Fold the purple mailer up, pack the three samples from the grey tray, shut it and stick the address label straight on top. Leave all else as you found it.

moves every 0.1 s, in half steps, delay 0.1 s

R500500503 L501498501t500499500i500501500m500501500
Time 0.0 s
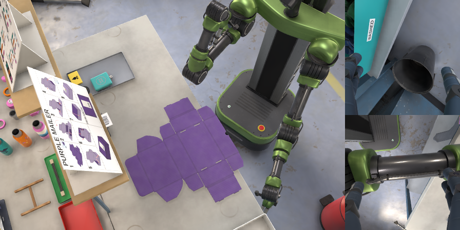C564 R554842528500600500436500423126t500425646i512574647m488574647e522865490 L613989338484588455560545566126t500575645i512426647m488426647e644927432

L513498515t500491500i500509500m500509500
L531498537t500488500i500512500m500512500
L534498543t500489500i500511500m500511500
L522498529t500489500i500511500m500511500
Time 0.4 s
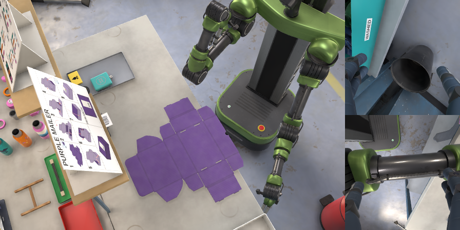C564 R554842528500600500436500423126t500425646i512574647m488574647e522865491 L616989342484588455560545566112t500565646i512436647m488436647e646929434

Lt500489500i500511500m500511500
Lt500489500i500511500m500511500
Lt500489500i500511500m500511500
L501498501t500489500i500511500m500511500
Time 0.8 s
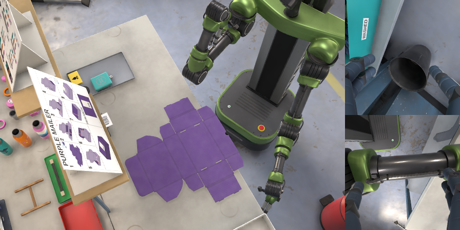C564 R554842528500600500436500423126t500425646i512574647m488574647e522865491 L618989344484588455560545566086t500552646i512449647m488449647e648933438

Lt500489500i500511500m500511500
Lt500497500i500502500m500502500
L501496501t500488498i500510499m500510499
Lt500497500i500502500m500502500
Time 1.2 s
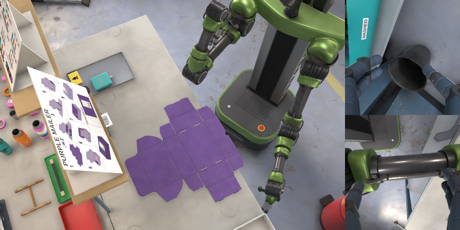C564 R554842528500600500436500423126t500425646i512574647m488574647e522865491 L618989344484588455560545566067t500542646i512458647m488458647e648933438

Lt500488498i500510499m500510499
Lt500502500i500499500m500499500
Li500499500m500499500
L500498503
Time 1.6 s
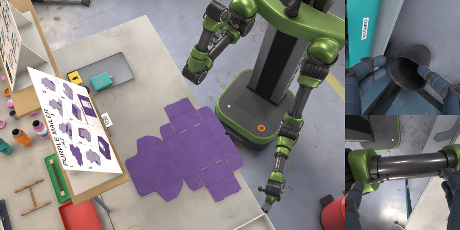C564 R554842528500600500436500423126t500425646i512574647m488574647e522865490 L618989344484588455560545566054t500535645i512464646m488464646e648933438

R501498501 L500496503
R501494501 L500492503
R501486501e500488500 L501484501e499484499
R500474503e500478500 L501474501e499472499
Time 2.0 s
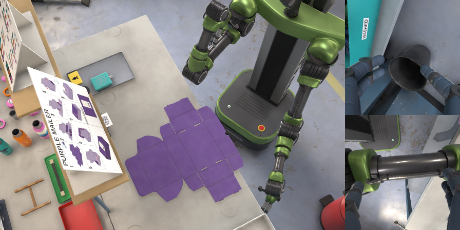C564 R554842528500600500436500423126t500425646i512574647m488574647e522865490 L618988344484588455560545566059t500539645i512462647m488462646e648933438

R500462503e500466500 L501462501e499458499
R502454504e500458500 L501452501e499452499
R500444503e500448500 L500442500e499448499
R500438503e500442500 L500436500e497448497
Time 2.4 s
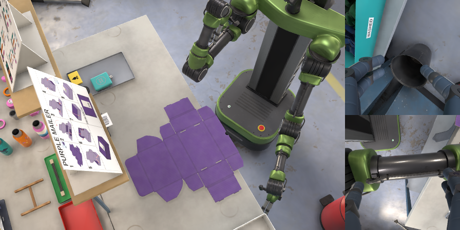C564 R554835528500600500436500423126t500425646i512574647m488574647e522859490 L618982344484588455560545566059t500539645i512462646m488462646e648927438

R500442503e500446500 L500440500e497448497
R501448501e500452500 L500446503e499448499
R501448501e500452500 L500446503e499446499
R501446501e500450500 L500446503e499446499
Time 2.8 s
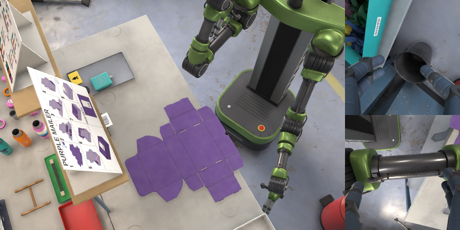C564 R554825528500600500436500423126t500425646i512574647m488574647e522849490 L618972344484588455560545566059t500539645i512462646m488462646e648918438

R500448503e500452500 L500446500e499446499
R502448504e500452500 L500448500e499448499
R500450503e500454500 L500448500e499448499
R500452503e500456500 L501450501e499448499
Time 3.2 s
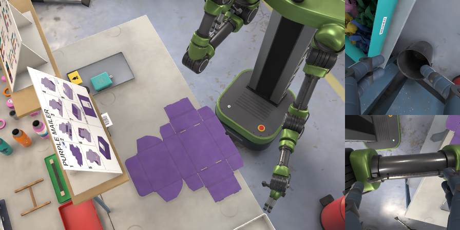C564 R554816528500600500436500423126t500425646i512574647m488574647e522840490 L618962344484588455560545566059t500539645i512462646m488462646e648909438

R500450503e500454500 L501448501e499448499
R500450503e500454500 L500448503e499448499
R503450503e500454500 L500450503e499448499
R501450501e500454500 L500448503e499448499
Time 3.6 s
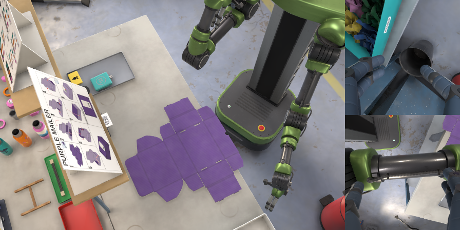C564 R554807528500600500436500423126t500425646i512574647m488574647e522831490 L618954344484588455560545566059t500539645i512462646m488462646e648901438

R501452501e500456500 L501450501e499448499
R500450503e500454500 L501448501e500448497
R500448503e500452500 L501448501e500448497
R502448504e500452500 L500446500e497448497
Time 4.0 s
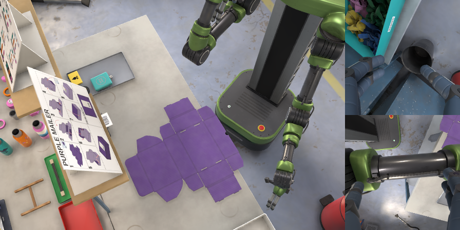C564 R554799528500600500436500423126t500425646i512574647m488574647e522822490 L618946344484588455560545566059t500539645i512462646m488462646e648892438

R502450504e500454500 L499448501e497448497
R500452503e500456500 L499450501e499448499
R500450503e500454500 L500450503e499448499
R500452503e500456500 L501450501e499448499
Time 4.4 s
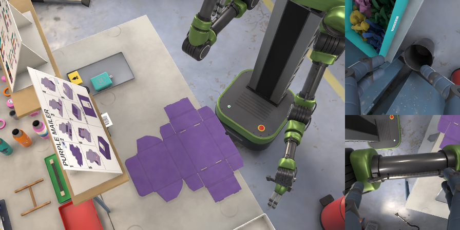C564 R555790528500600500436500423126t500425646i512574647m488574647e522813490 L618937344484588455560545566059t500539645i512462646m488462646e648883438

R500450503e500454500 L501448501e499448499
R501452501e500456500 L501450501e499448499
R501456501e500460500 L500454503e499448499
R502464504e501470501 L500464503e499450499
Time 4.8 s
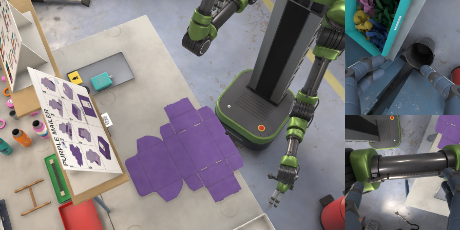C564 R554781528500600500436500424126t500425646i512574647m488574647e522805490 L618928344484588455560545566059t500539645i512462646m488462646e648874438

R502476504 L500474503e499462499
hold
hold
hold
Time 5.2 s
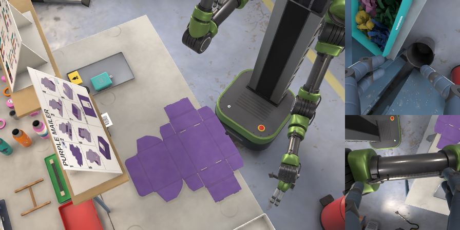C564 R555777528500600500436500423126t500425646i512574647m488574647e522800490 L618924344484588455560545566059t500539645i512462646m488462646e648868438

R506476508530500473500t500503500i500497500m500497500 L489446506482494513500
R511454515560500447500t500511500i500489500m500489500 L478396515467490527500
R505432510582500429500t500512500i500488500m500488500 L468358522456486539500
R494422500588500423500t500511499i500489499m500489499 L464350524455482543500
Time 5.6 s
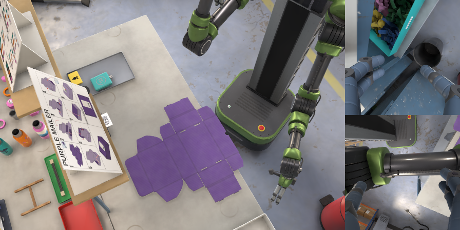C564 R556772530518596521438528427117t500432646i512566647m488566647e522805491 L616913345478580444553558562059t500539645i512462646m488462646e649871443

R481416480587500420500t500511499i500490499m500490499 L461350524457478547500
R470414462586502419500t500511500i500489500m500489500 L460350523461476551500
R457420441582504415500t500512500i500488500m500488500 L457352523470474556500
R447426424576508409500t500504500i500496500m500496500 L453352525477474563500
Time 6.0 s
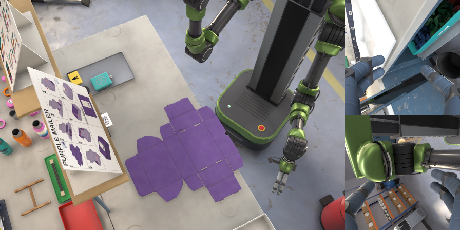C564 R554757527556554563466584458090t500446645i512553647m488553647e525824494 L608887348468555423526583549059t500539645i512462646m488462646e653877454

R435442408571514405500t500513500i500490500m500490500 L450358527489472568500
R428458395570520407500t500502500i500498500m500498500 L447366528501472572500
R419482384570526409500t500512500i500491500m500491500 L446376526514474573500
R415506380570530412500t500498500i500501500m500501500 L443390526527476571500
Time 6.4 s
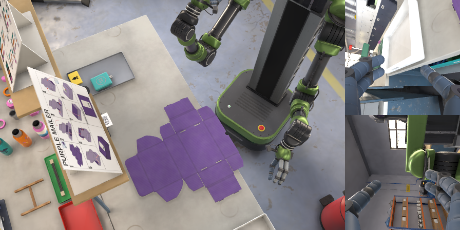C564 R543745510574486566518598500073t500455646i512545647m488545647e531844503 L599862352463537414481587545059t500539645i512462646m488462646e652878456

R415534380572534416500i500501500m500501500 L439408528539480564500
R419558387575536419500 L435424530550482557500
R428584398578536425500 L430446531560484547500
R436602411581532427500 L428472531568488538500
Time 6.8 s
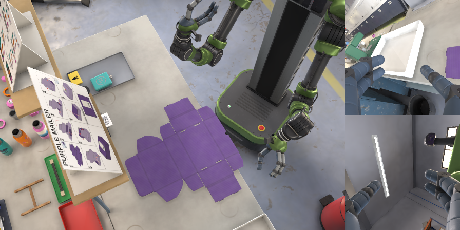C564 R527750488561428532566569530074t500454646i512545647m488545647e542864517 L588847357460542419445560558059t500539645i512462646m488462646e648874449

R445620430585522429500 L423506533574492523500
R452632442585512429500 L421538533576496513500
R454636449579506429500 L422574531574498506500
R451632450572502433500 L426602530568500503500
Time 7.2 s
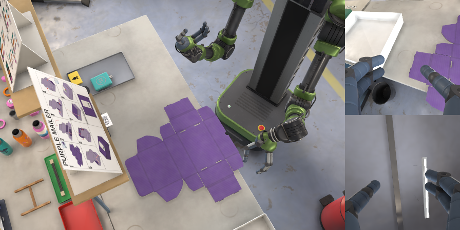C564 R517771474525405481589516542075t500453646i512545647m488545647e562880538 L574850363456568441436522574059t500539645i512462646m488462647e641866439

R447628443564500439500 L433622528560498509500
R442624436559500445500 L442630525550494514500
R439622430558502455500 L454616520537492515500
R438618429557506465500 L467590515527494514500
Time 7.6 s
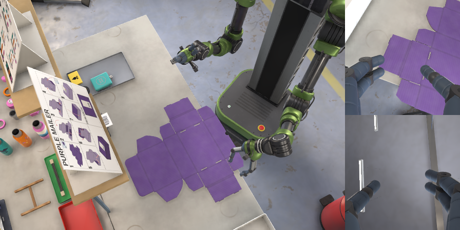C564 R508791464495414449587472540075t500453646i512545647m488545647e574885551 L563868367453581465434495575059t500539645i512462647m488462647e639865439

R440616426561506478500 L482554511
R442616424563506488500 L493524505506498505500
R443618423568504494500
R443620426569502496500
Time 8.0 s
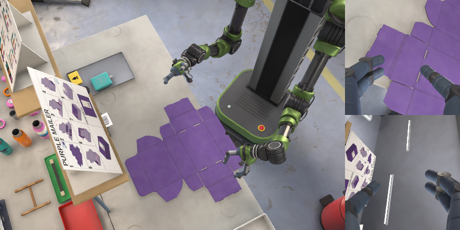C564 R495816448480443420582445518075t500453646i512545647m488545647e572884549 L558881369449582474433481572059t500539645i512462647m488462647e640867441

R443622429572498496500 L501498501500500500500
R445624433572492496500
R449628440575486493500
R454632447579482494500
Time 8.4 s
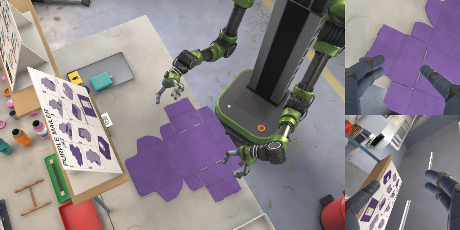C564 R486836436480477405581441498075t500453646i512545647m488545647e564882542 L558881369449582474433481572059t500539645i512462646m488462647e640867442

R469636466586472492500
R487640491592462489500
R517632526591452486500
R539616552586448484500
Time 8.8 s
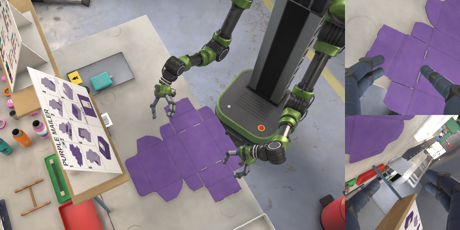C564 R480865429499533406580444480075t500453646i512545647m488545647e553876532 L558881369449582474433481572059t500539645i512462646m488462647e640867442

R539576549560460488500
R524536530
hold
hold
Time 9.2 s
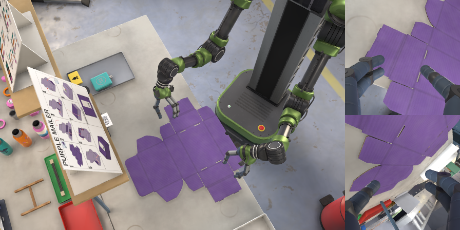C564 R486878437520561423581446478075t500453646i512545647m488545647e547872528 L558881369449582474433481572059t500539645i512462647m488462647e640867442

hold
hold
B501505496
B502516488
B503528477
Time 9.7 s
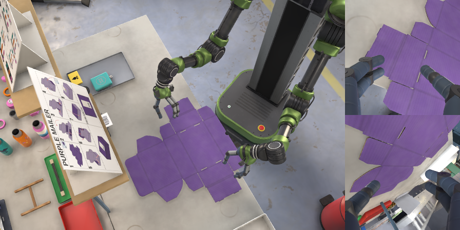C564 R486878437520561424581446478075t500453646i512545647m488545647e547872528 L558880369449582474433481572059t500539645i512462646m488462646e640867441

B504539469
B505549462
B507556456
B508561451
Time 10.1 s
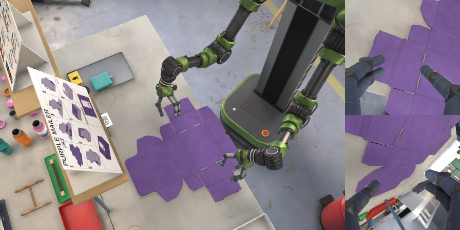C564 R488878439515561422579446472075t500453646i512545647m488545647e557872524 L555880366447582478438481577059t500539645i512462646m488462647e642867430

B509564448
B509565447
B509563449
B508559453
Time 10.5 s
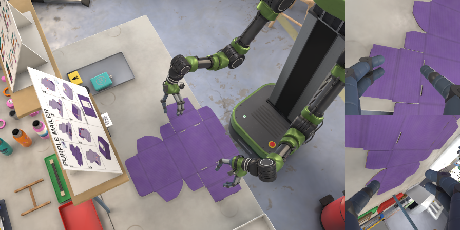C564 R492878442503561421574446461075t500453646i512545647m488545647e573872516 L547880360444582486451481585059t500539645i512462646m488462647e643867410

B507552458
B505544464
B504534472
B502523481
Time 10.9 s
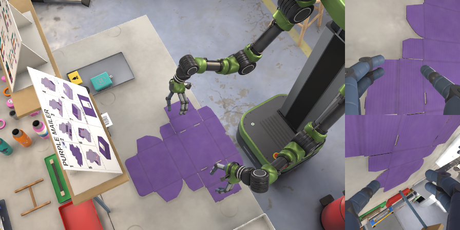C564 R497878444491562422568446450075t500453646i512545647m488545647e586872507 L539881354443582495464481591059t500539645i512462647m488462647e641867393

B501511491
hold
hold
hold
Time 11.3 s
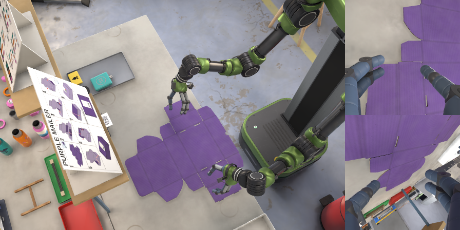C564 R497878445489562422566446448075t500453646i512545647m488545647e589872505 L537881354443582496467481592059t500539645i512462646m488462647e640867388

hold
hold
R487524496 L484524496
R469550496 L466550496
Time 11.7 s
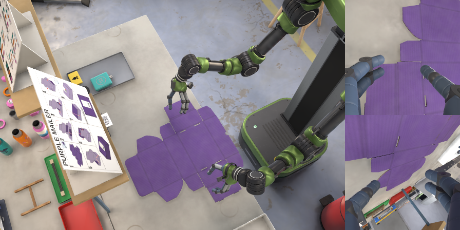C564 R497878445489561422566446448075t500453646i512545647m488545647e589872505 L537881354443582496467481593059t500539645i512462647m488462647e640867388

R456570495500502500500 L452570493500502500500
R455574496 L452574493
R470572497 L466572496499502501500
R490564502 L489564500
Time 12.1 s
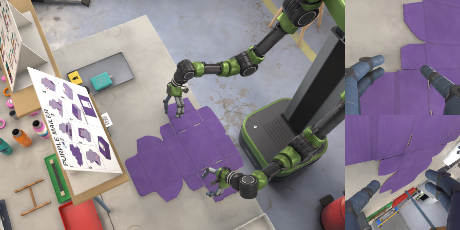C564 R491888444489562422566446448075t500453646i512545647m488545647e587871504 L530891353443582497468481593059t500539645i512462646m488462647e637865387

R523544513 L523544513
R552524526 L555524526
R575508537 L578506537
R584502539 L587500542
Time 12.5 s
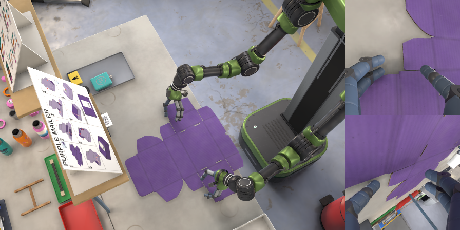C564 R492898445488561422565446447074t500454646i512545647m488545647e591873506 L531900354442582497468481593059t500539645i512462646m488462646e640867389

R572502534 L574500535
R552500523 L551498525
R525490512 L523490513
R503480500t500499500 L507478510
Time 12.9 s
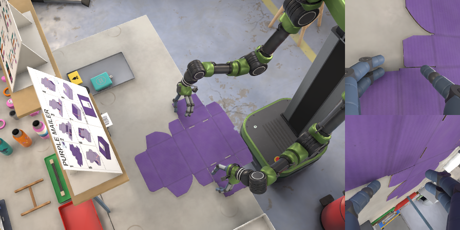C564 R504898452487561422566446447074t500454646i512545647m488545647e602879510 L544900361442582497468481593059t500539645i512462646m488462646e650875396

R477470490491496492500 L506458532
R458468480480494484500 L512448563499500501500
R442470477472490477500 L525458602489496506500
R434474474466488474500 L533478629479494511500
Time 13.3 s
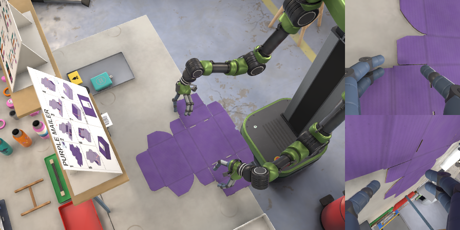C564 R502894450492558419564441451075t500453646i512545647m488545647e598877509 L545895366442582497468481593059t500539645i512462646m488462647e652876398

R431476472465488473500 L541498650471492514500
R435476473466490474500 L543510657468490517500
R453480481477492481500 L546516660465490520500
R473486488485496489500 L547518658464490521500
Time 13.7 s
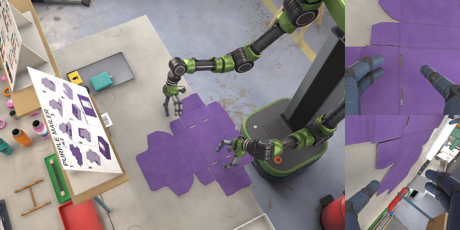C564 R490890445506541409556423469075t500453646i512545647m488545647e581867508 L551893390437576481465494593059t500539645i512462646m488462647e667884414

R488492495 L547518658463490520500
L546516648465490517500
L531510605476494514500
R501500499500500500500 L516504553
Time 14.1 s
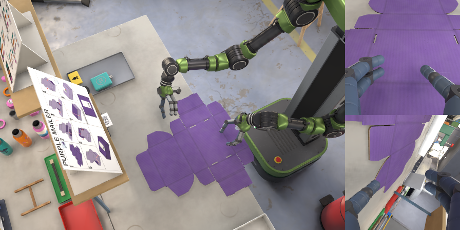C564 R487888443510534407552418475075t500453646i512545647m488545647e575862508 L558896417432562461458510590059t500539645i512462646m488462647e686886422

hold
hold
hold
hold
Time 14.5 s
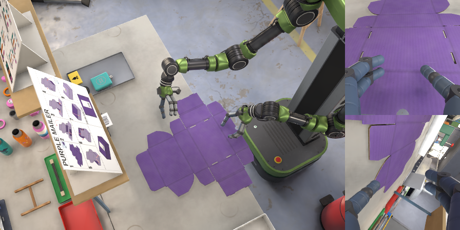C564 R486888443510534407552418476075t500453646i512545647m488545647e575862508 L560897423430558458457513589059t500539645i512462646m488462647e689886421

hold
R504498501
R504496501
hold
hold
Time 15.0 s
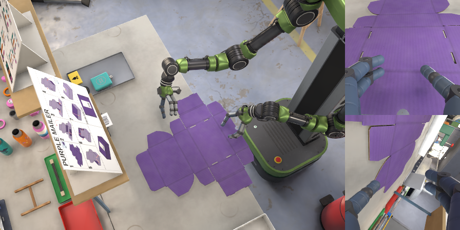C564 R487888443510534407552418475075t500453646i512545647m488545647e575862508 L560896423430558458457513589059t500539645i512462647m488462647e689886421

R503498500
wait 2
L503520503
R503500497497496500500 L502538504500498500500
R501506493493484499500 L504544504
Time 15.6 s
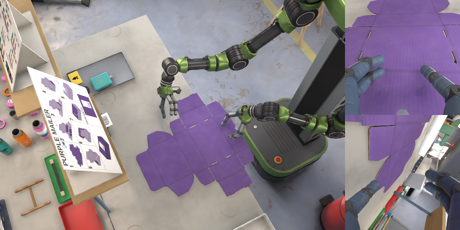C564 R487888443510534407552418476075t500453646i512545647m488545647e575862508 L560898424430558458457513589059t500539645i512462647m488462647e690886421

R499512486487472496500 L503532503
R501514482486464495500 L504520501
R505514474486464495500 L503512500
R517510458489474498500 Lt500501501
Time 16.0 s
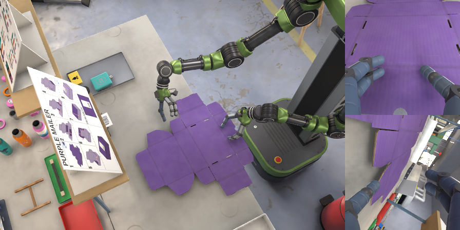C564 R487890441526527407553416491075t500453646i512545647m488545647e568856507 L560903424430558457456513589059t500538645i512462647m488462647e691886421

R531506436493484499500
R545504419
R550504413 Lt500502500
R546506420 L501496499499500501500t500502500
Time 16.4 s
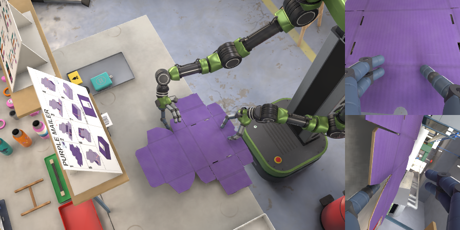C564 R492891430536523409553415499075t500453646i512545647m488545647e564850503 L560904424430558457456513589059t500538646i512462647m488462647e691886421

R537508433 L500492497497504503500
R522506458 L495486490493512510500
L491480483491522519500
Rt500501500 L485478478488526525500
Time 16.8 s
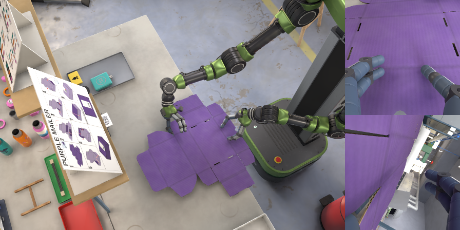C564 R498893419536523409553415499075t500453646i512545647m488545647e569854498 L560903423427554459459513590060t500540646i512462647m488462647e692886421

L478476471488526527500t500499500
R503498500 L459482456491520522500
L441490443493512513500
L440508447
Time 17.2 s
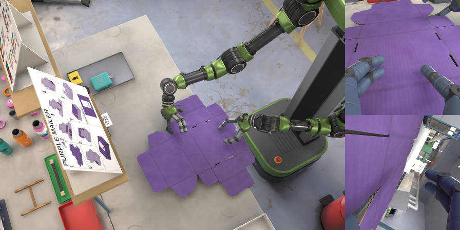C564 R498893419535523409553415499075t500453646i512545647m488545647e569854497 L556899419416542467470514594060t500539646i512462646m488462647e694886422

L452528461
Rt500501500 L474538481
L490536493
L500530497500500500500
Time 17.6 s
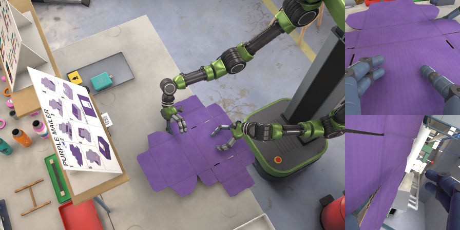C564 R498893419535523409553415499076t500452645i512545647m488545647e569854497 L546902411413539469472514595059t500538645i512462647m488462647e685886422

R503498500t500503500
Lt500502500
Rt500505500
Rt500506500 Lt500502501
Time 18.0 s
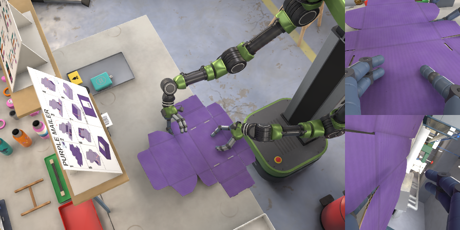C564 R498893419536523409553415499078t500450645i512545647m488545647e569853497 L546903411413537469472513595058t500538645i512462646m488462646e685886422

R501496499500500500500t500507500 Lt500502501
R511482494496498507500t500507500 Lm500499501
R528462488489494520500t500507500 Lt500503501
R544446494483494530500t500508500
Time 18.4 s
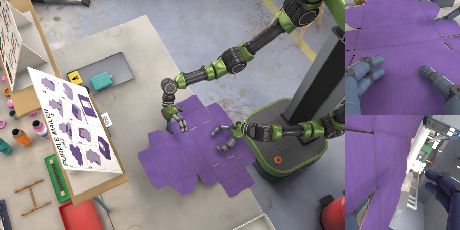C564 R499892419536522409555416501077t500451645i512545647m488545647e569854497 L546903411413537469472513595058t500538645i512462647m488462646e685886422

R557440506480494536500
R569444523479494538500t500508500
R573454532478494539500 Lt500505501
R577468538479492538500
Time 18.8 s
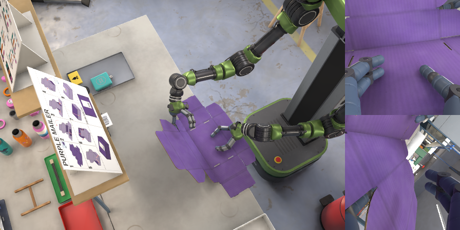C564 R508882421534520408571430511075t500453645i512545647m488545647e581866501 L546903411413537469472513595058t500537645i512462647m488462647e685886422

R579482541479492538500 Lt500505501
R580498544480492536500t500506501 Lt500505501
R578512542479494535500t500505501 L504522501t500505501
R574526541480494533500 Lt500506501
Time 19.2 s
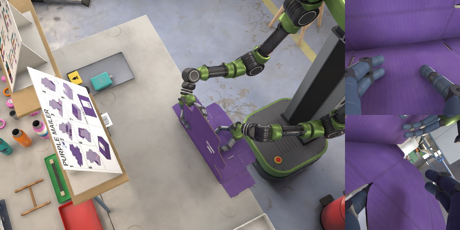C564 R522880428534517407584450522072t500456646i512545647m488545647e597876508 L546903411413537469472513595058t500538645i512462646m488462647e685886422

R571538538480494533500t500503500
R558538532484494529500t500502500 Lm500499500
R541532524488496522500t500501500
R523520513 Lt500507501
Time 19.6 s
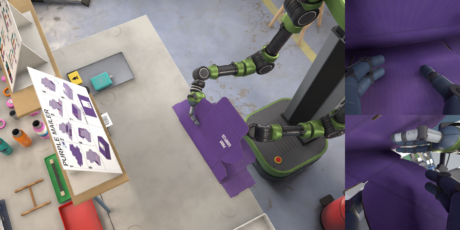C564 R533885434534513407591470529072t500456646i512545647m488545647e612882514 L546903411412537469472513595058t500538646i512462647m488462647e685886422

Rt500500499
R504504501499500501500
Rt500501499 Lm500498500
R500502500t500501500 Lt500507500
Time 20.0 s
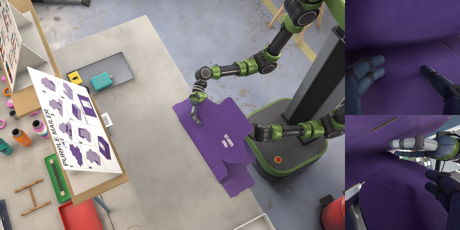C564 R535887435534512407592475530074t500454645i512545647m488545647e615883515 L546903411412537469472513595059t500538646i512462647m488463647e685886422

hold
Lt500508500
hold
Rt500501500
hold
Lm500497500
hold
R488492495505500491500 Lt500509501
R474478487509502484500
R448464471516504471500
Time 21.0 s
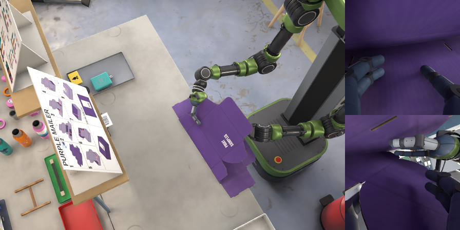C564 R534886435534513407591473530074t500455645i512545647m488545647e615883515 L546903411413537469471513595059t500538646i512462647m488462646e685886422

R425458458520506461500t500499500 Lt500509500
R405468456524508454500
R394488462524508454500
R399516488522506461500t500499500
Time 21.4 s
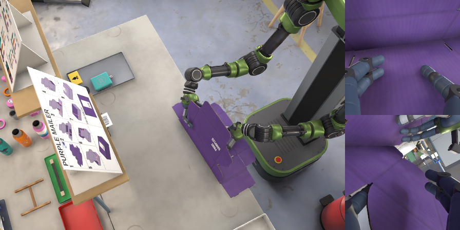C564 R523881429535515407585453524074t500454645i512545647m488545647e600878510 L546903411413537469471512595060t500539645i512462646m488461646e685886422

R414540519519502474500 Lm500499500
R446552553512498490500
R479552576506492505500
R516532574505490507500
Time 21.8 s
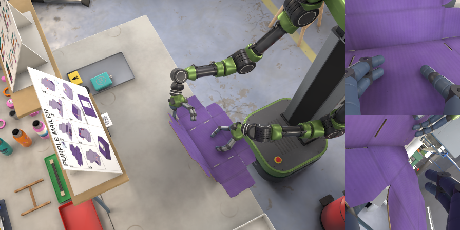C564 R508887432537519409575436517075t500453645i512545647m488545647e584869506 L546903411413537469471512595060t500539645i512462647m488461646e685886422

R543504559504488501500
R564484534508488494500 Lt500509501m500500501
R574478511509488490500
R573480486511488491500t500502500
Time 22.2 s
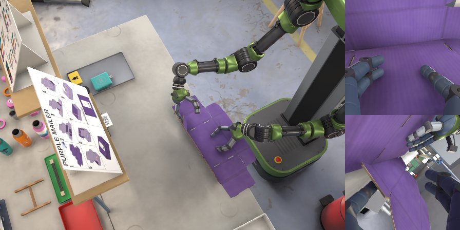C564 R515888442543522412574436519077t500451645i512545647m488545647e587872511 L546903411413537469471513595060t500539645i512462647m488461646e685886422

R566486463512488490500t500503500
R553490443515490492500
R537496431520490496500t500504500
R520498431520492499500 Lt500510500
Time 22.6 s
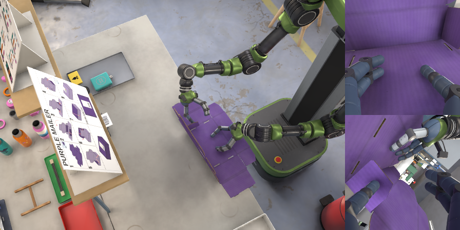C564 R525886437548526417570431519076t500452645i512545647m488545647e592874509 L546903411413537468471513595060t500539646i512462647m488461647e685886422

R506500443516494501500
R500502465
R499502483t500500501
Rt500499501
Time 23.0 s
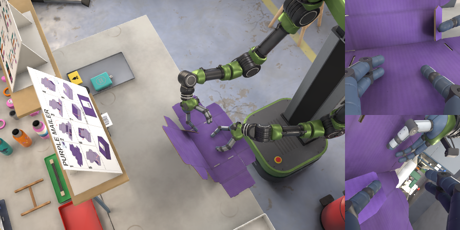C564 R528886426552534422569429514072t500456645i512545647m488545647e590872503 L546903411413537468471513595060t500539645i512462647m488462647e685886422

Lt500509501
Rt500498500 Lm500500499
hold
hold
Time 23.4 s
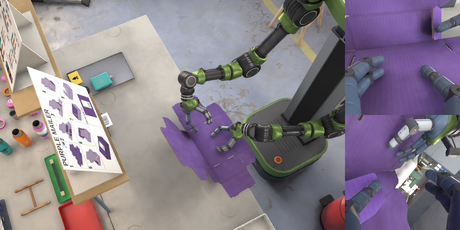C564 R528886426552534421569429514073t500455646i512545647m488545647e590872503 L546903411413537468471513595060t500539646i512462646m488462647e685886422

Rt500498499
Lm500501500
R497502500
Lm500501501
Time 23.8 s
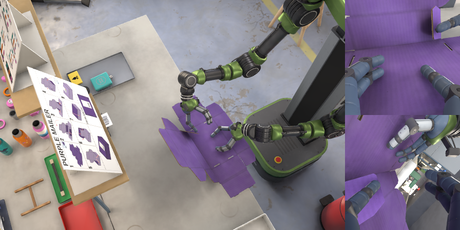C564 R528886426552534421569429514075t500453645i512545647m488545647e590872503 L546903411412537469471512595060t500539646i512462646m488462646e685886422

hold
hold
R493500543490504499500 L502516504t500509500
R488500584483508498500 L502508504t500514499i500495500m500496500
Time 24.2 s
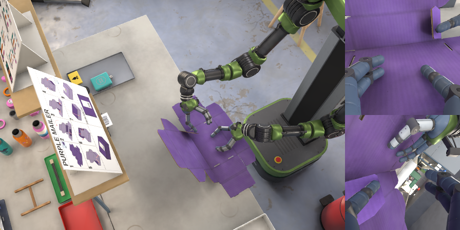C564 R527887426552534421569429515075t500453645i512545647m488545647e590872503 L546903411413537469471512595060t500539646i512462647m488462647e685886422

R477498610483510498500t500499501 L504490504497500492500t500524498i500487500m500486500
R480494607490510493500 L506470505500500489500t500528497i500485500m500481500
R512492587498518482500t500501500 L501466499512494473500t500524497i500489500m500488500
R555494567503526465500 L497470486522486455500t500504500m500496500
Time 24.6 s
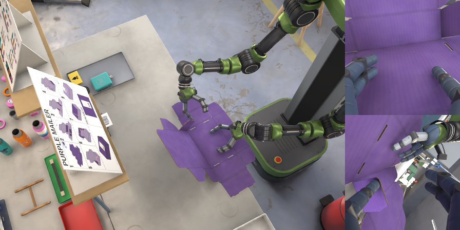C564 R523886443547526416568429516076t500452646i512545647m488545647e592874510 L546901411415541469472513595096t500562644i512450647m488448647e684886422

R592496547505536453500 L493480475529480442500t500491502
R611496539506540446500 L492486471531478436500t500487502
R620498535508542442500 L489488471534478436500
R623498535508542442500 L487488469536478435500
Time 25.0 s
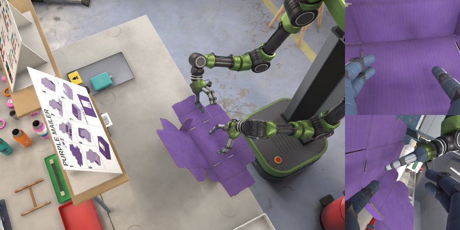C564 R538885452533518407548412501074t500454645i512545647m488545647e608881516 L545898407437572471465507593093t500557645i512447647m488446647e670885420

R623500532508542442500 L487490469536480435500
R616506528508540444500 L486492471533480438500
R595528515505532456500 L480510471526484451500
R572552501503524467500 L473530473517490467500
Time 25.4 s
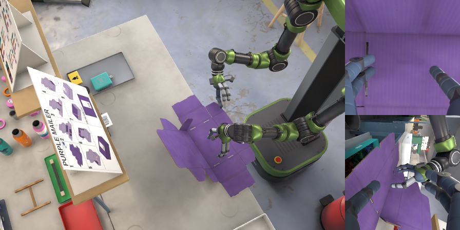C564 R558886458514514402513402488074t500454645i512545647m488545647e632886520 L543898402472594483455503589091t500555645i512447647m488447647e647877414

R546576485501512482500 L478542482509494481500
R526586478 L487540491
R512566481 L497526497
Lm500501500
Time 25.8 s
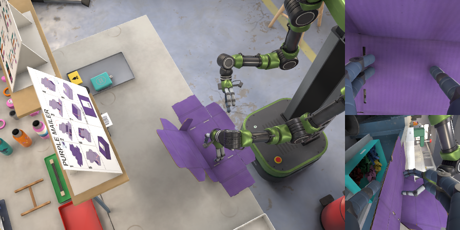C564 R566898455508514401501401487074t500454645i512545647m488545647e646885522 L540903399484598488452503588091t500555645i512447647m488446647e638872410

hold
Lm500502500
Lt500499501
hold
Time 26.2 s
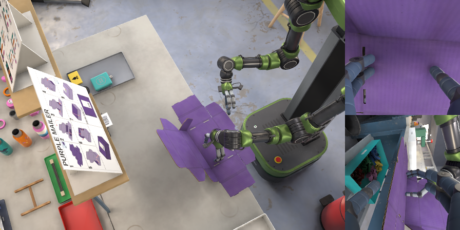C564 R566901455508514401501401486074t500454645i512545647m488545647e646885522 L540903399484598488452503588091t500555645i512447647m488446646e637872410

Lm500503501
hold
hold
R500498497
hold
Lt500498501m500504502
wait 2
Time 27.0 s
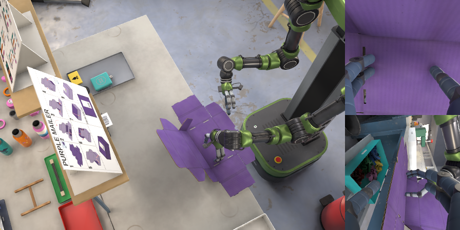C564 R566901455508514401502401486074t500454645i512545647m488545647e646885522 L539903399483598488452502588091t500555645i512447647m488446646e637872410

R469498474501498499500
R443492450 Lm500504501
R444468448507498495500
R468444467512500492500 Lt500497501m500504501
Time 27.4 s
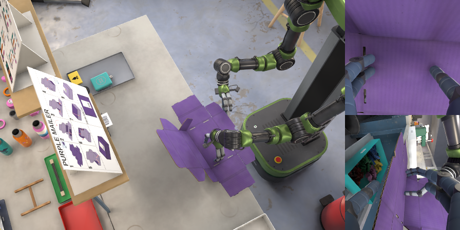C564 R560900450509514401501401486074t500454645i512545647m488545647e641886521 L539903399483598488452503588091t500555646i512447647m488446647e637872410

R481428482517502491500
R478424482517502491500 Lm500505501
R464430475514502491500 Lt500498500m500503500
R452440469512502490500t500507501 Lt500495500i500503500m500504500
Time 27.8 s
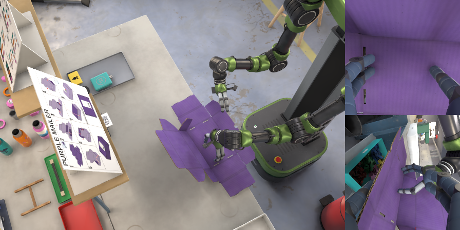C564 R557890446509522403496403478080t500448645i512545647m488545647e630886519 L539902399483598488452503588091t500555646i512447647m488446647e637872410

R441454464511504491500t500508501 Lt500492500i500506500m500506500
R436468460511504491500t500510501 Lm500506501
R433486457511504491500t500511501 Lt500494501i500502500m500505501
R433500457510502493500t500511500 Lt500496501i500498500m500504501
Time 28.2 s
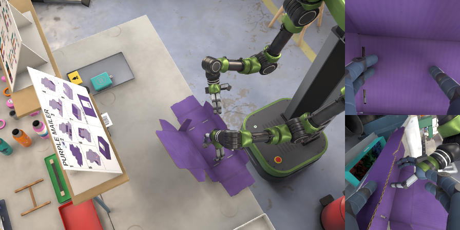C564 R547882441509529405489405470080t500448645i512545647m488545647e616883514 L539903399483598488452502587088t500554645i512452647m488446646e637872410

R443512464508502494500t500510500 Lt500498501
R456516473507502495500 Li500497500m500503501
R474514484 Lt500498500
Rt500502500 Lt500498500m500502501
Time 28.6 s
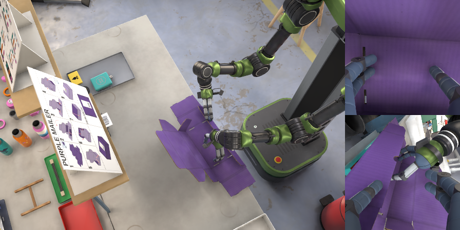C564 R537883434509534407484408465070t500458646i512545647m488545647e605880509 L539903399483598488451502587089t500554645i512450647m488446646e638872410

Rt500499500 Lt500499500i500499500
Li500499500
Rt500497500
Rt500496500 Li500499500m500501501
Rt500495500
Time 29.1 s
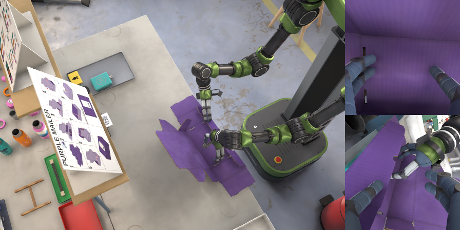C564 R536884434509535407484408464069t500459645i512545647m488545647e603879508 L539903399483598488451503587090t500554645i512449647m488446646e637872410

Rt500495500
Rt500494500
Rt500493500
Rt500493500
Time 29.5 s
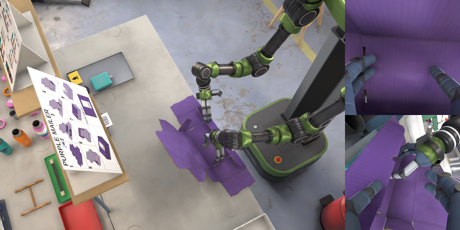C564 R536884434509535407484408464071t500457645i512545647m488545647e603879508 L539903399483598488451503587090t500554645i512448647m488446646e637872410

R506502503
R525492515496500504500t500494500
R548486531490498507500
R567492551488496510500
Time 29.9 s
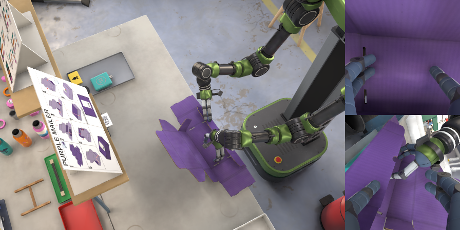C564 R537883434509534406484408465075t500453645i512545647m488545647e604880508 L539903399484598488451503587090t500554645i512448647m488446646e637872410

R571508568486496512500
R545526587491496510500t500499500
R509534596498496509500t500501500
R469526580504498504500t500503500
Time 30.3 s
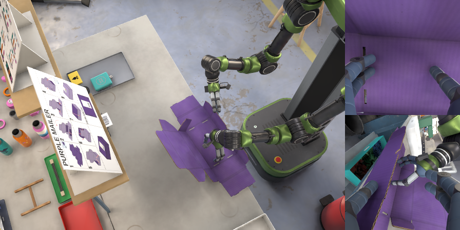C564 R547883445508528404491405471078t500450645i512545647m488545647e618884515 L539903399483598488451503587090t500554645i512448647m488446646e637872410

R445510550509498502500
R437494510507496504500t500503500
R438484476506492505500
R451482447505490507500
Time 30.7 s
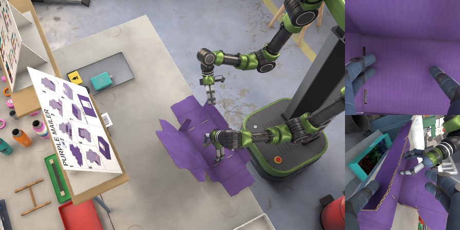C564 R540886456509531405494405468076t500452645i512545647m488545647e613883516 L539903399483598488452503587090t500554645i512448647m488446646e637872410

R465482432505490507500
R486486424505492507500
R507490422503492508500
R530496427505492510500t500503500
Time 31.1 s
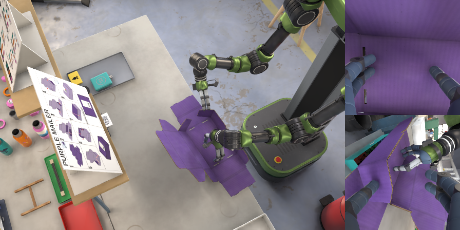C564 R533884446514534407499406466076t500452645i512545647m488545647e603879512 L539903399484598488452503587090t500554645i512448647m488446646e637872410

R546500436503492508500
R548504454503494506500
R539504473502496504500
R524504486
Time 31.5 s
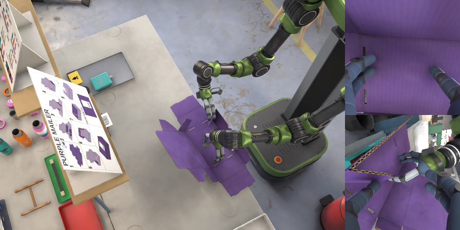C564 R539883434517537409506407463074t500454645i512545647m488545647e605880508 L539903399484598488452503587090t500554645i512448647m488446646e637872410

hold
R504500498
hold
hold
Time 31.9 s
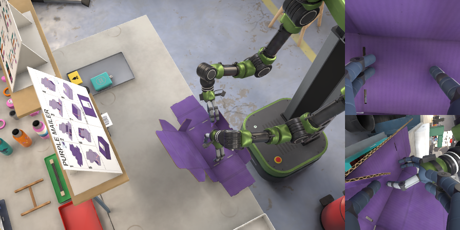C564 R542884433517538409507407463074t500455645i512545647m488545647e607880508 L539903399483598488452503587090t500554645i512448647m488446646e637872410

Rt500499500
R493500505
R461498527497498500500
R429498554493498502500
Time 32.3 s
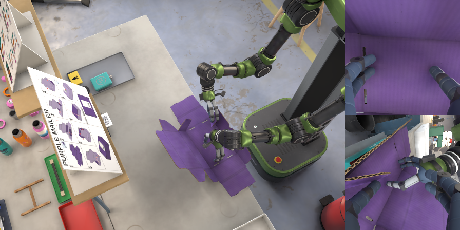C564 R542884433517537409507407463074t500454645i512545647m488545647e607880508 L539903399484598488452503587090t500554645i512448647m488446646e637872410

R414496578496498504500
R416494583500498511500
R416500559510494528500
R415510527516492547500
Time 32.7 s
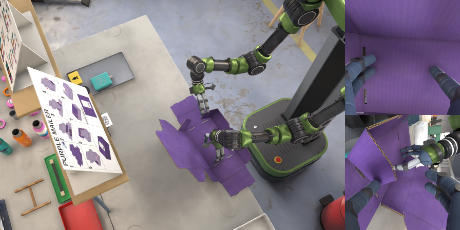C564 R528883444517536408510407466074t500454645i512545647m488545647e598877510 L539903399484598488452503587090t500554645i512448647m488446646e637872410

R411518502522488561500
R410522491525488567500
R410524485527488571500
R415526486524490568500
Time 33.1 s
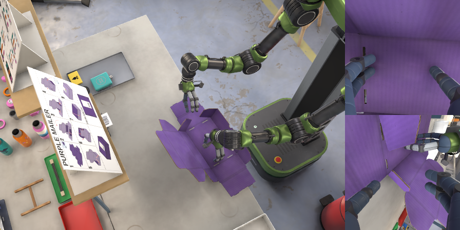C564 R513886448510550414540419458074t500454645i512545647m488545647e593874509 L539903399484598488452503587090t500554645i512448647m488446646e637872410

R434536488521492554500 L506516500
R457546493514494538500
R484548496 L506512500
R506542503502500510500
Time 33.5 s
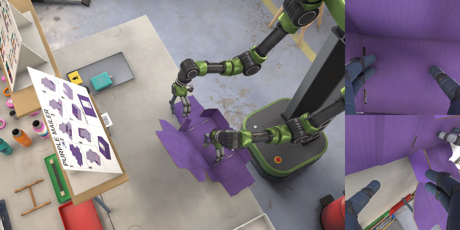C564 R500892446496561421567443453074t500454645i512545647m488545647e592874507 L539903399484598488452503587090t500554645i512448647m488446646e637872410

R520526511500504503500 L507510501500504500500
R526510516 L507510501499506501500
R528500517500506500500 L509510502499508501500
R526500516500508500500 L509512502500510500500
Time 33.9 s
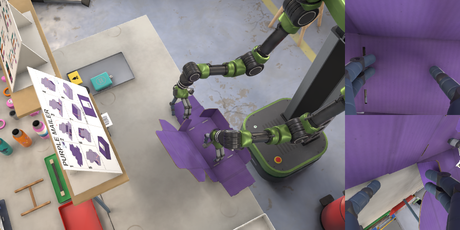C564 R501898447493561421569446452074t500454645i512545647m488545647e597876508 L539903399484598488452503588090t500554645i512448647m488446646e638872410

R526502513500510500500t500499500 L509512502500510500500
R525500512500508500500 L507512501500510500500
R520502511500506500500 L507512501500508500500
R513498507501504499500 L504512501500506500500
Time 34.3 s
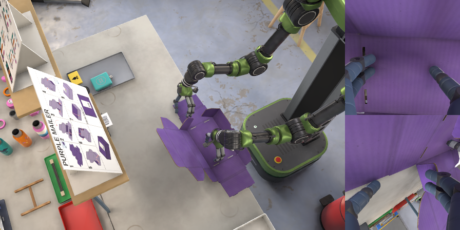C564 R505898450489561422567446448074t500454645i512545647m488545647e602879510 L540903400483598489457503590090t500554645i512448647m488446646e638872410

R504482501
R497468497
R493470496500502500500
hold
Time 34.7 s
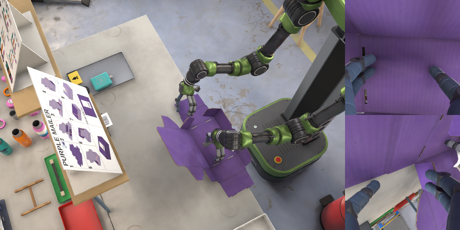C564 R506895451488562422566446447075t500453645i512545647m488545647e603879510 L540903400483598489459503591090t500554645i512448647m488446646e638872410

hold
hold
R507496501 L503508500
R539480508497500500500 L504488498t500502501i500497500m500499501
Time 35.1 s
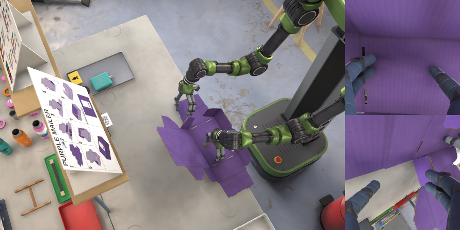C564 R506893451487562423565446446075t500453645i512545647m488545647e602879509 L540903400483598489459503591090t500554645i512448647m488446646e638872410

R576468518494500500500 L506462500499502501500t500509502i500490501m500492501
R604470528483502498500 L510434507499508507500t500516501i500486501m500485501
R619482533470504497500 L518418516501518514500t500513500i500483499m500487500
R623502535456508495500 L532432530504534525500t500511499i500489499m500490499
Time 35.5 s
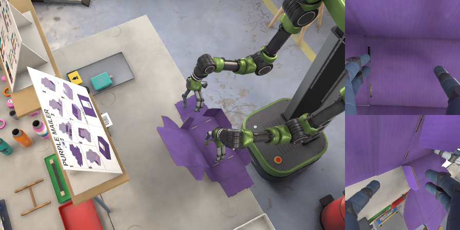C564 R518889454487557419564443449075t500453645i512545647m488545647e610882512 L541896400481598490462502592113t500566647i512436648m488435648e637872410

R623516535446510496500 L544454541506548535500t500505499
R620524532442510495500 L553472546509558541500
R614528529442510495500 L556478549509562544500
R593534520452508496500 L556480549509562544500
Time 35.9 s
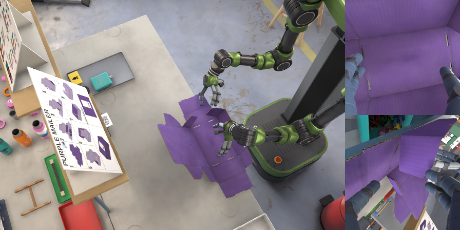C564 R537891459483534408561430463075t500453645i512545647m488545647e637886521 L547888407462593499485495599126t500573646i512428647m488429647e645876410

R567546510465506497500 L552484550509562544500
R535558497480504498500 L544500544507558537500
R514562491 L535524535504550525500
R504548490 L522554520500536511500
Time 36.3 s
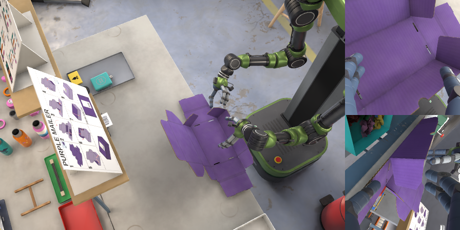C564 R550899461479511403558421479074t500454645i512545647m488545647e657884523 L556885416442578523528492596126t500573645i512428647m488429647e656880412

R500524494 L510574509499522501500
L503578503
L501568501
L503556500
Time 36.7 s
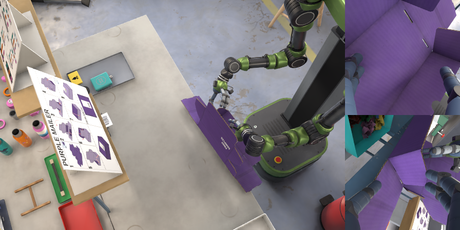C564 R550903460479511403557421479072t500456645i512546647m488545647e657883524 L558896419444577531541494591126t500573645i512428647m488428646e659882412

Rt500493501 L501554499501500496500
Rt500488501 L500544497
Rt500483501 Lm500505502
R497514492500498497500t500479501 Lm500506503
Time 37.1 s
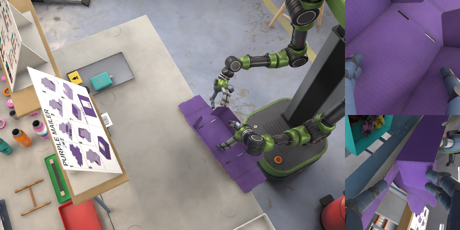C564 R551902462479510403558422479062t500466645i512545647m488545647e658883524 L558901419442576528542499591126t500573645i512428647m488424645e661882413

Rt500477500 Lt500501500m500507503
Rt500474500 Lm500507504
Rt500472499 Lm500508504
Rt500470498i500501500 Lm500508504
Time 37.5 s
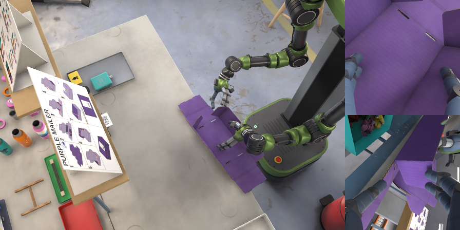C564 R551902461479510403559422479063t500465645i512545647m488545647e658883524 L558901419441576526542501591126t500573646i512428647m488425645e661882414

Rt500469497 Lm500509504
Rt500467497i500502500 Lm500510504
Rt500466496
Rt500465496 Lm500510503
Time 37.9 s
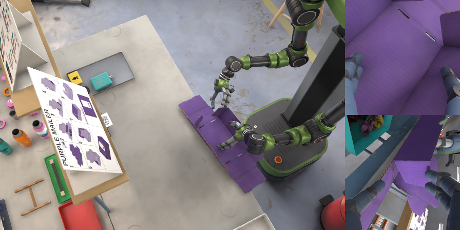C564 R551901461479510403559422479066t500462645i512545647m488545647e658883524 L558901419441576526542502591126t500574645i512428647m488425646e661882414

Rt500464495 Lm500511503
Rt500464495
Rt500464494i500499500
Rt500464494i500499500 Lm500511504
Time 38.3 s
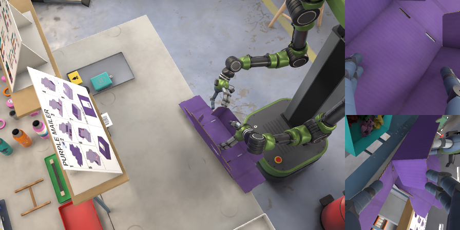C564 R552901461479510403558421480070t500458645i512546647m488545647e658883524 L558900419440576525542502591126t500574645i512428647m488426646e661882414

Rt500464494 Lm500511504
hold
Rt500464493 Lm500512504
Rt500465493
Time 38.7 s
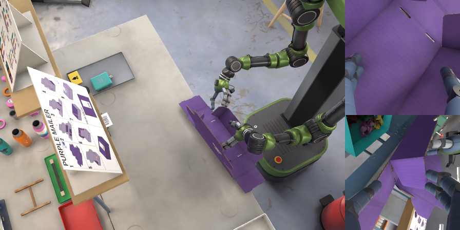C564 R552901461480510403558421480072t500456646i512546647m488545647e658883524 L558900419440576525542503591126t500574645i512428647m488427646e661882414

R487514496
R486508501 L493534496518492487500m500512505
R485498508 L487534499518486487500
R483490512 L484532499518478487500
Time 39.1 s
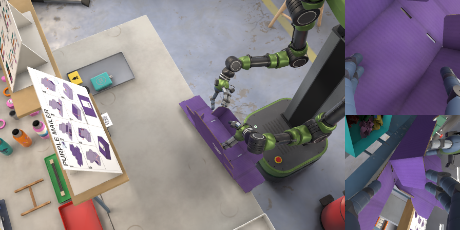C564 R552901461480510403558421480073t500455645i512546647m488545647e657883524 L558900419440576524540503592126t500574645i512428647m488428646e661882414

R484484518 L485530502518476489500
R488484519 L485526502518474489500
R495488520 L486524503517476491500
R505484521t500497499 L487516505512478492500m500510503
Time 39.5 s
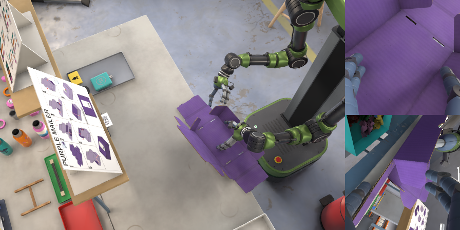C564 R551898464480511403558421479091t500437644i512546647m488545647e657884522 L555901419438577519529500596126t500573646i512428647m488429648e663883415

R517482523t500522505 L490516505511480494500
R516488518t500527505
R510494509t500520503 L499514501511492497500m500510502
L501516501m500510502
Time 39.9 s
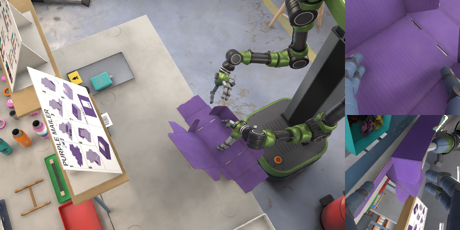C564 R552895468480511403557421479081t500447645i512546647m488545647e659883521 L553901419437577513517498598126t500573646i512428647m488429647e664883416

hold
Lm500509503
hold
hold
R501502499
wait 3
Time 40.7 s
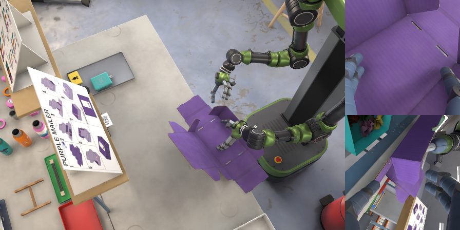C564 R553895468480511403557421479075t500453645i512546647m488545647e660883521 L553901419437577513517497599126t500573646i512428647m488428646e665883416

L498502496509492490500
L494492492509482484500m500510504
L484492482509464476500m500510503
R501500501 L475496474509450470500m500507502
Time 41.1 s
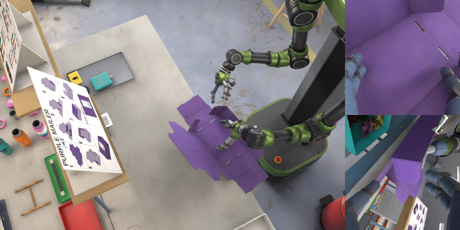C564 R552896468480511403557421479075t500453645i512546647m488545647e660883521 L552901418440580510511495599126t500573646i512428647m488432648e663883416

L469502469508440464500m500503501
L469504466507436463500m500498500
L469508463506436462500m500494499
L466510463506436462500m500491498
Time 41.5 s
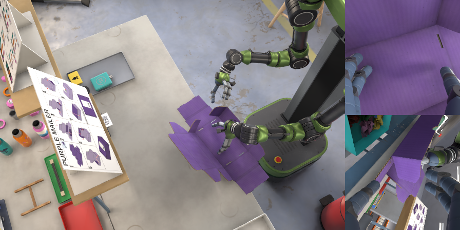C564 R553896468480511403557421479075t500453645i512546647m488545647e660883521 L547900413457590495476494597123t500573646i512428647m488440650e656881415

L465508462506438464500m500490497
L465506465504444469500m500490496
L466504469503460479500m500492497
L468502476m500497499
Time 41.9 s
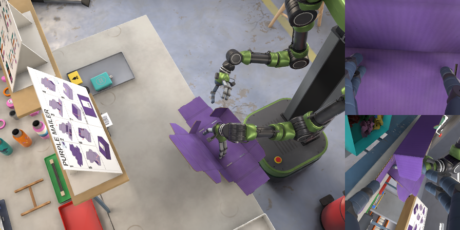C564 R552896468480511403557421479075t500453645i512546647m488545647e660883521 L541902406481597486443501582126t500573646i512428647m488429647e644876414

L467502486501496496500
L463500496499508499500m500501500
L458498502500514500500
L459498506499516501500
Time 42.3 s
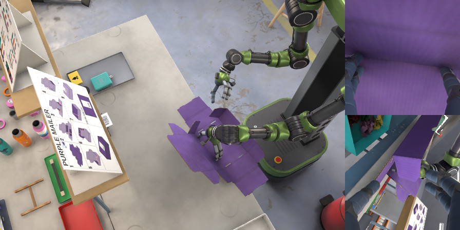C564 R552896468480511403557421479075t500453645i512546647m488545647e660883521 L535903404485598486441503581126t500573646i512427647m488428646e636871412

L463500504500514500500
L468500506500514500500
L473498502501512501500i500501500
L480498504
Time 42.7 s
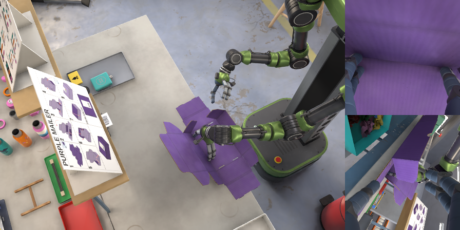C564 R552896468480511403557421479075t500453645i512546647m488545647e660883521 L528903405484598487449503586126t500573646i512427646m488428646e630867412

L489498500500504503500
hold
L500500500500502500500
hold
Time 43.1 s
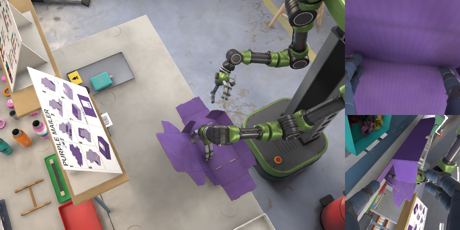C564 R552896468480511403557421479075t500453645i512546647m488545647e660883521 L526903405483598488451502587126t500573646i512428646m488428646e627865411

hold
L525468515500506506500
L548440525500514511500i500501501
L568432527501530525500
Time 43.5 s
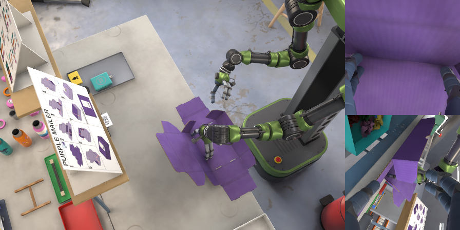C564 R552896468480511403557421479075t500453645i512545647m488545647e660883521 L527900406481598488453501588126t500573646i512428646m488428646e628865411

L576446515501548537500
L578462507502560545500
L578468504503566549500
R501500499 L577468503502566551500
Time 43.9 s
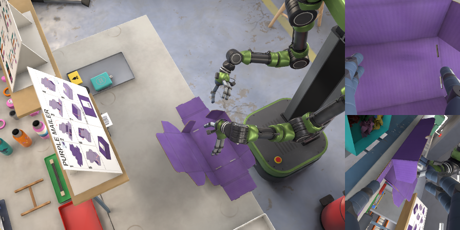C564 R552896468480511403557421479075t500453645i512546647m488545647e660883521 L539891409458591497480494598126t500573646i512428647m488428646e641874412

L575468504502566551500
L575468504502566551500
L575474507503562547500
L580496517503546532500
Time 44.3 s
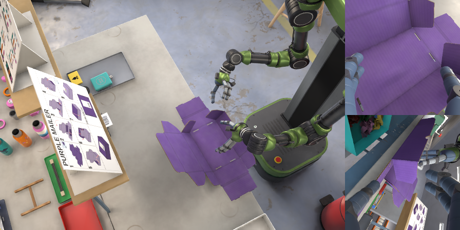C564 R552896468480511403557421479075t500453645i512546647m488545647e660883521 L552885411436574520522493597126t500573645i512428647m488428646e656880411

L579522527501532517500
L555558523497524500500
R501500499 L525582512493522490500
R500506492 L500586500494520486500
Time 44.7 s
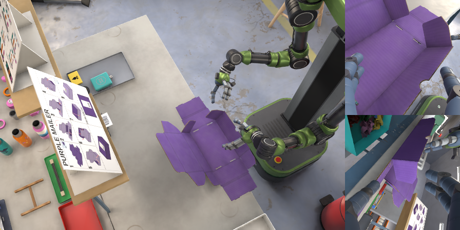C564 R553896468480511403557421479075t500453645i512546647m488545647e660883521 L563890414434568533542496591126t500573645i512428647m488428646e666883413

R499514480 L491574495495516487500
R499520472500498500500 L491556495497510492500
R500522467 L494540497497502494500
R500524467 L494526503498490490500
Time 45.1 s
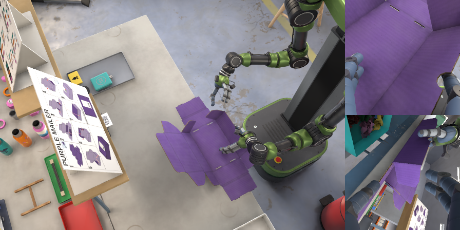C564 R552898464480511403558421480075t500453645i512545647m488545647e660883522 L562901414441572536550497587126t500573645i512428647m488427646e663883412

R499526466 L486522506502480480500m500501501
R496524466 L480518506505472474500
R496520469500498500500 L480516504507470471500m500503502
R498514479 L486518501509478478500
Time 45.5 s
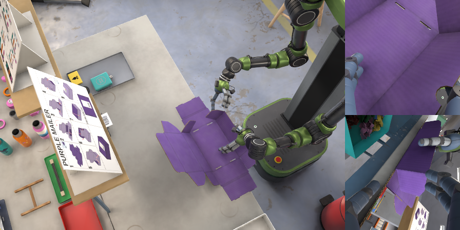C564 R552902460481510402558421480075t500453645i512546647m488545647e658883524 L560902415442577528542498591126t500573645i512428647m488426646e662882413

Lm500503502
L500520497511494491500t500499500
hold
Lm500503501
hold
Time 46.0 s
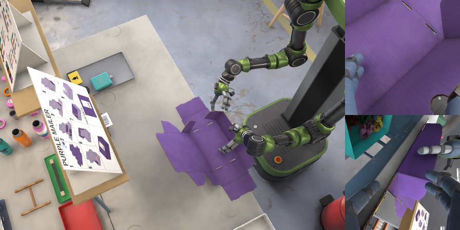C564 R552904457481510402558421481075t500453645i512546647m488545647e657883525 L558901415445580522533497594126t500573646i512428647m488427646e661882413

hold
R497500497 Lt500501500m500503502
hold
Lm500504502
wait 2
R480498487
R462492476 Lt500499500
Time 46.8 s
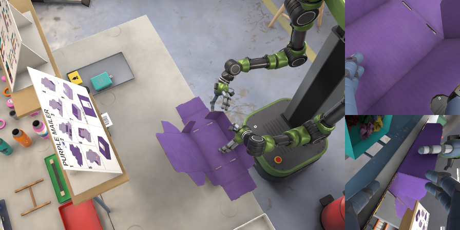C564 R552904457481510402558421481075t500453645i512545647m488545647e657883525 L558901415445580522533497594126t500574645i512428647m488427647e661882413

R458476478499498499500
R467458489497494497500
R480440495493486493500
R490428493487478491500 Lm500504501
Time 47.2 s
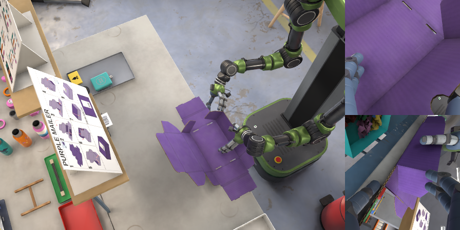C564 R546900454483509402558420482075t500453645i512545647m488545647e650885523 L558901415445580522533497594126t500573645i512428647m488428647e661882413

R499424480478474485500
R506432473468474479500 Lm500505502
R507452474454480471500t500504500
R505474483441488464500
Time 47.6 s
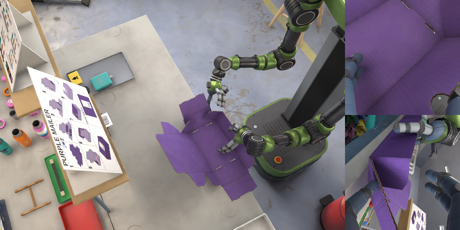C564 R545889452494501400553415496078t500451645i512545647m488545647e641886521 L558901415445580522533497594126t500573645i512428647m488427646e661882413

R502492491432498462500t500505500 Lm500506502
R497500497433502457500t500500501i500505500m500506500
R488498495460500452500t500494501i500509500m500509500 Lm500507503
R474492490492492444500t500492500
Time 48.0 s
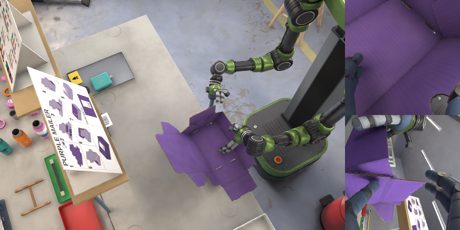C564 R546884450496463407531411534077t500452645i512546647m488546647e638886521 L558901415445580522533497594126t500573645i512428647m488427646e661882413

R462488482522482447500t500492500m500505500
R452490478539478455500t500492500
R444502475554476482500 Lm500508503
R438512473560474512500t500494499
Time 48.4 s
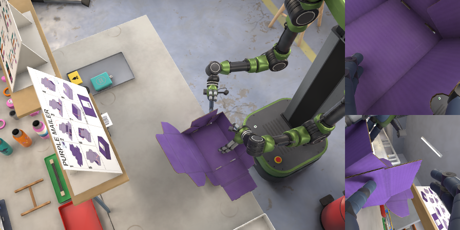C564 R541883449491465407503406535090t500447646i512554647m488554647e630886519 L558901415445580522533497594126t500573645i512428647m488427646e661882413

R435518470551472536500
R436514466534472548500t500499499 Lm500508503
R438510461509472555500t500503500
R437504459492472558500t500504500
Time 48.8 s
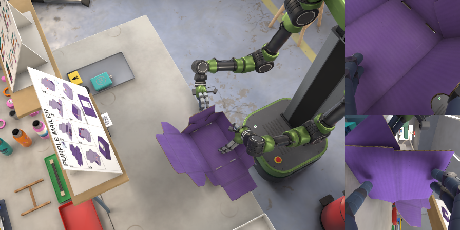C564 R530886443510498400511401503097t500440645i512555647m488554647e610882515 L558901415445580522533497594126t500573645i512428647m488427646e661882413

R436502457481472559500 Lm500508503
R437500456478472559500
R437500456475470559500
R437500456477472558500
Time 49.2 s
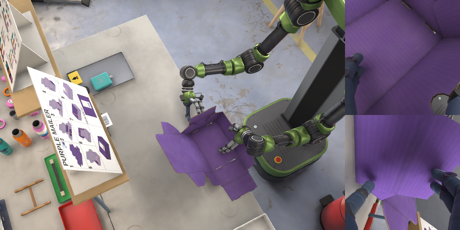C564 R519886436528496404543411517094t500444645i512555646m488554647e595876511 L558901415445580522533497594126t500573645i512428647m488427646e661882413

R445500460479474552500 L501520499514496491500
R456500462483476542500t500505500i500495500m500496500 L501520499512494490500
R479500464490472523500t500506500 L497520500514488485500
R500498467496470504500t500506500i500494500m500496500 L494518500513484482500m500509503
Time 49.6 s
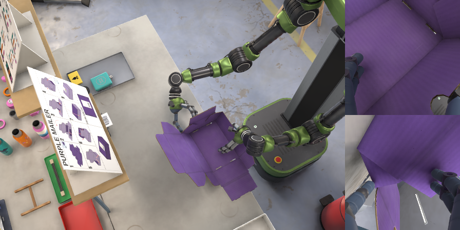C564 R509886429546494411563432537092t500445645i512555646m488554647e577864506 L558901415445581521531496595126t500573645i512428647m488427647e661882413

R518498481503474497500t500506500i500494500m500495500 L492518500515482478500
R527498495506482497500t500501500i500494500 L490518499515480478500
R534500504507488498500t500502501i500499501m500500499 L490518499518480478500
R534500510507490498500t500507500i500496500m500497500 L492518500518480478500
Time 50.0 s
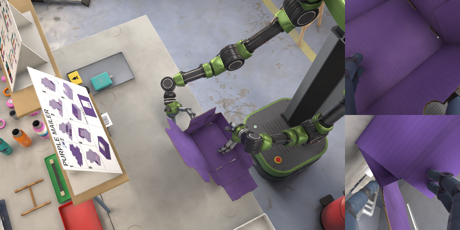C564 R510886426559494420558434547080t500451645i512548646m488548647e568853501 L556901415450585517522494597126t500573645i512428647m488427646e658881413

R532498510507490498500t500509500i500496500m500497500 L493518499518482481500t500501500m500510503
R527500509506490500500t500510500i500494500m500494501 L496520499516484482500
R520500505t500510499i500492500m500492500 L500520500515488487500
R511498502t500510499i500492500m500491500
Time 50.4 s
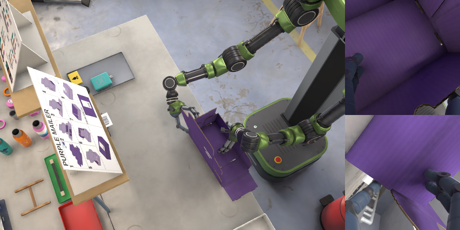C564 R515886428564497423555432548071t500457645i512544646m488545647e571857502 L553900415455588515512490599126t500574645i512428647m488428646e654880412

Rt500509500m500494500 Lt500499501
Rt500505500i500498500m500498500 Lm500510504
Rt500503500i500501500m500501500 L506522500
Rt500502500i500502500m500502500 Lt500498501
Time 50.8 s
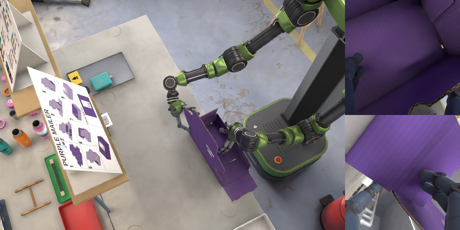C564 R516886429565498424555432548063t500459645i512538646m488539647e572858502 L553900415457589514511489599126t500574646i512428647m488428646e654880412

Rt500502500i500503500m500503500
R506500497t500502500 Lt500498500
R507500498497500503500t500500501i500503500m500503500 L504522498514494497500m500507503
R510500501496502504500t500497500i500505500m500504500 L504522498514492497500t500496502i500503501m500506502
R510500501496502504500t500495500i500507500m500505500 Lt500495502i500504501
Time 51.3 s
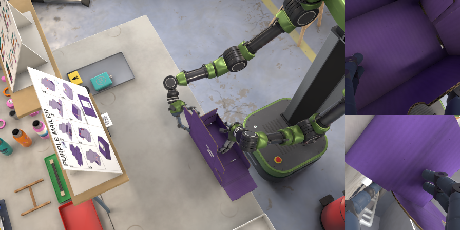C564 R517886429565498424555432549067t500457645i512540646m488542647e572858502 L553900415457589514510489599126t500574645i512428647m488428647e654880412

R507500498499504501500t500495500m500505500 L504522498t500496502i500503501m500505502
R508498491506520497500m500504500 L504522498513494495500
R512494484514538494500t500498500m500503500 Lm500504502
R516494480521554498500 Lt500498501i500499500
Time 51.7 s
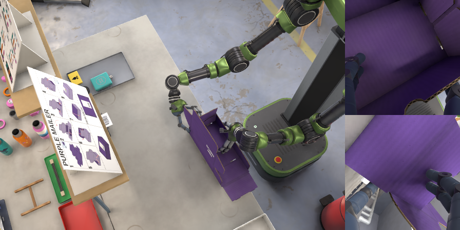C564 R517885429562498421558433547079t500451646i512547646m488547647e576862504 L553900415457589514509488599126t500572646i512431648m488427646e654880412

R519496477524560503500m500500499
R520502475526556516500m500499500 Lt500497501i500501500m500506502
R520506475528546529500 Lt500496501
R519510477533532541500t500501500i500498501 Lt500495501m500507502
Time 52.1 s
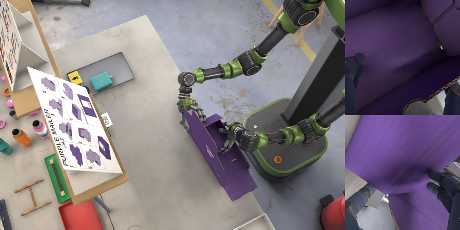C564 R519885426533511406570430517082t500450645i512549646m488548646e595875507 L553900415457589514509488599126t500572647i512431648m488426646e654880412

R516512480537520548500t500502500i500497501 Li500501500
R514512485539510555500m500499500 Lt500497501m500506502
R512510490539504555500t500505500i500496500m500496500 Lt500498501i500499500m500505502
R507510493542504549500t500508500i500495500m500494500 Lt500499501i500497499m500504502
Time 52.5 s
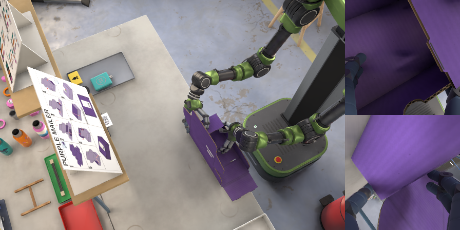C564 R522888423513536408587451493081t500449645i512548647m488547647e606880507 L553900415457589514509488599125t500572646i512433648m488426645e654880412

R500510494545512539500t500506500m500496500 Lt500499500
R490508496546526526500 Lt500499500i500498499
R487508502546534518500t500503500i500498500 Lt500499500i500498499m500503501
R503508511544524508500t500501500i500499500m500501500 Lt500500501
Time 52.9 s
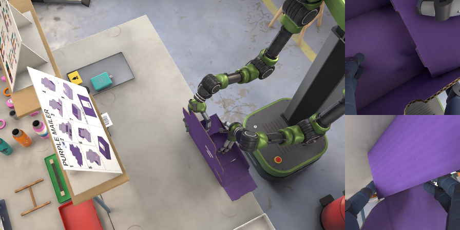C564 R522890422499557418595475481074t500453645i512546647m488543647e610881505 L553900415457589514509489599126t500573646i512430648m488427646e654880412

R522508518543508501500t500504500i500494500m500497500 Lm500502501
R532510519537500493500t500513499i500487499m500490499
R532510516529502492500t500520498i500483499m500485499 Lt500499500
R523510510521508492500t500516498i500487499m500489499 Lt500498500m500503501
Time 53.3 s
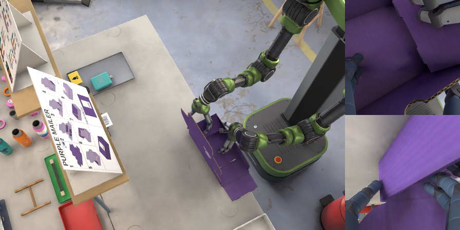C564 R523892425487578438593487465067t500457645i512543646m488540646e610880501 L553900415457589514509489599126t500574646i512429647m488427645e654880412

R516510504515512492500t500519497i500485498m500488498 Li500501501m500503502
R513510501511516491500t500518496i500486498m500489498
R511508500510518493500t500518496i500486497m500490498
R513508498510518493500t500514498i500489499m500495500 Li500499500
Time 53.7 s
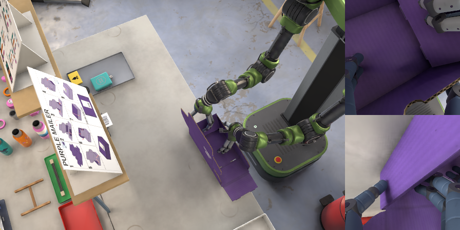C564 R526893427487584448589487456043t500468644i512531646m488525644e610879498 L553900415457589514509489599126t500573646i512429647m488427645e654880412

R513508498510518493500t500508499i500494499m500501501 Lt500500501m500503501
R513510498511518491500t500504500i500498500m500505502
R511512500511518491500t500506500m500503501 Lt500499501i500501500
R510512498510520493500t500514497i500493499m500495499 Lt500495501i500503500m500505502
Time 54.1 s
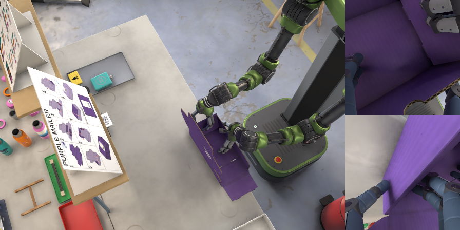C564 R527894428484588455582487445036t500471644i512526646m488522645e609878496 L553900415457589514509489599126t500574646i512428647m488427645e654880412

R510512498510522495500t500520494i500488497m500489497 Li500503501m500506503
R513514501513526498500i500488497m500490497
R516516501516528504500t500521493i500485496m500489497 Lt500497501m500505503
R517516499516530506500t500515496i500489498m500494499 Lt500499501i500499500
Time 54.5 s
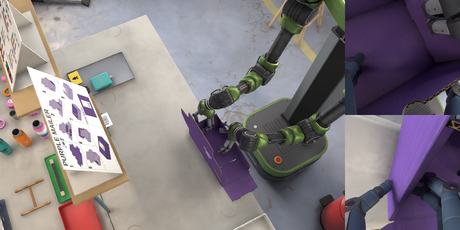C564 R528896429481591463574488433023t500478643i512521644m488515643e608877493 L553900415457589514509489599126t500572646i512431648m488426645e654880412

R517518499517532508500t500510498i500494500m500499501 Li500498499m500505502
R517520502516532506500t500506500i500499501m500504502 Lt500499500
R516524504516532506500t500507498i500498500m500503501 Lt500497501i500501500m500506502
R512520505510526504500t500515495i500491498m500494498 Lt500496501
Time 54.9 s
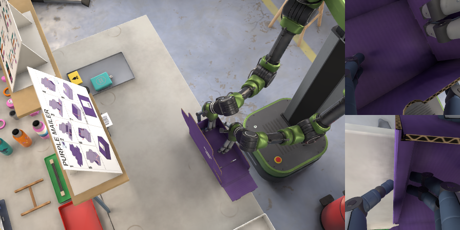C564 R530897430470592476560499420020t500479644i512519645m488513644e609876489 L553900415457589514509489599126t500573646i512430648m488426646e654880412

R506518505507518501500t500520492i500486496m500487495 Lt500497501
R502516510501512499500 Lt500498501i500499500m500505502
R500518511500510497500t500520492i500484495m500484494 Lt500499501m500504502
hold
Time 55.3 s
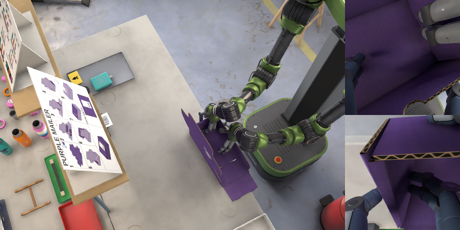C564 R530898430465592484549503413019t500481643i512519645m488515644e609876487 L553900415457589514509489599126t500573646i512431648m488427645e654880412

R503516508501504496500i500483495m500486496 Lm500503502
Lt500497501i500501500m500504502
Lt500495501i500502500m500505502
Lt500494502i500503501m500506503
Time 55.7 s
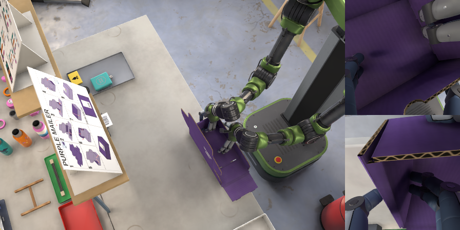C564 R530898431466592484546502411018t500482643i512519645m488516644e609875487 L553900415457589514509489599126t500574646i512429648m488427646e654880412

R502516507501502499500 Lt500495501m500506502
R502510510496502496500 Lt500497501i500499500m500505502
R500504511488500492500 Lt500498501
R499498513484500488500 Lt500499501i500498499m500504502
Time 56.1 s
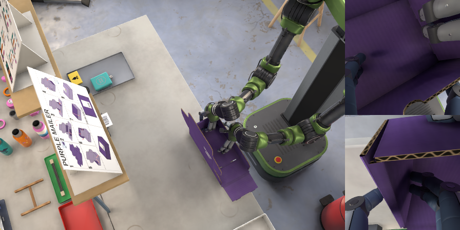C564 R530898431466592482546499411018t500483643i512519645m488516645e609876487 L553900415457589514509489599126t500573646i512432648m488427646e654880412

R498492514481500488500 Li500498499
R496486513481502488500i500482493m500483493
R498480511483502489500
R498480509487502493500t500517493i500479492m500479492 Lt500497501i500501500m500504502
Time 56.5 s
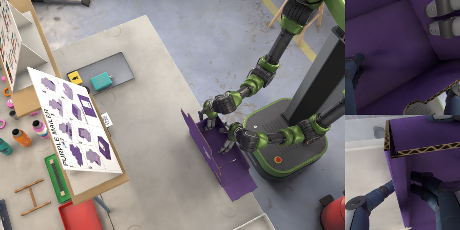C564 R530898432473592472546486412015t500486642i512518646m488517646e608876490 L553900415457589514509489599126t500574646i512430647m488427646e654880413

Rt500516493m500479492 Lt500496501
Rt500515493m500480491
Rt500515493i500488495m500482492
Lt500497501i500499500m500504502
R499494501 Lt500498501i500498500
R500510500509500505500t500516493i500487495m500481491 Lm500503502
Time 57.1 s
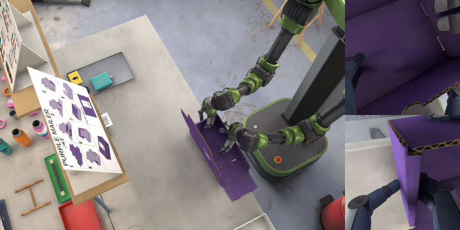C564 R530896433475592468545482412004t500490642i512510644m488512645e607876491 L553900415457589514509488599126t500574645i512431647m488427646e654880412

R500530500519500512500 Lt500498501m500503501
R501544499527498514500
R503552497527498514500 Lt500497501i500501500m500505502
R501552499522500509500t500517491i500486494m500484493 Lt500496501i500502500
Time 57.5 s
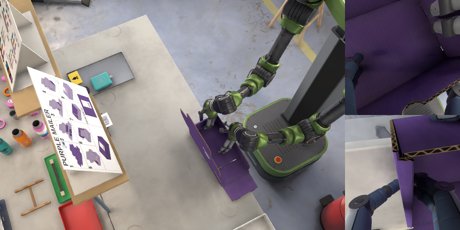C564 R530898433471592474545489411003t500490642i512510644m488511645e609876490 L553900415457589514509489599126t500574645i512429647m488426646e654880413

R500550500 Lt500497501i500501500
Lt500498501m500505502
Lt500499501i500499500m500504502
hold
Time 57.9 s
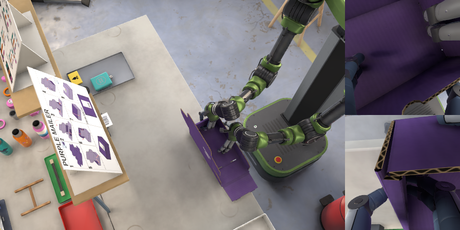C564 R530900433464592484545502411003t500491641i512511644m488511644e610876489 L553900415457589514509489599126t500573646i512430647m488426645e653880412

Li500499500
Lt500498501m500505502
R500534500 L503518497t500497501i500501500
R500520500 L511502497t500498501i500501500m500504502
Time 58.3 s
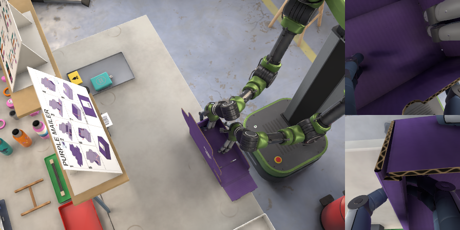C564 R530900433464592484545502411003t500491641i512511644m488511644e610876489 L553900415457589514509489599126t500574646i512429647m488426645e653880412

R500506500t500512495i500489496m500488496 L522480493514492497500t500499500i500498500m500502502
R500500500t500504498i500496499m500496499 L539448476514488502500t500502499i500496499m500500501
R500498500t500499500i500501500m500501500 L548418457512488508500t500498499i500503499m500505500
R501488501500498500500t500499500i500502500m500502500 L552404444504492517500t500489500i500511500m500512500
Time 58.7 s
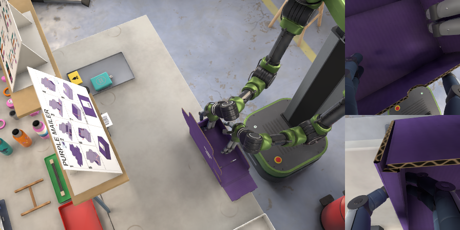C564 R530900433466593485546502411005t500489642i512511644m488511644e609876488 L557895413456588517505484599126t500574646i512427647m488427647e656881412

R506474503500496503500t500498500i500503500m500503500 L546408442497498527500t500488500i500511500
R509444505498492509500t500497500i500504500m500504500 L527424444482512549500t500489500i500511500m500511500
R513418507495490512500t500484502i500514501m500515501 L511438444469524569500t500490499i500510499m500511499
R514408505482496516500t500475503i500522502m500522502 L498452446456532580500t500490500i500510500m500511500
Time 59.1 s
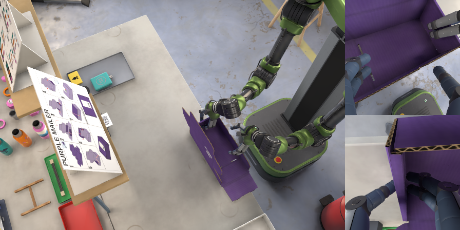C564 R530896433465592484547503412011t500487642i512514645m488514644e610876488 L563881403443581515507487599105t500561646i512440647m488440647e661882410

R514414502465504520500i500520502m500520502 L491458445448534583500t500489500i500511500m500511500
R511432497443518521500 L488464445444536582500t500497500i500503500m500503500
R508446491423532519500 L488468445440536580500t500488500i500509500m500509500
R509456487413544512500 L488474445437536578500t500500499i500501500m500501500
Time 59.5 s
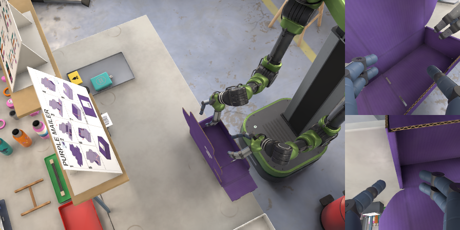C564 R532879432453581465544487411056t500463645i512536647m488536647e612878491 L561872392411544511526529592082t500550646i512451647m488451647e669884411

R509462484408550505500t500499501 L488478442432534576500t500490499i500508500m500509500
R509468484409554498500i500501500m500501500 L488484442428534572500t500501500i500501500m500499500
R508472483410558491500 L486488441426534568500m500499500
R508478483414560484500 L485492443423536565500i500498500
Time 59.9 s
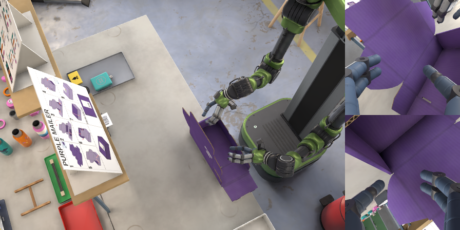C564 R533873429438557446523447419059t500461646i512537647m488537647e618881499 L559868383402511519521569570069t500543645i512456647m488457647e671884410

R508480480418562476500 L483496441420536563500m500499500
R508486480422564469500 L485500443417536557500
R508488480425566463500 L485502443414536554500
R508492480429568459500 L485506443413536550500
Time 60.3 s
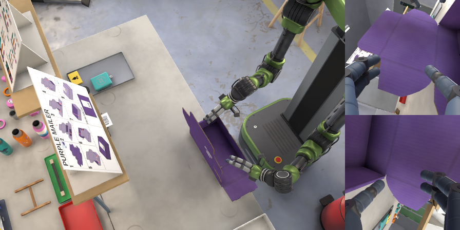C564 R534868425422537450484410459059t500461646i512538647m488537647e620882500 L556866372411488544497598520074t500546646i512455647m488455647e666882403

R506496481433570455500 L484508444413536547500
R505500480437570450500 L484512444410536542500
R505504480440570447500 L484516444410536539500
R505508480443568444500 L482522448409536533500
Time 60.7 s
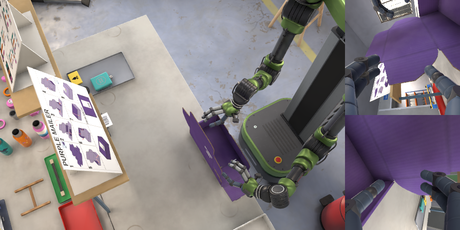C564 R535868422416543469451413510059t500461646i512538647m488537647e617881496 L553868362427495568468591473074t500546646i512455647m488455647e658877392

R505512480445568441500 L483532460415534527500
R504516481448566436500 L481554491436524520500
R504520481452566431500 L480574525462514511500
R502526483456564427500 L481580545
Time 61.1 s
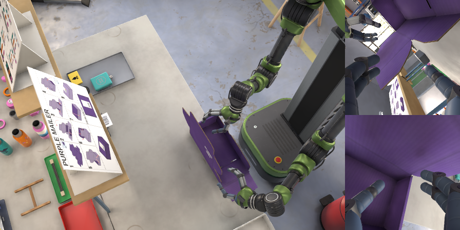C564 R536871418426566484439445557059t500461646i512538647m488538647e611877490 L550876356439518577448564444074t500546646i512455647m488455647e651871384

R501534484462560427500 L483566545
R498552487469550436500 L491542530
R497572489478536450500
R498594493487520469500 L500504506
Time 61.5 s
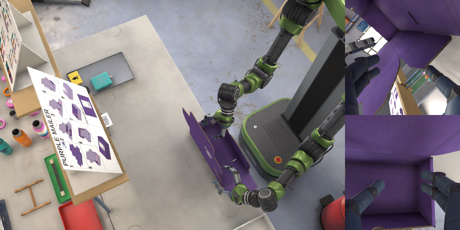C564 R536879415454588489449485585059t500461646i512538647m488538647e604874487 L547887362440520578446561442074t500546646i512455647m488455647e652873389

R497608497
R497606500
R499592501499500501500
R500568503
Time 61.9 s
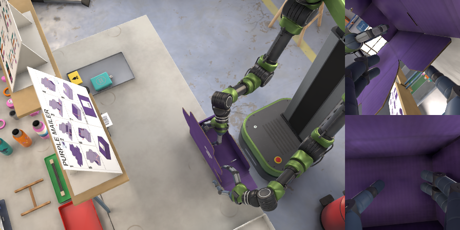C564 R536897414462592488454493588059t500461646i512538647m488538647e606876491 L547887363440520577446562442074t500546646i512455647m488455647e652874389

R501550501
R501528501 L501498501499500501500
Rt500498500
hold
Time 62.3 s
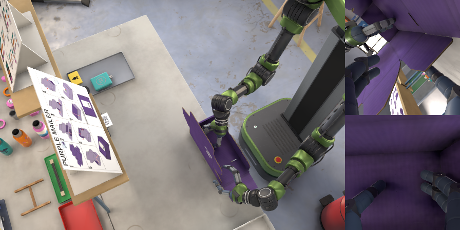C564 R536902413461591486453494588058t500463645i512538647m488538646e608877494 L547887363440520577446561442074t500546646i512455647m488455647e652873389

Rt500496501
hold
Rm500500501
Rt500495502
L497500503
Rt500494502m500500502 L496500502
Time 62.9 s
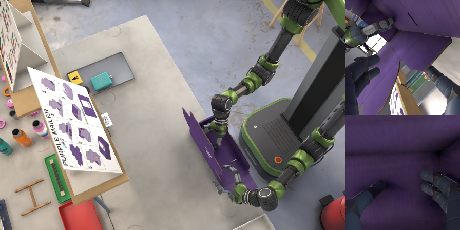C564 R536902413462591486453494588058t500463645i512538647m488538646e608877494 L547887363440521577446561442074t500546646i512455647m488455647e652873389

hold
Rt500493501
L499500501
Rt500493501
hold
Rt500493501m500502501 L510506509500502497500
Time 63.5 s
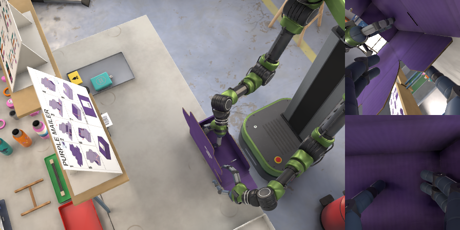C564 R536902414461591486453494588058t500462645i512538647m488537647e608877493 L547887363440521577446561442074t500546646i512455647m488455647e652873389

Rt500492501 L532514524
L553516540501508493500
L562508554504516490500
Rt500491501 L551498563505520486500
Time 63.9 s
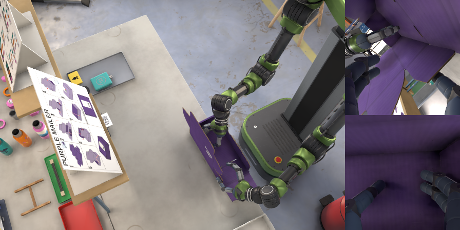C564 R536902414462591486453494588058t500462645i512538647m488537647e608877493 L553889368443522579446562443075t500547646i512455647m488455647e655876392

Rm500503501 L530496577505518483500
L501494585499514480500
L471494585493510478500
Rt500490501 L448496571491506481500
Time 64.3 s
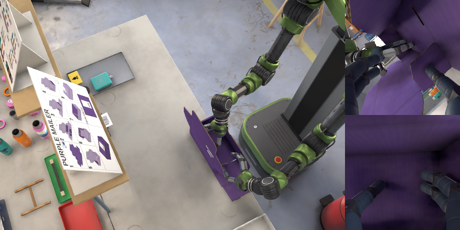C564 R536902413462591486453494588058t500462645i512538647m488537647e608877493 L557888381453526584448569449076t500548646i512455647m488455647e657878397

L427498552491502486500
Rm500504501 L431500534493498493500
Rt500489501 L451500518t500499500
L476500505
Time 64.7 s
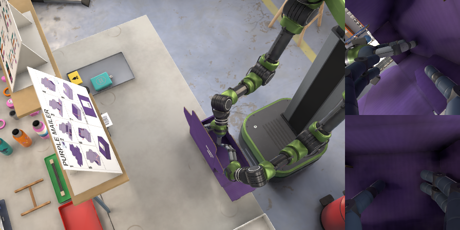C564 R536902414462591486453494588058t500462645i512538647m488537646e608877493 L546888390456534583453570446074t500546646i512455647m488455647e650876398

Rm500505501
Lt500500499
Rt500489501
Rt500488501
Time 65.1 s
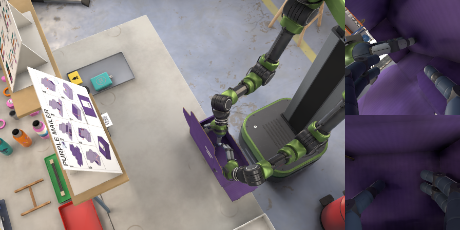C564 R536902414462591486453494588058t500462645i512538647m488537646e608877494 L545888390456535583453570446073t500545645i512455647m488455647e648875398

Rm500506501 Lt500502500
hold
hold
Rm500507501 Lt500502500
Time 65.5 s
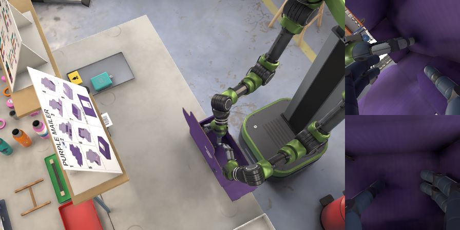C564 R536902414462591486453494588058t500462645i512538647m488537646e608877494 L544888390456535583453570446073t500545645i512455647m488455647e648875398

Rt500487500
L505500494501502501500
Rm500508501 L516498485503502503500t500502501
L540496466506506505500t500502501
Rt500488501 L567492442510510509500
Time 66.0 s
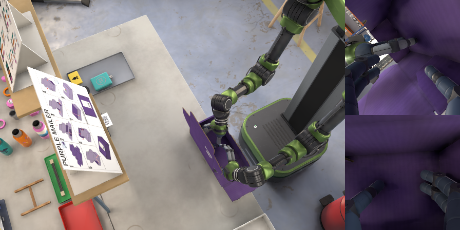C564 R536902414462591486454494588059t500461645i512538647m488536646e608877493 L546888389456533583452570447075t500547646i512455647m488455647e649875398

Rm500509502 L582490420510508509500t500501500
L583488408510502504500
Rm500510502 L576490421512488492500t500499500
Rt500489501 L572494449520470475500
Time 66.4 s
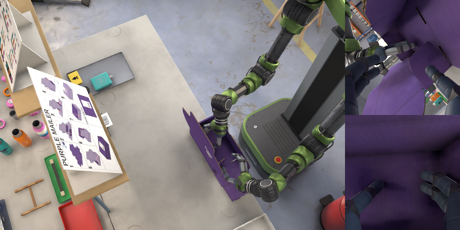C564 R536902414461591486454494589060t500460645i512538647m488537646e608877494 L560886375457527586448571452076t500548646i512455647m488455647e654876394

L570500480527456462500
L571502500531446455500
Rm500510501 L571502506533444452500
Rt500490501 L571500508535442450500
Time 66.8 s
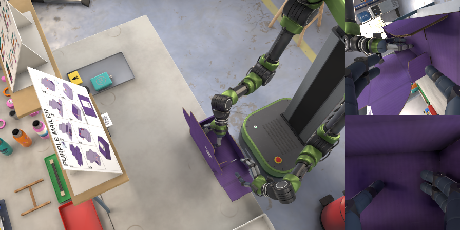C564 R536902413461591486454494589060t500460646i512538647m488537647e608877493 L572886371440525576478587455075t500547646i512455647m488455647e663880397

L571500514532446453500
L573500527527454462500
L553500549520468472500
L513500574
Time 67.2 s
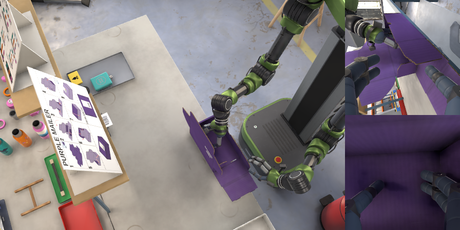C564 R536902413462591486454494588060t500460646i512538647m488538647e608877493 L585886374425529560514595471075t500547646i512455647m488455647e673884406

L472500566503496494500
Rt500490501 L442500528497506500500
L425500496493512505500
L412500492490516507500
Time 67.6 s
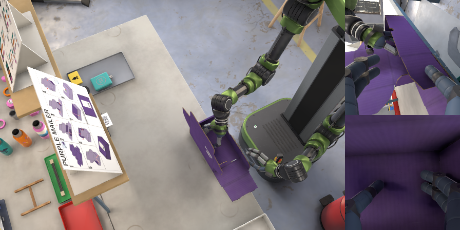C564 R536902414461591486454494588061t500460646i512538647m488538647e608877493 L582886383424531558519595474075t500547646i512455647m488455647e676885412

Rt500491501 L414500513488522510500
L424500541489526512500
L444502563491534516500t500499499
L471502579496544519500
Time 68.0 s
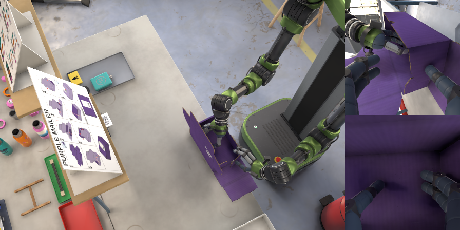C564 R536902413462591486454494588061t500461646i512538647m488539647e608877494 L566886386432531566509593465075t500547646i512455647m488455647e666882405

Rt500491500 L496502578498546517500
Rm500508500 L517502570500540511500
Rm500507500 L520502552500528506500
L517502529501516501500
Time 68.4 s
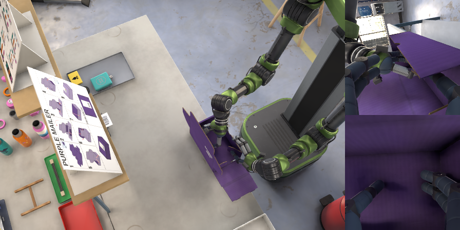C564 R536902413462591486454494588061t500460645i512538647m488539646e608877493 L566886399448527581492593464075t500547645i512455647m488455647e663882406

L508500512
Rm500506501
Lt500499501
Rt500492501
hold
Rm500505502
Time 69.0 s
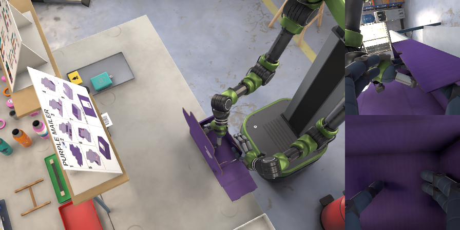C564 R536902413462591486454495588061t500460645i512538647m488539646e608877494 L567886401452526584490593465075t500546646i512455647m488455647e663882407

hold
hold
hold
Rt500493501m500505501
Rm500504501 L499502501
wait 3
L496498483502488491500
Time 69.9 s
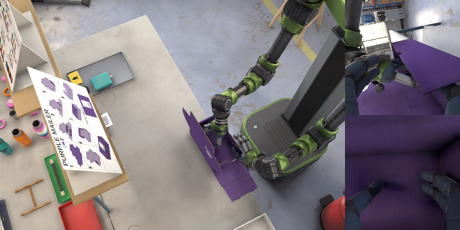C564 R536902413461591486454494588061t500460645i512538647m488539647e608877493 L567886401452526584490593465074t500546646i512455647m488455647e663882407

Rm500503501 L493496466506474484500t500500499
Rt500494502 L491492454508466477500
L491492451509464476500
L489492449507464474500
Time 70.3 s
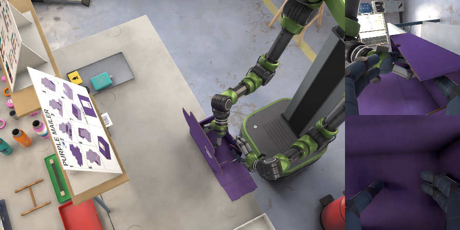C564 R536902413461591486454494588061t500460645i512538647m488539647e608877493 L566886398446527580498594466074t500546645i512455647m488455647e663882406

Rm500502501 L491492448509464476500
L505490436506472481500
L525492425501480490500
Rt500494500m500502501 L549502439492486509500
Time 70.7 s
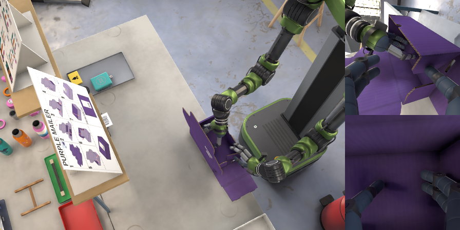C564 R536902413462591485453495588061t500460646i512538647m488539647e608877494 L565884387433533567520594474074t500546645i512455647m488455647e661881403

Rm500501501 L566516463480486528500
L581532498468486547500
L587540521461484557500
L585544532459482560500
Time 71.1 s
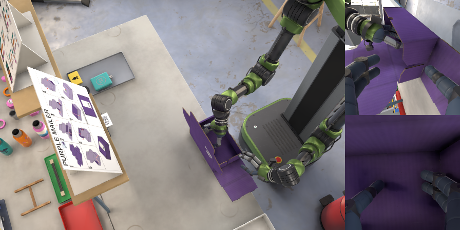C564 R536902413462591486454494588061t500460646i512538647m488539647e608877493 L575886379424530558511594466074t500546645i512455647m488455647e672884409

L575546534463482555500
Rm500500501 L553554528472486542500
L529562519480490528500
Rt500495501 L500562508489494515500
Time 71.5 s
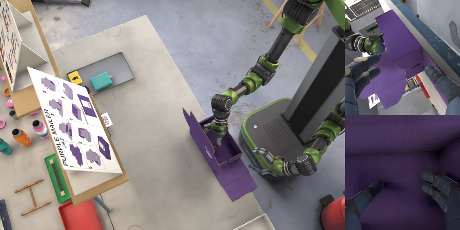C564 R536902414461591486454494588061t500460646i512538647m488539647e608877493 L588894384412514545486583446074t500546645i512455647m488455647e695885433

L482554499
Rt500496501 L464534489
Rm500500501 L455510481
Rm500500501 L467476477504504501500
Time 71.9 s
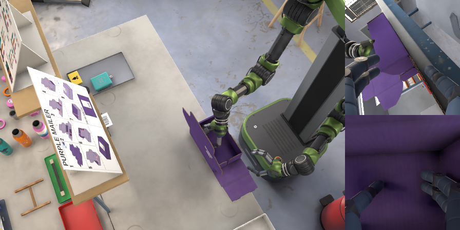C564 R536902414461591486454494588061t500460646i512538647m488539647e608877493 L587903385410510542482579442074t500546645i512455647m488455647e698884435

Rm500499500 L482450481509510502500
L493432490513518504500
Rt500496501 L491430498514522505500t500500501
L493448502512518505500
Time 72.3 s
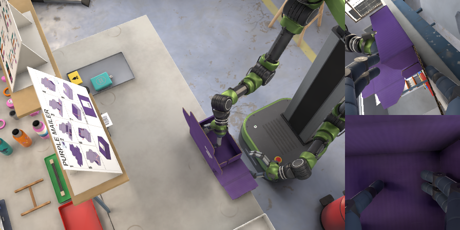C564 R536902413461591486454494588061t500460646i512538647m488539647e608877493 L582896382412507547478581446075t500547645i512455647m488455647e692885429

Rt500497501
hold
Lt500496500
hold
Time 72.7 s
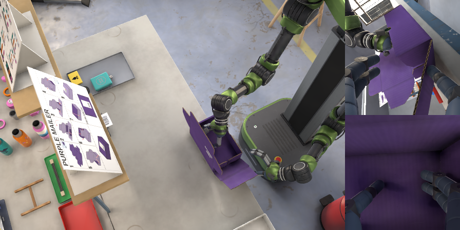C564 R536902413462591485454495588061t500460646i512538647m488539646e608877494 L582890382416503554473583452077t500549646i512455647m488455647e689886425

Rm500498501 L497496503503502500500t500495500
Rm500497501 L489480512519510504500t500495500
L484466520537516510500t500495500
Rt500497500m500497500 L485470519556514522500t500495500
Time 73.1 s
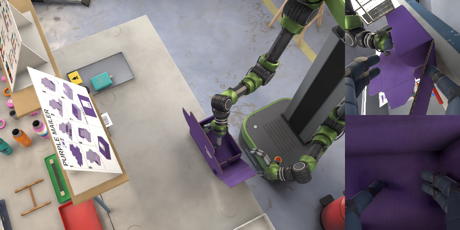C564 R536902413462591485454494588061t500460646i512538647m488539647e608877494 L581889383417501555471585455076t500548645i512455647m488455647e688886425

L491486510568506530500t500495500
Rm500496500 L497498500573498530500
L495502493572496520500t500496500
Rm500496501 L484498488559502492500
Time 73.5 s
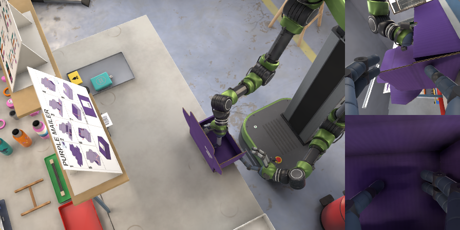C564 R536902413461591486454494588061t500460645i512538647m488539646e608877493 L580884385422468554456589490073t500545645i512455647m488455647e686886422

Rt500498501 L470492483542512460500
Rm500495501 L458490483519520444500t500500501
Rt500498502 L453494486498520443500
L452502496471516454500t500503501
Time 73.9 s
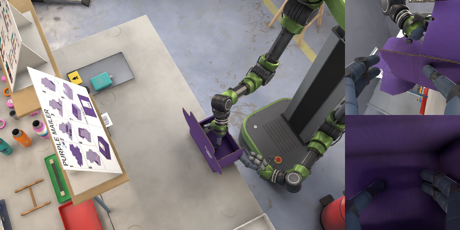C564 R536902413461591486454494588061t500460645i512538647m488539646e608877493 L576883382419465547470594518070t500542645i512455647m488455647e682886418

L452504505452512464500t500504500
L458504513439506468500t500505500
Rm500494500 L463504520434502469500t500506500
Rm500493500 L467504521432502470500t500506500
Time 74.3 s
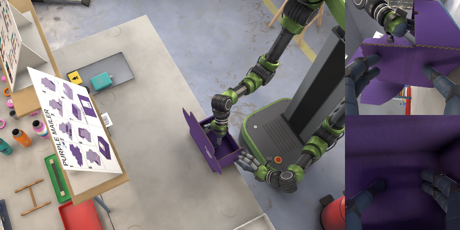C564 R536902413461591486454494588061t500461646i512538647m488540647e608877493 L568884381418498557496600497071t500543646i512455647m488455647e674884410

L470506521434502472500
Rm500493500 L470508521432504473500i500501500
Rm500493500 L474510519434504477500t500499500
L479506514453504483500i500502500
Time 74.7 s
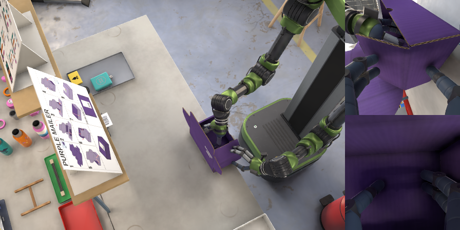C564 R536902413462591485454495588061t500460646i512538647m488539647e608877494 L564886384421530553511593464077t500548646i512453647m488455647e669884410

Rt500498500m500493500 L490506507t500498500
L496502502491500498500i500502500
Rm500493500 Li500502500
Rt500499501 L500502500i500503500
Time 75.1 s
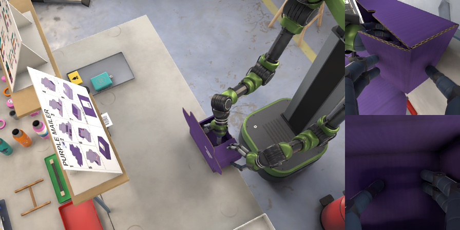C564 R536902414462591485454494588061t500460646i512538647m488539646e608877494 L561887386425549545518579442076t500547646i512454646m488455647e666883411

Li500502500m500501500
Rt500500501m500493500 L496506502491502495500t500496500i500501500m500505500
L492510500478504488500
L487514502467508483500t500495500i500501500
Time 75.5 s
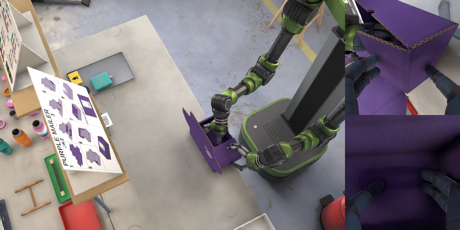C564 R536902414461591486454494588061t500460645i512538647m488539646e608877493 L561888386426550544518578441074t500546646i512453646m488456647e666883411

Rm500492500 L485516502462508482500t500495499i500506500m500503499
Rt500500501 L485520502461506478500
L486520503458504475500m500502500
L486520503454502471500t500495500i500508500m500505500
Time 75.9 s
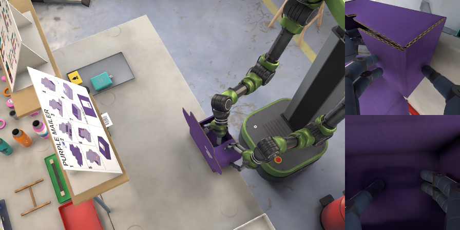C564 R536902414461591486454494588061t500460645i512538647m488539647e608877493 L559891386434566535523562425066t500540645i512454646m488461646e662882411

Rt500501501 L486522503452500469500i500508500m500505500
L486522501456498471500t500495500i500507500m500505500
Rm500491500 L489522500459496473500t500495500i500507500m500505500
L491518498465494476500t500496500i500507500m500505500
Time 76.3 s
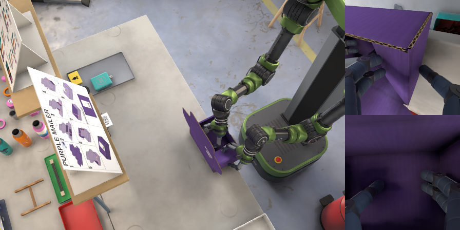C564 R536902413462591486454494588061t500460646i512538647m488539647e608877493 L557894386447584515531535412056t500536645i512460646m488465646e655880414

L494516497471494481500t500496500i500507500m500504500
L496516496474494484500t500496499i500506500m500504499
Rt500502501 L497516494475494485500t500496499i500506500m500504500
L495516493478492485500t500496500i500506500m500504500
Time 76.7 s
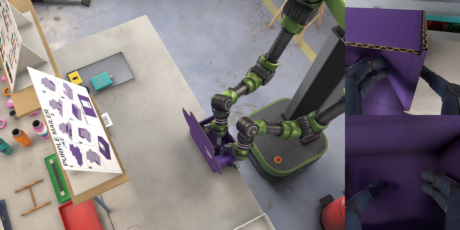C564 R536902414462591486454494588061t500460646i512538647m488539647e608877493 L556897386458591497537514408046t500531645i512465646m488470646e650879416

L495514493478492485500t500497500
L497512494483492489500t500497500i500505500m500503500
Rt500502500m500490500 L501510493490492493500t500497500i500505500m500503500
L501508493t500497500i500505500m500503500
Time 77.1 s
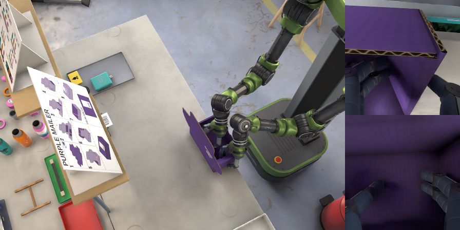C564 R536902413462591485454494588061t500460646i512538647m488539647e608877493 L556899385467593483541498409038t500527644i512469646m488474646e647878418

Lt500497500i500505500m500503500
L500502497500498500500t500497500m500504500
Rt500503501 Lt500497500i500505500
Lt500496499i500505499m500505499
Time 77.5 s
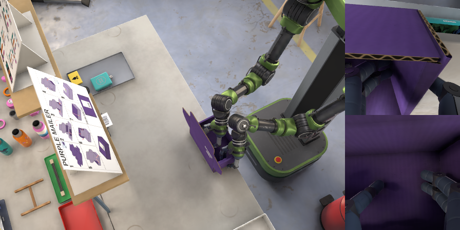C564 R536902413461591486454494588061t500460645i512538647m488539647e608877493 L556900384468593481544497410031t500523644i512473646m488477646e647877418

R500500500500500500500 Lt500495499i500506499m500506499
Lt500495499i500507499m500506499
Rt500503500 Lt500494499i500507499m500506499
Lt500493498i500507499m500507499
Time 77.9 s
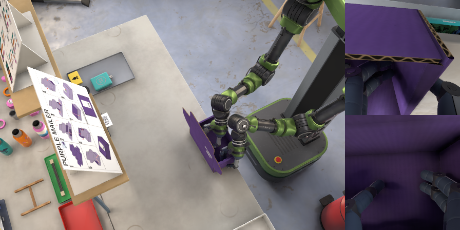C564 R535902413462591486454494588058t500461646i512538647m488535647e608877493 L556901383468593481544497410026t500521644i512476646m488480646e647878418

Lt500491497i500507498m500507498
Rm500497500 Lt500490497i500508498m500508498
R504512504503500500500m500499500 L504500501501498501500t500489497i500509498m500509498
R506524508t500500499m500500499 L506500500503496503500t500488496m500509497
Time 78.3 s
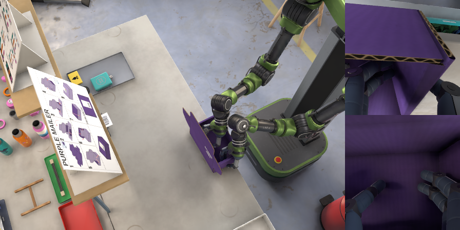C564 R535902413461591486454494588055t500463646i512538647m488533647e608877493 L556900383468593481544497410024t500520644i512477646m488481646e647878418

R505528510m500501499 Lt500487496i500510498m500510497
R505528510504500498500t500499500m500501500 Lt500486495i500510497m500510496
Rm500503501 L501502499t500486495i500511497m500512496
Rt500499501m500504501 Lt500485495i500512497
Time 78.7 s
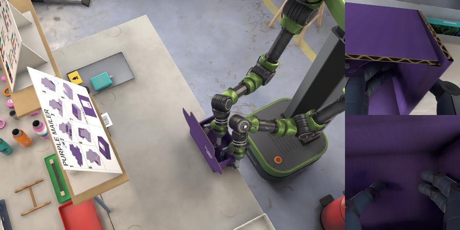C564 R535902414461591486454494588056t500462645i512538647m488533645e608878494 L556900383467593482546498411022t500519644i512478646m488481646e647878418

Rm500505501 Lt500485494i500513496m500513496
Rm500506502 Lt500484494m500514495
Rt500498502m500507502 L501498499503498500500t500484493i500514495m500515495
Rm500508502 L503492497510498504500t500483493i500515495
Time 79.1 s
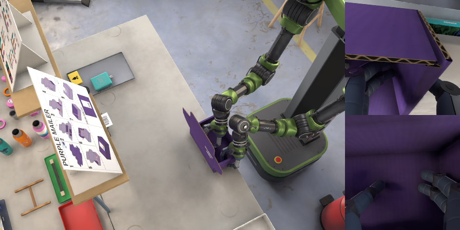C564 R535902414461591486454494588056t500462645i512538647m488533645e608878494 L557900383467593482546499411021t500518644i512479646m488482646e647878418

Rm500509502 L504484496516500506500t500482492m500516494
Rt500497501m500509502 L504478496519500509500t500482492i500514495m500516494
Rt500496501m500510502 L501472496520500511500t500482492i500513496m500516494
R503528508506502500500t500495501m500511502 L501470496519500512500t500481492i500512496m500516494
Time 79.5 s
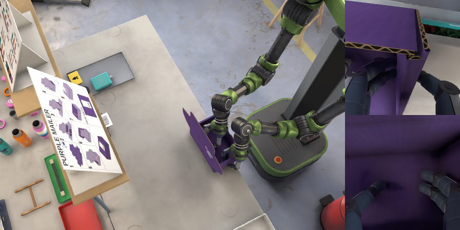C564 R536902413461591485453494588055t500463645i512538647m488534646e608878494 L557900382465593489546507411013t500515643i512484645m488485645e648878416

L503468497517500511500t500481491i500512496m500516493
Rt500494502m500511502 Lt500480491i500511496m500516493
L501482501t500481491i500510496m500516493
Rt500493501m500510501 Lt500481491m500516493
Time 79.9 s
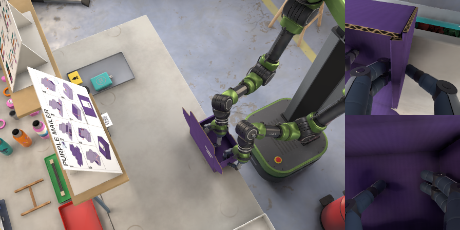C564 R536902413461591485454494589056t500464645i512538647m488537647e609878494 L558896382459591499545519413004t500511643i512490644m488489645e648878414

R502530510t500492501 Lm500517493
Rt500491501m500509500 L499490501t500481490m500517492
Rt500491501 L499498501496500499500t500480490i500510497
Rt500491501 L499516504484500494500
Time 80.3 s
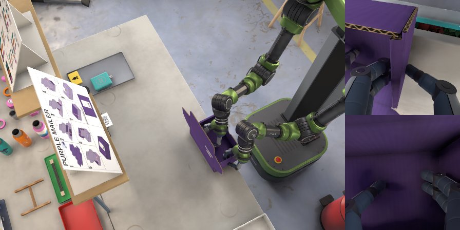C564 R536902414461591485454495589059t500463645i512538647m488541647e609878494 L557896382460591499545519413004t500511643i512490644m488490646e648878414

L497534506475500488500
Rt500491501m500506501 L499548507470500486500
Rm500505501 L497556506475500485500
Rm500504501 L497554506484500488500i500513494m500517493
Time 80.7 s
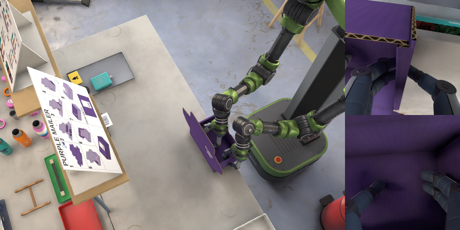C564 R536902414460591486455494589061t500461645i512538647m488541647e609878494 L557898382464592485546504411003t500510642i512490645m488490644e648878416

Rm500503501
Rt500501500i500498500m500500501
Rt500507499i500495499m500495499 L500540503
Rt500512498i500492499m500491499
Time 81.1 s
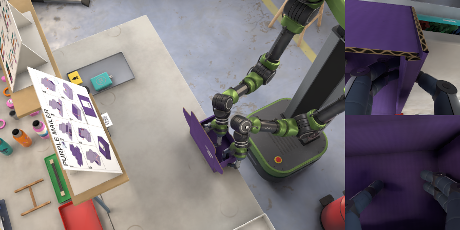C564 R536902414460591486455494589063t500459645i512537647m488543647e609878494 L557899382466592480546498411003t500510642i512490644m488490644e648878417

Rt500512499i500493499m500490499
Rt500510500i500497500
R500514506503498497500t500506500m500491500 L500532503
R499492507500498494500t500501500i500505500m500495500 L500514503
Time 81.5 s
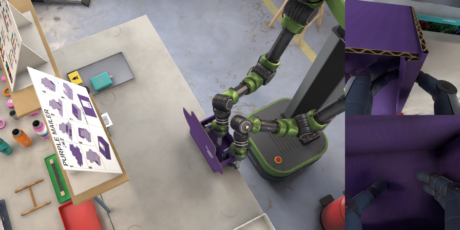C564 R536902414460591486454494589054t500465644i512530646m488541646e609878494 L557899382466592480546498411003t500510642i512490644m488490644e648878417

R502462510493496490500t500495501i500509501m500499501 L500502503503500494500
R503426511480492484500t500491501i500510501m500503501 L500496503
R506398517469488480500t500491501i500508501m500504501 L502494504
R507390525467488480500t500486500i500513500m500511500
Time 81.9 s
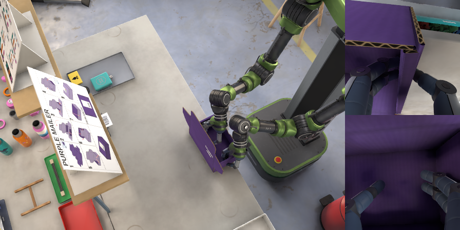C564 R536895415467592479451503587062t500461645i512539647m488540647e607878495 L556899382467593482546499411003t500510642i512489645m488490645e647878417

R493400546474492484500t500486500i500514500m500514500 L495496506
R468424579487502491500t500489500 L472500510500502500500i500515493
R444446611500510497500 L445500515
R430462632507516501500 L429500518
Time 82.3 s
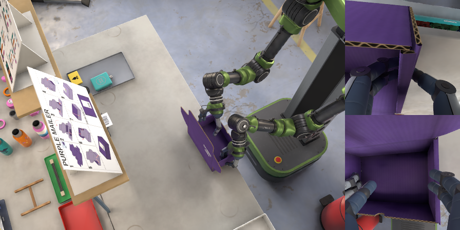C564 R534879424476591465450519584089t500446646i512553647m488551647e602876498 L554898383467593482546499411003t500510643i512489645m488489645e645877417

R426470639511518502500 L423500521499502499500
R424476642511518502500 L422506523499504499500
R425482643511518502500 L430506520500504500500t500486494i500511495m500514494
R425488643509520502500 L448504515t500488495i500510496m500512495
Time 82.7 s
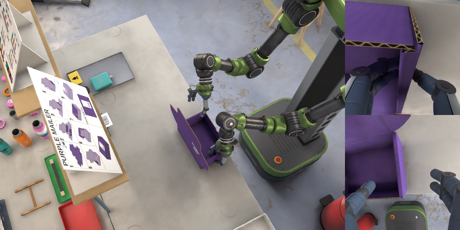C564 R520874449472592473459514590091t500445646i512554647m488554647e596875504 L540898386468593482544498410003t500510643i512489645m488490645e635871418

R425494643507522504500 L469502510t500493498i500505498m500507498
R424500642507524504500 L486502503t500499500i500501500m500501500
R424508642507524504500 Lt500501499i500499500m500499500
R424512642507522504500 Lt500502499i500497500m500497500
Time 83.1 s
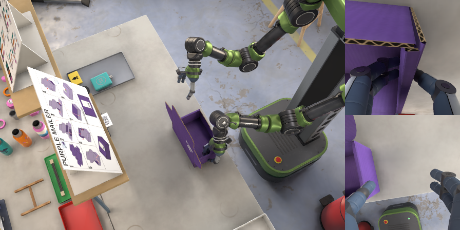C564 R506873474467592480471510595091t500445646i512554647m488554647e590873512 L534898388467593482543498410006t500512644i512488645m488489646e629867419

R425520640510520501500 L504494498t500503500i500496500m500496500
R425524640513516498500 L508474500499502501500t500507501i500492500m500491500
R433524626514510494500 L513446501t500518502i500484501m500482501
R449520597514504491500 L517418502497504503500t500523502i500479501m500478501
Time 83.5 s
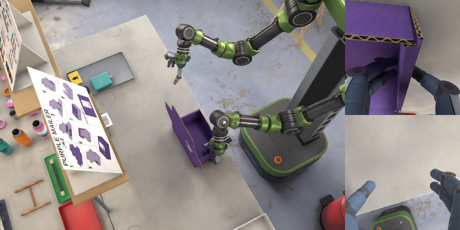C564 R492877499466593489481505598091t500445646i512554647m488554647e584870520 L535896388467593482543498410017t500517644i512483645m488483646e629867419

R468512561511500491500 L522408496502500513500t500507501i500494501m500494501
R487506529 L530418482511492529500t500507500i500492500m500493500
L540440463523480546500t500512500i500488500m500488500
L549460447537468564500t500515500i500485500m500485500
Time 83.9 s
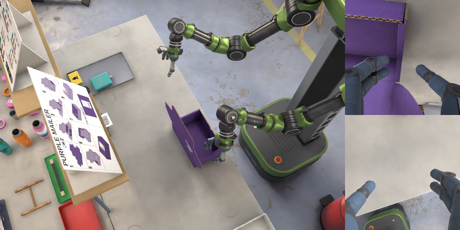C564 R486880510470595495482500598091t500445646i512554647m488554647e577865525 L538882387458589484544505411047t500533645i512468647m488468647e630868418

L553472437545456572500
L554478436554448574500i500494500
L553480437559444568500t500502500
L549482439563442564500
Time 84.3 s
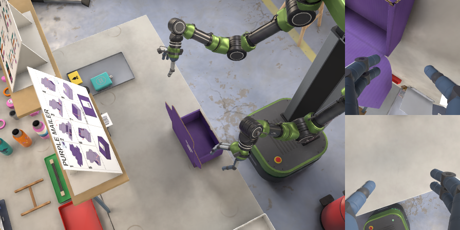C564 R486879510470595495482500598091t500445646i512554647m488554647e577865525 L546876377427567491554549432073t500546645i512455647m488455647e645876412

L547482440566440558500
L547482440570438554500
L547482440573438548500
L546482442577438544500
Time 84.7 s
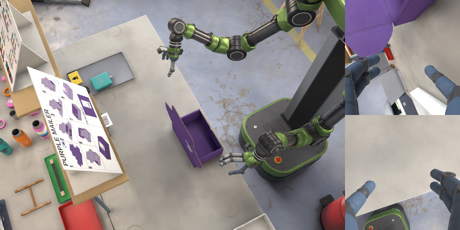C564 R486880510470595495482500598091t500445646i512554647m488554647e577865525 L553873367412546484548583472074t500546645i512455647m488455647e659881410

L543480442578438539500
L543480442582440535500
L544476440585442529500
L546476439589444525500
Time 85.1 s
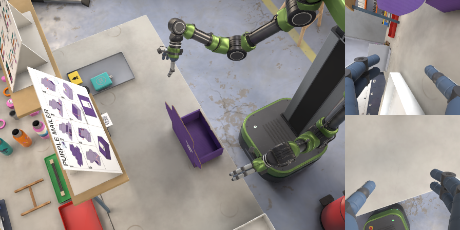C564 R486880510470595495482500598091t500445646i512554647m488554647e577865525 L561869355412534467521591536074t500546645i512455647m488455647e665883408

L546476436590446520500
L546476436594448516500
L547474434595452512500
L550472431598456506500
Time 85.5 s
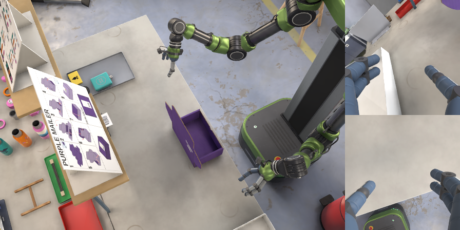C564 R486880510470595495482500598091t500445646i512554647m488554647e577865525 L569865344419544461492558581074t500546645i512455647m488455647e665882402

L551472427601462503500
L551472424602468499500
L553470421603472497500
L556470418603478497500
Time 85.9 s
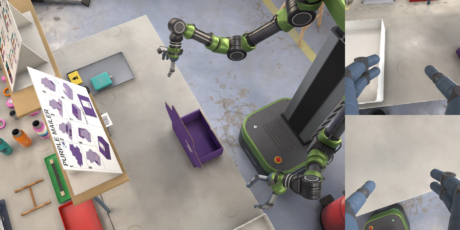C564 R486880510470595495482500598091t500445646i512554647m488554647e577865525 L578861332426563476470502595074t500546645i512455647m488455647e663877389

L551474430589484498500
L532482456555490499500
L515490484524496500500
hold
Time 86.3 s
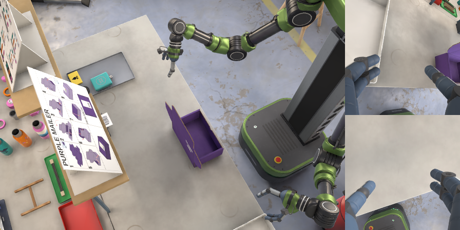C564 R486879510470595495482500598091t500445646i512554647m488554647e577865525 L585857321428570501461459583074t500546645i512455647m488455647e663870374

hold
hold
hold
hold
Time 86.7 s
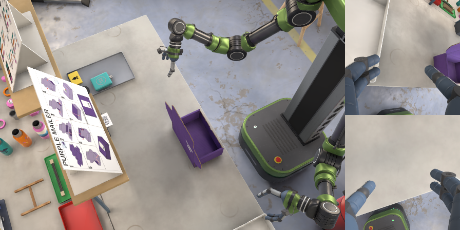C564 R486880510470595495482500598091t500445646i512554647m488554647e577865525 L585857321428569502461458582074t500546645i512455647m488455647e663869373

R504498501 L503500500
hold
hold
hold
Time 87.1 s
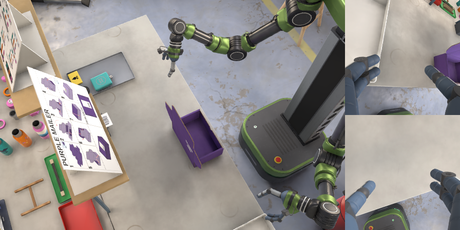C564 R487879510470595495482500598091t500445646i512554647m488554647e577865525 L585857321428569502461458582074t500546645i512455647m488455647e664869373

hold
B501496502
B504488505
B508479509
B511471513
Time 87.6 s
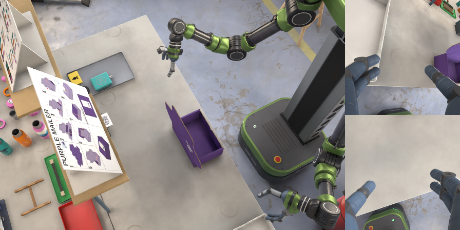C564 R486879509470595495481499598091t500445646i512554647m488554647e575865526 L586857321428569501461458582074t500546645i512455647m488455647e663869375

B514462517
B517455520
R500498503 B520449522
B522444524
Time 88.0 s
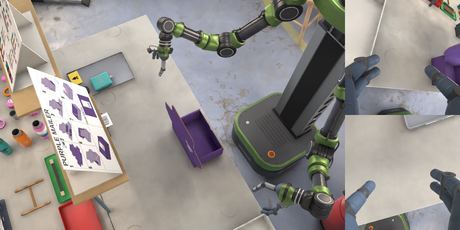C564 R472879512470595493477499597091t500445646i512554647m488554647e561865532 L580857329428569498457458580074t500546645i512455647m488455647e656869385

B523440527
B524438529
B525436529
B526435529
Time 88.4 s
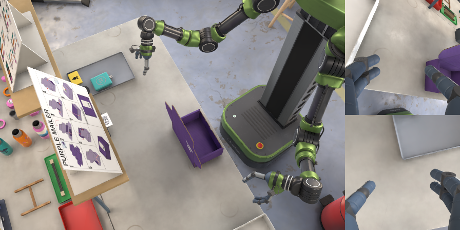C564 R449879513471595491469500595091t500445646i512554647m488554647e537865540 L572857339428569492451458576074t500546645i512455647m488455647e643869402

B525436528
B524438527
L503498500 B523442526
B521447525
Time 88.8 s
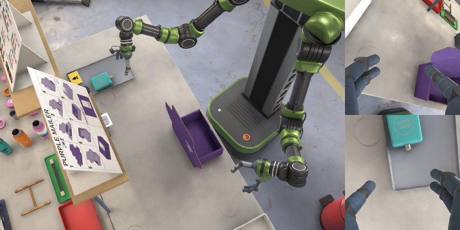C564 R424880513472595489461500592091t500445646i512554647m488554647e510865547 L562857351429569486444458572074t500546645i512455647m488455647e627869418

B518452522
B516458518
B513466515
B510474512
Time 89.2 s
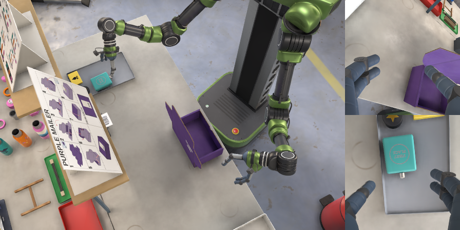C564 R406880511473595487455500589091t500445646i512554647m488554647e489865551 L554857358430569481440458568074t500546645i512455647m488455647e614869430

B506483508
B503492504
hold
hold
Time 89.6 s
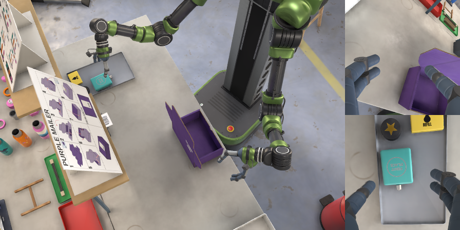C564 R398880510473595486453500588091t500445646i512554647m488554647e481865552 L550857361431569479438458566074t500546645i512455647m488455647e609869434

hold
hold
hold
R485540486511502480500
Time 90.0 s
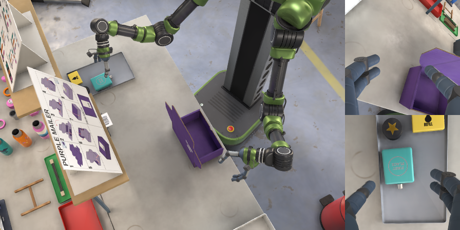C564 R399879510473595486453500588091t500445646i512554647m488554647e481865552 L551857360431569479438458566074t500546645i512455647m488455647e609869434

R476576473520502464500
R476592470522502461500
R484582479517500472500
R491560495
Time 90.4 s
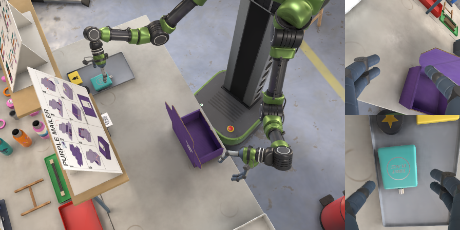C564 R396890506489599495453499588091t500445646i512554647m488554647e474858548 L551857361431569479438458566074t500546645i512455647m488455647e609869434

R493542510
R491524522
R488510530
R490506523
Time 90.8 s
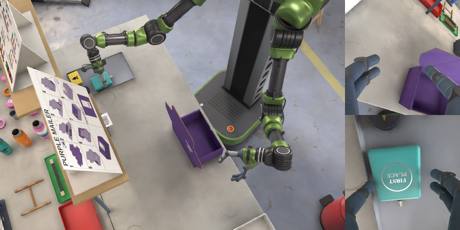C564 R394898507495600499453499588093t500444645i512554647m488554647e471855547 L551857361431569479438458566074t500546645i512455647m488455647e609869434

R496510510
R503518500t500503501
R504526496t500506501i500497500m500496500
R506530497t500502501m500497500
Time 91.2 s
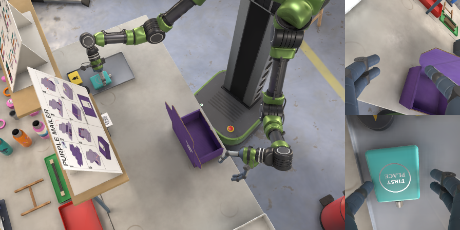C564 R393899509495600498453500588095t500442645i512554647m488554647e471855548 L551857361431569479438458566074t500546645i512455647m488455647e609869434

R501520499t500505500m500497500
R503508500t500508500i500495500m500495500
Rt500509500i500495500m500494500
Rt500510500i500494500m500492500
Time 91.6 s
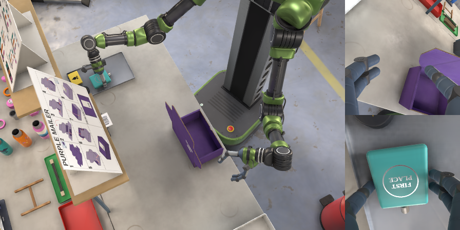C564 R393903508495600499453499588087t500447645i512550647m488552646e471856548 L551857361431569479438458566074t500546645i512455647m488455647e609869434

Rt500511500i500492500m500491500
Rt500512500i500491500m500490501
Rt500514500i500490500m500489501
Ri500489499m500488500
R503502503t500515499m500488500
R504480504499502501500t500516499i500488499m500487499
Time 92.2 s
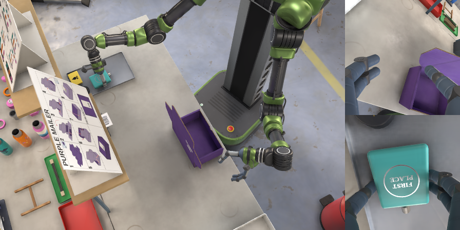C564 R394903508494600499453499588080t500450645i512547647m488548646e471855548 L551857361431569479438458566074t500546645i512455647m488455647e609869434

R510454504497506506500t500517499i500487499m500487500
R528428499493510513500
R556420492491514519500
R600436478490514523500
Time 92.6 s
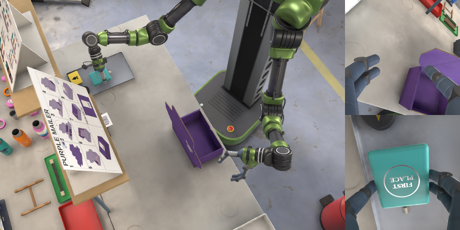C564 R396895508490599497457498590080t500451645i512547647m488548646e474858548 L551857361431569479438458566074t500546645i512455647m488455647e609869434

R633456462492512523500
R654470451494508519500
R659474446496502513500
R659476446496498510500
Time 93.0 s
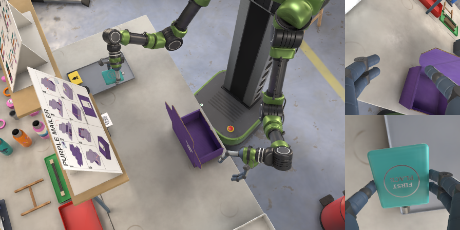C564 R418887502476597493463498593080t500451645i512547647m488548646e493873549 L551857361431569479438458566074t500546645i512455647m488455647e609869434

R658476447498496509500
R659476448497496506500
R658476447499494504500
R658476447499494501500
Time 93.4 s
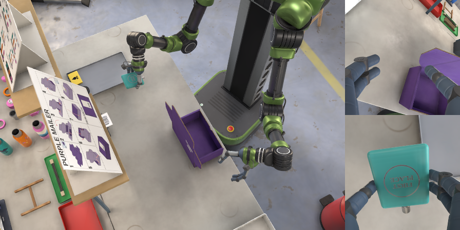C564 R446883492471595491462497592080t500451645i512547647m488548646e511881550 L551857361431569479438458566074t500546645i512455647m488455647e609869434

R658476447500492500500
R658478447500492497500
R656478446500492497500
R652478442497494497500
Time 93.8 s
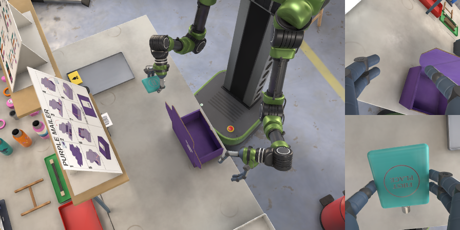C564 R473879483471595490458496591080t500451645i512547647m488548646e524884551 L551857360431569479438458566074t500546645i512455647m488455647e609869434

R645480435494496497500
R621488407495498493500
R596498379498498490500
R575504357502500489500
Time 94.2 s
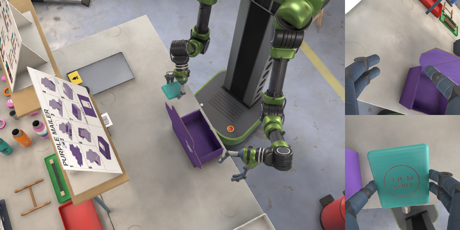C564 R497876469473596488456499590080t500451645i512547647m488548646e530884549 L551857361431569479438458566074t500546645i512455647m488455647e609869434

R567506347504500487500
R565506345504500487500
R565504347504500487500
R561504357504500487500
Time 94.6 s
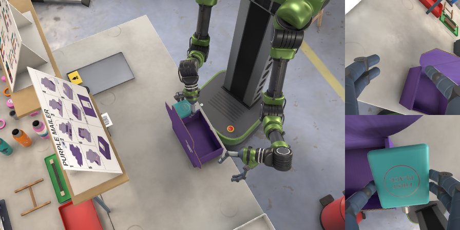C564 R508878446479597491456499590080t500451645i512547647m488548646e529879531 L551857360431569479438458566074t500546645i512455647m488455647e609869434

R557504370502498489500
R549512390502498489500
R540522412504500490500
R526548440504500490500
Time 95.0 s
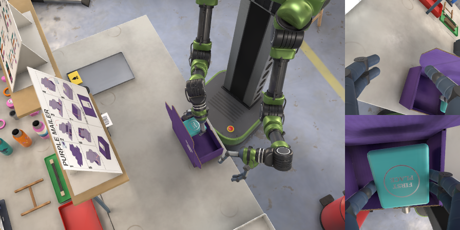C564 R520880421487599494456499590080t500451645i512547647m488548646e530870515 L551857360431569479438458566074t500546645i512455647m488455647e609869434

R513570463504500490500
R502590483504500490500
R496596496505500491500t500513500i500490500m500489500
R496586502t500504500i500497500m500496500
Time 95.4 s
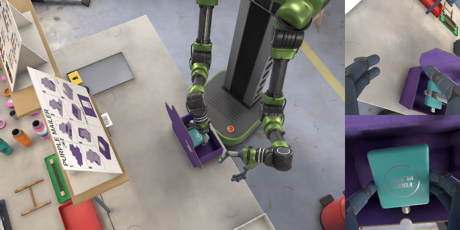C564 R523892414493600498456499590080t500451645i512547647m488548646e530868511 L551857360431569479438458566074t500546645i512455647m488455647e609869434

R497564503t500499500i500501500m500501500
R500536503t500498500i500502500m500502500
Rt500497500i500503500m500503500
R500502503t500496500i500504500m500504500
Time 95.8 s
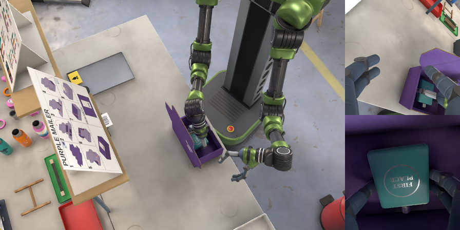C564 R522903414495600499456498590083t500449645i512549647m488550646e530869513 L551857360431569479438458566074t500546645i512455647m488455647e609869434

Rt500491500i500508500m500509500
Rt500491500i500506500m500510500
Rt500493500m500510500
Rt500496500
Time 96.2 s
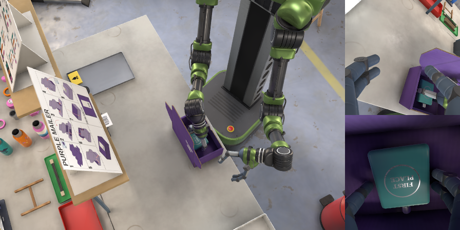C564 R522903414495600499456498590099t500441645i512556647m488558647e530869513 L551857360431569479438458566074t500546645i512455647m488455647e609869434

hold
Rt500502500i500499500m500499500
R500494503t500508501i500496501m500495501
R500454503497500503500t500513501i500492500m500491501
R502408504495500506500t500514501i500491500m500489501
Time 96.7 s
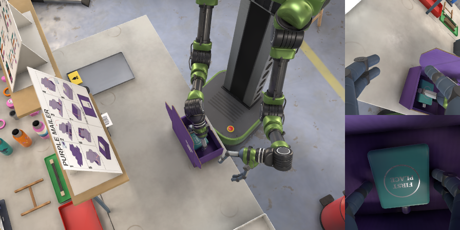C564 R522903414495600499456499590097t500443646i512555647m488559647e530870514 L551857360431569479438458566074t500546645i512455647m488455647e609869434

R500378508493500507500t500496499i500504499m500500499
R498376520495500509500t500501499i500498499m500499499
R484404553493500510500t500505499i500494499m500492499
R464436589495500512500t500512500i500488500m500489500
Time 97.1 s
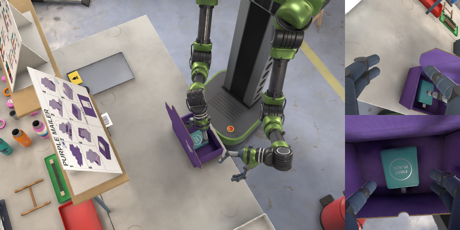C564 R522883416490599495456500590087t500448645i512551646m488553647e530868511 L551857360431569479438458566074t500546645i512455647m488455647e609869434

R447468625495500512500t500505500i500494500m500489500
R438484644495500512500t500505500i500495500m500495500
R435494655495500512500t500501500i500499500m500499500
R433496658496500513500t500506500i500495500m500498500
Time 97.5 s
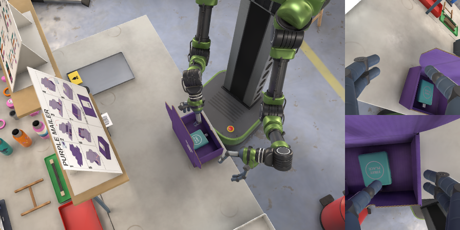C564 R513877437483598490455501590068t500457645i512542646m488542647e529874522 L551857361431569480438458566074t500546645i512455647m488455647e609869434

R433496658496500513500t500501500i500498500
R431496654496502513500t500504500i500497500m500496500
R422498643498508511500t500499500i500501500m500499500
R407500627499518507500
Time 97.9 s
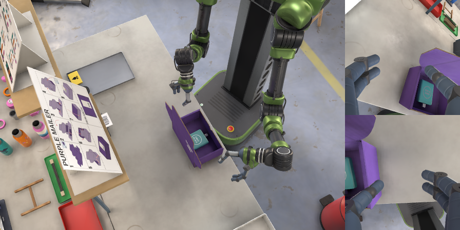C564 R501876463476596487456501590062t500460645i512539646m488540647e529882542 L551857360431569480438458566074t500546645i512455647m488455647e609869434

R382502598501534501500
R359506574503548497500
R342508556504556496500
R336510550503560494500
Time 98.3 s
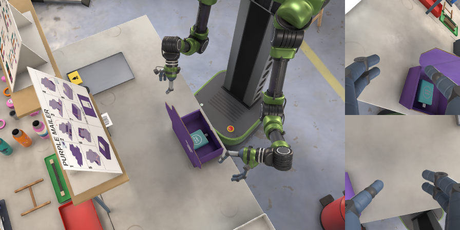C564 R480877480473596492475501597064t500459645i512540646m488540647e528884551 L551857361431569479438458566074t500546645i512455647m488455647e609869434

R335508549503560494500
R336508550503558497500
R336506550501558499500
R336508550503558500500
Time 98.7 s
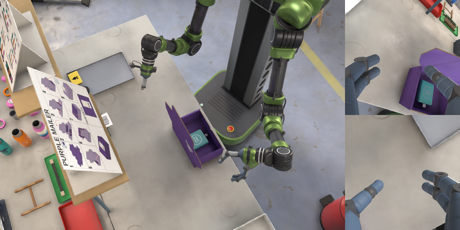C564 R452878488476597503510499599064t500459645i512540646m488540647e517881547 L551857360431569479438458566074t500546645i512455647m488455647e609869434

R335508549501556501500
R335508549501556501500
R336506550500554503500
R336506550502554504500
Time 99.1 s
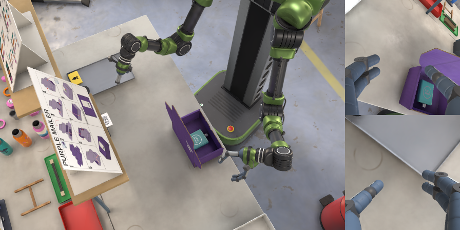C564 R424880496480597512543498590064t500459645i512540646m488540647e503876543 L551857360431569479438458566074t500546645i512455647m488455647e609869434

R336508550502552504500
R336508550503550506500
R336508550503550506500
R336506550502548507500
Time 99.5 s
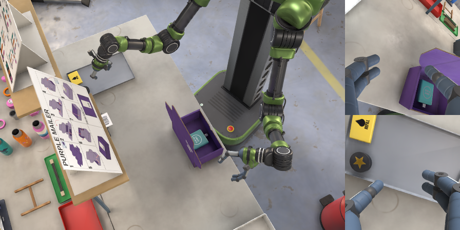C564 R395881504483597519568498573064t500459645i512540646m488540647e488867541 L551857361431569479438458566074t500546645i512455647m488455647e609869434

R336506550503548508500
R346506549503544508500
R392504537502530507500
hold
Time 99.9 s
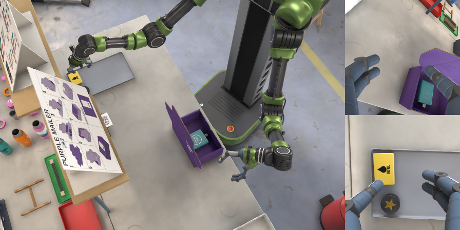C564 R368882512487596525586499551064t500459645i512540646m488540647e471851539 L551857361431569479438458566074t500546645i512455647m488455647e609869434

R485500508
hold
hold
R495534490483498489500t500498500i500502500m500502500
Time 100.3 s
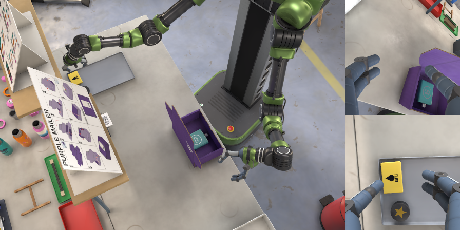C564 R364882514486596525588500548064t500459645i512540646m488540647e466846539 L551857361431569479438458566074t500546645i512455647m488455647e609869434

R489568479467496477500
R486584479464496475500
R489576485472496483500
R494556492
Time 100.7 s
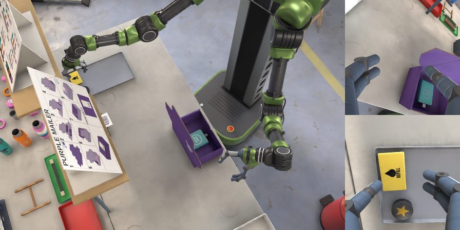C564 R362893510497599510587498550067t500458645i512542646m488541647e462841541 L551857361431569479438458566074t500546645i512455647m488455647e609869434

R498538496
R501522499497500500500
R503512500
R501506501
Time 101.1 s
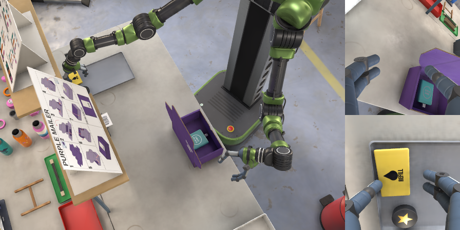C564 R361900509499600505586498551067t500457645i512542646m488542647e460838541 L551857361431569479438458566074t500546645i512455647m488455647e609869434

hold
Rt500499500
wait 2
R509502505t500498500
R514502505
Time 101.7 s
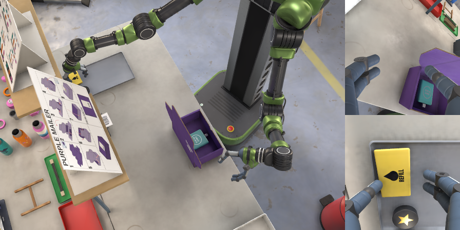C564 R361901509499600505586499551067t500458645i512542646m488542647e459837541 L551857361431569479438458566074t500546645i512455647m488455647e609869434

R523502508
R529502510t500500501
R533502511
R533502511
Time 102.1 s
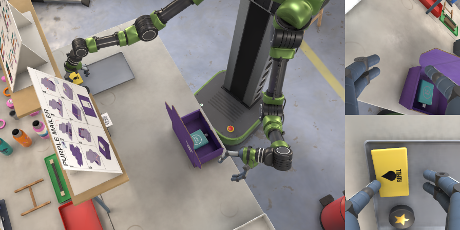C564 R364901510498600505586499551070t500455645i512542646m488542647e462843542 L551857361431569479438458566074t500546645i512455647m488455647e609869434

R527504509t500502500
R519502506t500503500
R503494508
R491486510t500503500
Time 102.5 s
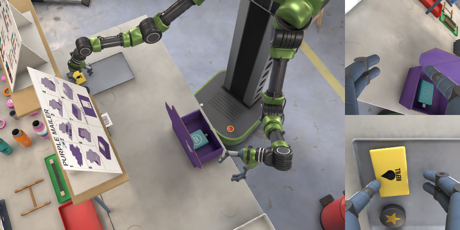C564 R368901511498600505586499551070t500455646i512542646m488542647e467849544 L551857361431569479438458566074t500546645i512455647m488455647e609869434

R489484509t500503500
R493488505t500501500
hold
Rt500499500
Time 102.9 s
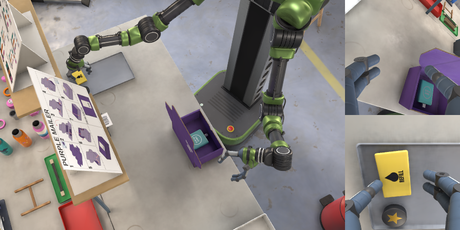C564 R366899512499600505586498551067t500458646i512542646m488542647e465847544 L551857361431569479438458566074t500546645i512455647m488455647e609869434

hold
R499498501
R489500506500498500500
R478504509
R476514511500498500500
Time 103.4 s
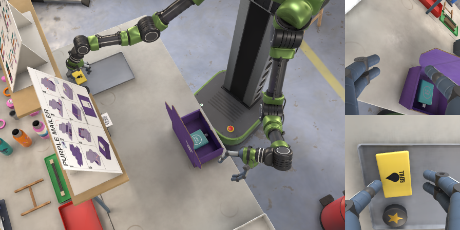C564 R365899512499600505586498551067t500457646i512542646m488542647e464846544 L551857361431569479438458566074t500546645i512455647m488455647e609869434

R483524509500498500500t500504500i500496501m500496500
R492524506t500512500i500488501m500488500
R499518501t500503500i500497500m500497500
Rt500507499i500494499m500495499
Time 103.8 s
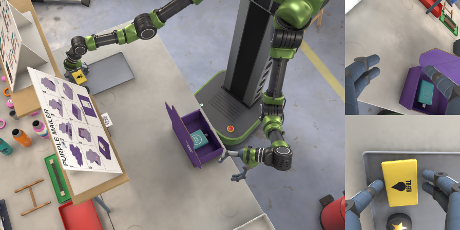C564 R362902514499600505585498552060t500461646i512538647m488538647e460840544 L551857361431569479438458566074t500546645i512455647m488455647e609869434

Rt500510498i500493499m500493499
Rt500511498i500492499m500491499
Ri500492499
Rt500510499m500492499
hold
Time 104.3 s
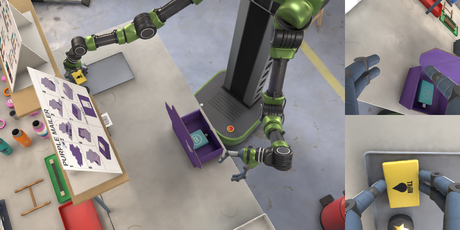C564 R361903513499600505585499552052t500465645i512534646m488534646e460840544 L551857361431569479438458566074t500546645i512455647m488455647e609869434

hold
R509482505
R514456505
R528430502500494500500
R552422494501488501500
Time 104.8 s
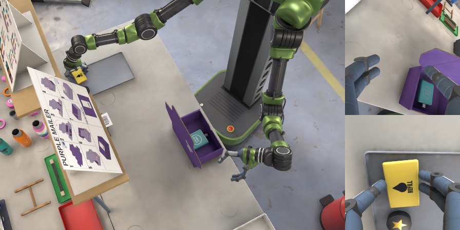C564 R362899514499600505585498552051t500465645i512534646m488534646e461842544 L551857361431569479438458566074t500546645i512455647m488455647e609869434

R594438481501474501500
R629458467503464503500
R651476457502456504500
R661480453502452504500
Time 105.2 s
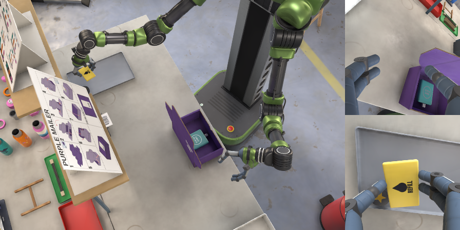C564 R379889510496600506576499565051t500465645i512534646m488534646e471854545 L551857361431569479438458566074t500546645i512455647m488455647e609869434

R661482453502450504500
R662482454503450506500
R661484453503450506500
R661484453503450506500
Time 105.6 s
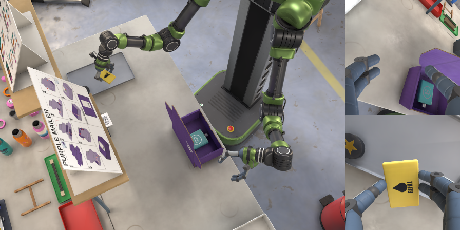C564 R406886502490599505554501584051t500465645i512534646m488534646e489869545 L551857361431569479438458566074t500546645i512455647m488455647e609869434

R661482453502448504500
R661482453500448506500
R660482454502448507500
R660484454500448508500
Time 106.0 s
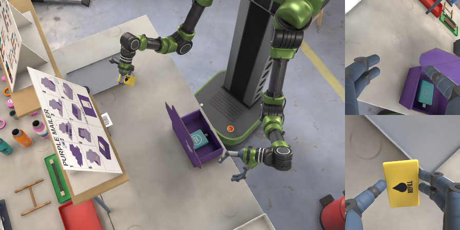C564 R434883493484599502526502597051t500465645i512534646m488534646e505878546 L551857361431569479438458566074t500546645i512455647m488455647e609869434

R660482454500448508500
R660482454500448508500
R661482455500446508500
R660484454499446510500
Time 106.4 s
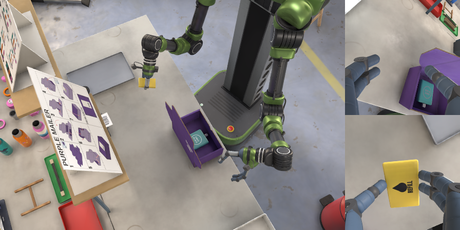C564 R462879485478597497495502600051t500465645i512534646m488534646e519882549 L551857360431569479438458566074t500546645i512455647m488455647e609869434

R660484454498446511500
R655484450498450511500
R637490428500460506500
R614496401501472499500
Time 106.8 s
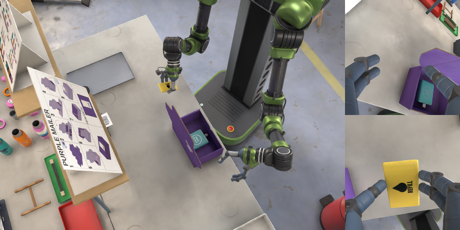C564 R489877477473596489464500593051t500465645i512534646m488534646e529884552 L551857360431569479438458566074t500546645i512455647m488455647e609869434

R590502373502486491500
R576504358504494490500
R571506353504498487500
R569506351504498487500
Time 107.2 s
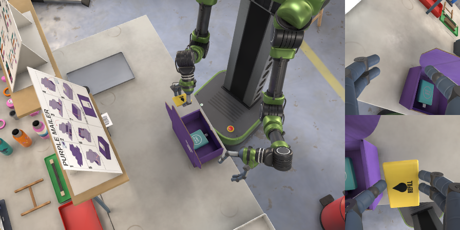C564 R505877455477597489456499590051t500465645i512534646m488534646e529882540 L551857360431569479438458566074t500546645i512455647m488455647e609869434

R568506353504500487500
R565504359504500487500
R559506375502500489500
R550510393502500489500
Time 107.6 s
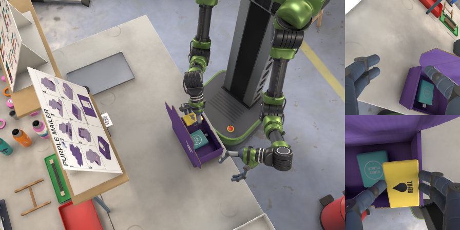C564 R517879430484599493456499590051t500465645i512534646m488534646e530874521 L551857360431569479438458566074t500546645i512455647m488455647e609869434

R536528419504500490500
R525548444505500488500
R513572468505500488500
R504584484507500490500t500507499i500494499m500494499
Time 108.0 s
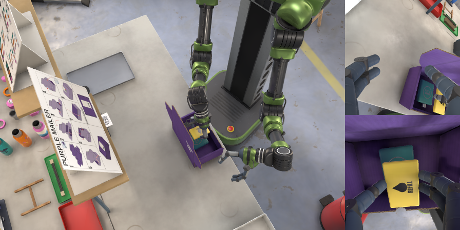C564 R523884416490599497456499590051t500465645i512534646m488534646e531868511 L551857360431569479438458566074t500546645i512455647m488455647e609869434

R498578496504500493500t500502500i500498500m500498500
R499560501t500499500i500501500m500501500
R500534503t500498500i500502500m500502500
R500514503500500500500t500497500i500503500m500503500
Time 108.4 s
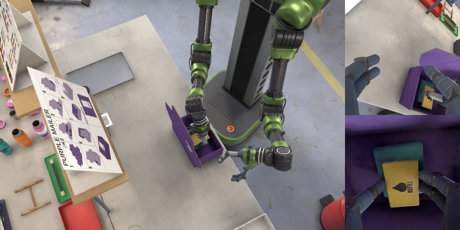C564 R523897415494600500456498590054t500464645i512535647m488535646e530868512 L551857360431569479438458566074t500546645i512455647m488455647e609869434

Rt500496500i500504500m500504500
Rt500491500i500507500m500507500
Rt500490500
Rt500490500
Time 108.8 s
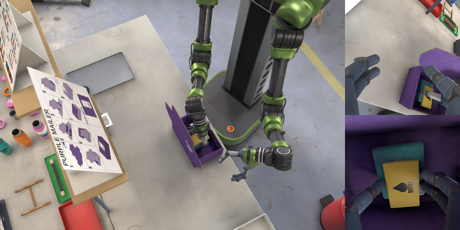C564 R523898415495600499456498590060t500462645i512539647m488539646e530869512 L551857361431569479438458566074t500546645i512455647m488455647e609869434

Rt500496500m500503500
Rt500501500m500503501
Rm500504501
R500492503
R502456504494500503500
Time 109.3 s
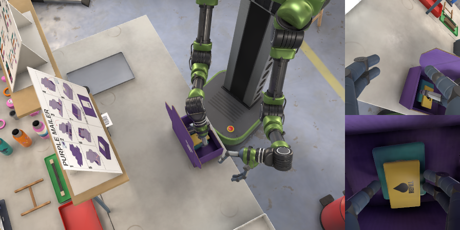C564 R523898415494600500456498590070t500455645i512542647m488541646e530869512 L551857360431569479438458566074t500546645i512455647m488455647e609869434

R502412507492500506500m500501500
R498390520491500510500t500504500i500497500m500496500
R487396540492500512500t500502500i500499500m500497500
R469430578492500512500t500504500i500497500
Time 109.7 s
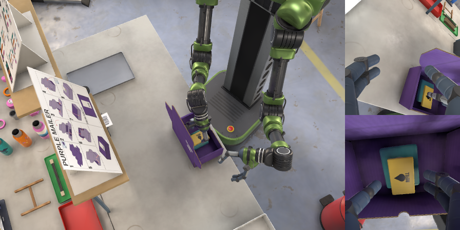C564 R523884416490599495456500590068t500457645i512541647m488542647e531868511 L551857360431569479438458566074t500546645i512455647m488455647e609869434

R451460612495500512500t500500501i500501500
R439482640495500512500i500501500
R435492650495500512500t500499500i500501500
R434496654495500512500
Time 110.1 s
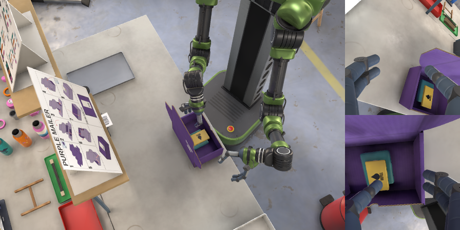C564 R514877435484598491456501590067t500457646i512541647m488541647e530874521 L551857360431569480438458566074t500546645i512455647m488455647e609869434

R433496653496500513500
R433496653496500513500
R429498647496502513500
R413500624498510509500
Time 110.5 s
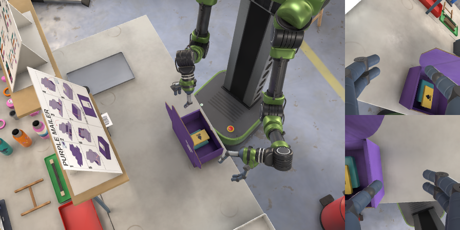C564 R502876461476596487455501589067t500457645i512541647m488541647e529882540 L551857360431569480438458566074t500546645i512455647m488455647e609869434

R389502594499520504500
R365504561500530500500
R347508539501538499500
R340508526501540499500
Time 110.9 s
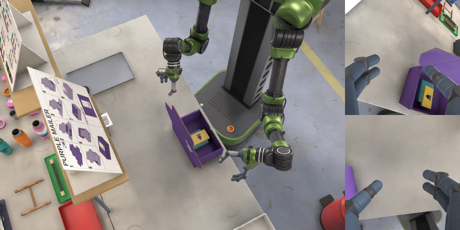C564 R486876476473596488464502593067t500457645i512541647m488541647e528884550 L551857361431569479438458566074t500546645i512455647m488455647e609869434

R335508522501542499500
R335508522500542500500
R335508522500542500500
R337506521500542500500
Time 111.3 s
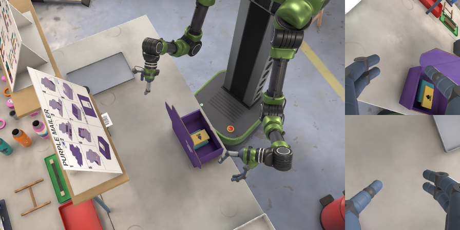C564 R454878480473596496491501600067t500457645i512541647m488541647e517881546 L551857360431569479438458566074t500546645i512455647m488455647e609869434

R337506521500542500500
R337508521500540500500
R335508522500540503500
R335508522500540503500
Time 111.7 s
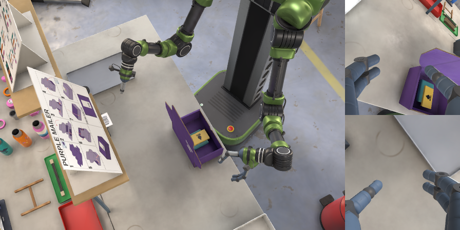C564 R426880483474596503516501599067t500457645i512541647m488541647e503876541 L551857360431569479438458566074t500546645i512455647m488455647e609869434

R335506522500540503500
R335506519502538504500
R335506519502538504500
R337508521502536504500
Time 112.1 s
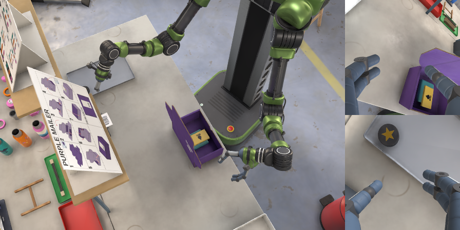C564 R401881486475596509536500593067t500457645i512541647m488541647e488866537 L551857361431569479438458566074t500546645i512455647m488455647e609869434

R346506519502534504500
R393504516502524504500
R447500508
hold
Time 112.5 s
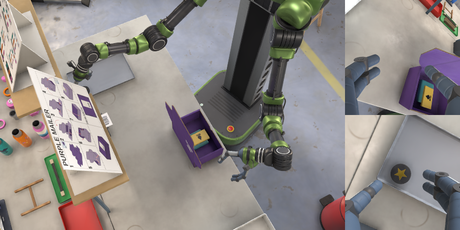C564 R373882490476596516555499584067t500457645i512541647m488541647e472851533 L551857361431569479438458566074t500546645i512455647m488455647e609869434

hold
hold
hold
hold
hold
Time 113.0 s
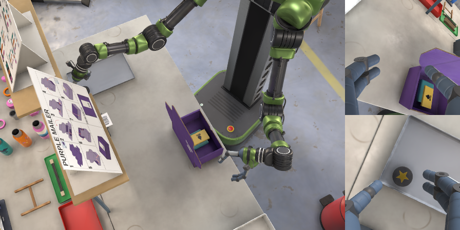C564 R372882490475596516555500583067t500457645i512541647m488541647e471849533 L551857361431569479438458566074t500546645i512455647m488455647e609869434

R501500501
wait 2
R496536504489500482500
R490572507480500465500
R489594512479502461500
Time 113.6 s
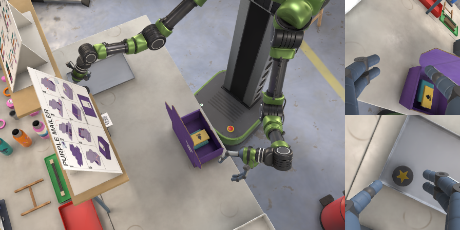C564 R372886490481597514555499583067t500457645i512541647m488541647e471849533 L551857361431569479438458566074t500546645i512455647m488455647e609869434

R492588509483502471500
R497570506
R501550501t500504500i500496500m500496500
R504528501497500500500t500512500i500488500m500488500
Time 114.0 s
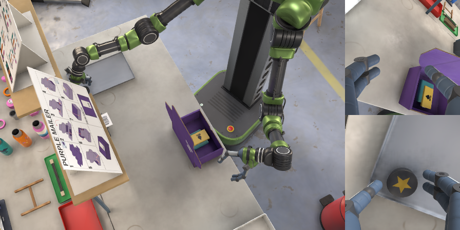C564 R371901491497600505556497583067t500457645i512541647m488541647e463839535 L551857361431569479438458566074t500546645i512455647m488455647e609869434

R503512503t500504500i500497500m500497500
Rt500508499i500495499m500495499
Rt500511498i500492499m500492499
R503508503
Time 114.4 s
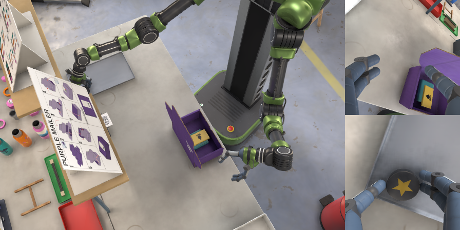C564 R371903490497600504556499583053t500465645i512534646m488535646e462839535 L551857361431569479438458566074t500546645i512455647m488455647e609869434

R503508503t500509499i500493499m500491499
Rt500508499i500494499m500489499
hold
Rt500508499
R504504504
R506482505
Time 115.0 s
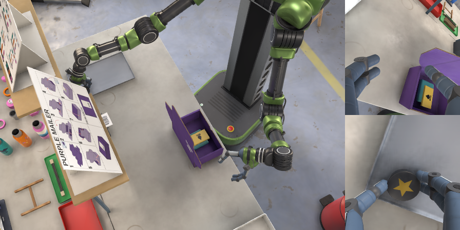C564 R371903490497600504556499583046t500468644i512530646m488534646e462838535 L551857361431569479438458566074t500546645i512455647m488455647e609869434

R512458505
R527432503501496501500
R551422501500490503500
R595436495502478504500
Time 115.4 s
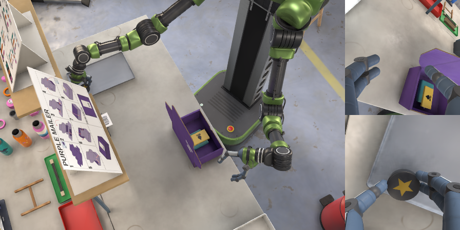C564 R373896491497600504555498584046t500468645i512529646m488533646e464842536 L551857361431569479438458566074t500546645i512455647m488455647e609869434

R631458488500470506500
R656474481502462507500
R663478479502460507500
R665480478502460507500
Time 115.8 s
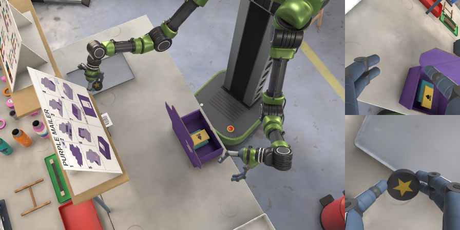C564 R395888488491600503539500592046t500468645i512529646m488533647e478859538 L551857361431569479438458566074t500546645i512455647m488455647e609869434

R663480479500460508500
R663482479500460508500
R663482479500460508500
R663482479500460506500
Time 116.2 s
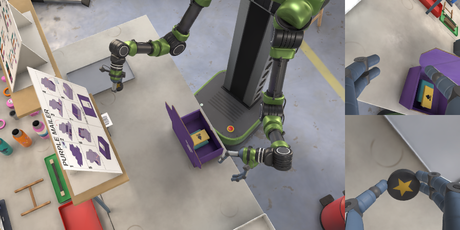C564 R423885485484599501515502599046t500468645i512529646m488533647e496872541 L551857361431569479438458566074t500546645i512455647m488455647e609869434

R665480481499460507500
R663480479500460508500
R663482479500460508500
R663482479500460508500
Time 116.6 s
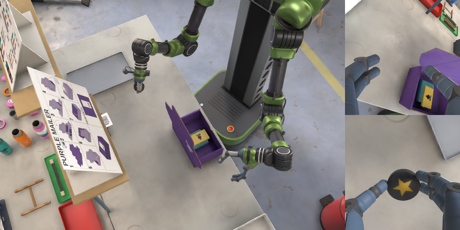C564 R448882481480598497495502600046t500468645i512529646m488533647e512880544 L551857360431569479438458566074t500546645i512455647m488455647e609869434

R662482481499460510500
R662480481499460510500
R659482475498462509500
R643486455499468504500
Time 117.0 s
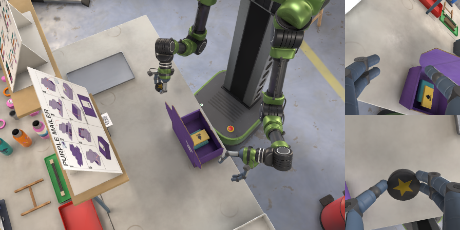C564 R476878478474596492471501596046t500468645i512529646m488533647e525883549 L551857360431569479438458566074t500546645i512455647m488455647e609869434

R623492429500476500500
R599498393503486494500
R583504369504494490500
R571506356505498488500
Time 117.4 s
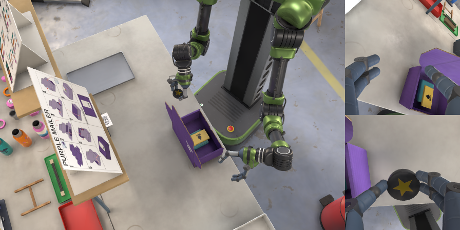C564 R501877463475596488456500590046t500468645i512529646m488533647e530883546 L551857361431569479438458566074t500546645i512455647m488455647e609869434

R568506353504500487500
R565506353504500487500
R565506356502500489500
R560504370502500489500
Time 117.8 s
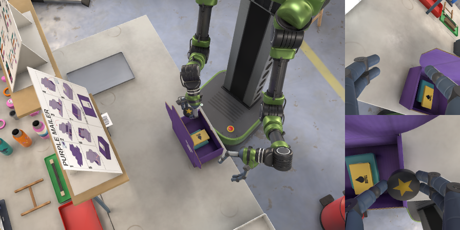C564 R513878438482598492456499590046t500468645i512529646m488533647e529877527 L551857360431569479438458566074t500546645i512455647m488455647e609869434

R552506388502500489500
R540518412504500490500
R528536434505500488500
R515560460507500487500
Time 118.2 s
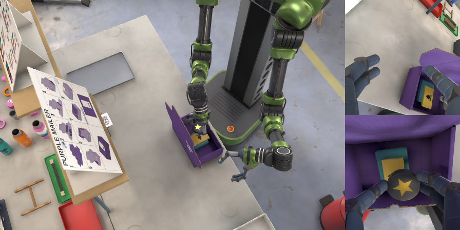C564 R522881419488599495456499590046t500468645i512529646m488533647e531869513 L551857360431569479438458566074t500546645i512455647m488455647e609869434

R505576480507500487500t500507499i500497500m500493499
R498574496t500502500i500499500m500497500
R499558501501500496500t500499500i500501500m500501500
R499532504t500498500i500502500m500502500
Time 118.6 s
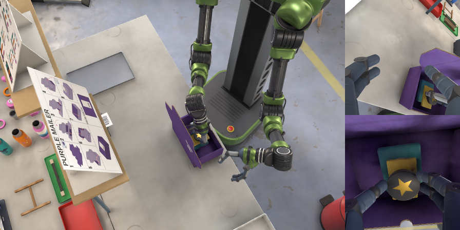C564 R523893415494600500456498590047t500467645i512530646m488534647e530867511 L551857360431569479438458566074t500546645i512455647m488455647e609869434

R500514503t500497500i500503500m500503500
R500502503500500500500t500496500i500504500m500504500
Rt500491500i500511500m500508500
Rm500506500
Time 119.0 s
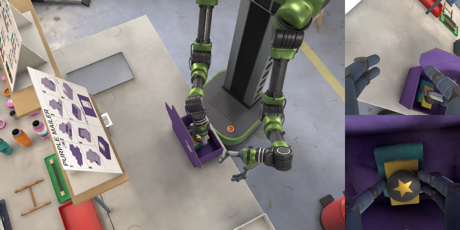C564 R523896415495600500456498590054t500464645i512533646m488537647e530868512 L551857360431569479438458566074t500546645i512455647m488455647e609869434

hold
hold
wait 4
R499496504
hold
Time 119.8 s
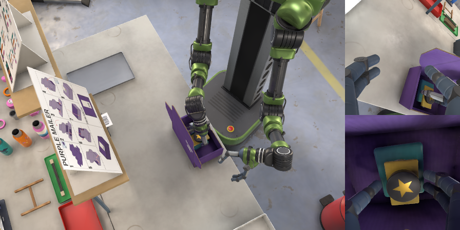C564 R523896415495600500456498590068t500457645i512542646m488542647e530868512 L551857360431569479438458566074t500546645i512455647m488455647e609869434

hold
hold
R502454504496500504500t500496501i500504501m500504500
R503414508492498509500t500488501i500513501m500512500
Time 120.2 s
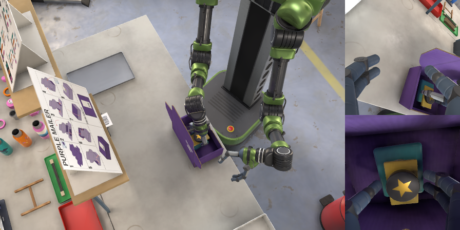C564 R523896415495600500456498590068t500457645i512542646m488542647e530868512 L551857360431569479438458566074t500546645i512455647m488455647e609869434

R500394524488494513500t500480500i500520500m500520500
R491410551484490518500t500482500i500518500m500518500
R475444592480482525500i500511499
R463474626476476529500
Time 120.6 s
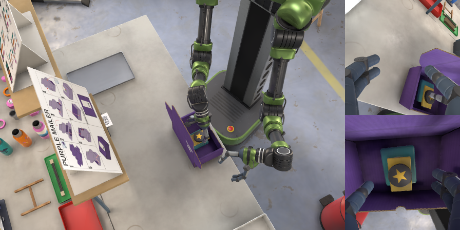C564 R523881418488599493453501588103t500439646i512560647m488560647e531869512 L551857360431569479438458566074t500546645i512455647m488455647e609869434

R458494649473472535500
R455500657473470538500
R454500659475472542500
R456500648478474539500
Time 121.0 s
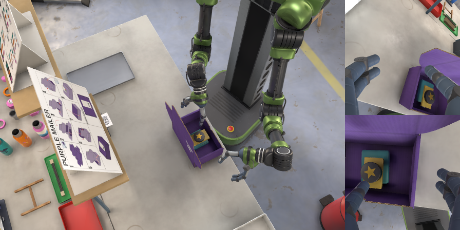C564 R515877441472592474439504579112t500434646i512564647m488564647e533881536 L551857361431569480438458566074t500546645i512455647m488455647e609869434

R470500603484482529500
R485500554
hold
hold
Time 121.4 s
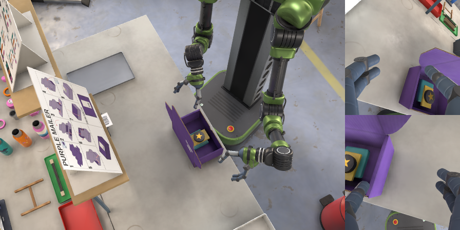C564 R509877460460582459430501571112t500434646i512564647m488564647e536886560 L551857361431569479438458566074t500546645i512455647m488455647e609869434

hold
R500500503
hold
R499500504
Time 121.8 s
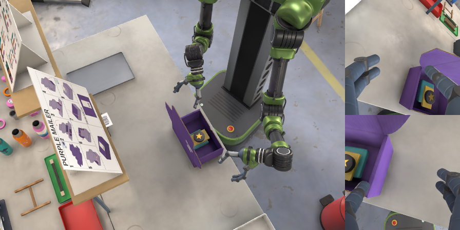C564 R509877460459582460430500571112t500434646i512564647m488564647e536886560 L551857360431569479438458566074t500546645i512455647m488455647e609869434

R499502504
hold
hold
hold
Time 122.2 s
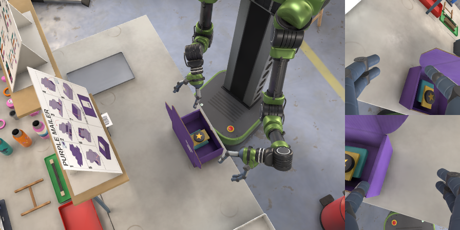C564 R509878460459582460430500571112t500434646i512564647m488564647e537886560 L551857360431569479438458566074t500546645i512455647m488455647e609869434

R500498503 L500496503
R500488503e499490499 L500488503e500490500
R500474503e499474499 L500472503e500474500
R500458503e499458499 L500458503e500458500
R500456503e500456500 L502454504e500456500
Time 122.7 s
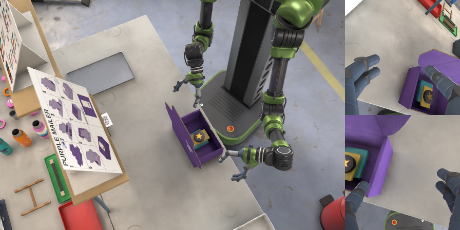C564 R509876460459582460430500571112t500434646i512564647m488564647e536884560 L551855360431569479438458566074t500546645i512455647m488455647e609868434

R500466503e500466500 L502466504e500466500
L500482503
hold
hold
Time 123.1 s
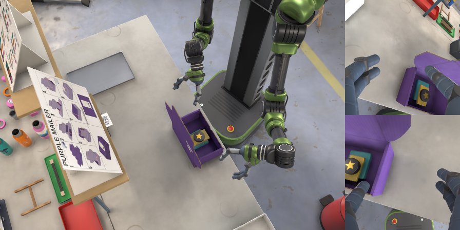C564 R509870460459582460430500571112t500434646i512564647m488564647e537878561 L551849361431569479438458566074t500546645i512455647m488455647e609862434

hold
hold
hold
B500505498
B500513493
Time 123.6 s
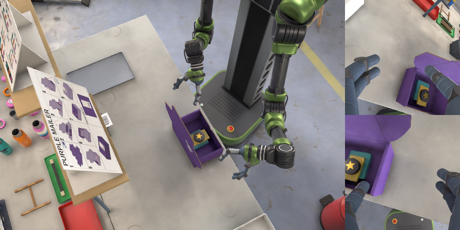C564 R509870460459582460430500571112t500434646i512564647m488564647e536878560 L551849360431569479438458566074t500546645i512455647m488455647e609862434

B500523487
B500533482
B500542478
B500549474
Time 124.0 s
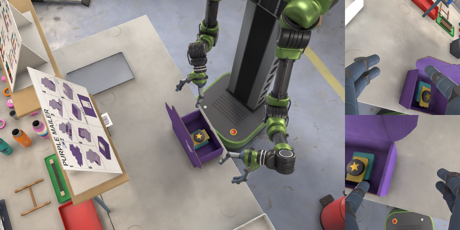C564 R513870456458582461433500574112t500434646i512564647m488564647e543878556 L551849355430569482441458569074t500546645i512455647m488455647e612862427

B500554471
B500559468
B501561466
B501563466
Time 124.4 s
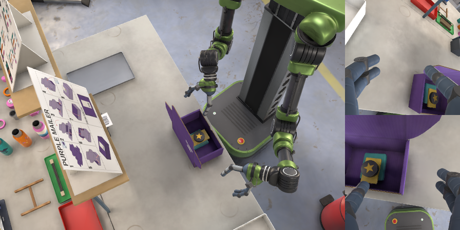C564 R522870446454582466440500580112t500434646i512564647m488564647e561878543 L551849341429569489447458574074t500546645i512455647m488455647e618862409

B501562466
B501560467
B501556469
B500551472
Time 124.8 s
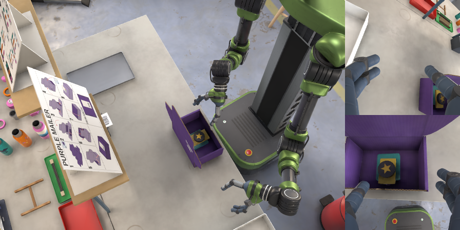C564 R531870433451582471448500586112t500434646i512564647m488564647e579878526 L549849326428569496455458579074t500546645i512455647m488455647e622861387

B500545476
B500537480
B500528485
B500518490
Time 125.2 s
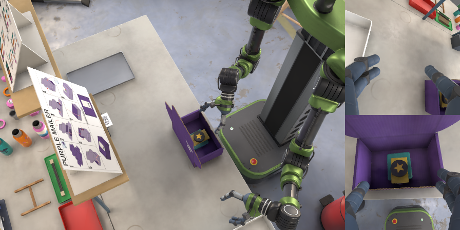C564 R537870424449582474454500589112t500434646i512564647m488564647e592878513 L547849316428569501461458582074t500546645i512455647m488455647e624862371

B500508495
hold
hold
hold
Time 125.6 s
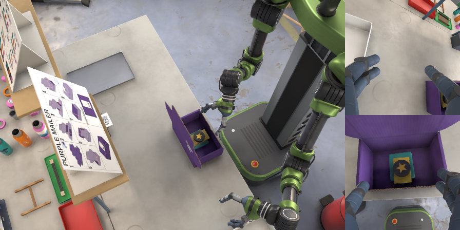C564 R537870423449582475456500590112t500434646i512564647m488564647e595878510 L546849315428569502462458582074t500546645i512455647m488455647e625862367

hold
hold
hold
hold
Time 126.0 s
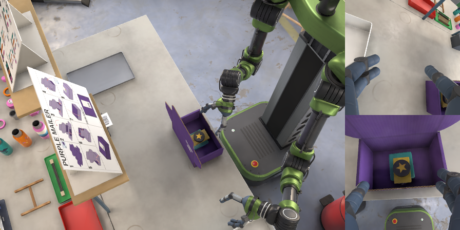C564 R537870423449582475455500590112t500434646i512564647m488564647e595878510 L546849315428569502462458582074t500546645i512455647m488455647e625862367

hold
hold
hold
hold
R480536489504500496500 L482494549535498500500
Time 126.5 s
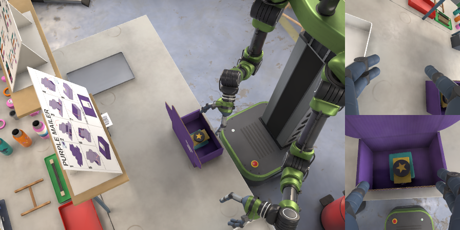C564 R537870423449582475455500590112t500434646i512564647m488564647e595878510 L546849315428569502462458582074t500546645i512455647m488455647e625862367

R461576478510500493500 L464492598571498500500
R445604468514500488500 L451490629598500498500
R442608468514500488500 L449490635605504496500
R449600472509500490500 L450492631607508493500
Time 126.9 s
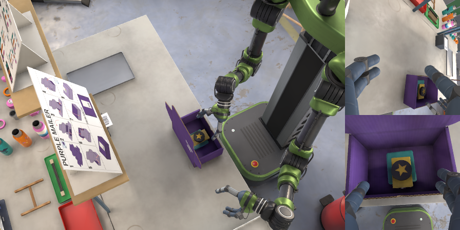C564 R532880420452585479455497589112t500434646i512564647m488564647e593878508 L541848328428565524461434564074t500546645i512455647m488455647e624864371

R460592479505500494500 L453492628607510490500
R471580487 L454492624604514487500
R480568492 L454494624597516486500
R489548498 L448502621569514490500
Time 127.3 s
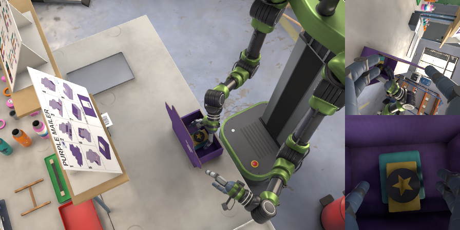C564 R524897415456588483455495589112t500434646i512564647m488564647e590877505 L532846351433540563458410513074t500546645i512455647m488455647e623868381

R494530500 L444508620538508494500
R499516501 L440512618
Rt500501500 L442514613502500504500
L462510588489502517500
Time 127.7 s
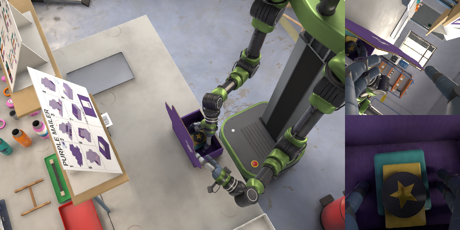C564 R522902414456588482455496589113t500434646i512564647m488564647e590877505 L523847372439521577454412488074t500546645i512455647m488455647e623872391

L488506560477504536500
Rt500501500m500499500 L514502538464504551500
L528506529456502560500
L532514527450500563500
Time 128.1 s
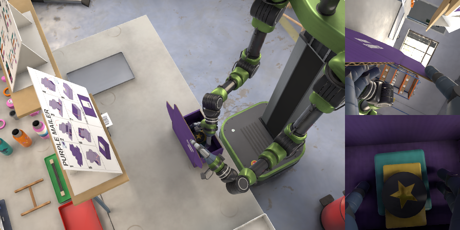C564 R522903414456588482455496589113t500435645i512564647m488565646e590877505 L518848384438519576466406496074t500546645i512455647m488455647e624873397

L528522526447498563500
Rm500498501 L518538522447498560500
L509554517450500554500
L498574509465500535500
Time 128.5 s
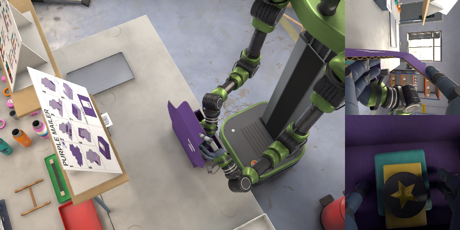C564 R522903414456588482455496589113t500435645i512564647m488565646e590877505 L524852389430516569505404528074t500548645i512458646m488455647e627875399

Rm500497501 L487584502481500515500i500494500
L483578498497498494500t500495501i500492500
L483562498505496486500t500494501
L487538499505496486500t500493501i500493500
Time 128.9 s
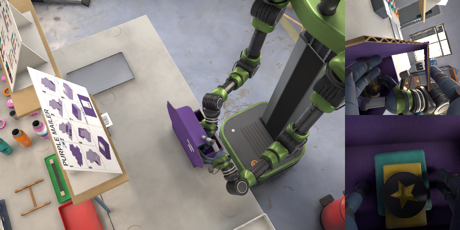C564 R522903414456588482455496589113t500435645i512564647m488565646e590877505 L524864389427515567518411541078t500551645i512458646m488455647e627875399

Lt500496501i500499501
Rm500497502 Lt500494500i500505500m500503500
Rt500502501 L497506500t500490500i500509500m500506500
Lt500485499i500512499m500510499
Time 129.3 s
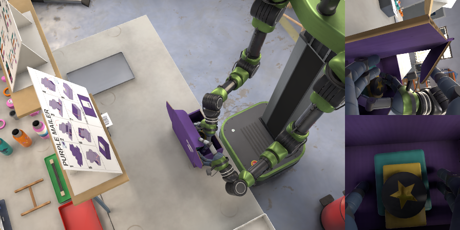C564 R522903414456588482455496589113t500434645i512564647m488565646e590877505 L522868389427517566513409538078t500551646i512456647m488455647e627875400

Lt500496500i500495500m500497500
Rm500496501 L501488501497500500500i500492500
L510448504492504509500
Rt500502501 L520416499492506512500
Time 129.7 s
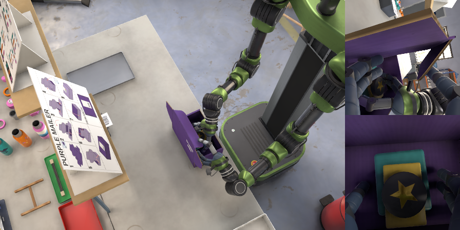C564 R522903414456588482455495589113t500435645i512564647m488565647e590877505 L522868389427518566513409539072t500547645i512458647m488457647e627875400

L527412476506504500500m500499500
L535434445516500485500
L543464412518498484500
L545488398516500482500
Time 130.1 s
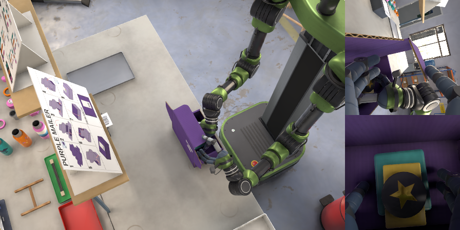C564 R522903414456588482455496589113t500434645i512564647m488564647e590877505 L526855386428517568514408537075t500547645i512455646m488455647e627874398

Rt500503501 L533508402520504475500
L514518417530508462500
L492526435538510448500
L478532444543512439500
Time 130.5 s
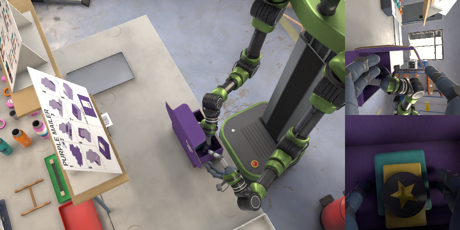C564 R522903414456588482455496589113t500435646i512564647m488565647e590877505 L532854371431517570504404528074t500546645i512455646m488455647e625872390

Rm500495501 L470532450546512436500
L467534450547512434500
L464532450544512435500
L453528454539510443500
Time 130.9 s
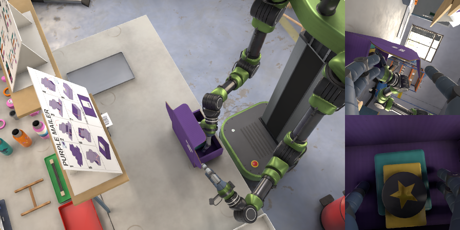C564 R522903414456588482455496589113t500435646i512564647m488565646e590877505 L528860359445520581465406499074t500546645i512455646m488455647e619867381

L429520459528508458500
L413512474516504474500
L409504501
Rm500494502 L423502533
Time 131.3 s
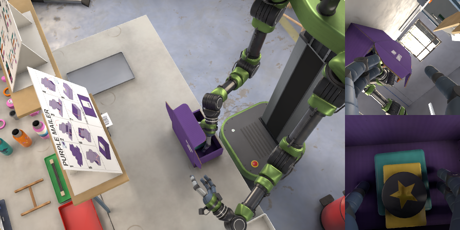C564 R522903414456588482455496589113t500435646i512564647m488565646e590877505 L518864352456516588440421485074t500546645i512455646m488455647e608857370

L453500563
L490500575
Rt500503500 L531504570
L559506560
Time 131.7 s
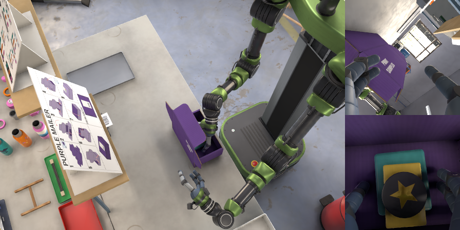C564 R522903414456588482455496589113t500435646i512564647m488565646e590877505 L508865360456517588439423485074t500546645i512455646m488455647e604856373

L567510557
Rm500493502 L556508566
Rt500503501 L530502579501502501500
L509492582508500494500
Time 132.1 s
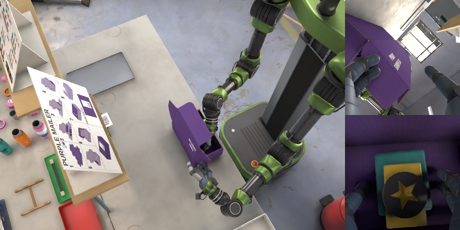C564 R522903414456588482455496589112t500435645i512564647m488565646e590877505 L518866370456518588439422485074t500546645i512455646m488455647e615867384

L501484569522498474500m500499500
Rt500503502m500492502 L497482557530494470500
L485488554524496498500
L471498555510498534500
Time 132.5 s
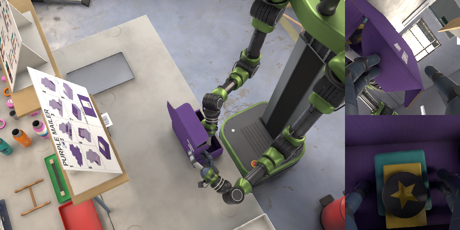C564 R522903414456588482455495589113t500435645i512564647m488565647e590877505 L520864382456514589431431477075t500546645i512455646m488454647e621872393

L464506545493502561500
Rm500492502 L467508530481504567500
L477506517482502557500
Rt500504501 L486504506486500539500
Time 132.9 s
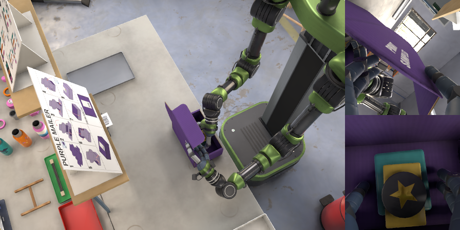C564 R522902414456588482455496589113t500434646i512564647m488564647e590877505 L515864390455503589452415478075t500546645i512454646m488454647e617871394

Li500501501
L499500501498500509500t500501500
L499500501
hold
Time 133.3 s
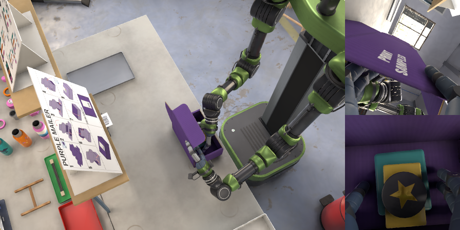C564 R522903414456588482455496589113t500435646i512564647m488564647e590877505 L513864390455500589467407484075t500546645i512454647m488454647e614869392

hold
Rm500491502 Li500501500
hold
Rt500504500
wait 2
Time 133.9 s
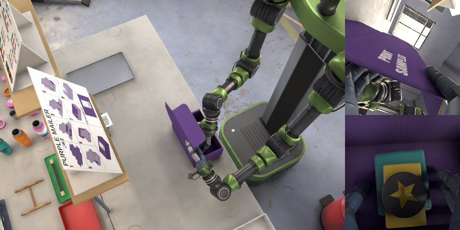C564 R522903414456588482455496589113t500435645i512564647m488564647e590877505 L513865390455500589467407483075t500547645i512454647m488454647e614869392

hold
hold
Rt500505502
hold
Rm500490502 Lt500499500
Li500502500
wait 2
L507496498510498474500
L517492491521498448500
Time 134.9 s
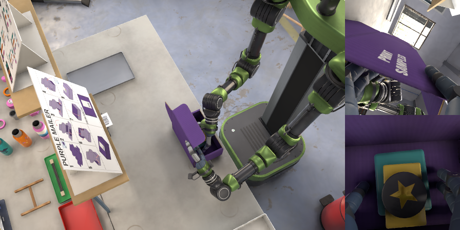C564 R522903414456588482455496589113t500435645i512564647m488564647e590877505 L513865390455500589467407483075t500546645i512454646m488454647e614869392

R502510504 L529490478524496427500
R502502504 L537490460517496429500t500501500
R506482508t500506502 L541498432497498459500
R513456515499500501500 L547508413479502497500t500504500i500497500m500496500
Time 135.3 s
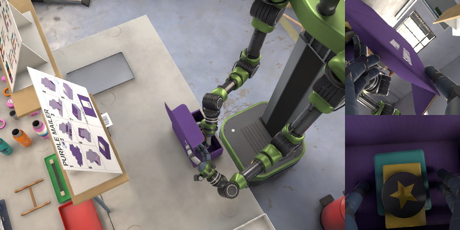C564 R522903414456588482455495589112t500434645i512564647m488564647e590877505 L517864387455506589437427473074t500546645i512455647m488454647e621872395

R528424531495500506500t500501500m500497500 L568512432474504517500t500512500i500487500m500488500
R544404549491500510500t500497499m500506499 L589512468478504521500t500518500i500481500m500482500
R553392563488500510500t500496498m500508498 L611508510t500514500m500486500
R552392570488500508500t500501499i500496500m500499499 L620506535492504506500
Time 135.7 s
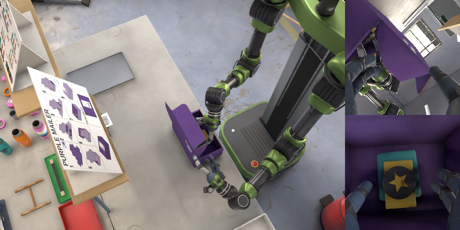C564 R526892419454586480455496589105t500438646i512564647m488557648e593878508 L528866375456516588437424482096t500557646i512445647m488444647e624872392

R525408570487504485500t500511499i500488500m500490499 L604504552481506496500
R490430570484508458500t500512500i500488500m500489500 L576506562466510490500
R453452568479514429500t500512500i500488500m500489500 L533506571437516486500
R428466572472516409500t500506500i500495500m500495500 L500508579414522484500
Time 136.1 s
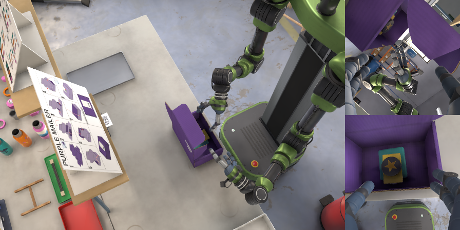C564 R532876430459587474457507590091t500445645i512555647m488552647e595878512 L546867383458526587437422493111t500565646i512437647m488436647e635876401

R417474576466518401500t500505500i500495500m500495500 L482506584399524488500
R415476580459520400500i500498500m500499500 L478506589395524496500
R421478580452520404500t500506500i500495500m500496500 L480506593394522506500
R424480579445522409500t500502500i500499500m500499500 L481508594393520516500
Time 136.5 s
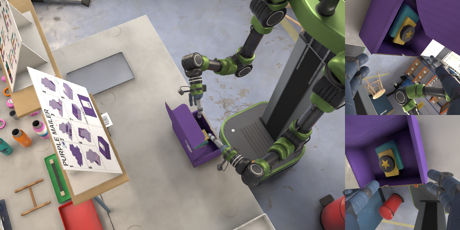C564 R519871442508590458482543589078t500452645i512548646m488546647e579876507 L545870396472572563434438542111t500565646i512437647m488436647e633876404

R424482577437522415500t500499500i500498500 L482512593393520524500
R424484574430522419500t500498500 L481514591398518531500
R422486567428522431500 L482518590401516537500
R419488553431520442500 L479524582410514539500
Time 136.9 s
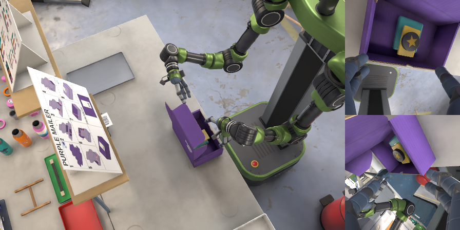C564 R506867455542555427524570567075t500454645i512546646m488545647e570874513 L541873412467594511446472580111t500565646i512437647m488436647e635877412

R404492518453514462500 L464548545437512524500
R390496480 L446574505468508503500
R379498451 L433594476491502489500
R377500438 L432598467501500484500
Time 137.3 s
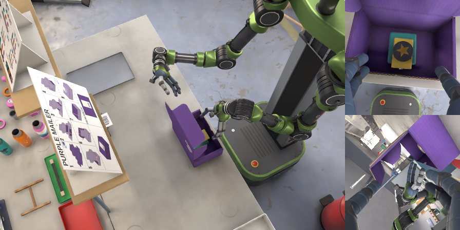C564 R490864460544517412549577540075t500453645i512546646m488545647e560870515 L534880421453585475455501589111t500565646i512437647m488436647e641878416

R383500433 L447594472502500489500
R394498429 L464584480
R426498442 L481570488
R457496461501502501500 L491554492500500500500
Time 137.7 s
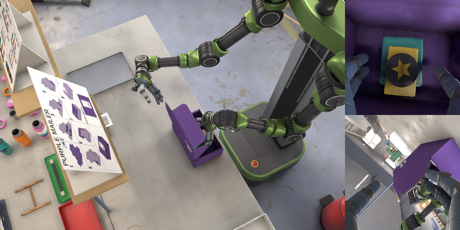C564 R468865449545516412550577539075t500453645i512546646m488545647e538856510 L524897416460588475455505589111t500565646i512437647m488436647e635877415

R485498481 L498532496
R495498493 L501514499
hold
hold
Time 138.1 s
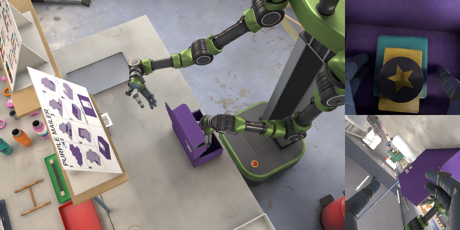C564 R463864444544517412549577539075t500453645i512546646m488545647e531849508 L522903415459588475456504589111t500565645i512437647m488436647e635877415

hold
hold
Lt500501500
R501498496
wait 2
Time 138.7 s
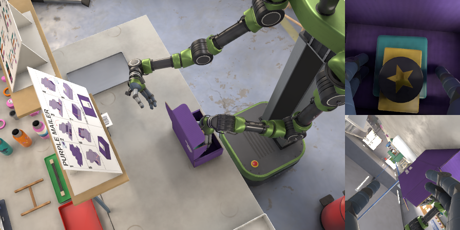C564 R462865444544517412550577539075t500453645i512546646m488545647e530849508 L522903415459588476456504589111t500565645i512437647m488436647e635877415

hold
R523498469
R547498446
R571500443
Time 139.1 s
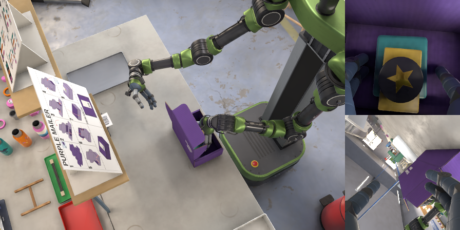C564 R463864442544517412550577539075t500453645i512546646m488545647e531850507 L522903415460588476456504589111t500565645i512437647m488436647e635877415

R582500467
R585504499
R582508521 Lt500501500
R577508514
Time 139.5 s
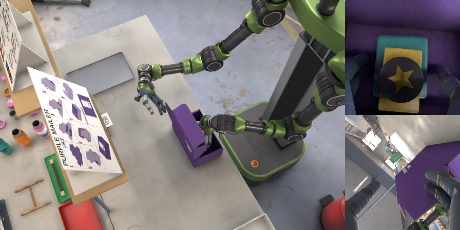C564 R476865436544517412549577540075t500453645i512546646m488545647e545861506 L522903415460588476456504589111t500565645i512437647m488436646e635877415

R575508493500500497500
R571500470501500493500
R566492458501502484500m500502500
R556482457503504470500m500502500
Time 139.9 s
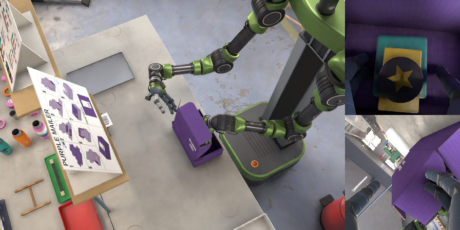C564 R488866436544517412550577540074t500453645i512546646m488544646e558869508 L522903415459588476456504590111t500565646i512437647m488436646e635877415

R544482461500506462500
R531488455484504485500m500502500
R519500447467500521500m500501500
R509506446457498550500m500499500
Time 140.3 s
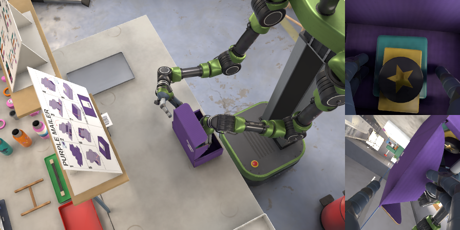C564 R497863430544510411563568538076t500453645i512546646m488546646e567873507 L522903415459588476456504589111t500565646i512437647m488436646e635877415

R501508457456496560500m500499500 Lt500502500
R496506475468498547500
R498504487481500529500i500498500
hold
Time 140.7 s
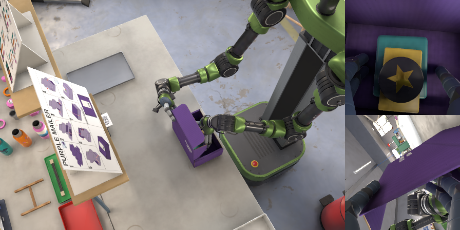C564 R498864422544501410538590520075t500453645i512546646m488546646e561870502 L522903415459588476456504589112t500565646i512437647m488436647e635877415

R500500497497500506500i500499501
R500500497
hold
hold
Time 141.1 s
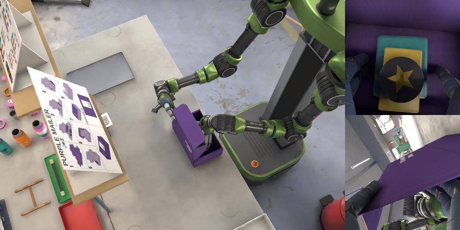C564 R498864422544500410533593516076t500453645i512546647m488546646e560869502 L522903415459588476456504589112t500565646i512437647m488436647e635877415

Rt500501500
Ri500498500 Lt500501499
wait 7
Rt500501501 Lt500501501
hold
hold
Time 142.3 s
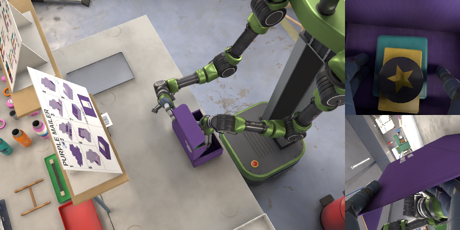C564 R498865422544500410533593517075t500453645i512546647m488546646e560869502 L522903415460588475455505589112t500565645i512437647m488436646e635877415

hold
hold
R503496506513502477500
R504492517528502455500t500502499i500498500
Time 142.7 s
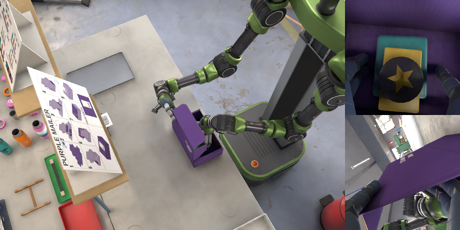C564 R498864422544500410534593517075t500453646i512546647m488546646e560869502 L522903415459588476456504589112t500565646i512437647m488436646e635877415

R501490534540504439500t500501499 L501510499
R492490550543504442500t500500499 L503504500t500501499
R473498570534502475500t500499500 L506486500m500500501
R454508580519496512500 L513462504497500503500
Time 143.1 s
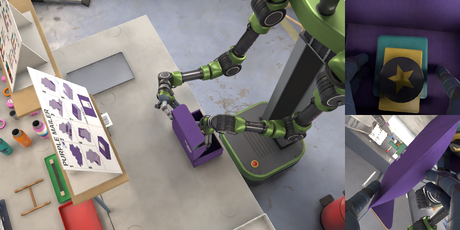C564 R497863428544507410561571535074t500454645i512545647m488546646e567872506 L522903415460588476455504589112t500565646i512437647m488436647e635877415

R441514558507486545500i500501500 L530428514499500513500
R440516521501476564500 L552406526498500520500t500495500i500504500m500503499
R444514478503466571500 L568394533498502520500t500487500i500512500m500510499
R448514450506462571500 L566388531499500516500t500487500i500512500m500510499
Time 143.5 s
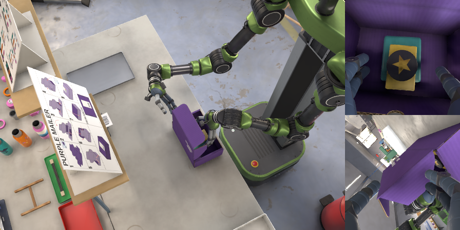C564 R487867436547523415538581544075t500454645i512545647m488546646e555868507 L528890418454585475455502589108t500563645i512439647m488438647e639878415

R459516432507462566500 L547384519503500508500t500487500i500512500m500511500
R473520423507466558500 L524378509507498501500t500487500i500512500m500512500
R504528416506476541500 L503372500510498498500t500487500i500512500m500512500
R530538411504486525500 L491368495511500497500t500487500i500512500m500512500
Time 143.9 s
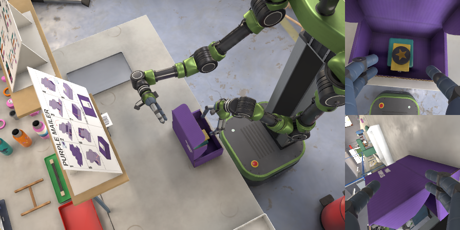C564 R480871425552545427495587550075t500454645i512545647m488546646e534852498 L535870421449583476455498589076t500546645i512454647m488453647e641878416

R554548409502494513500 L486368492510502498500t500488500i500512500m500512500
R566548408 L481370488504508501500t500495500i500505500m500511500
R569542422 L467382480492526517500t500495500i500505500m500505500
R563532438 L451398468476546535500t500500501i500501500m500501500
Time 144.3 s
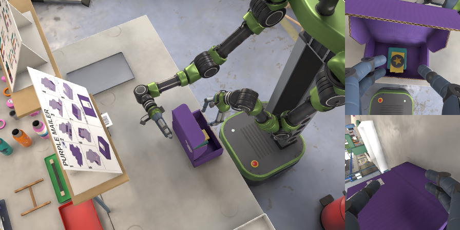C564 R489879409552550430486585550075t500454645i512545647m488546646e536850490 L532847420449584482458494590052t500535645i512465647m488466647e619874415

R547518461 L438420461467562548500t500494499i500505499m500503499
R530508479 L432438459461566551500t500499500i500503500m500503500
R515502492 L429458459460568550500t500494499i500504500m500504500
L428476458458568548500t500501500i500501500m500501500
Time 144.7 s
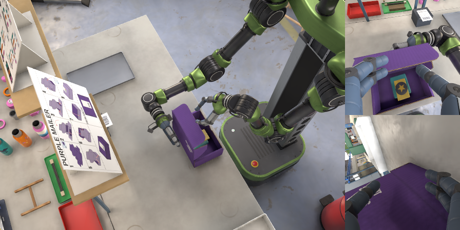C564 R496882402551550430486585551075t500454645i512545647m488546646e542855487 L520833413424564490493506600045t500531645i512469646m488469646e609870410

L428496458456572544500
L433510460459570538500i500499500
L456514473471550525500
hold
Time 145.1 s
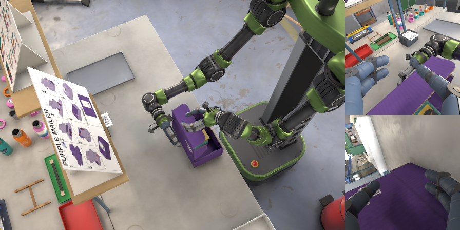C564 R496883402551550430486585550075t500454645i512545647m488546646e542855487 L507832406411543513529533590045t500532645i512470646m488469646e606868402

L496500499496508504500
hold
L501498501
hold
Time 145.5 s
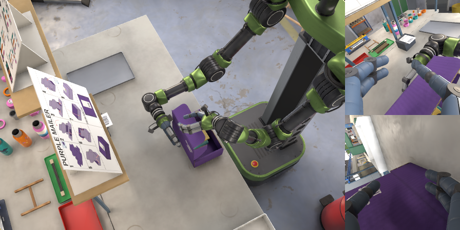C564 R496882402551550430486585550075t500454645i512545647m488546646e542855488 L506832406410540517533538586045t500532645i512469646m488469646e605867400

L503500500
R503498500 L499510499499500499500
R508498500500498500500 L491528495495502493500
R510498501500496500500 L490544496495504490500
L501546501494506492500
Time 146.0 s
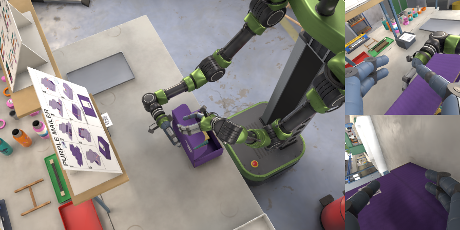C564 R497882402552550430486585550075t500454645i512545647m488546646e542855487 L504835405411542517535538586045t500532645i512469646m488469646e605867401

R504498501 L520542511497508494500
L538536518499508499500
R504498501 L549534524501506501500
L552534526502504504500
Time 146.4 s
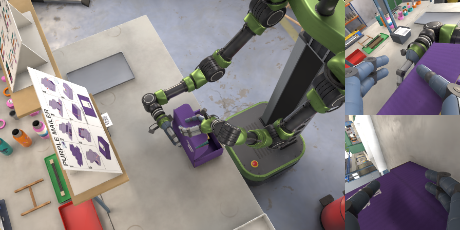C564 R497882402553550431485585550075t500454645i512545647m488546646e542855487 L508843407413545520540538583045t500532645i512469646m488469646e608869402

L552536526t500501501
L551540525500502503500
L546544524
L545548522t500504501
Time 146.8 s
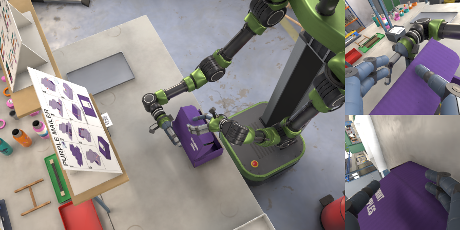C564 R498882402553550431485585550075t500454645i512545647m488546646e542855487 L517849411412543522540538583043t500530645i512469646m488469646e619873406

L542552522
L540552521499500499500
L538554518497500497500t500503500m500501500
L535554518496498496500
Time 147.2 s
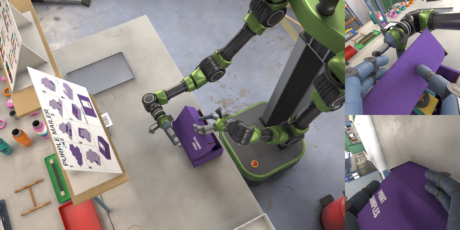C564 R498883402553550431485585550075t500454645i512545647m488546646e542855487 L524857415413543522540538583047t500532646i512469646m488468646e630877410

L530552517490492496500
L528548517480486498500m500501500
L525542517472480498500t500495499i500503500m500503500
L523540516467478500500t500493499i500504500m500504500
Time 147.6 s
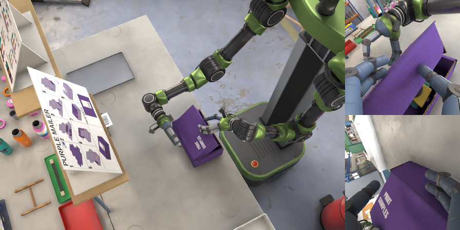C564 R498883402553550431485585550075t500454645i512545647m488546646e542855487 L529866418413546515537544582049t500535646i512469646m488467646e641878414

L522538515467478500500i500504499
L520538513472480498500m500506499
L519536512476484497500i500502500
L517534511483486492500i500501500
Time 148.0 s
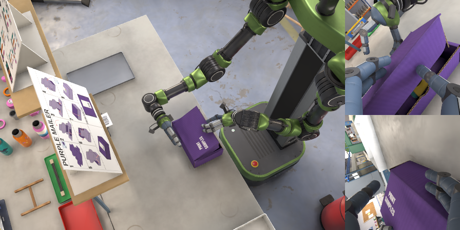C564 R497883402553550431485585550075t500454645i512545647m488546646e542855487 L532873420412548495528558576044t500531645i512473646m488466647e651878416

L516528509495490487500t500498500m500506499
L514516505513492482500i500499500m500505499
L513508501530492479500t500499500i500498500m500505499
L511504500537492477500t500499500m500505499
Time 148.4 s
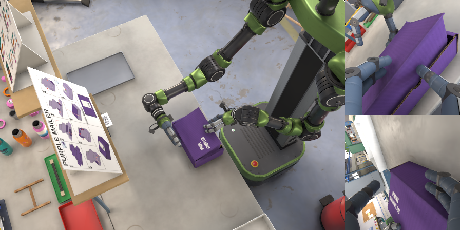C564 R497882402553550431485585550075t500454645i512545647m488546646e542855487 L535877421417555490528557578045t500531645i512474646m488466647e653878416

L511504500539492476500m500504499
L511504500539492476500i500499500
L510506498540490477500m500503500
L508506497540488477500t500501500i500497501
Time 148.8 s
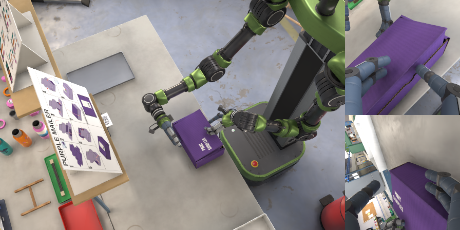C564 R497883402552550431485585550075t500454645i512545647m488546646e542855487 L537879422426568501531533590044t500531645i512472646m488467647e648878416

L506506497540486477500m500503500
L504508496539486479500m500503500
L504508496539484479500i500499500m500503500
L504510496537484480500m500503500
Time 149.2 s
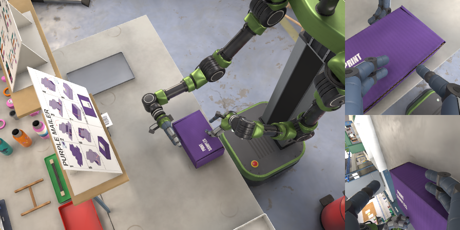C564 R497883402552550431485585550075t500454645i512545647m488546646e542855487 L538880421435575512526506596046t500532645i512470647m488468647e644878415

L503508497529488483500
L501510499518492489500
hold
L501504501
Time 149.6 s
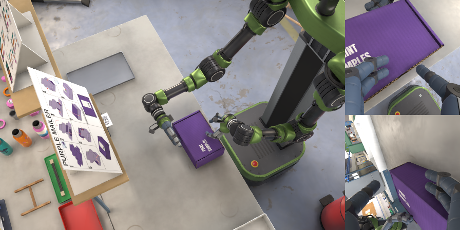C564 R497883402552550431485585550075t500454645i512545647m488546646e542855487 L538882421441578520519489598045t500532645i512469647m488470647e642878414

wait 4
Lm500500499
R503498503
hold
hold
Lm500499501
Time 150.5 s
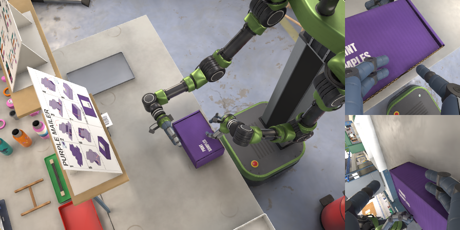C564 R498883402552550431485585550075t500454645i512545647m488546646e542855487 L538882421441578521518488598045t500532645i512469647m488470646e642878414

hold
L503496500
R497496500 L503478500
R487494502 L501452499t500498500i500503500m500502500
R468482508 L494426492507496495500t500496499i500504499m500503499
R450466519 L486414479514488488500t500490498i500508499m500508499
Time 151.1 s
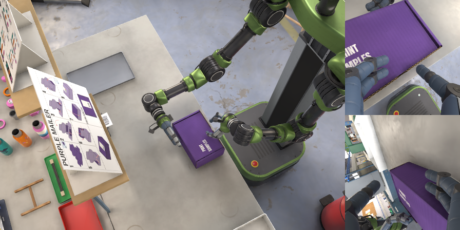C564 R497882402553550431485585550075t500454645i512545647m488546646e542854487 L538879421442578521518488598045t500531645i512470647m488469647e641878414

R440438532 L473428456526478475500t500498500i500502500m500502500
R441420543502502504500t500504500i500496500m500495500 L461448436537468463500t500502501i500499501m500500501
R444424549505506524500t500512500i500488500m500488500 L453464424546464456500
R444446552510510548500t500512500i500488500m500488500 L452468420552462453500i500498500
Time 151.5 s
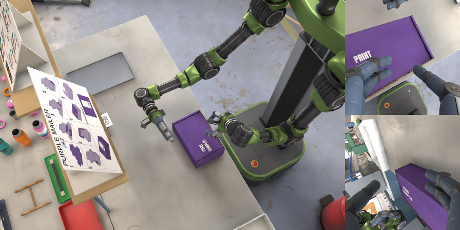C564 R487874407552550431485585550073t500454646i512545647m488545646e535848488 L534867414449582525505473596036t500527645i512474646m488474646e627876408

R443474550514512573500t500512500i500488500m500488500 L451470417553462451500m500499500
R440492551518512590500t500512500i500488500m500488500 L454472420551466454500
R438502549521510598500t500512500i500488500m500488500 L466478439538476467500
R438506549524504601500t500512500i500488500m500488500 L482486464523486481500
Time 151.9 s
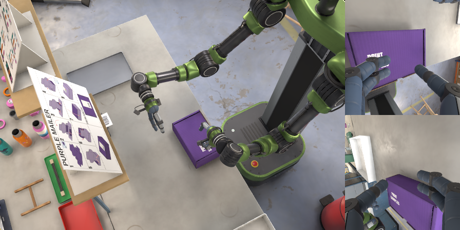C564 R476868416525570433459570558044t500469646i512530647m488530647e536851492 L526862400466584543473448581040t500529645i512472647m488472647e614870397

R438508549527498601500t500503499i500498499m500498499 L494494486
R438510549528492602500t500506498i500495499m500495499 L500496497503496497500
R438512546531488599500t500501500i500499500m500500501
R438514546535482598500t500504500i500496500m500497500
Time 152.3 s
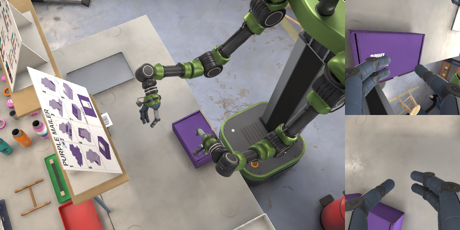C564 R463870424476579444429525565026t500479645i512522646m488522646e541857495 L523860396471582550463442573040t500529645i512472647m488472647e610868394

R437512545539478596500t500506499i500495499m500495499
R435512546545474593500t500500501i500499500m500499500
R437514548549472589500t500503499i500497499m500497499 L501500501
R437514548552468586500t500497501i500501501m500500501
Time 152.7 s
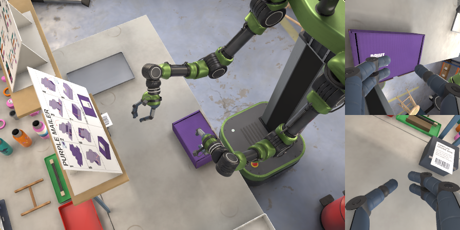C564 R451872433439565455423466555017t500484644i512517646m488518646e547861496 L523860396471582550462443573040t500529645i512472647m488472647e610868394

R437514548557466583500
R434514548561464578500
R434514548568464574500
R437514545568464565500
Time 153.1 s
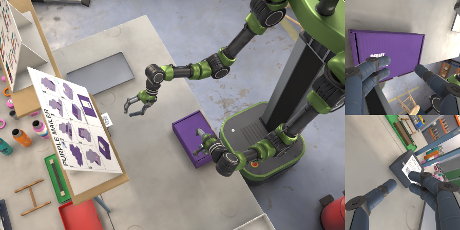C564 R438874441420543458445419521020t500481645i512518647m488518647e550863497 L523860396471582549462443573040t500529645i512472647m488472647e610868394

R457510531550476543500
R479504516526488522500
hold
hold
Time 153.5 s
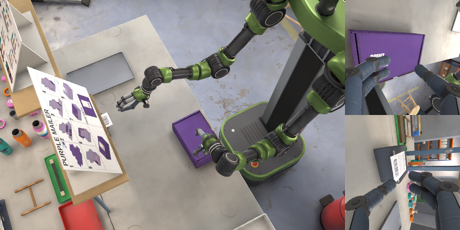C564 R430876447416532456472405486020t500481645i512518647m488518647e550863497 L523860396471582549462443573040t500529645i512472647m488472647e610868394

R501498501
R497502500497502503500
R480520492492502514500
R461542483487502526500
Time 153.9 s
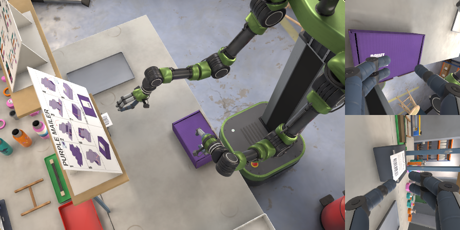C564 R429876447416531456473405486020t500481645i512518647m488518647e550863497 L523860396471582549462443573040t500529645i512472647m488472647e610868394

R449558475483502533500
R447558475482502535500
R449546475486502527500
R452532478489500520500
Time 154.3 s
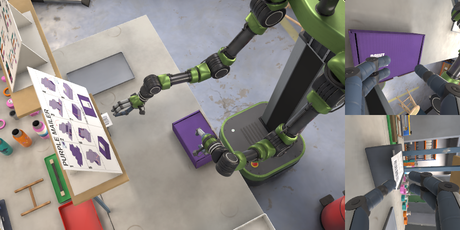C564 R421884443412512455489401495020t500481645i512518647m488518647e550863497 L523860396471582549462443573040t500529645i512472647m488472647e610868394

R457514479493500513500
R464508483495500509500
R478502488
hold
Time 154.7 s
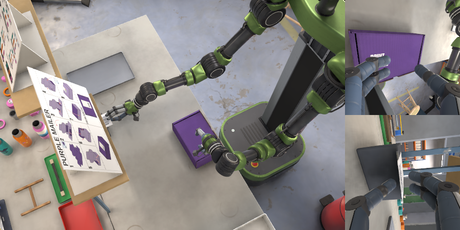C564 R414888440411501455499400500020t500481645i512518647m488518647e543858494 L523860396471582549462443573040t500529645i512472647m488472647e610868394

hold
Rt500504500i500496500m500495500
Rt500505500i500495500
Rt500505500i500495500m500495500
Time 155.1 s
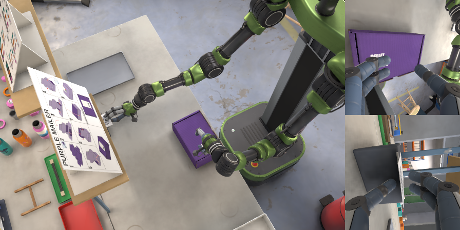C564 R411888438411500455500400500020t500481645i512518647m488518647e542856494 L523860396471582549462443573040t500529645i512472647m488472647e610868394

Rt500505500i500495500m500494500
Rt500505500i500495500m500495500
Rt500505500i500495500m500494500
Rt500505500i500494500m500494500
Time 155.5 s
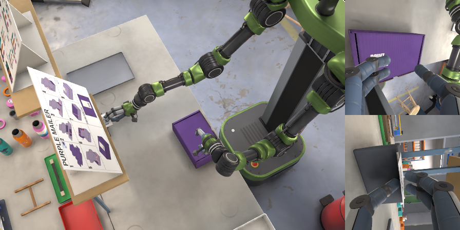C564 R411889438411500455500400500006t500488645i512512647m488510647e542856494 L523860396471582549462443573040t500529645i512472647m488472647e610868394

Rt500505500i500494500
Rt500502499i500498499m500498499
Rt500504498i500497498m500496498
Rt500507496i500495497m500494497
Rt500508496m500493497
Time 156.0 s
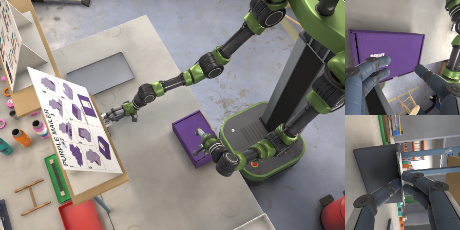C564 R411888438411500455500400500000t500492645i512507646m488506647e542856494 L523860396471582549462443573040t500529645i512472647m488472647e610868394

Ri500494498m500493497
hold
hold
R507484504
R513470507501500499500
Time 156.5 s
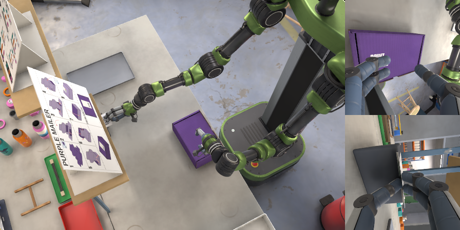C564 R411888438411500455500400500000t500493645i512506646m488506647e541856494 L523860396471582549462443573040t500529645i512472647m488472647e610868394

R525452512503500497500
R533436517504500496500
R543428521504500493500
R548424522504500490500
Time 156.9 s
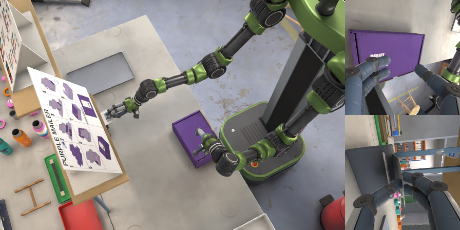C564 R415882440411502455498400499000t500493645i512506646m488506647e545860495 L523860396471582549462443573040t500529645i512472647m488472647e610868394

R561430516504498490500
R575442507504498490500
R602462490505494488500
R622478477505492488500
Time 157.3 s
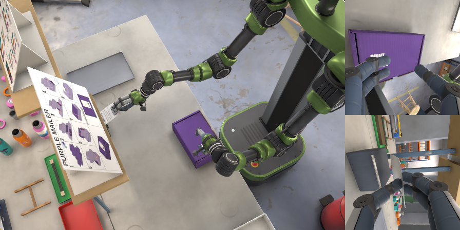C564 R426869443412510454491401496000t500493645i512506646m488506647e552864497 L523860396471582549462443573040t500529645i512472647m488472647e610868394

R635488469505492488500
R637492466505494488500
R639494465505494488500
R640496463505494488500
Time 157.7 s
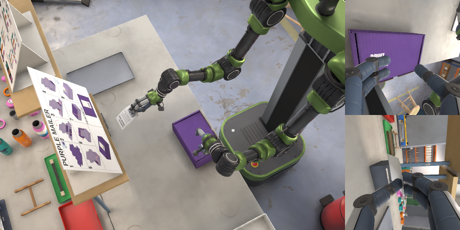C564 R446867439414517451485401492000t500493645i512506646m488506647e565871499 L523860396471582550462443573040t500529645i512472647m488472647e610868394

R640496466505496491500
R640496466505496491500
R640494466505498491500
R640494463505500491500
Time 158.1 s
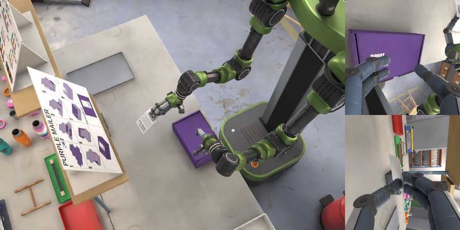C564 R474867432417525450478403488000t500493645i512506646m488506647e578875501 L523860396471582549462443573040t500529645i512472647m488472647e610868394

R640496463505500494500
R640496463505502494500
R639496465505502494500
R639494465504504493500
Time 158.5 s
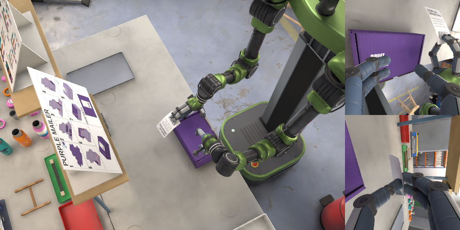C564 R498866426418530452474405485000t500493645i512506646m488506647e588877505 L523860396471582550462443573040t500529645i512472647m488472647e610868394

R639496465503504494500
R632496466501504496500
R594498478
R548498490501502499500
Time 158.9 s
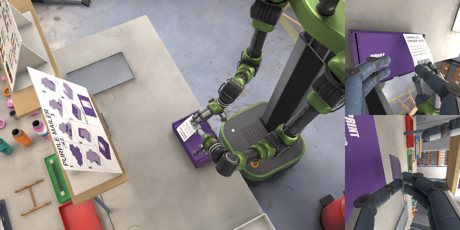C564 R522866420417534455470406484000t500493645i512506646m488506647e594878507 L523860396471582550462443573040t500529645i512472647m488472647e610868394

hold
hold
hold
R503510503504498493500
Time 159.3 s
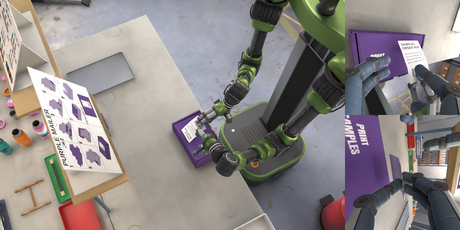C564 R525866419417534456470406484000t500493645i512506646m488506647e595878507 L523860396471582550462443573040t500529645i512472647m488472647e610868394

R506522503507498487500 L500500506
R509532505509500484500 L493512526
R509534505508500486500 L482528552
R513536507505500488500 L476540573
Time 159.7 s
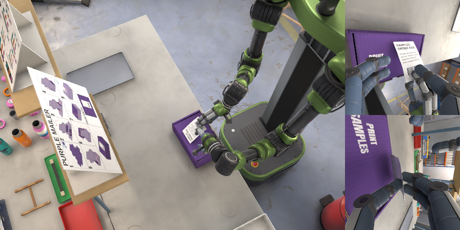C564 R526870420420542457463409480000t500493645i512506646m488506647e594878506 L522861398471582550462442573040t500529645i512472647m488472647e610868394

R514534508t500505498i500496498m500495498 L472544580499500501500
R516534509t500502499i500499499m500498499 L474546582
R514532508t500499500i500501500m500501500 L475546577
R512528508t500498500i500502500m500502500 L480546563
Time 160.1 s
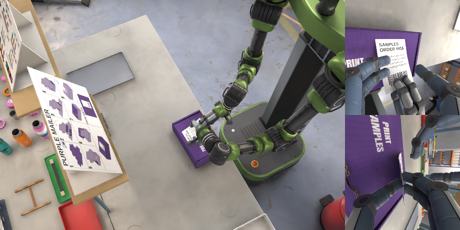C564 R528876421422545457460411479000t500492645i512506646m488506647e595878509 L517869411471582549463443573040t500529645i512472647m488472647e612870400

R509520505t500496500i500503500m500504500 L486546544
Rt500495500i500505500m500505500 L493544526
R500504500t500493500i500507500m500507500 L499542513
R497500497t500493500i500505500 L500536506
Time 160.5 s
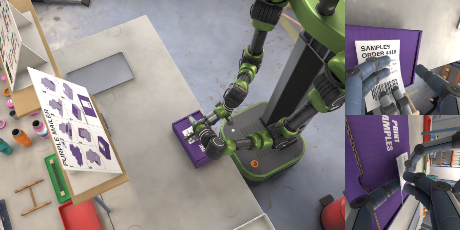C564 R529879422422546457460411478003t500489645i512509646m488509647e597878512 L515877419471582549463443573040t500529645i512472647m488472647e614871404

R494498497t500494501 L503530503
L503520503
L503514503m500497501
Lm500495501
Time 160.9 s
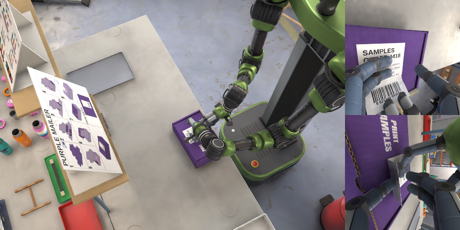C564 R528880421422546457460411479017t500480646i512514646m488514647e596878511 L515881419470582549463443573036t500529645i512475645m488476645e616872405

Li500495502m500494502
Rt500502499 Li500494502m500492502
Rt500503499
Li500493503m500491503
R503498503t500504499 Li500492503m500490503
Li500491503m500489503
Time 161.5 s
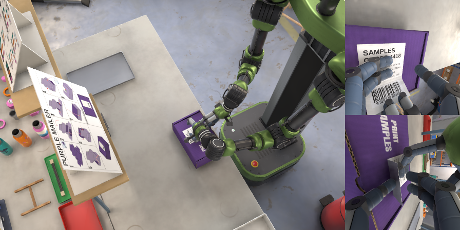C564 R528880421422546457460411478017t500481646i512514646m488514647e596878511 L515881419470582549463443573036t500529645i512476645m488476645e616872405

Rt500504499 Lm500488502
Rt500504499 Li500490502m500488502
R503498503t500505499 Lm500487502
Li500489502m500487502
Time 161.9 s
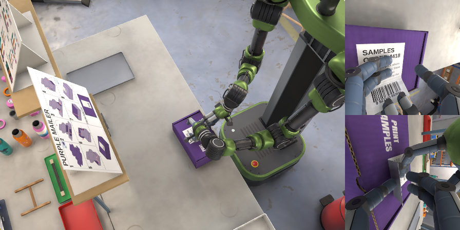C564 R528880421422546457460411479016t500481646i512514646m488514647e596878511 L515881419470582548463443573037t500529645i512475646m488475646e616872405

Lm500486502
hold
Rt500504499 Li500489502m500485502
R503498503t500504499 Li500488502
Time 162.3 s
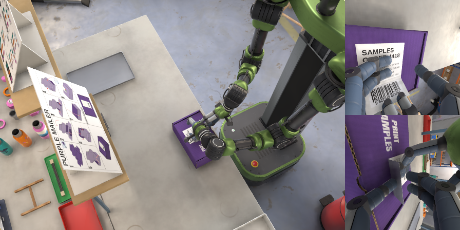C564 R529880421422545457460411479015t500483646i512514646m488514647e597878511 L514881419470582549463443573038t500529645i512474646m488475646e615872405

Li500488503m500485503
Lm500484503
Rt500504498 Li500488503
Li500488502m500484502
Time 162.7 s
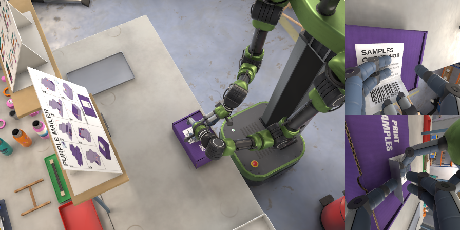C564 R529880422422545457460411479014t500483646i512514646m488514647e597878512 L514881419470582549463443573038t500529645i512473646m488474646e615872405

R503498500t500503498 Li500488502m500484502
Rt500500501 Lm500483502
R503500500t500498501 Li500487502
R503500503
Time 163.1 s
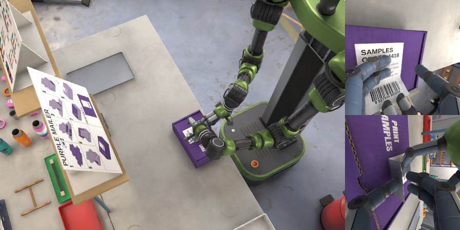C564 R529879422422545457460411479011t500486644i512514646m488514647e597878512 L514881419470582548463443573039t500529645i512473647m488474647e615872405

Lm500482502
hold
hold
Li500487502m500482502
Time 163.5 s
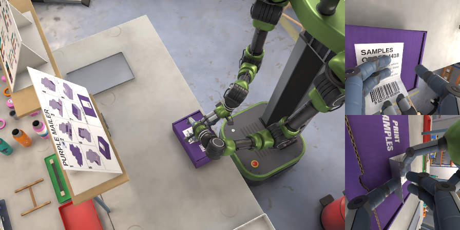C564 R529880422422546457460411479013t500485645i512514646m488514647e597878512 L514881419470582549463443573039t500529645i512473647m488473647e615872405

Lm500481502
Li500486502
Lm500481501
hold
R504498501 Lm500481501
R519496509 Lm500481502
R533494517 L504514498
R541494527 L503502497
R535494535 L505490491
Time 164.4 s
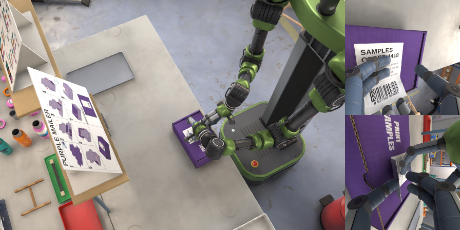C564 R532879423422545457460411479013t500485645i512514646m488514647e598878514 L514881419470582549463443573040t500529645i512472647m488472646e615872405

R515492552 L510488477
R488488566 L517494464
R456486574 L517510467i500495500m500490501
R432482573 L512524478i500498499m500494500
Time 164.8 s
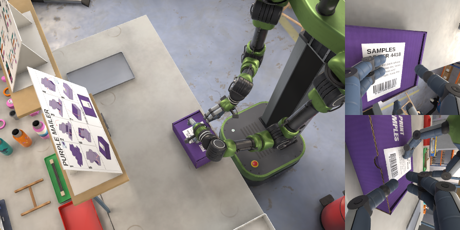C564 R535878431422546457460411479013t500485645i512514646m488514647e601878521 L515879416470582549463443573049t500529645i512464648m488463648e615872404

R409480569 L508528488i500499499m500495500
R394478562 L504522496i500498500m500494501
R383478558 L500506500i500497501m500492502
R381478559 L495494512
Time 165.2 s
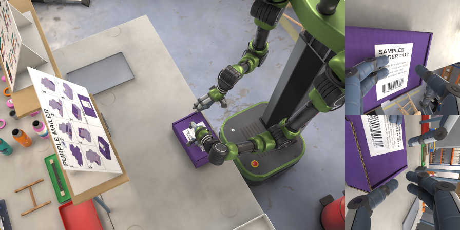C564 R521874444422546457460411479013t500485645i512514646m488514647e603878521 L517880413470582549463443573041t500529645i512470646m488471646e616872403

R381476559500500503500 L482490538
R389476555 L470492562i500497501m500493502
R425482540 L470506565i500503500m500496501
R464490521 L476518549i500505499m500499500
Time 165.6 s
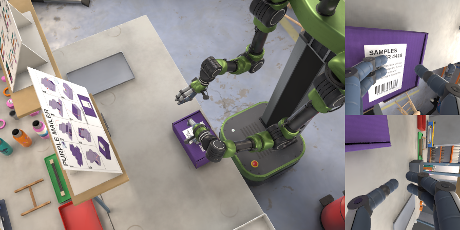C564 R499871453422545456460411478013t500485645i512514646m488514647e596878513 L514879418471582549462443573046t500529645i512467647m488465648e614872404

L490522526i500505499m500499500
L498518511m500498501
L503506508i500501500
L507496510m500495502
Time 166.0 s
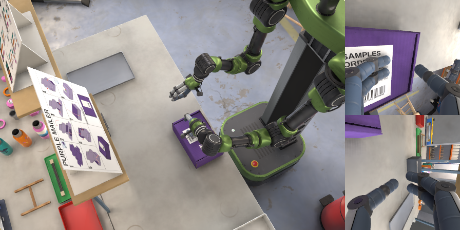C564 R495869456422545457461411478013t500485645i512514646m488514647e593878512 L511881424470582548463443573040t500529645i512472646m488472646e613871406

L525490520501500501500
L542490525500500503500
L548500525m500497501
L540510521500500503500m500501500
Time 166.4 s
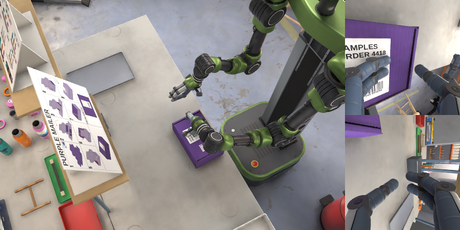C564 R494870456422545457461411478013t500485645i512514646m488514647e593878512 L513880426470582549463443573041t500529645i512472646m488469647e616873407

L526518513m500503499
L513516507
L506506503m500499500
L504494498
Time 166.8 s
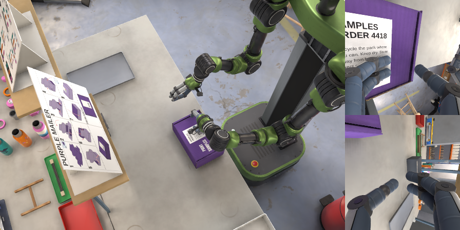C564 R495869456422545457461411478013t500485645i512514646m488514647e593878512 L519881429469582548464443574038t500529645i512474646m488474646e622874409

L508486488i500497501m500496501
L513484477m500495501
L516494471i500499500m500498500
L516508474m500501500
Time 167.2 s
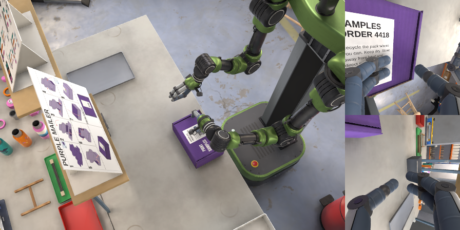C564 R495870456422545457461411478013t500485645i512514646m488514647e593878512 L520880427469582548463443574040t500529645i512472647m488471647e622874409

L512518484
L507516490m500501500
L504506496
L504496496
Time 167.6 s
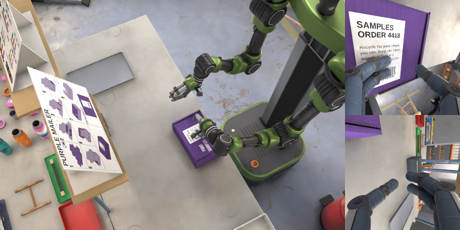C564 R495869456422545457461411478013t500485645i512514646m488514647e593878512 L522881424469582549464443573037t500529645i512474646m488475646e623875408

L507486490i500496501m500495501
L512482481i500496501m500495501
L516490474i500499500
L517504472m500499500
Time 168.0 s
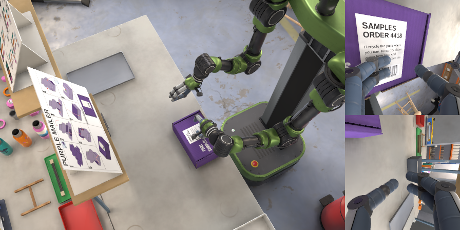C564 R495870456422545457461411478013t500485645i512514646m488514647e593878512 L523880422469582548463443573040t500529645i512472647m488472647e623875408

L512516481m500501500
L508520491
L504508496
L504492498t500504500i500494501m500494501
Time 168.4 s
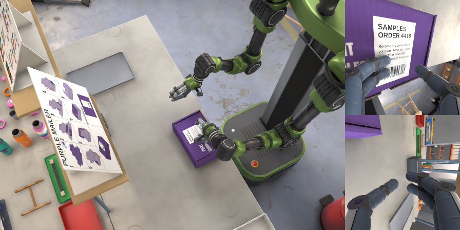C564 R495869456422545457461411478013t500485645i512514646m488514647e593878512 L525881418469582549464443573038t500529645i512473646m488474646e625875407

L505462494t500510500i500485501m500484501
L511434483i500484500m500483500
L525418458i500492500m500491500
L544422435i500499500m500499500
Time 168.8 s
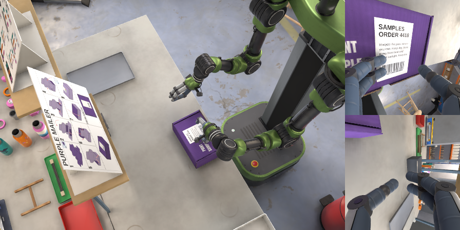C564 R495870456422545457461411478013t500485645i512514646m488514647e593878512 L526876417469582548463443573057t500537645i512463647m488463647e623875406

L557434414
L567448401
L568454394
L567458398
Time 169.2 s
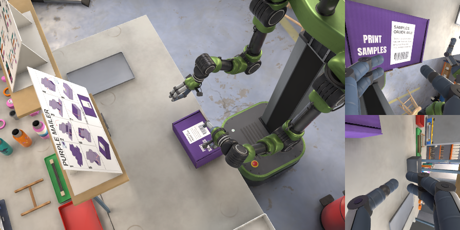C564 R495870456422545457461411478013t500485645i512514646m488514647e593878512 L535864403469582549464443573060t500539645i512461647m488461647e622873401

L547472429
L525486464
L508496491
hold
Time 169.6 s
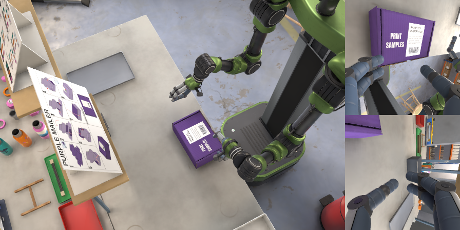C564 R495870456422545457461411478013t500485645i512514646m488514647e593878512 L543859389469582549464442573060t500539645i512461647m488462647e622872395

hold
hold
hold
hold
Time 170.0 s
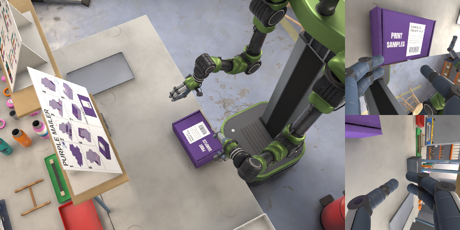C564 R495870456422545457461411478013t500485645i512514646m488514647e593878512 L543859389469582549464443573060t500539645i512461647m488462647e622872395

hold
hold
hold
hold
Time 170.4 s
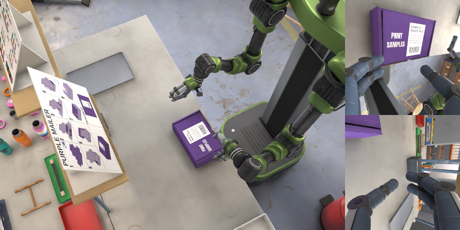C564 R495870456422545457461411478013t500485645i512514646m488514647e593878512 L543859389469582549464443573060t500539645i512461647m488462647e622872395

hold
hold
hold
hold
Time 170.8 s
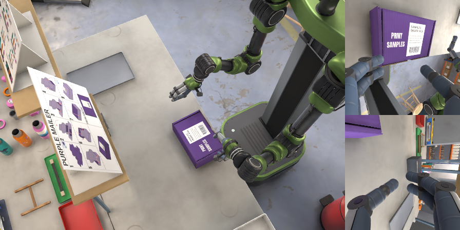C564 R495870456422545457461411478013t500485645i512514646m488514647e593878512 L543859389469582549464443573060t500539645i512461647m488462647e622872395

done
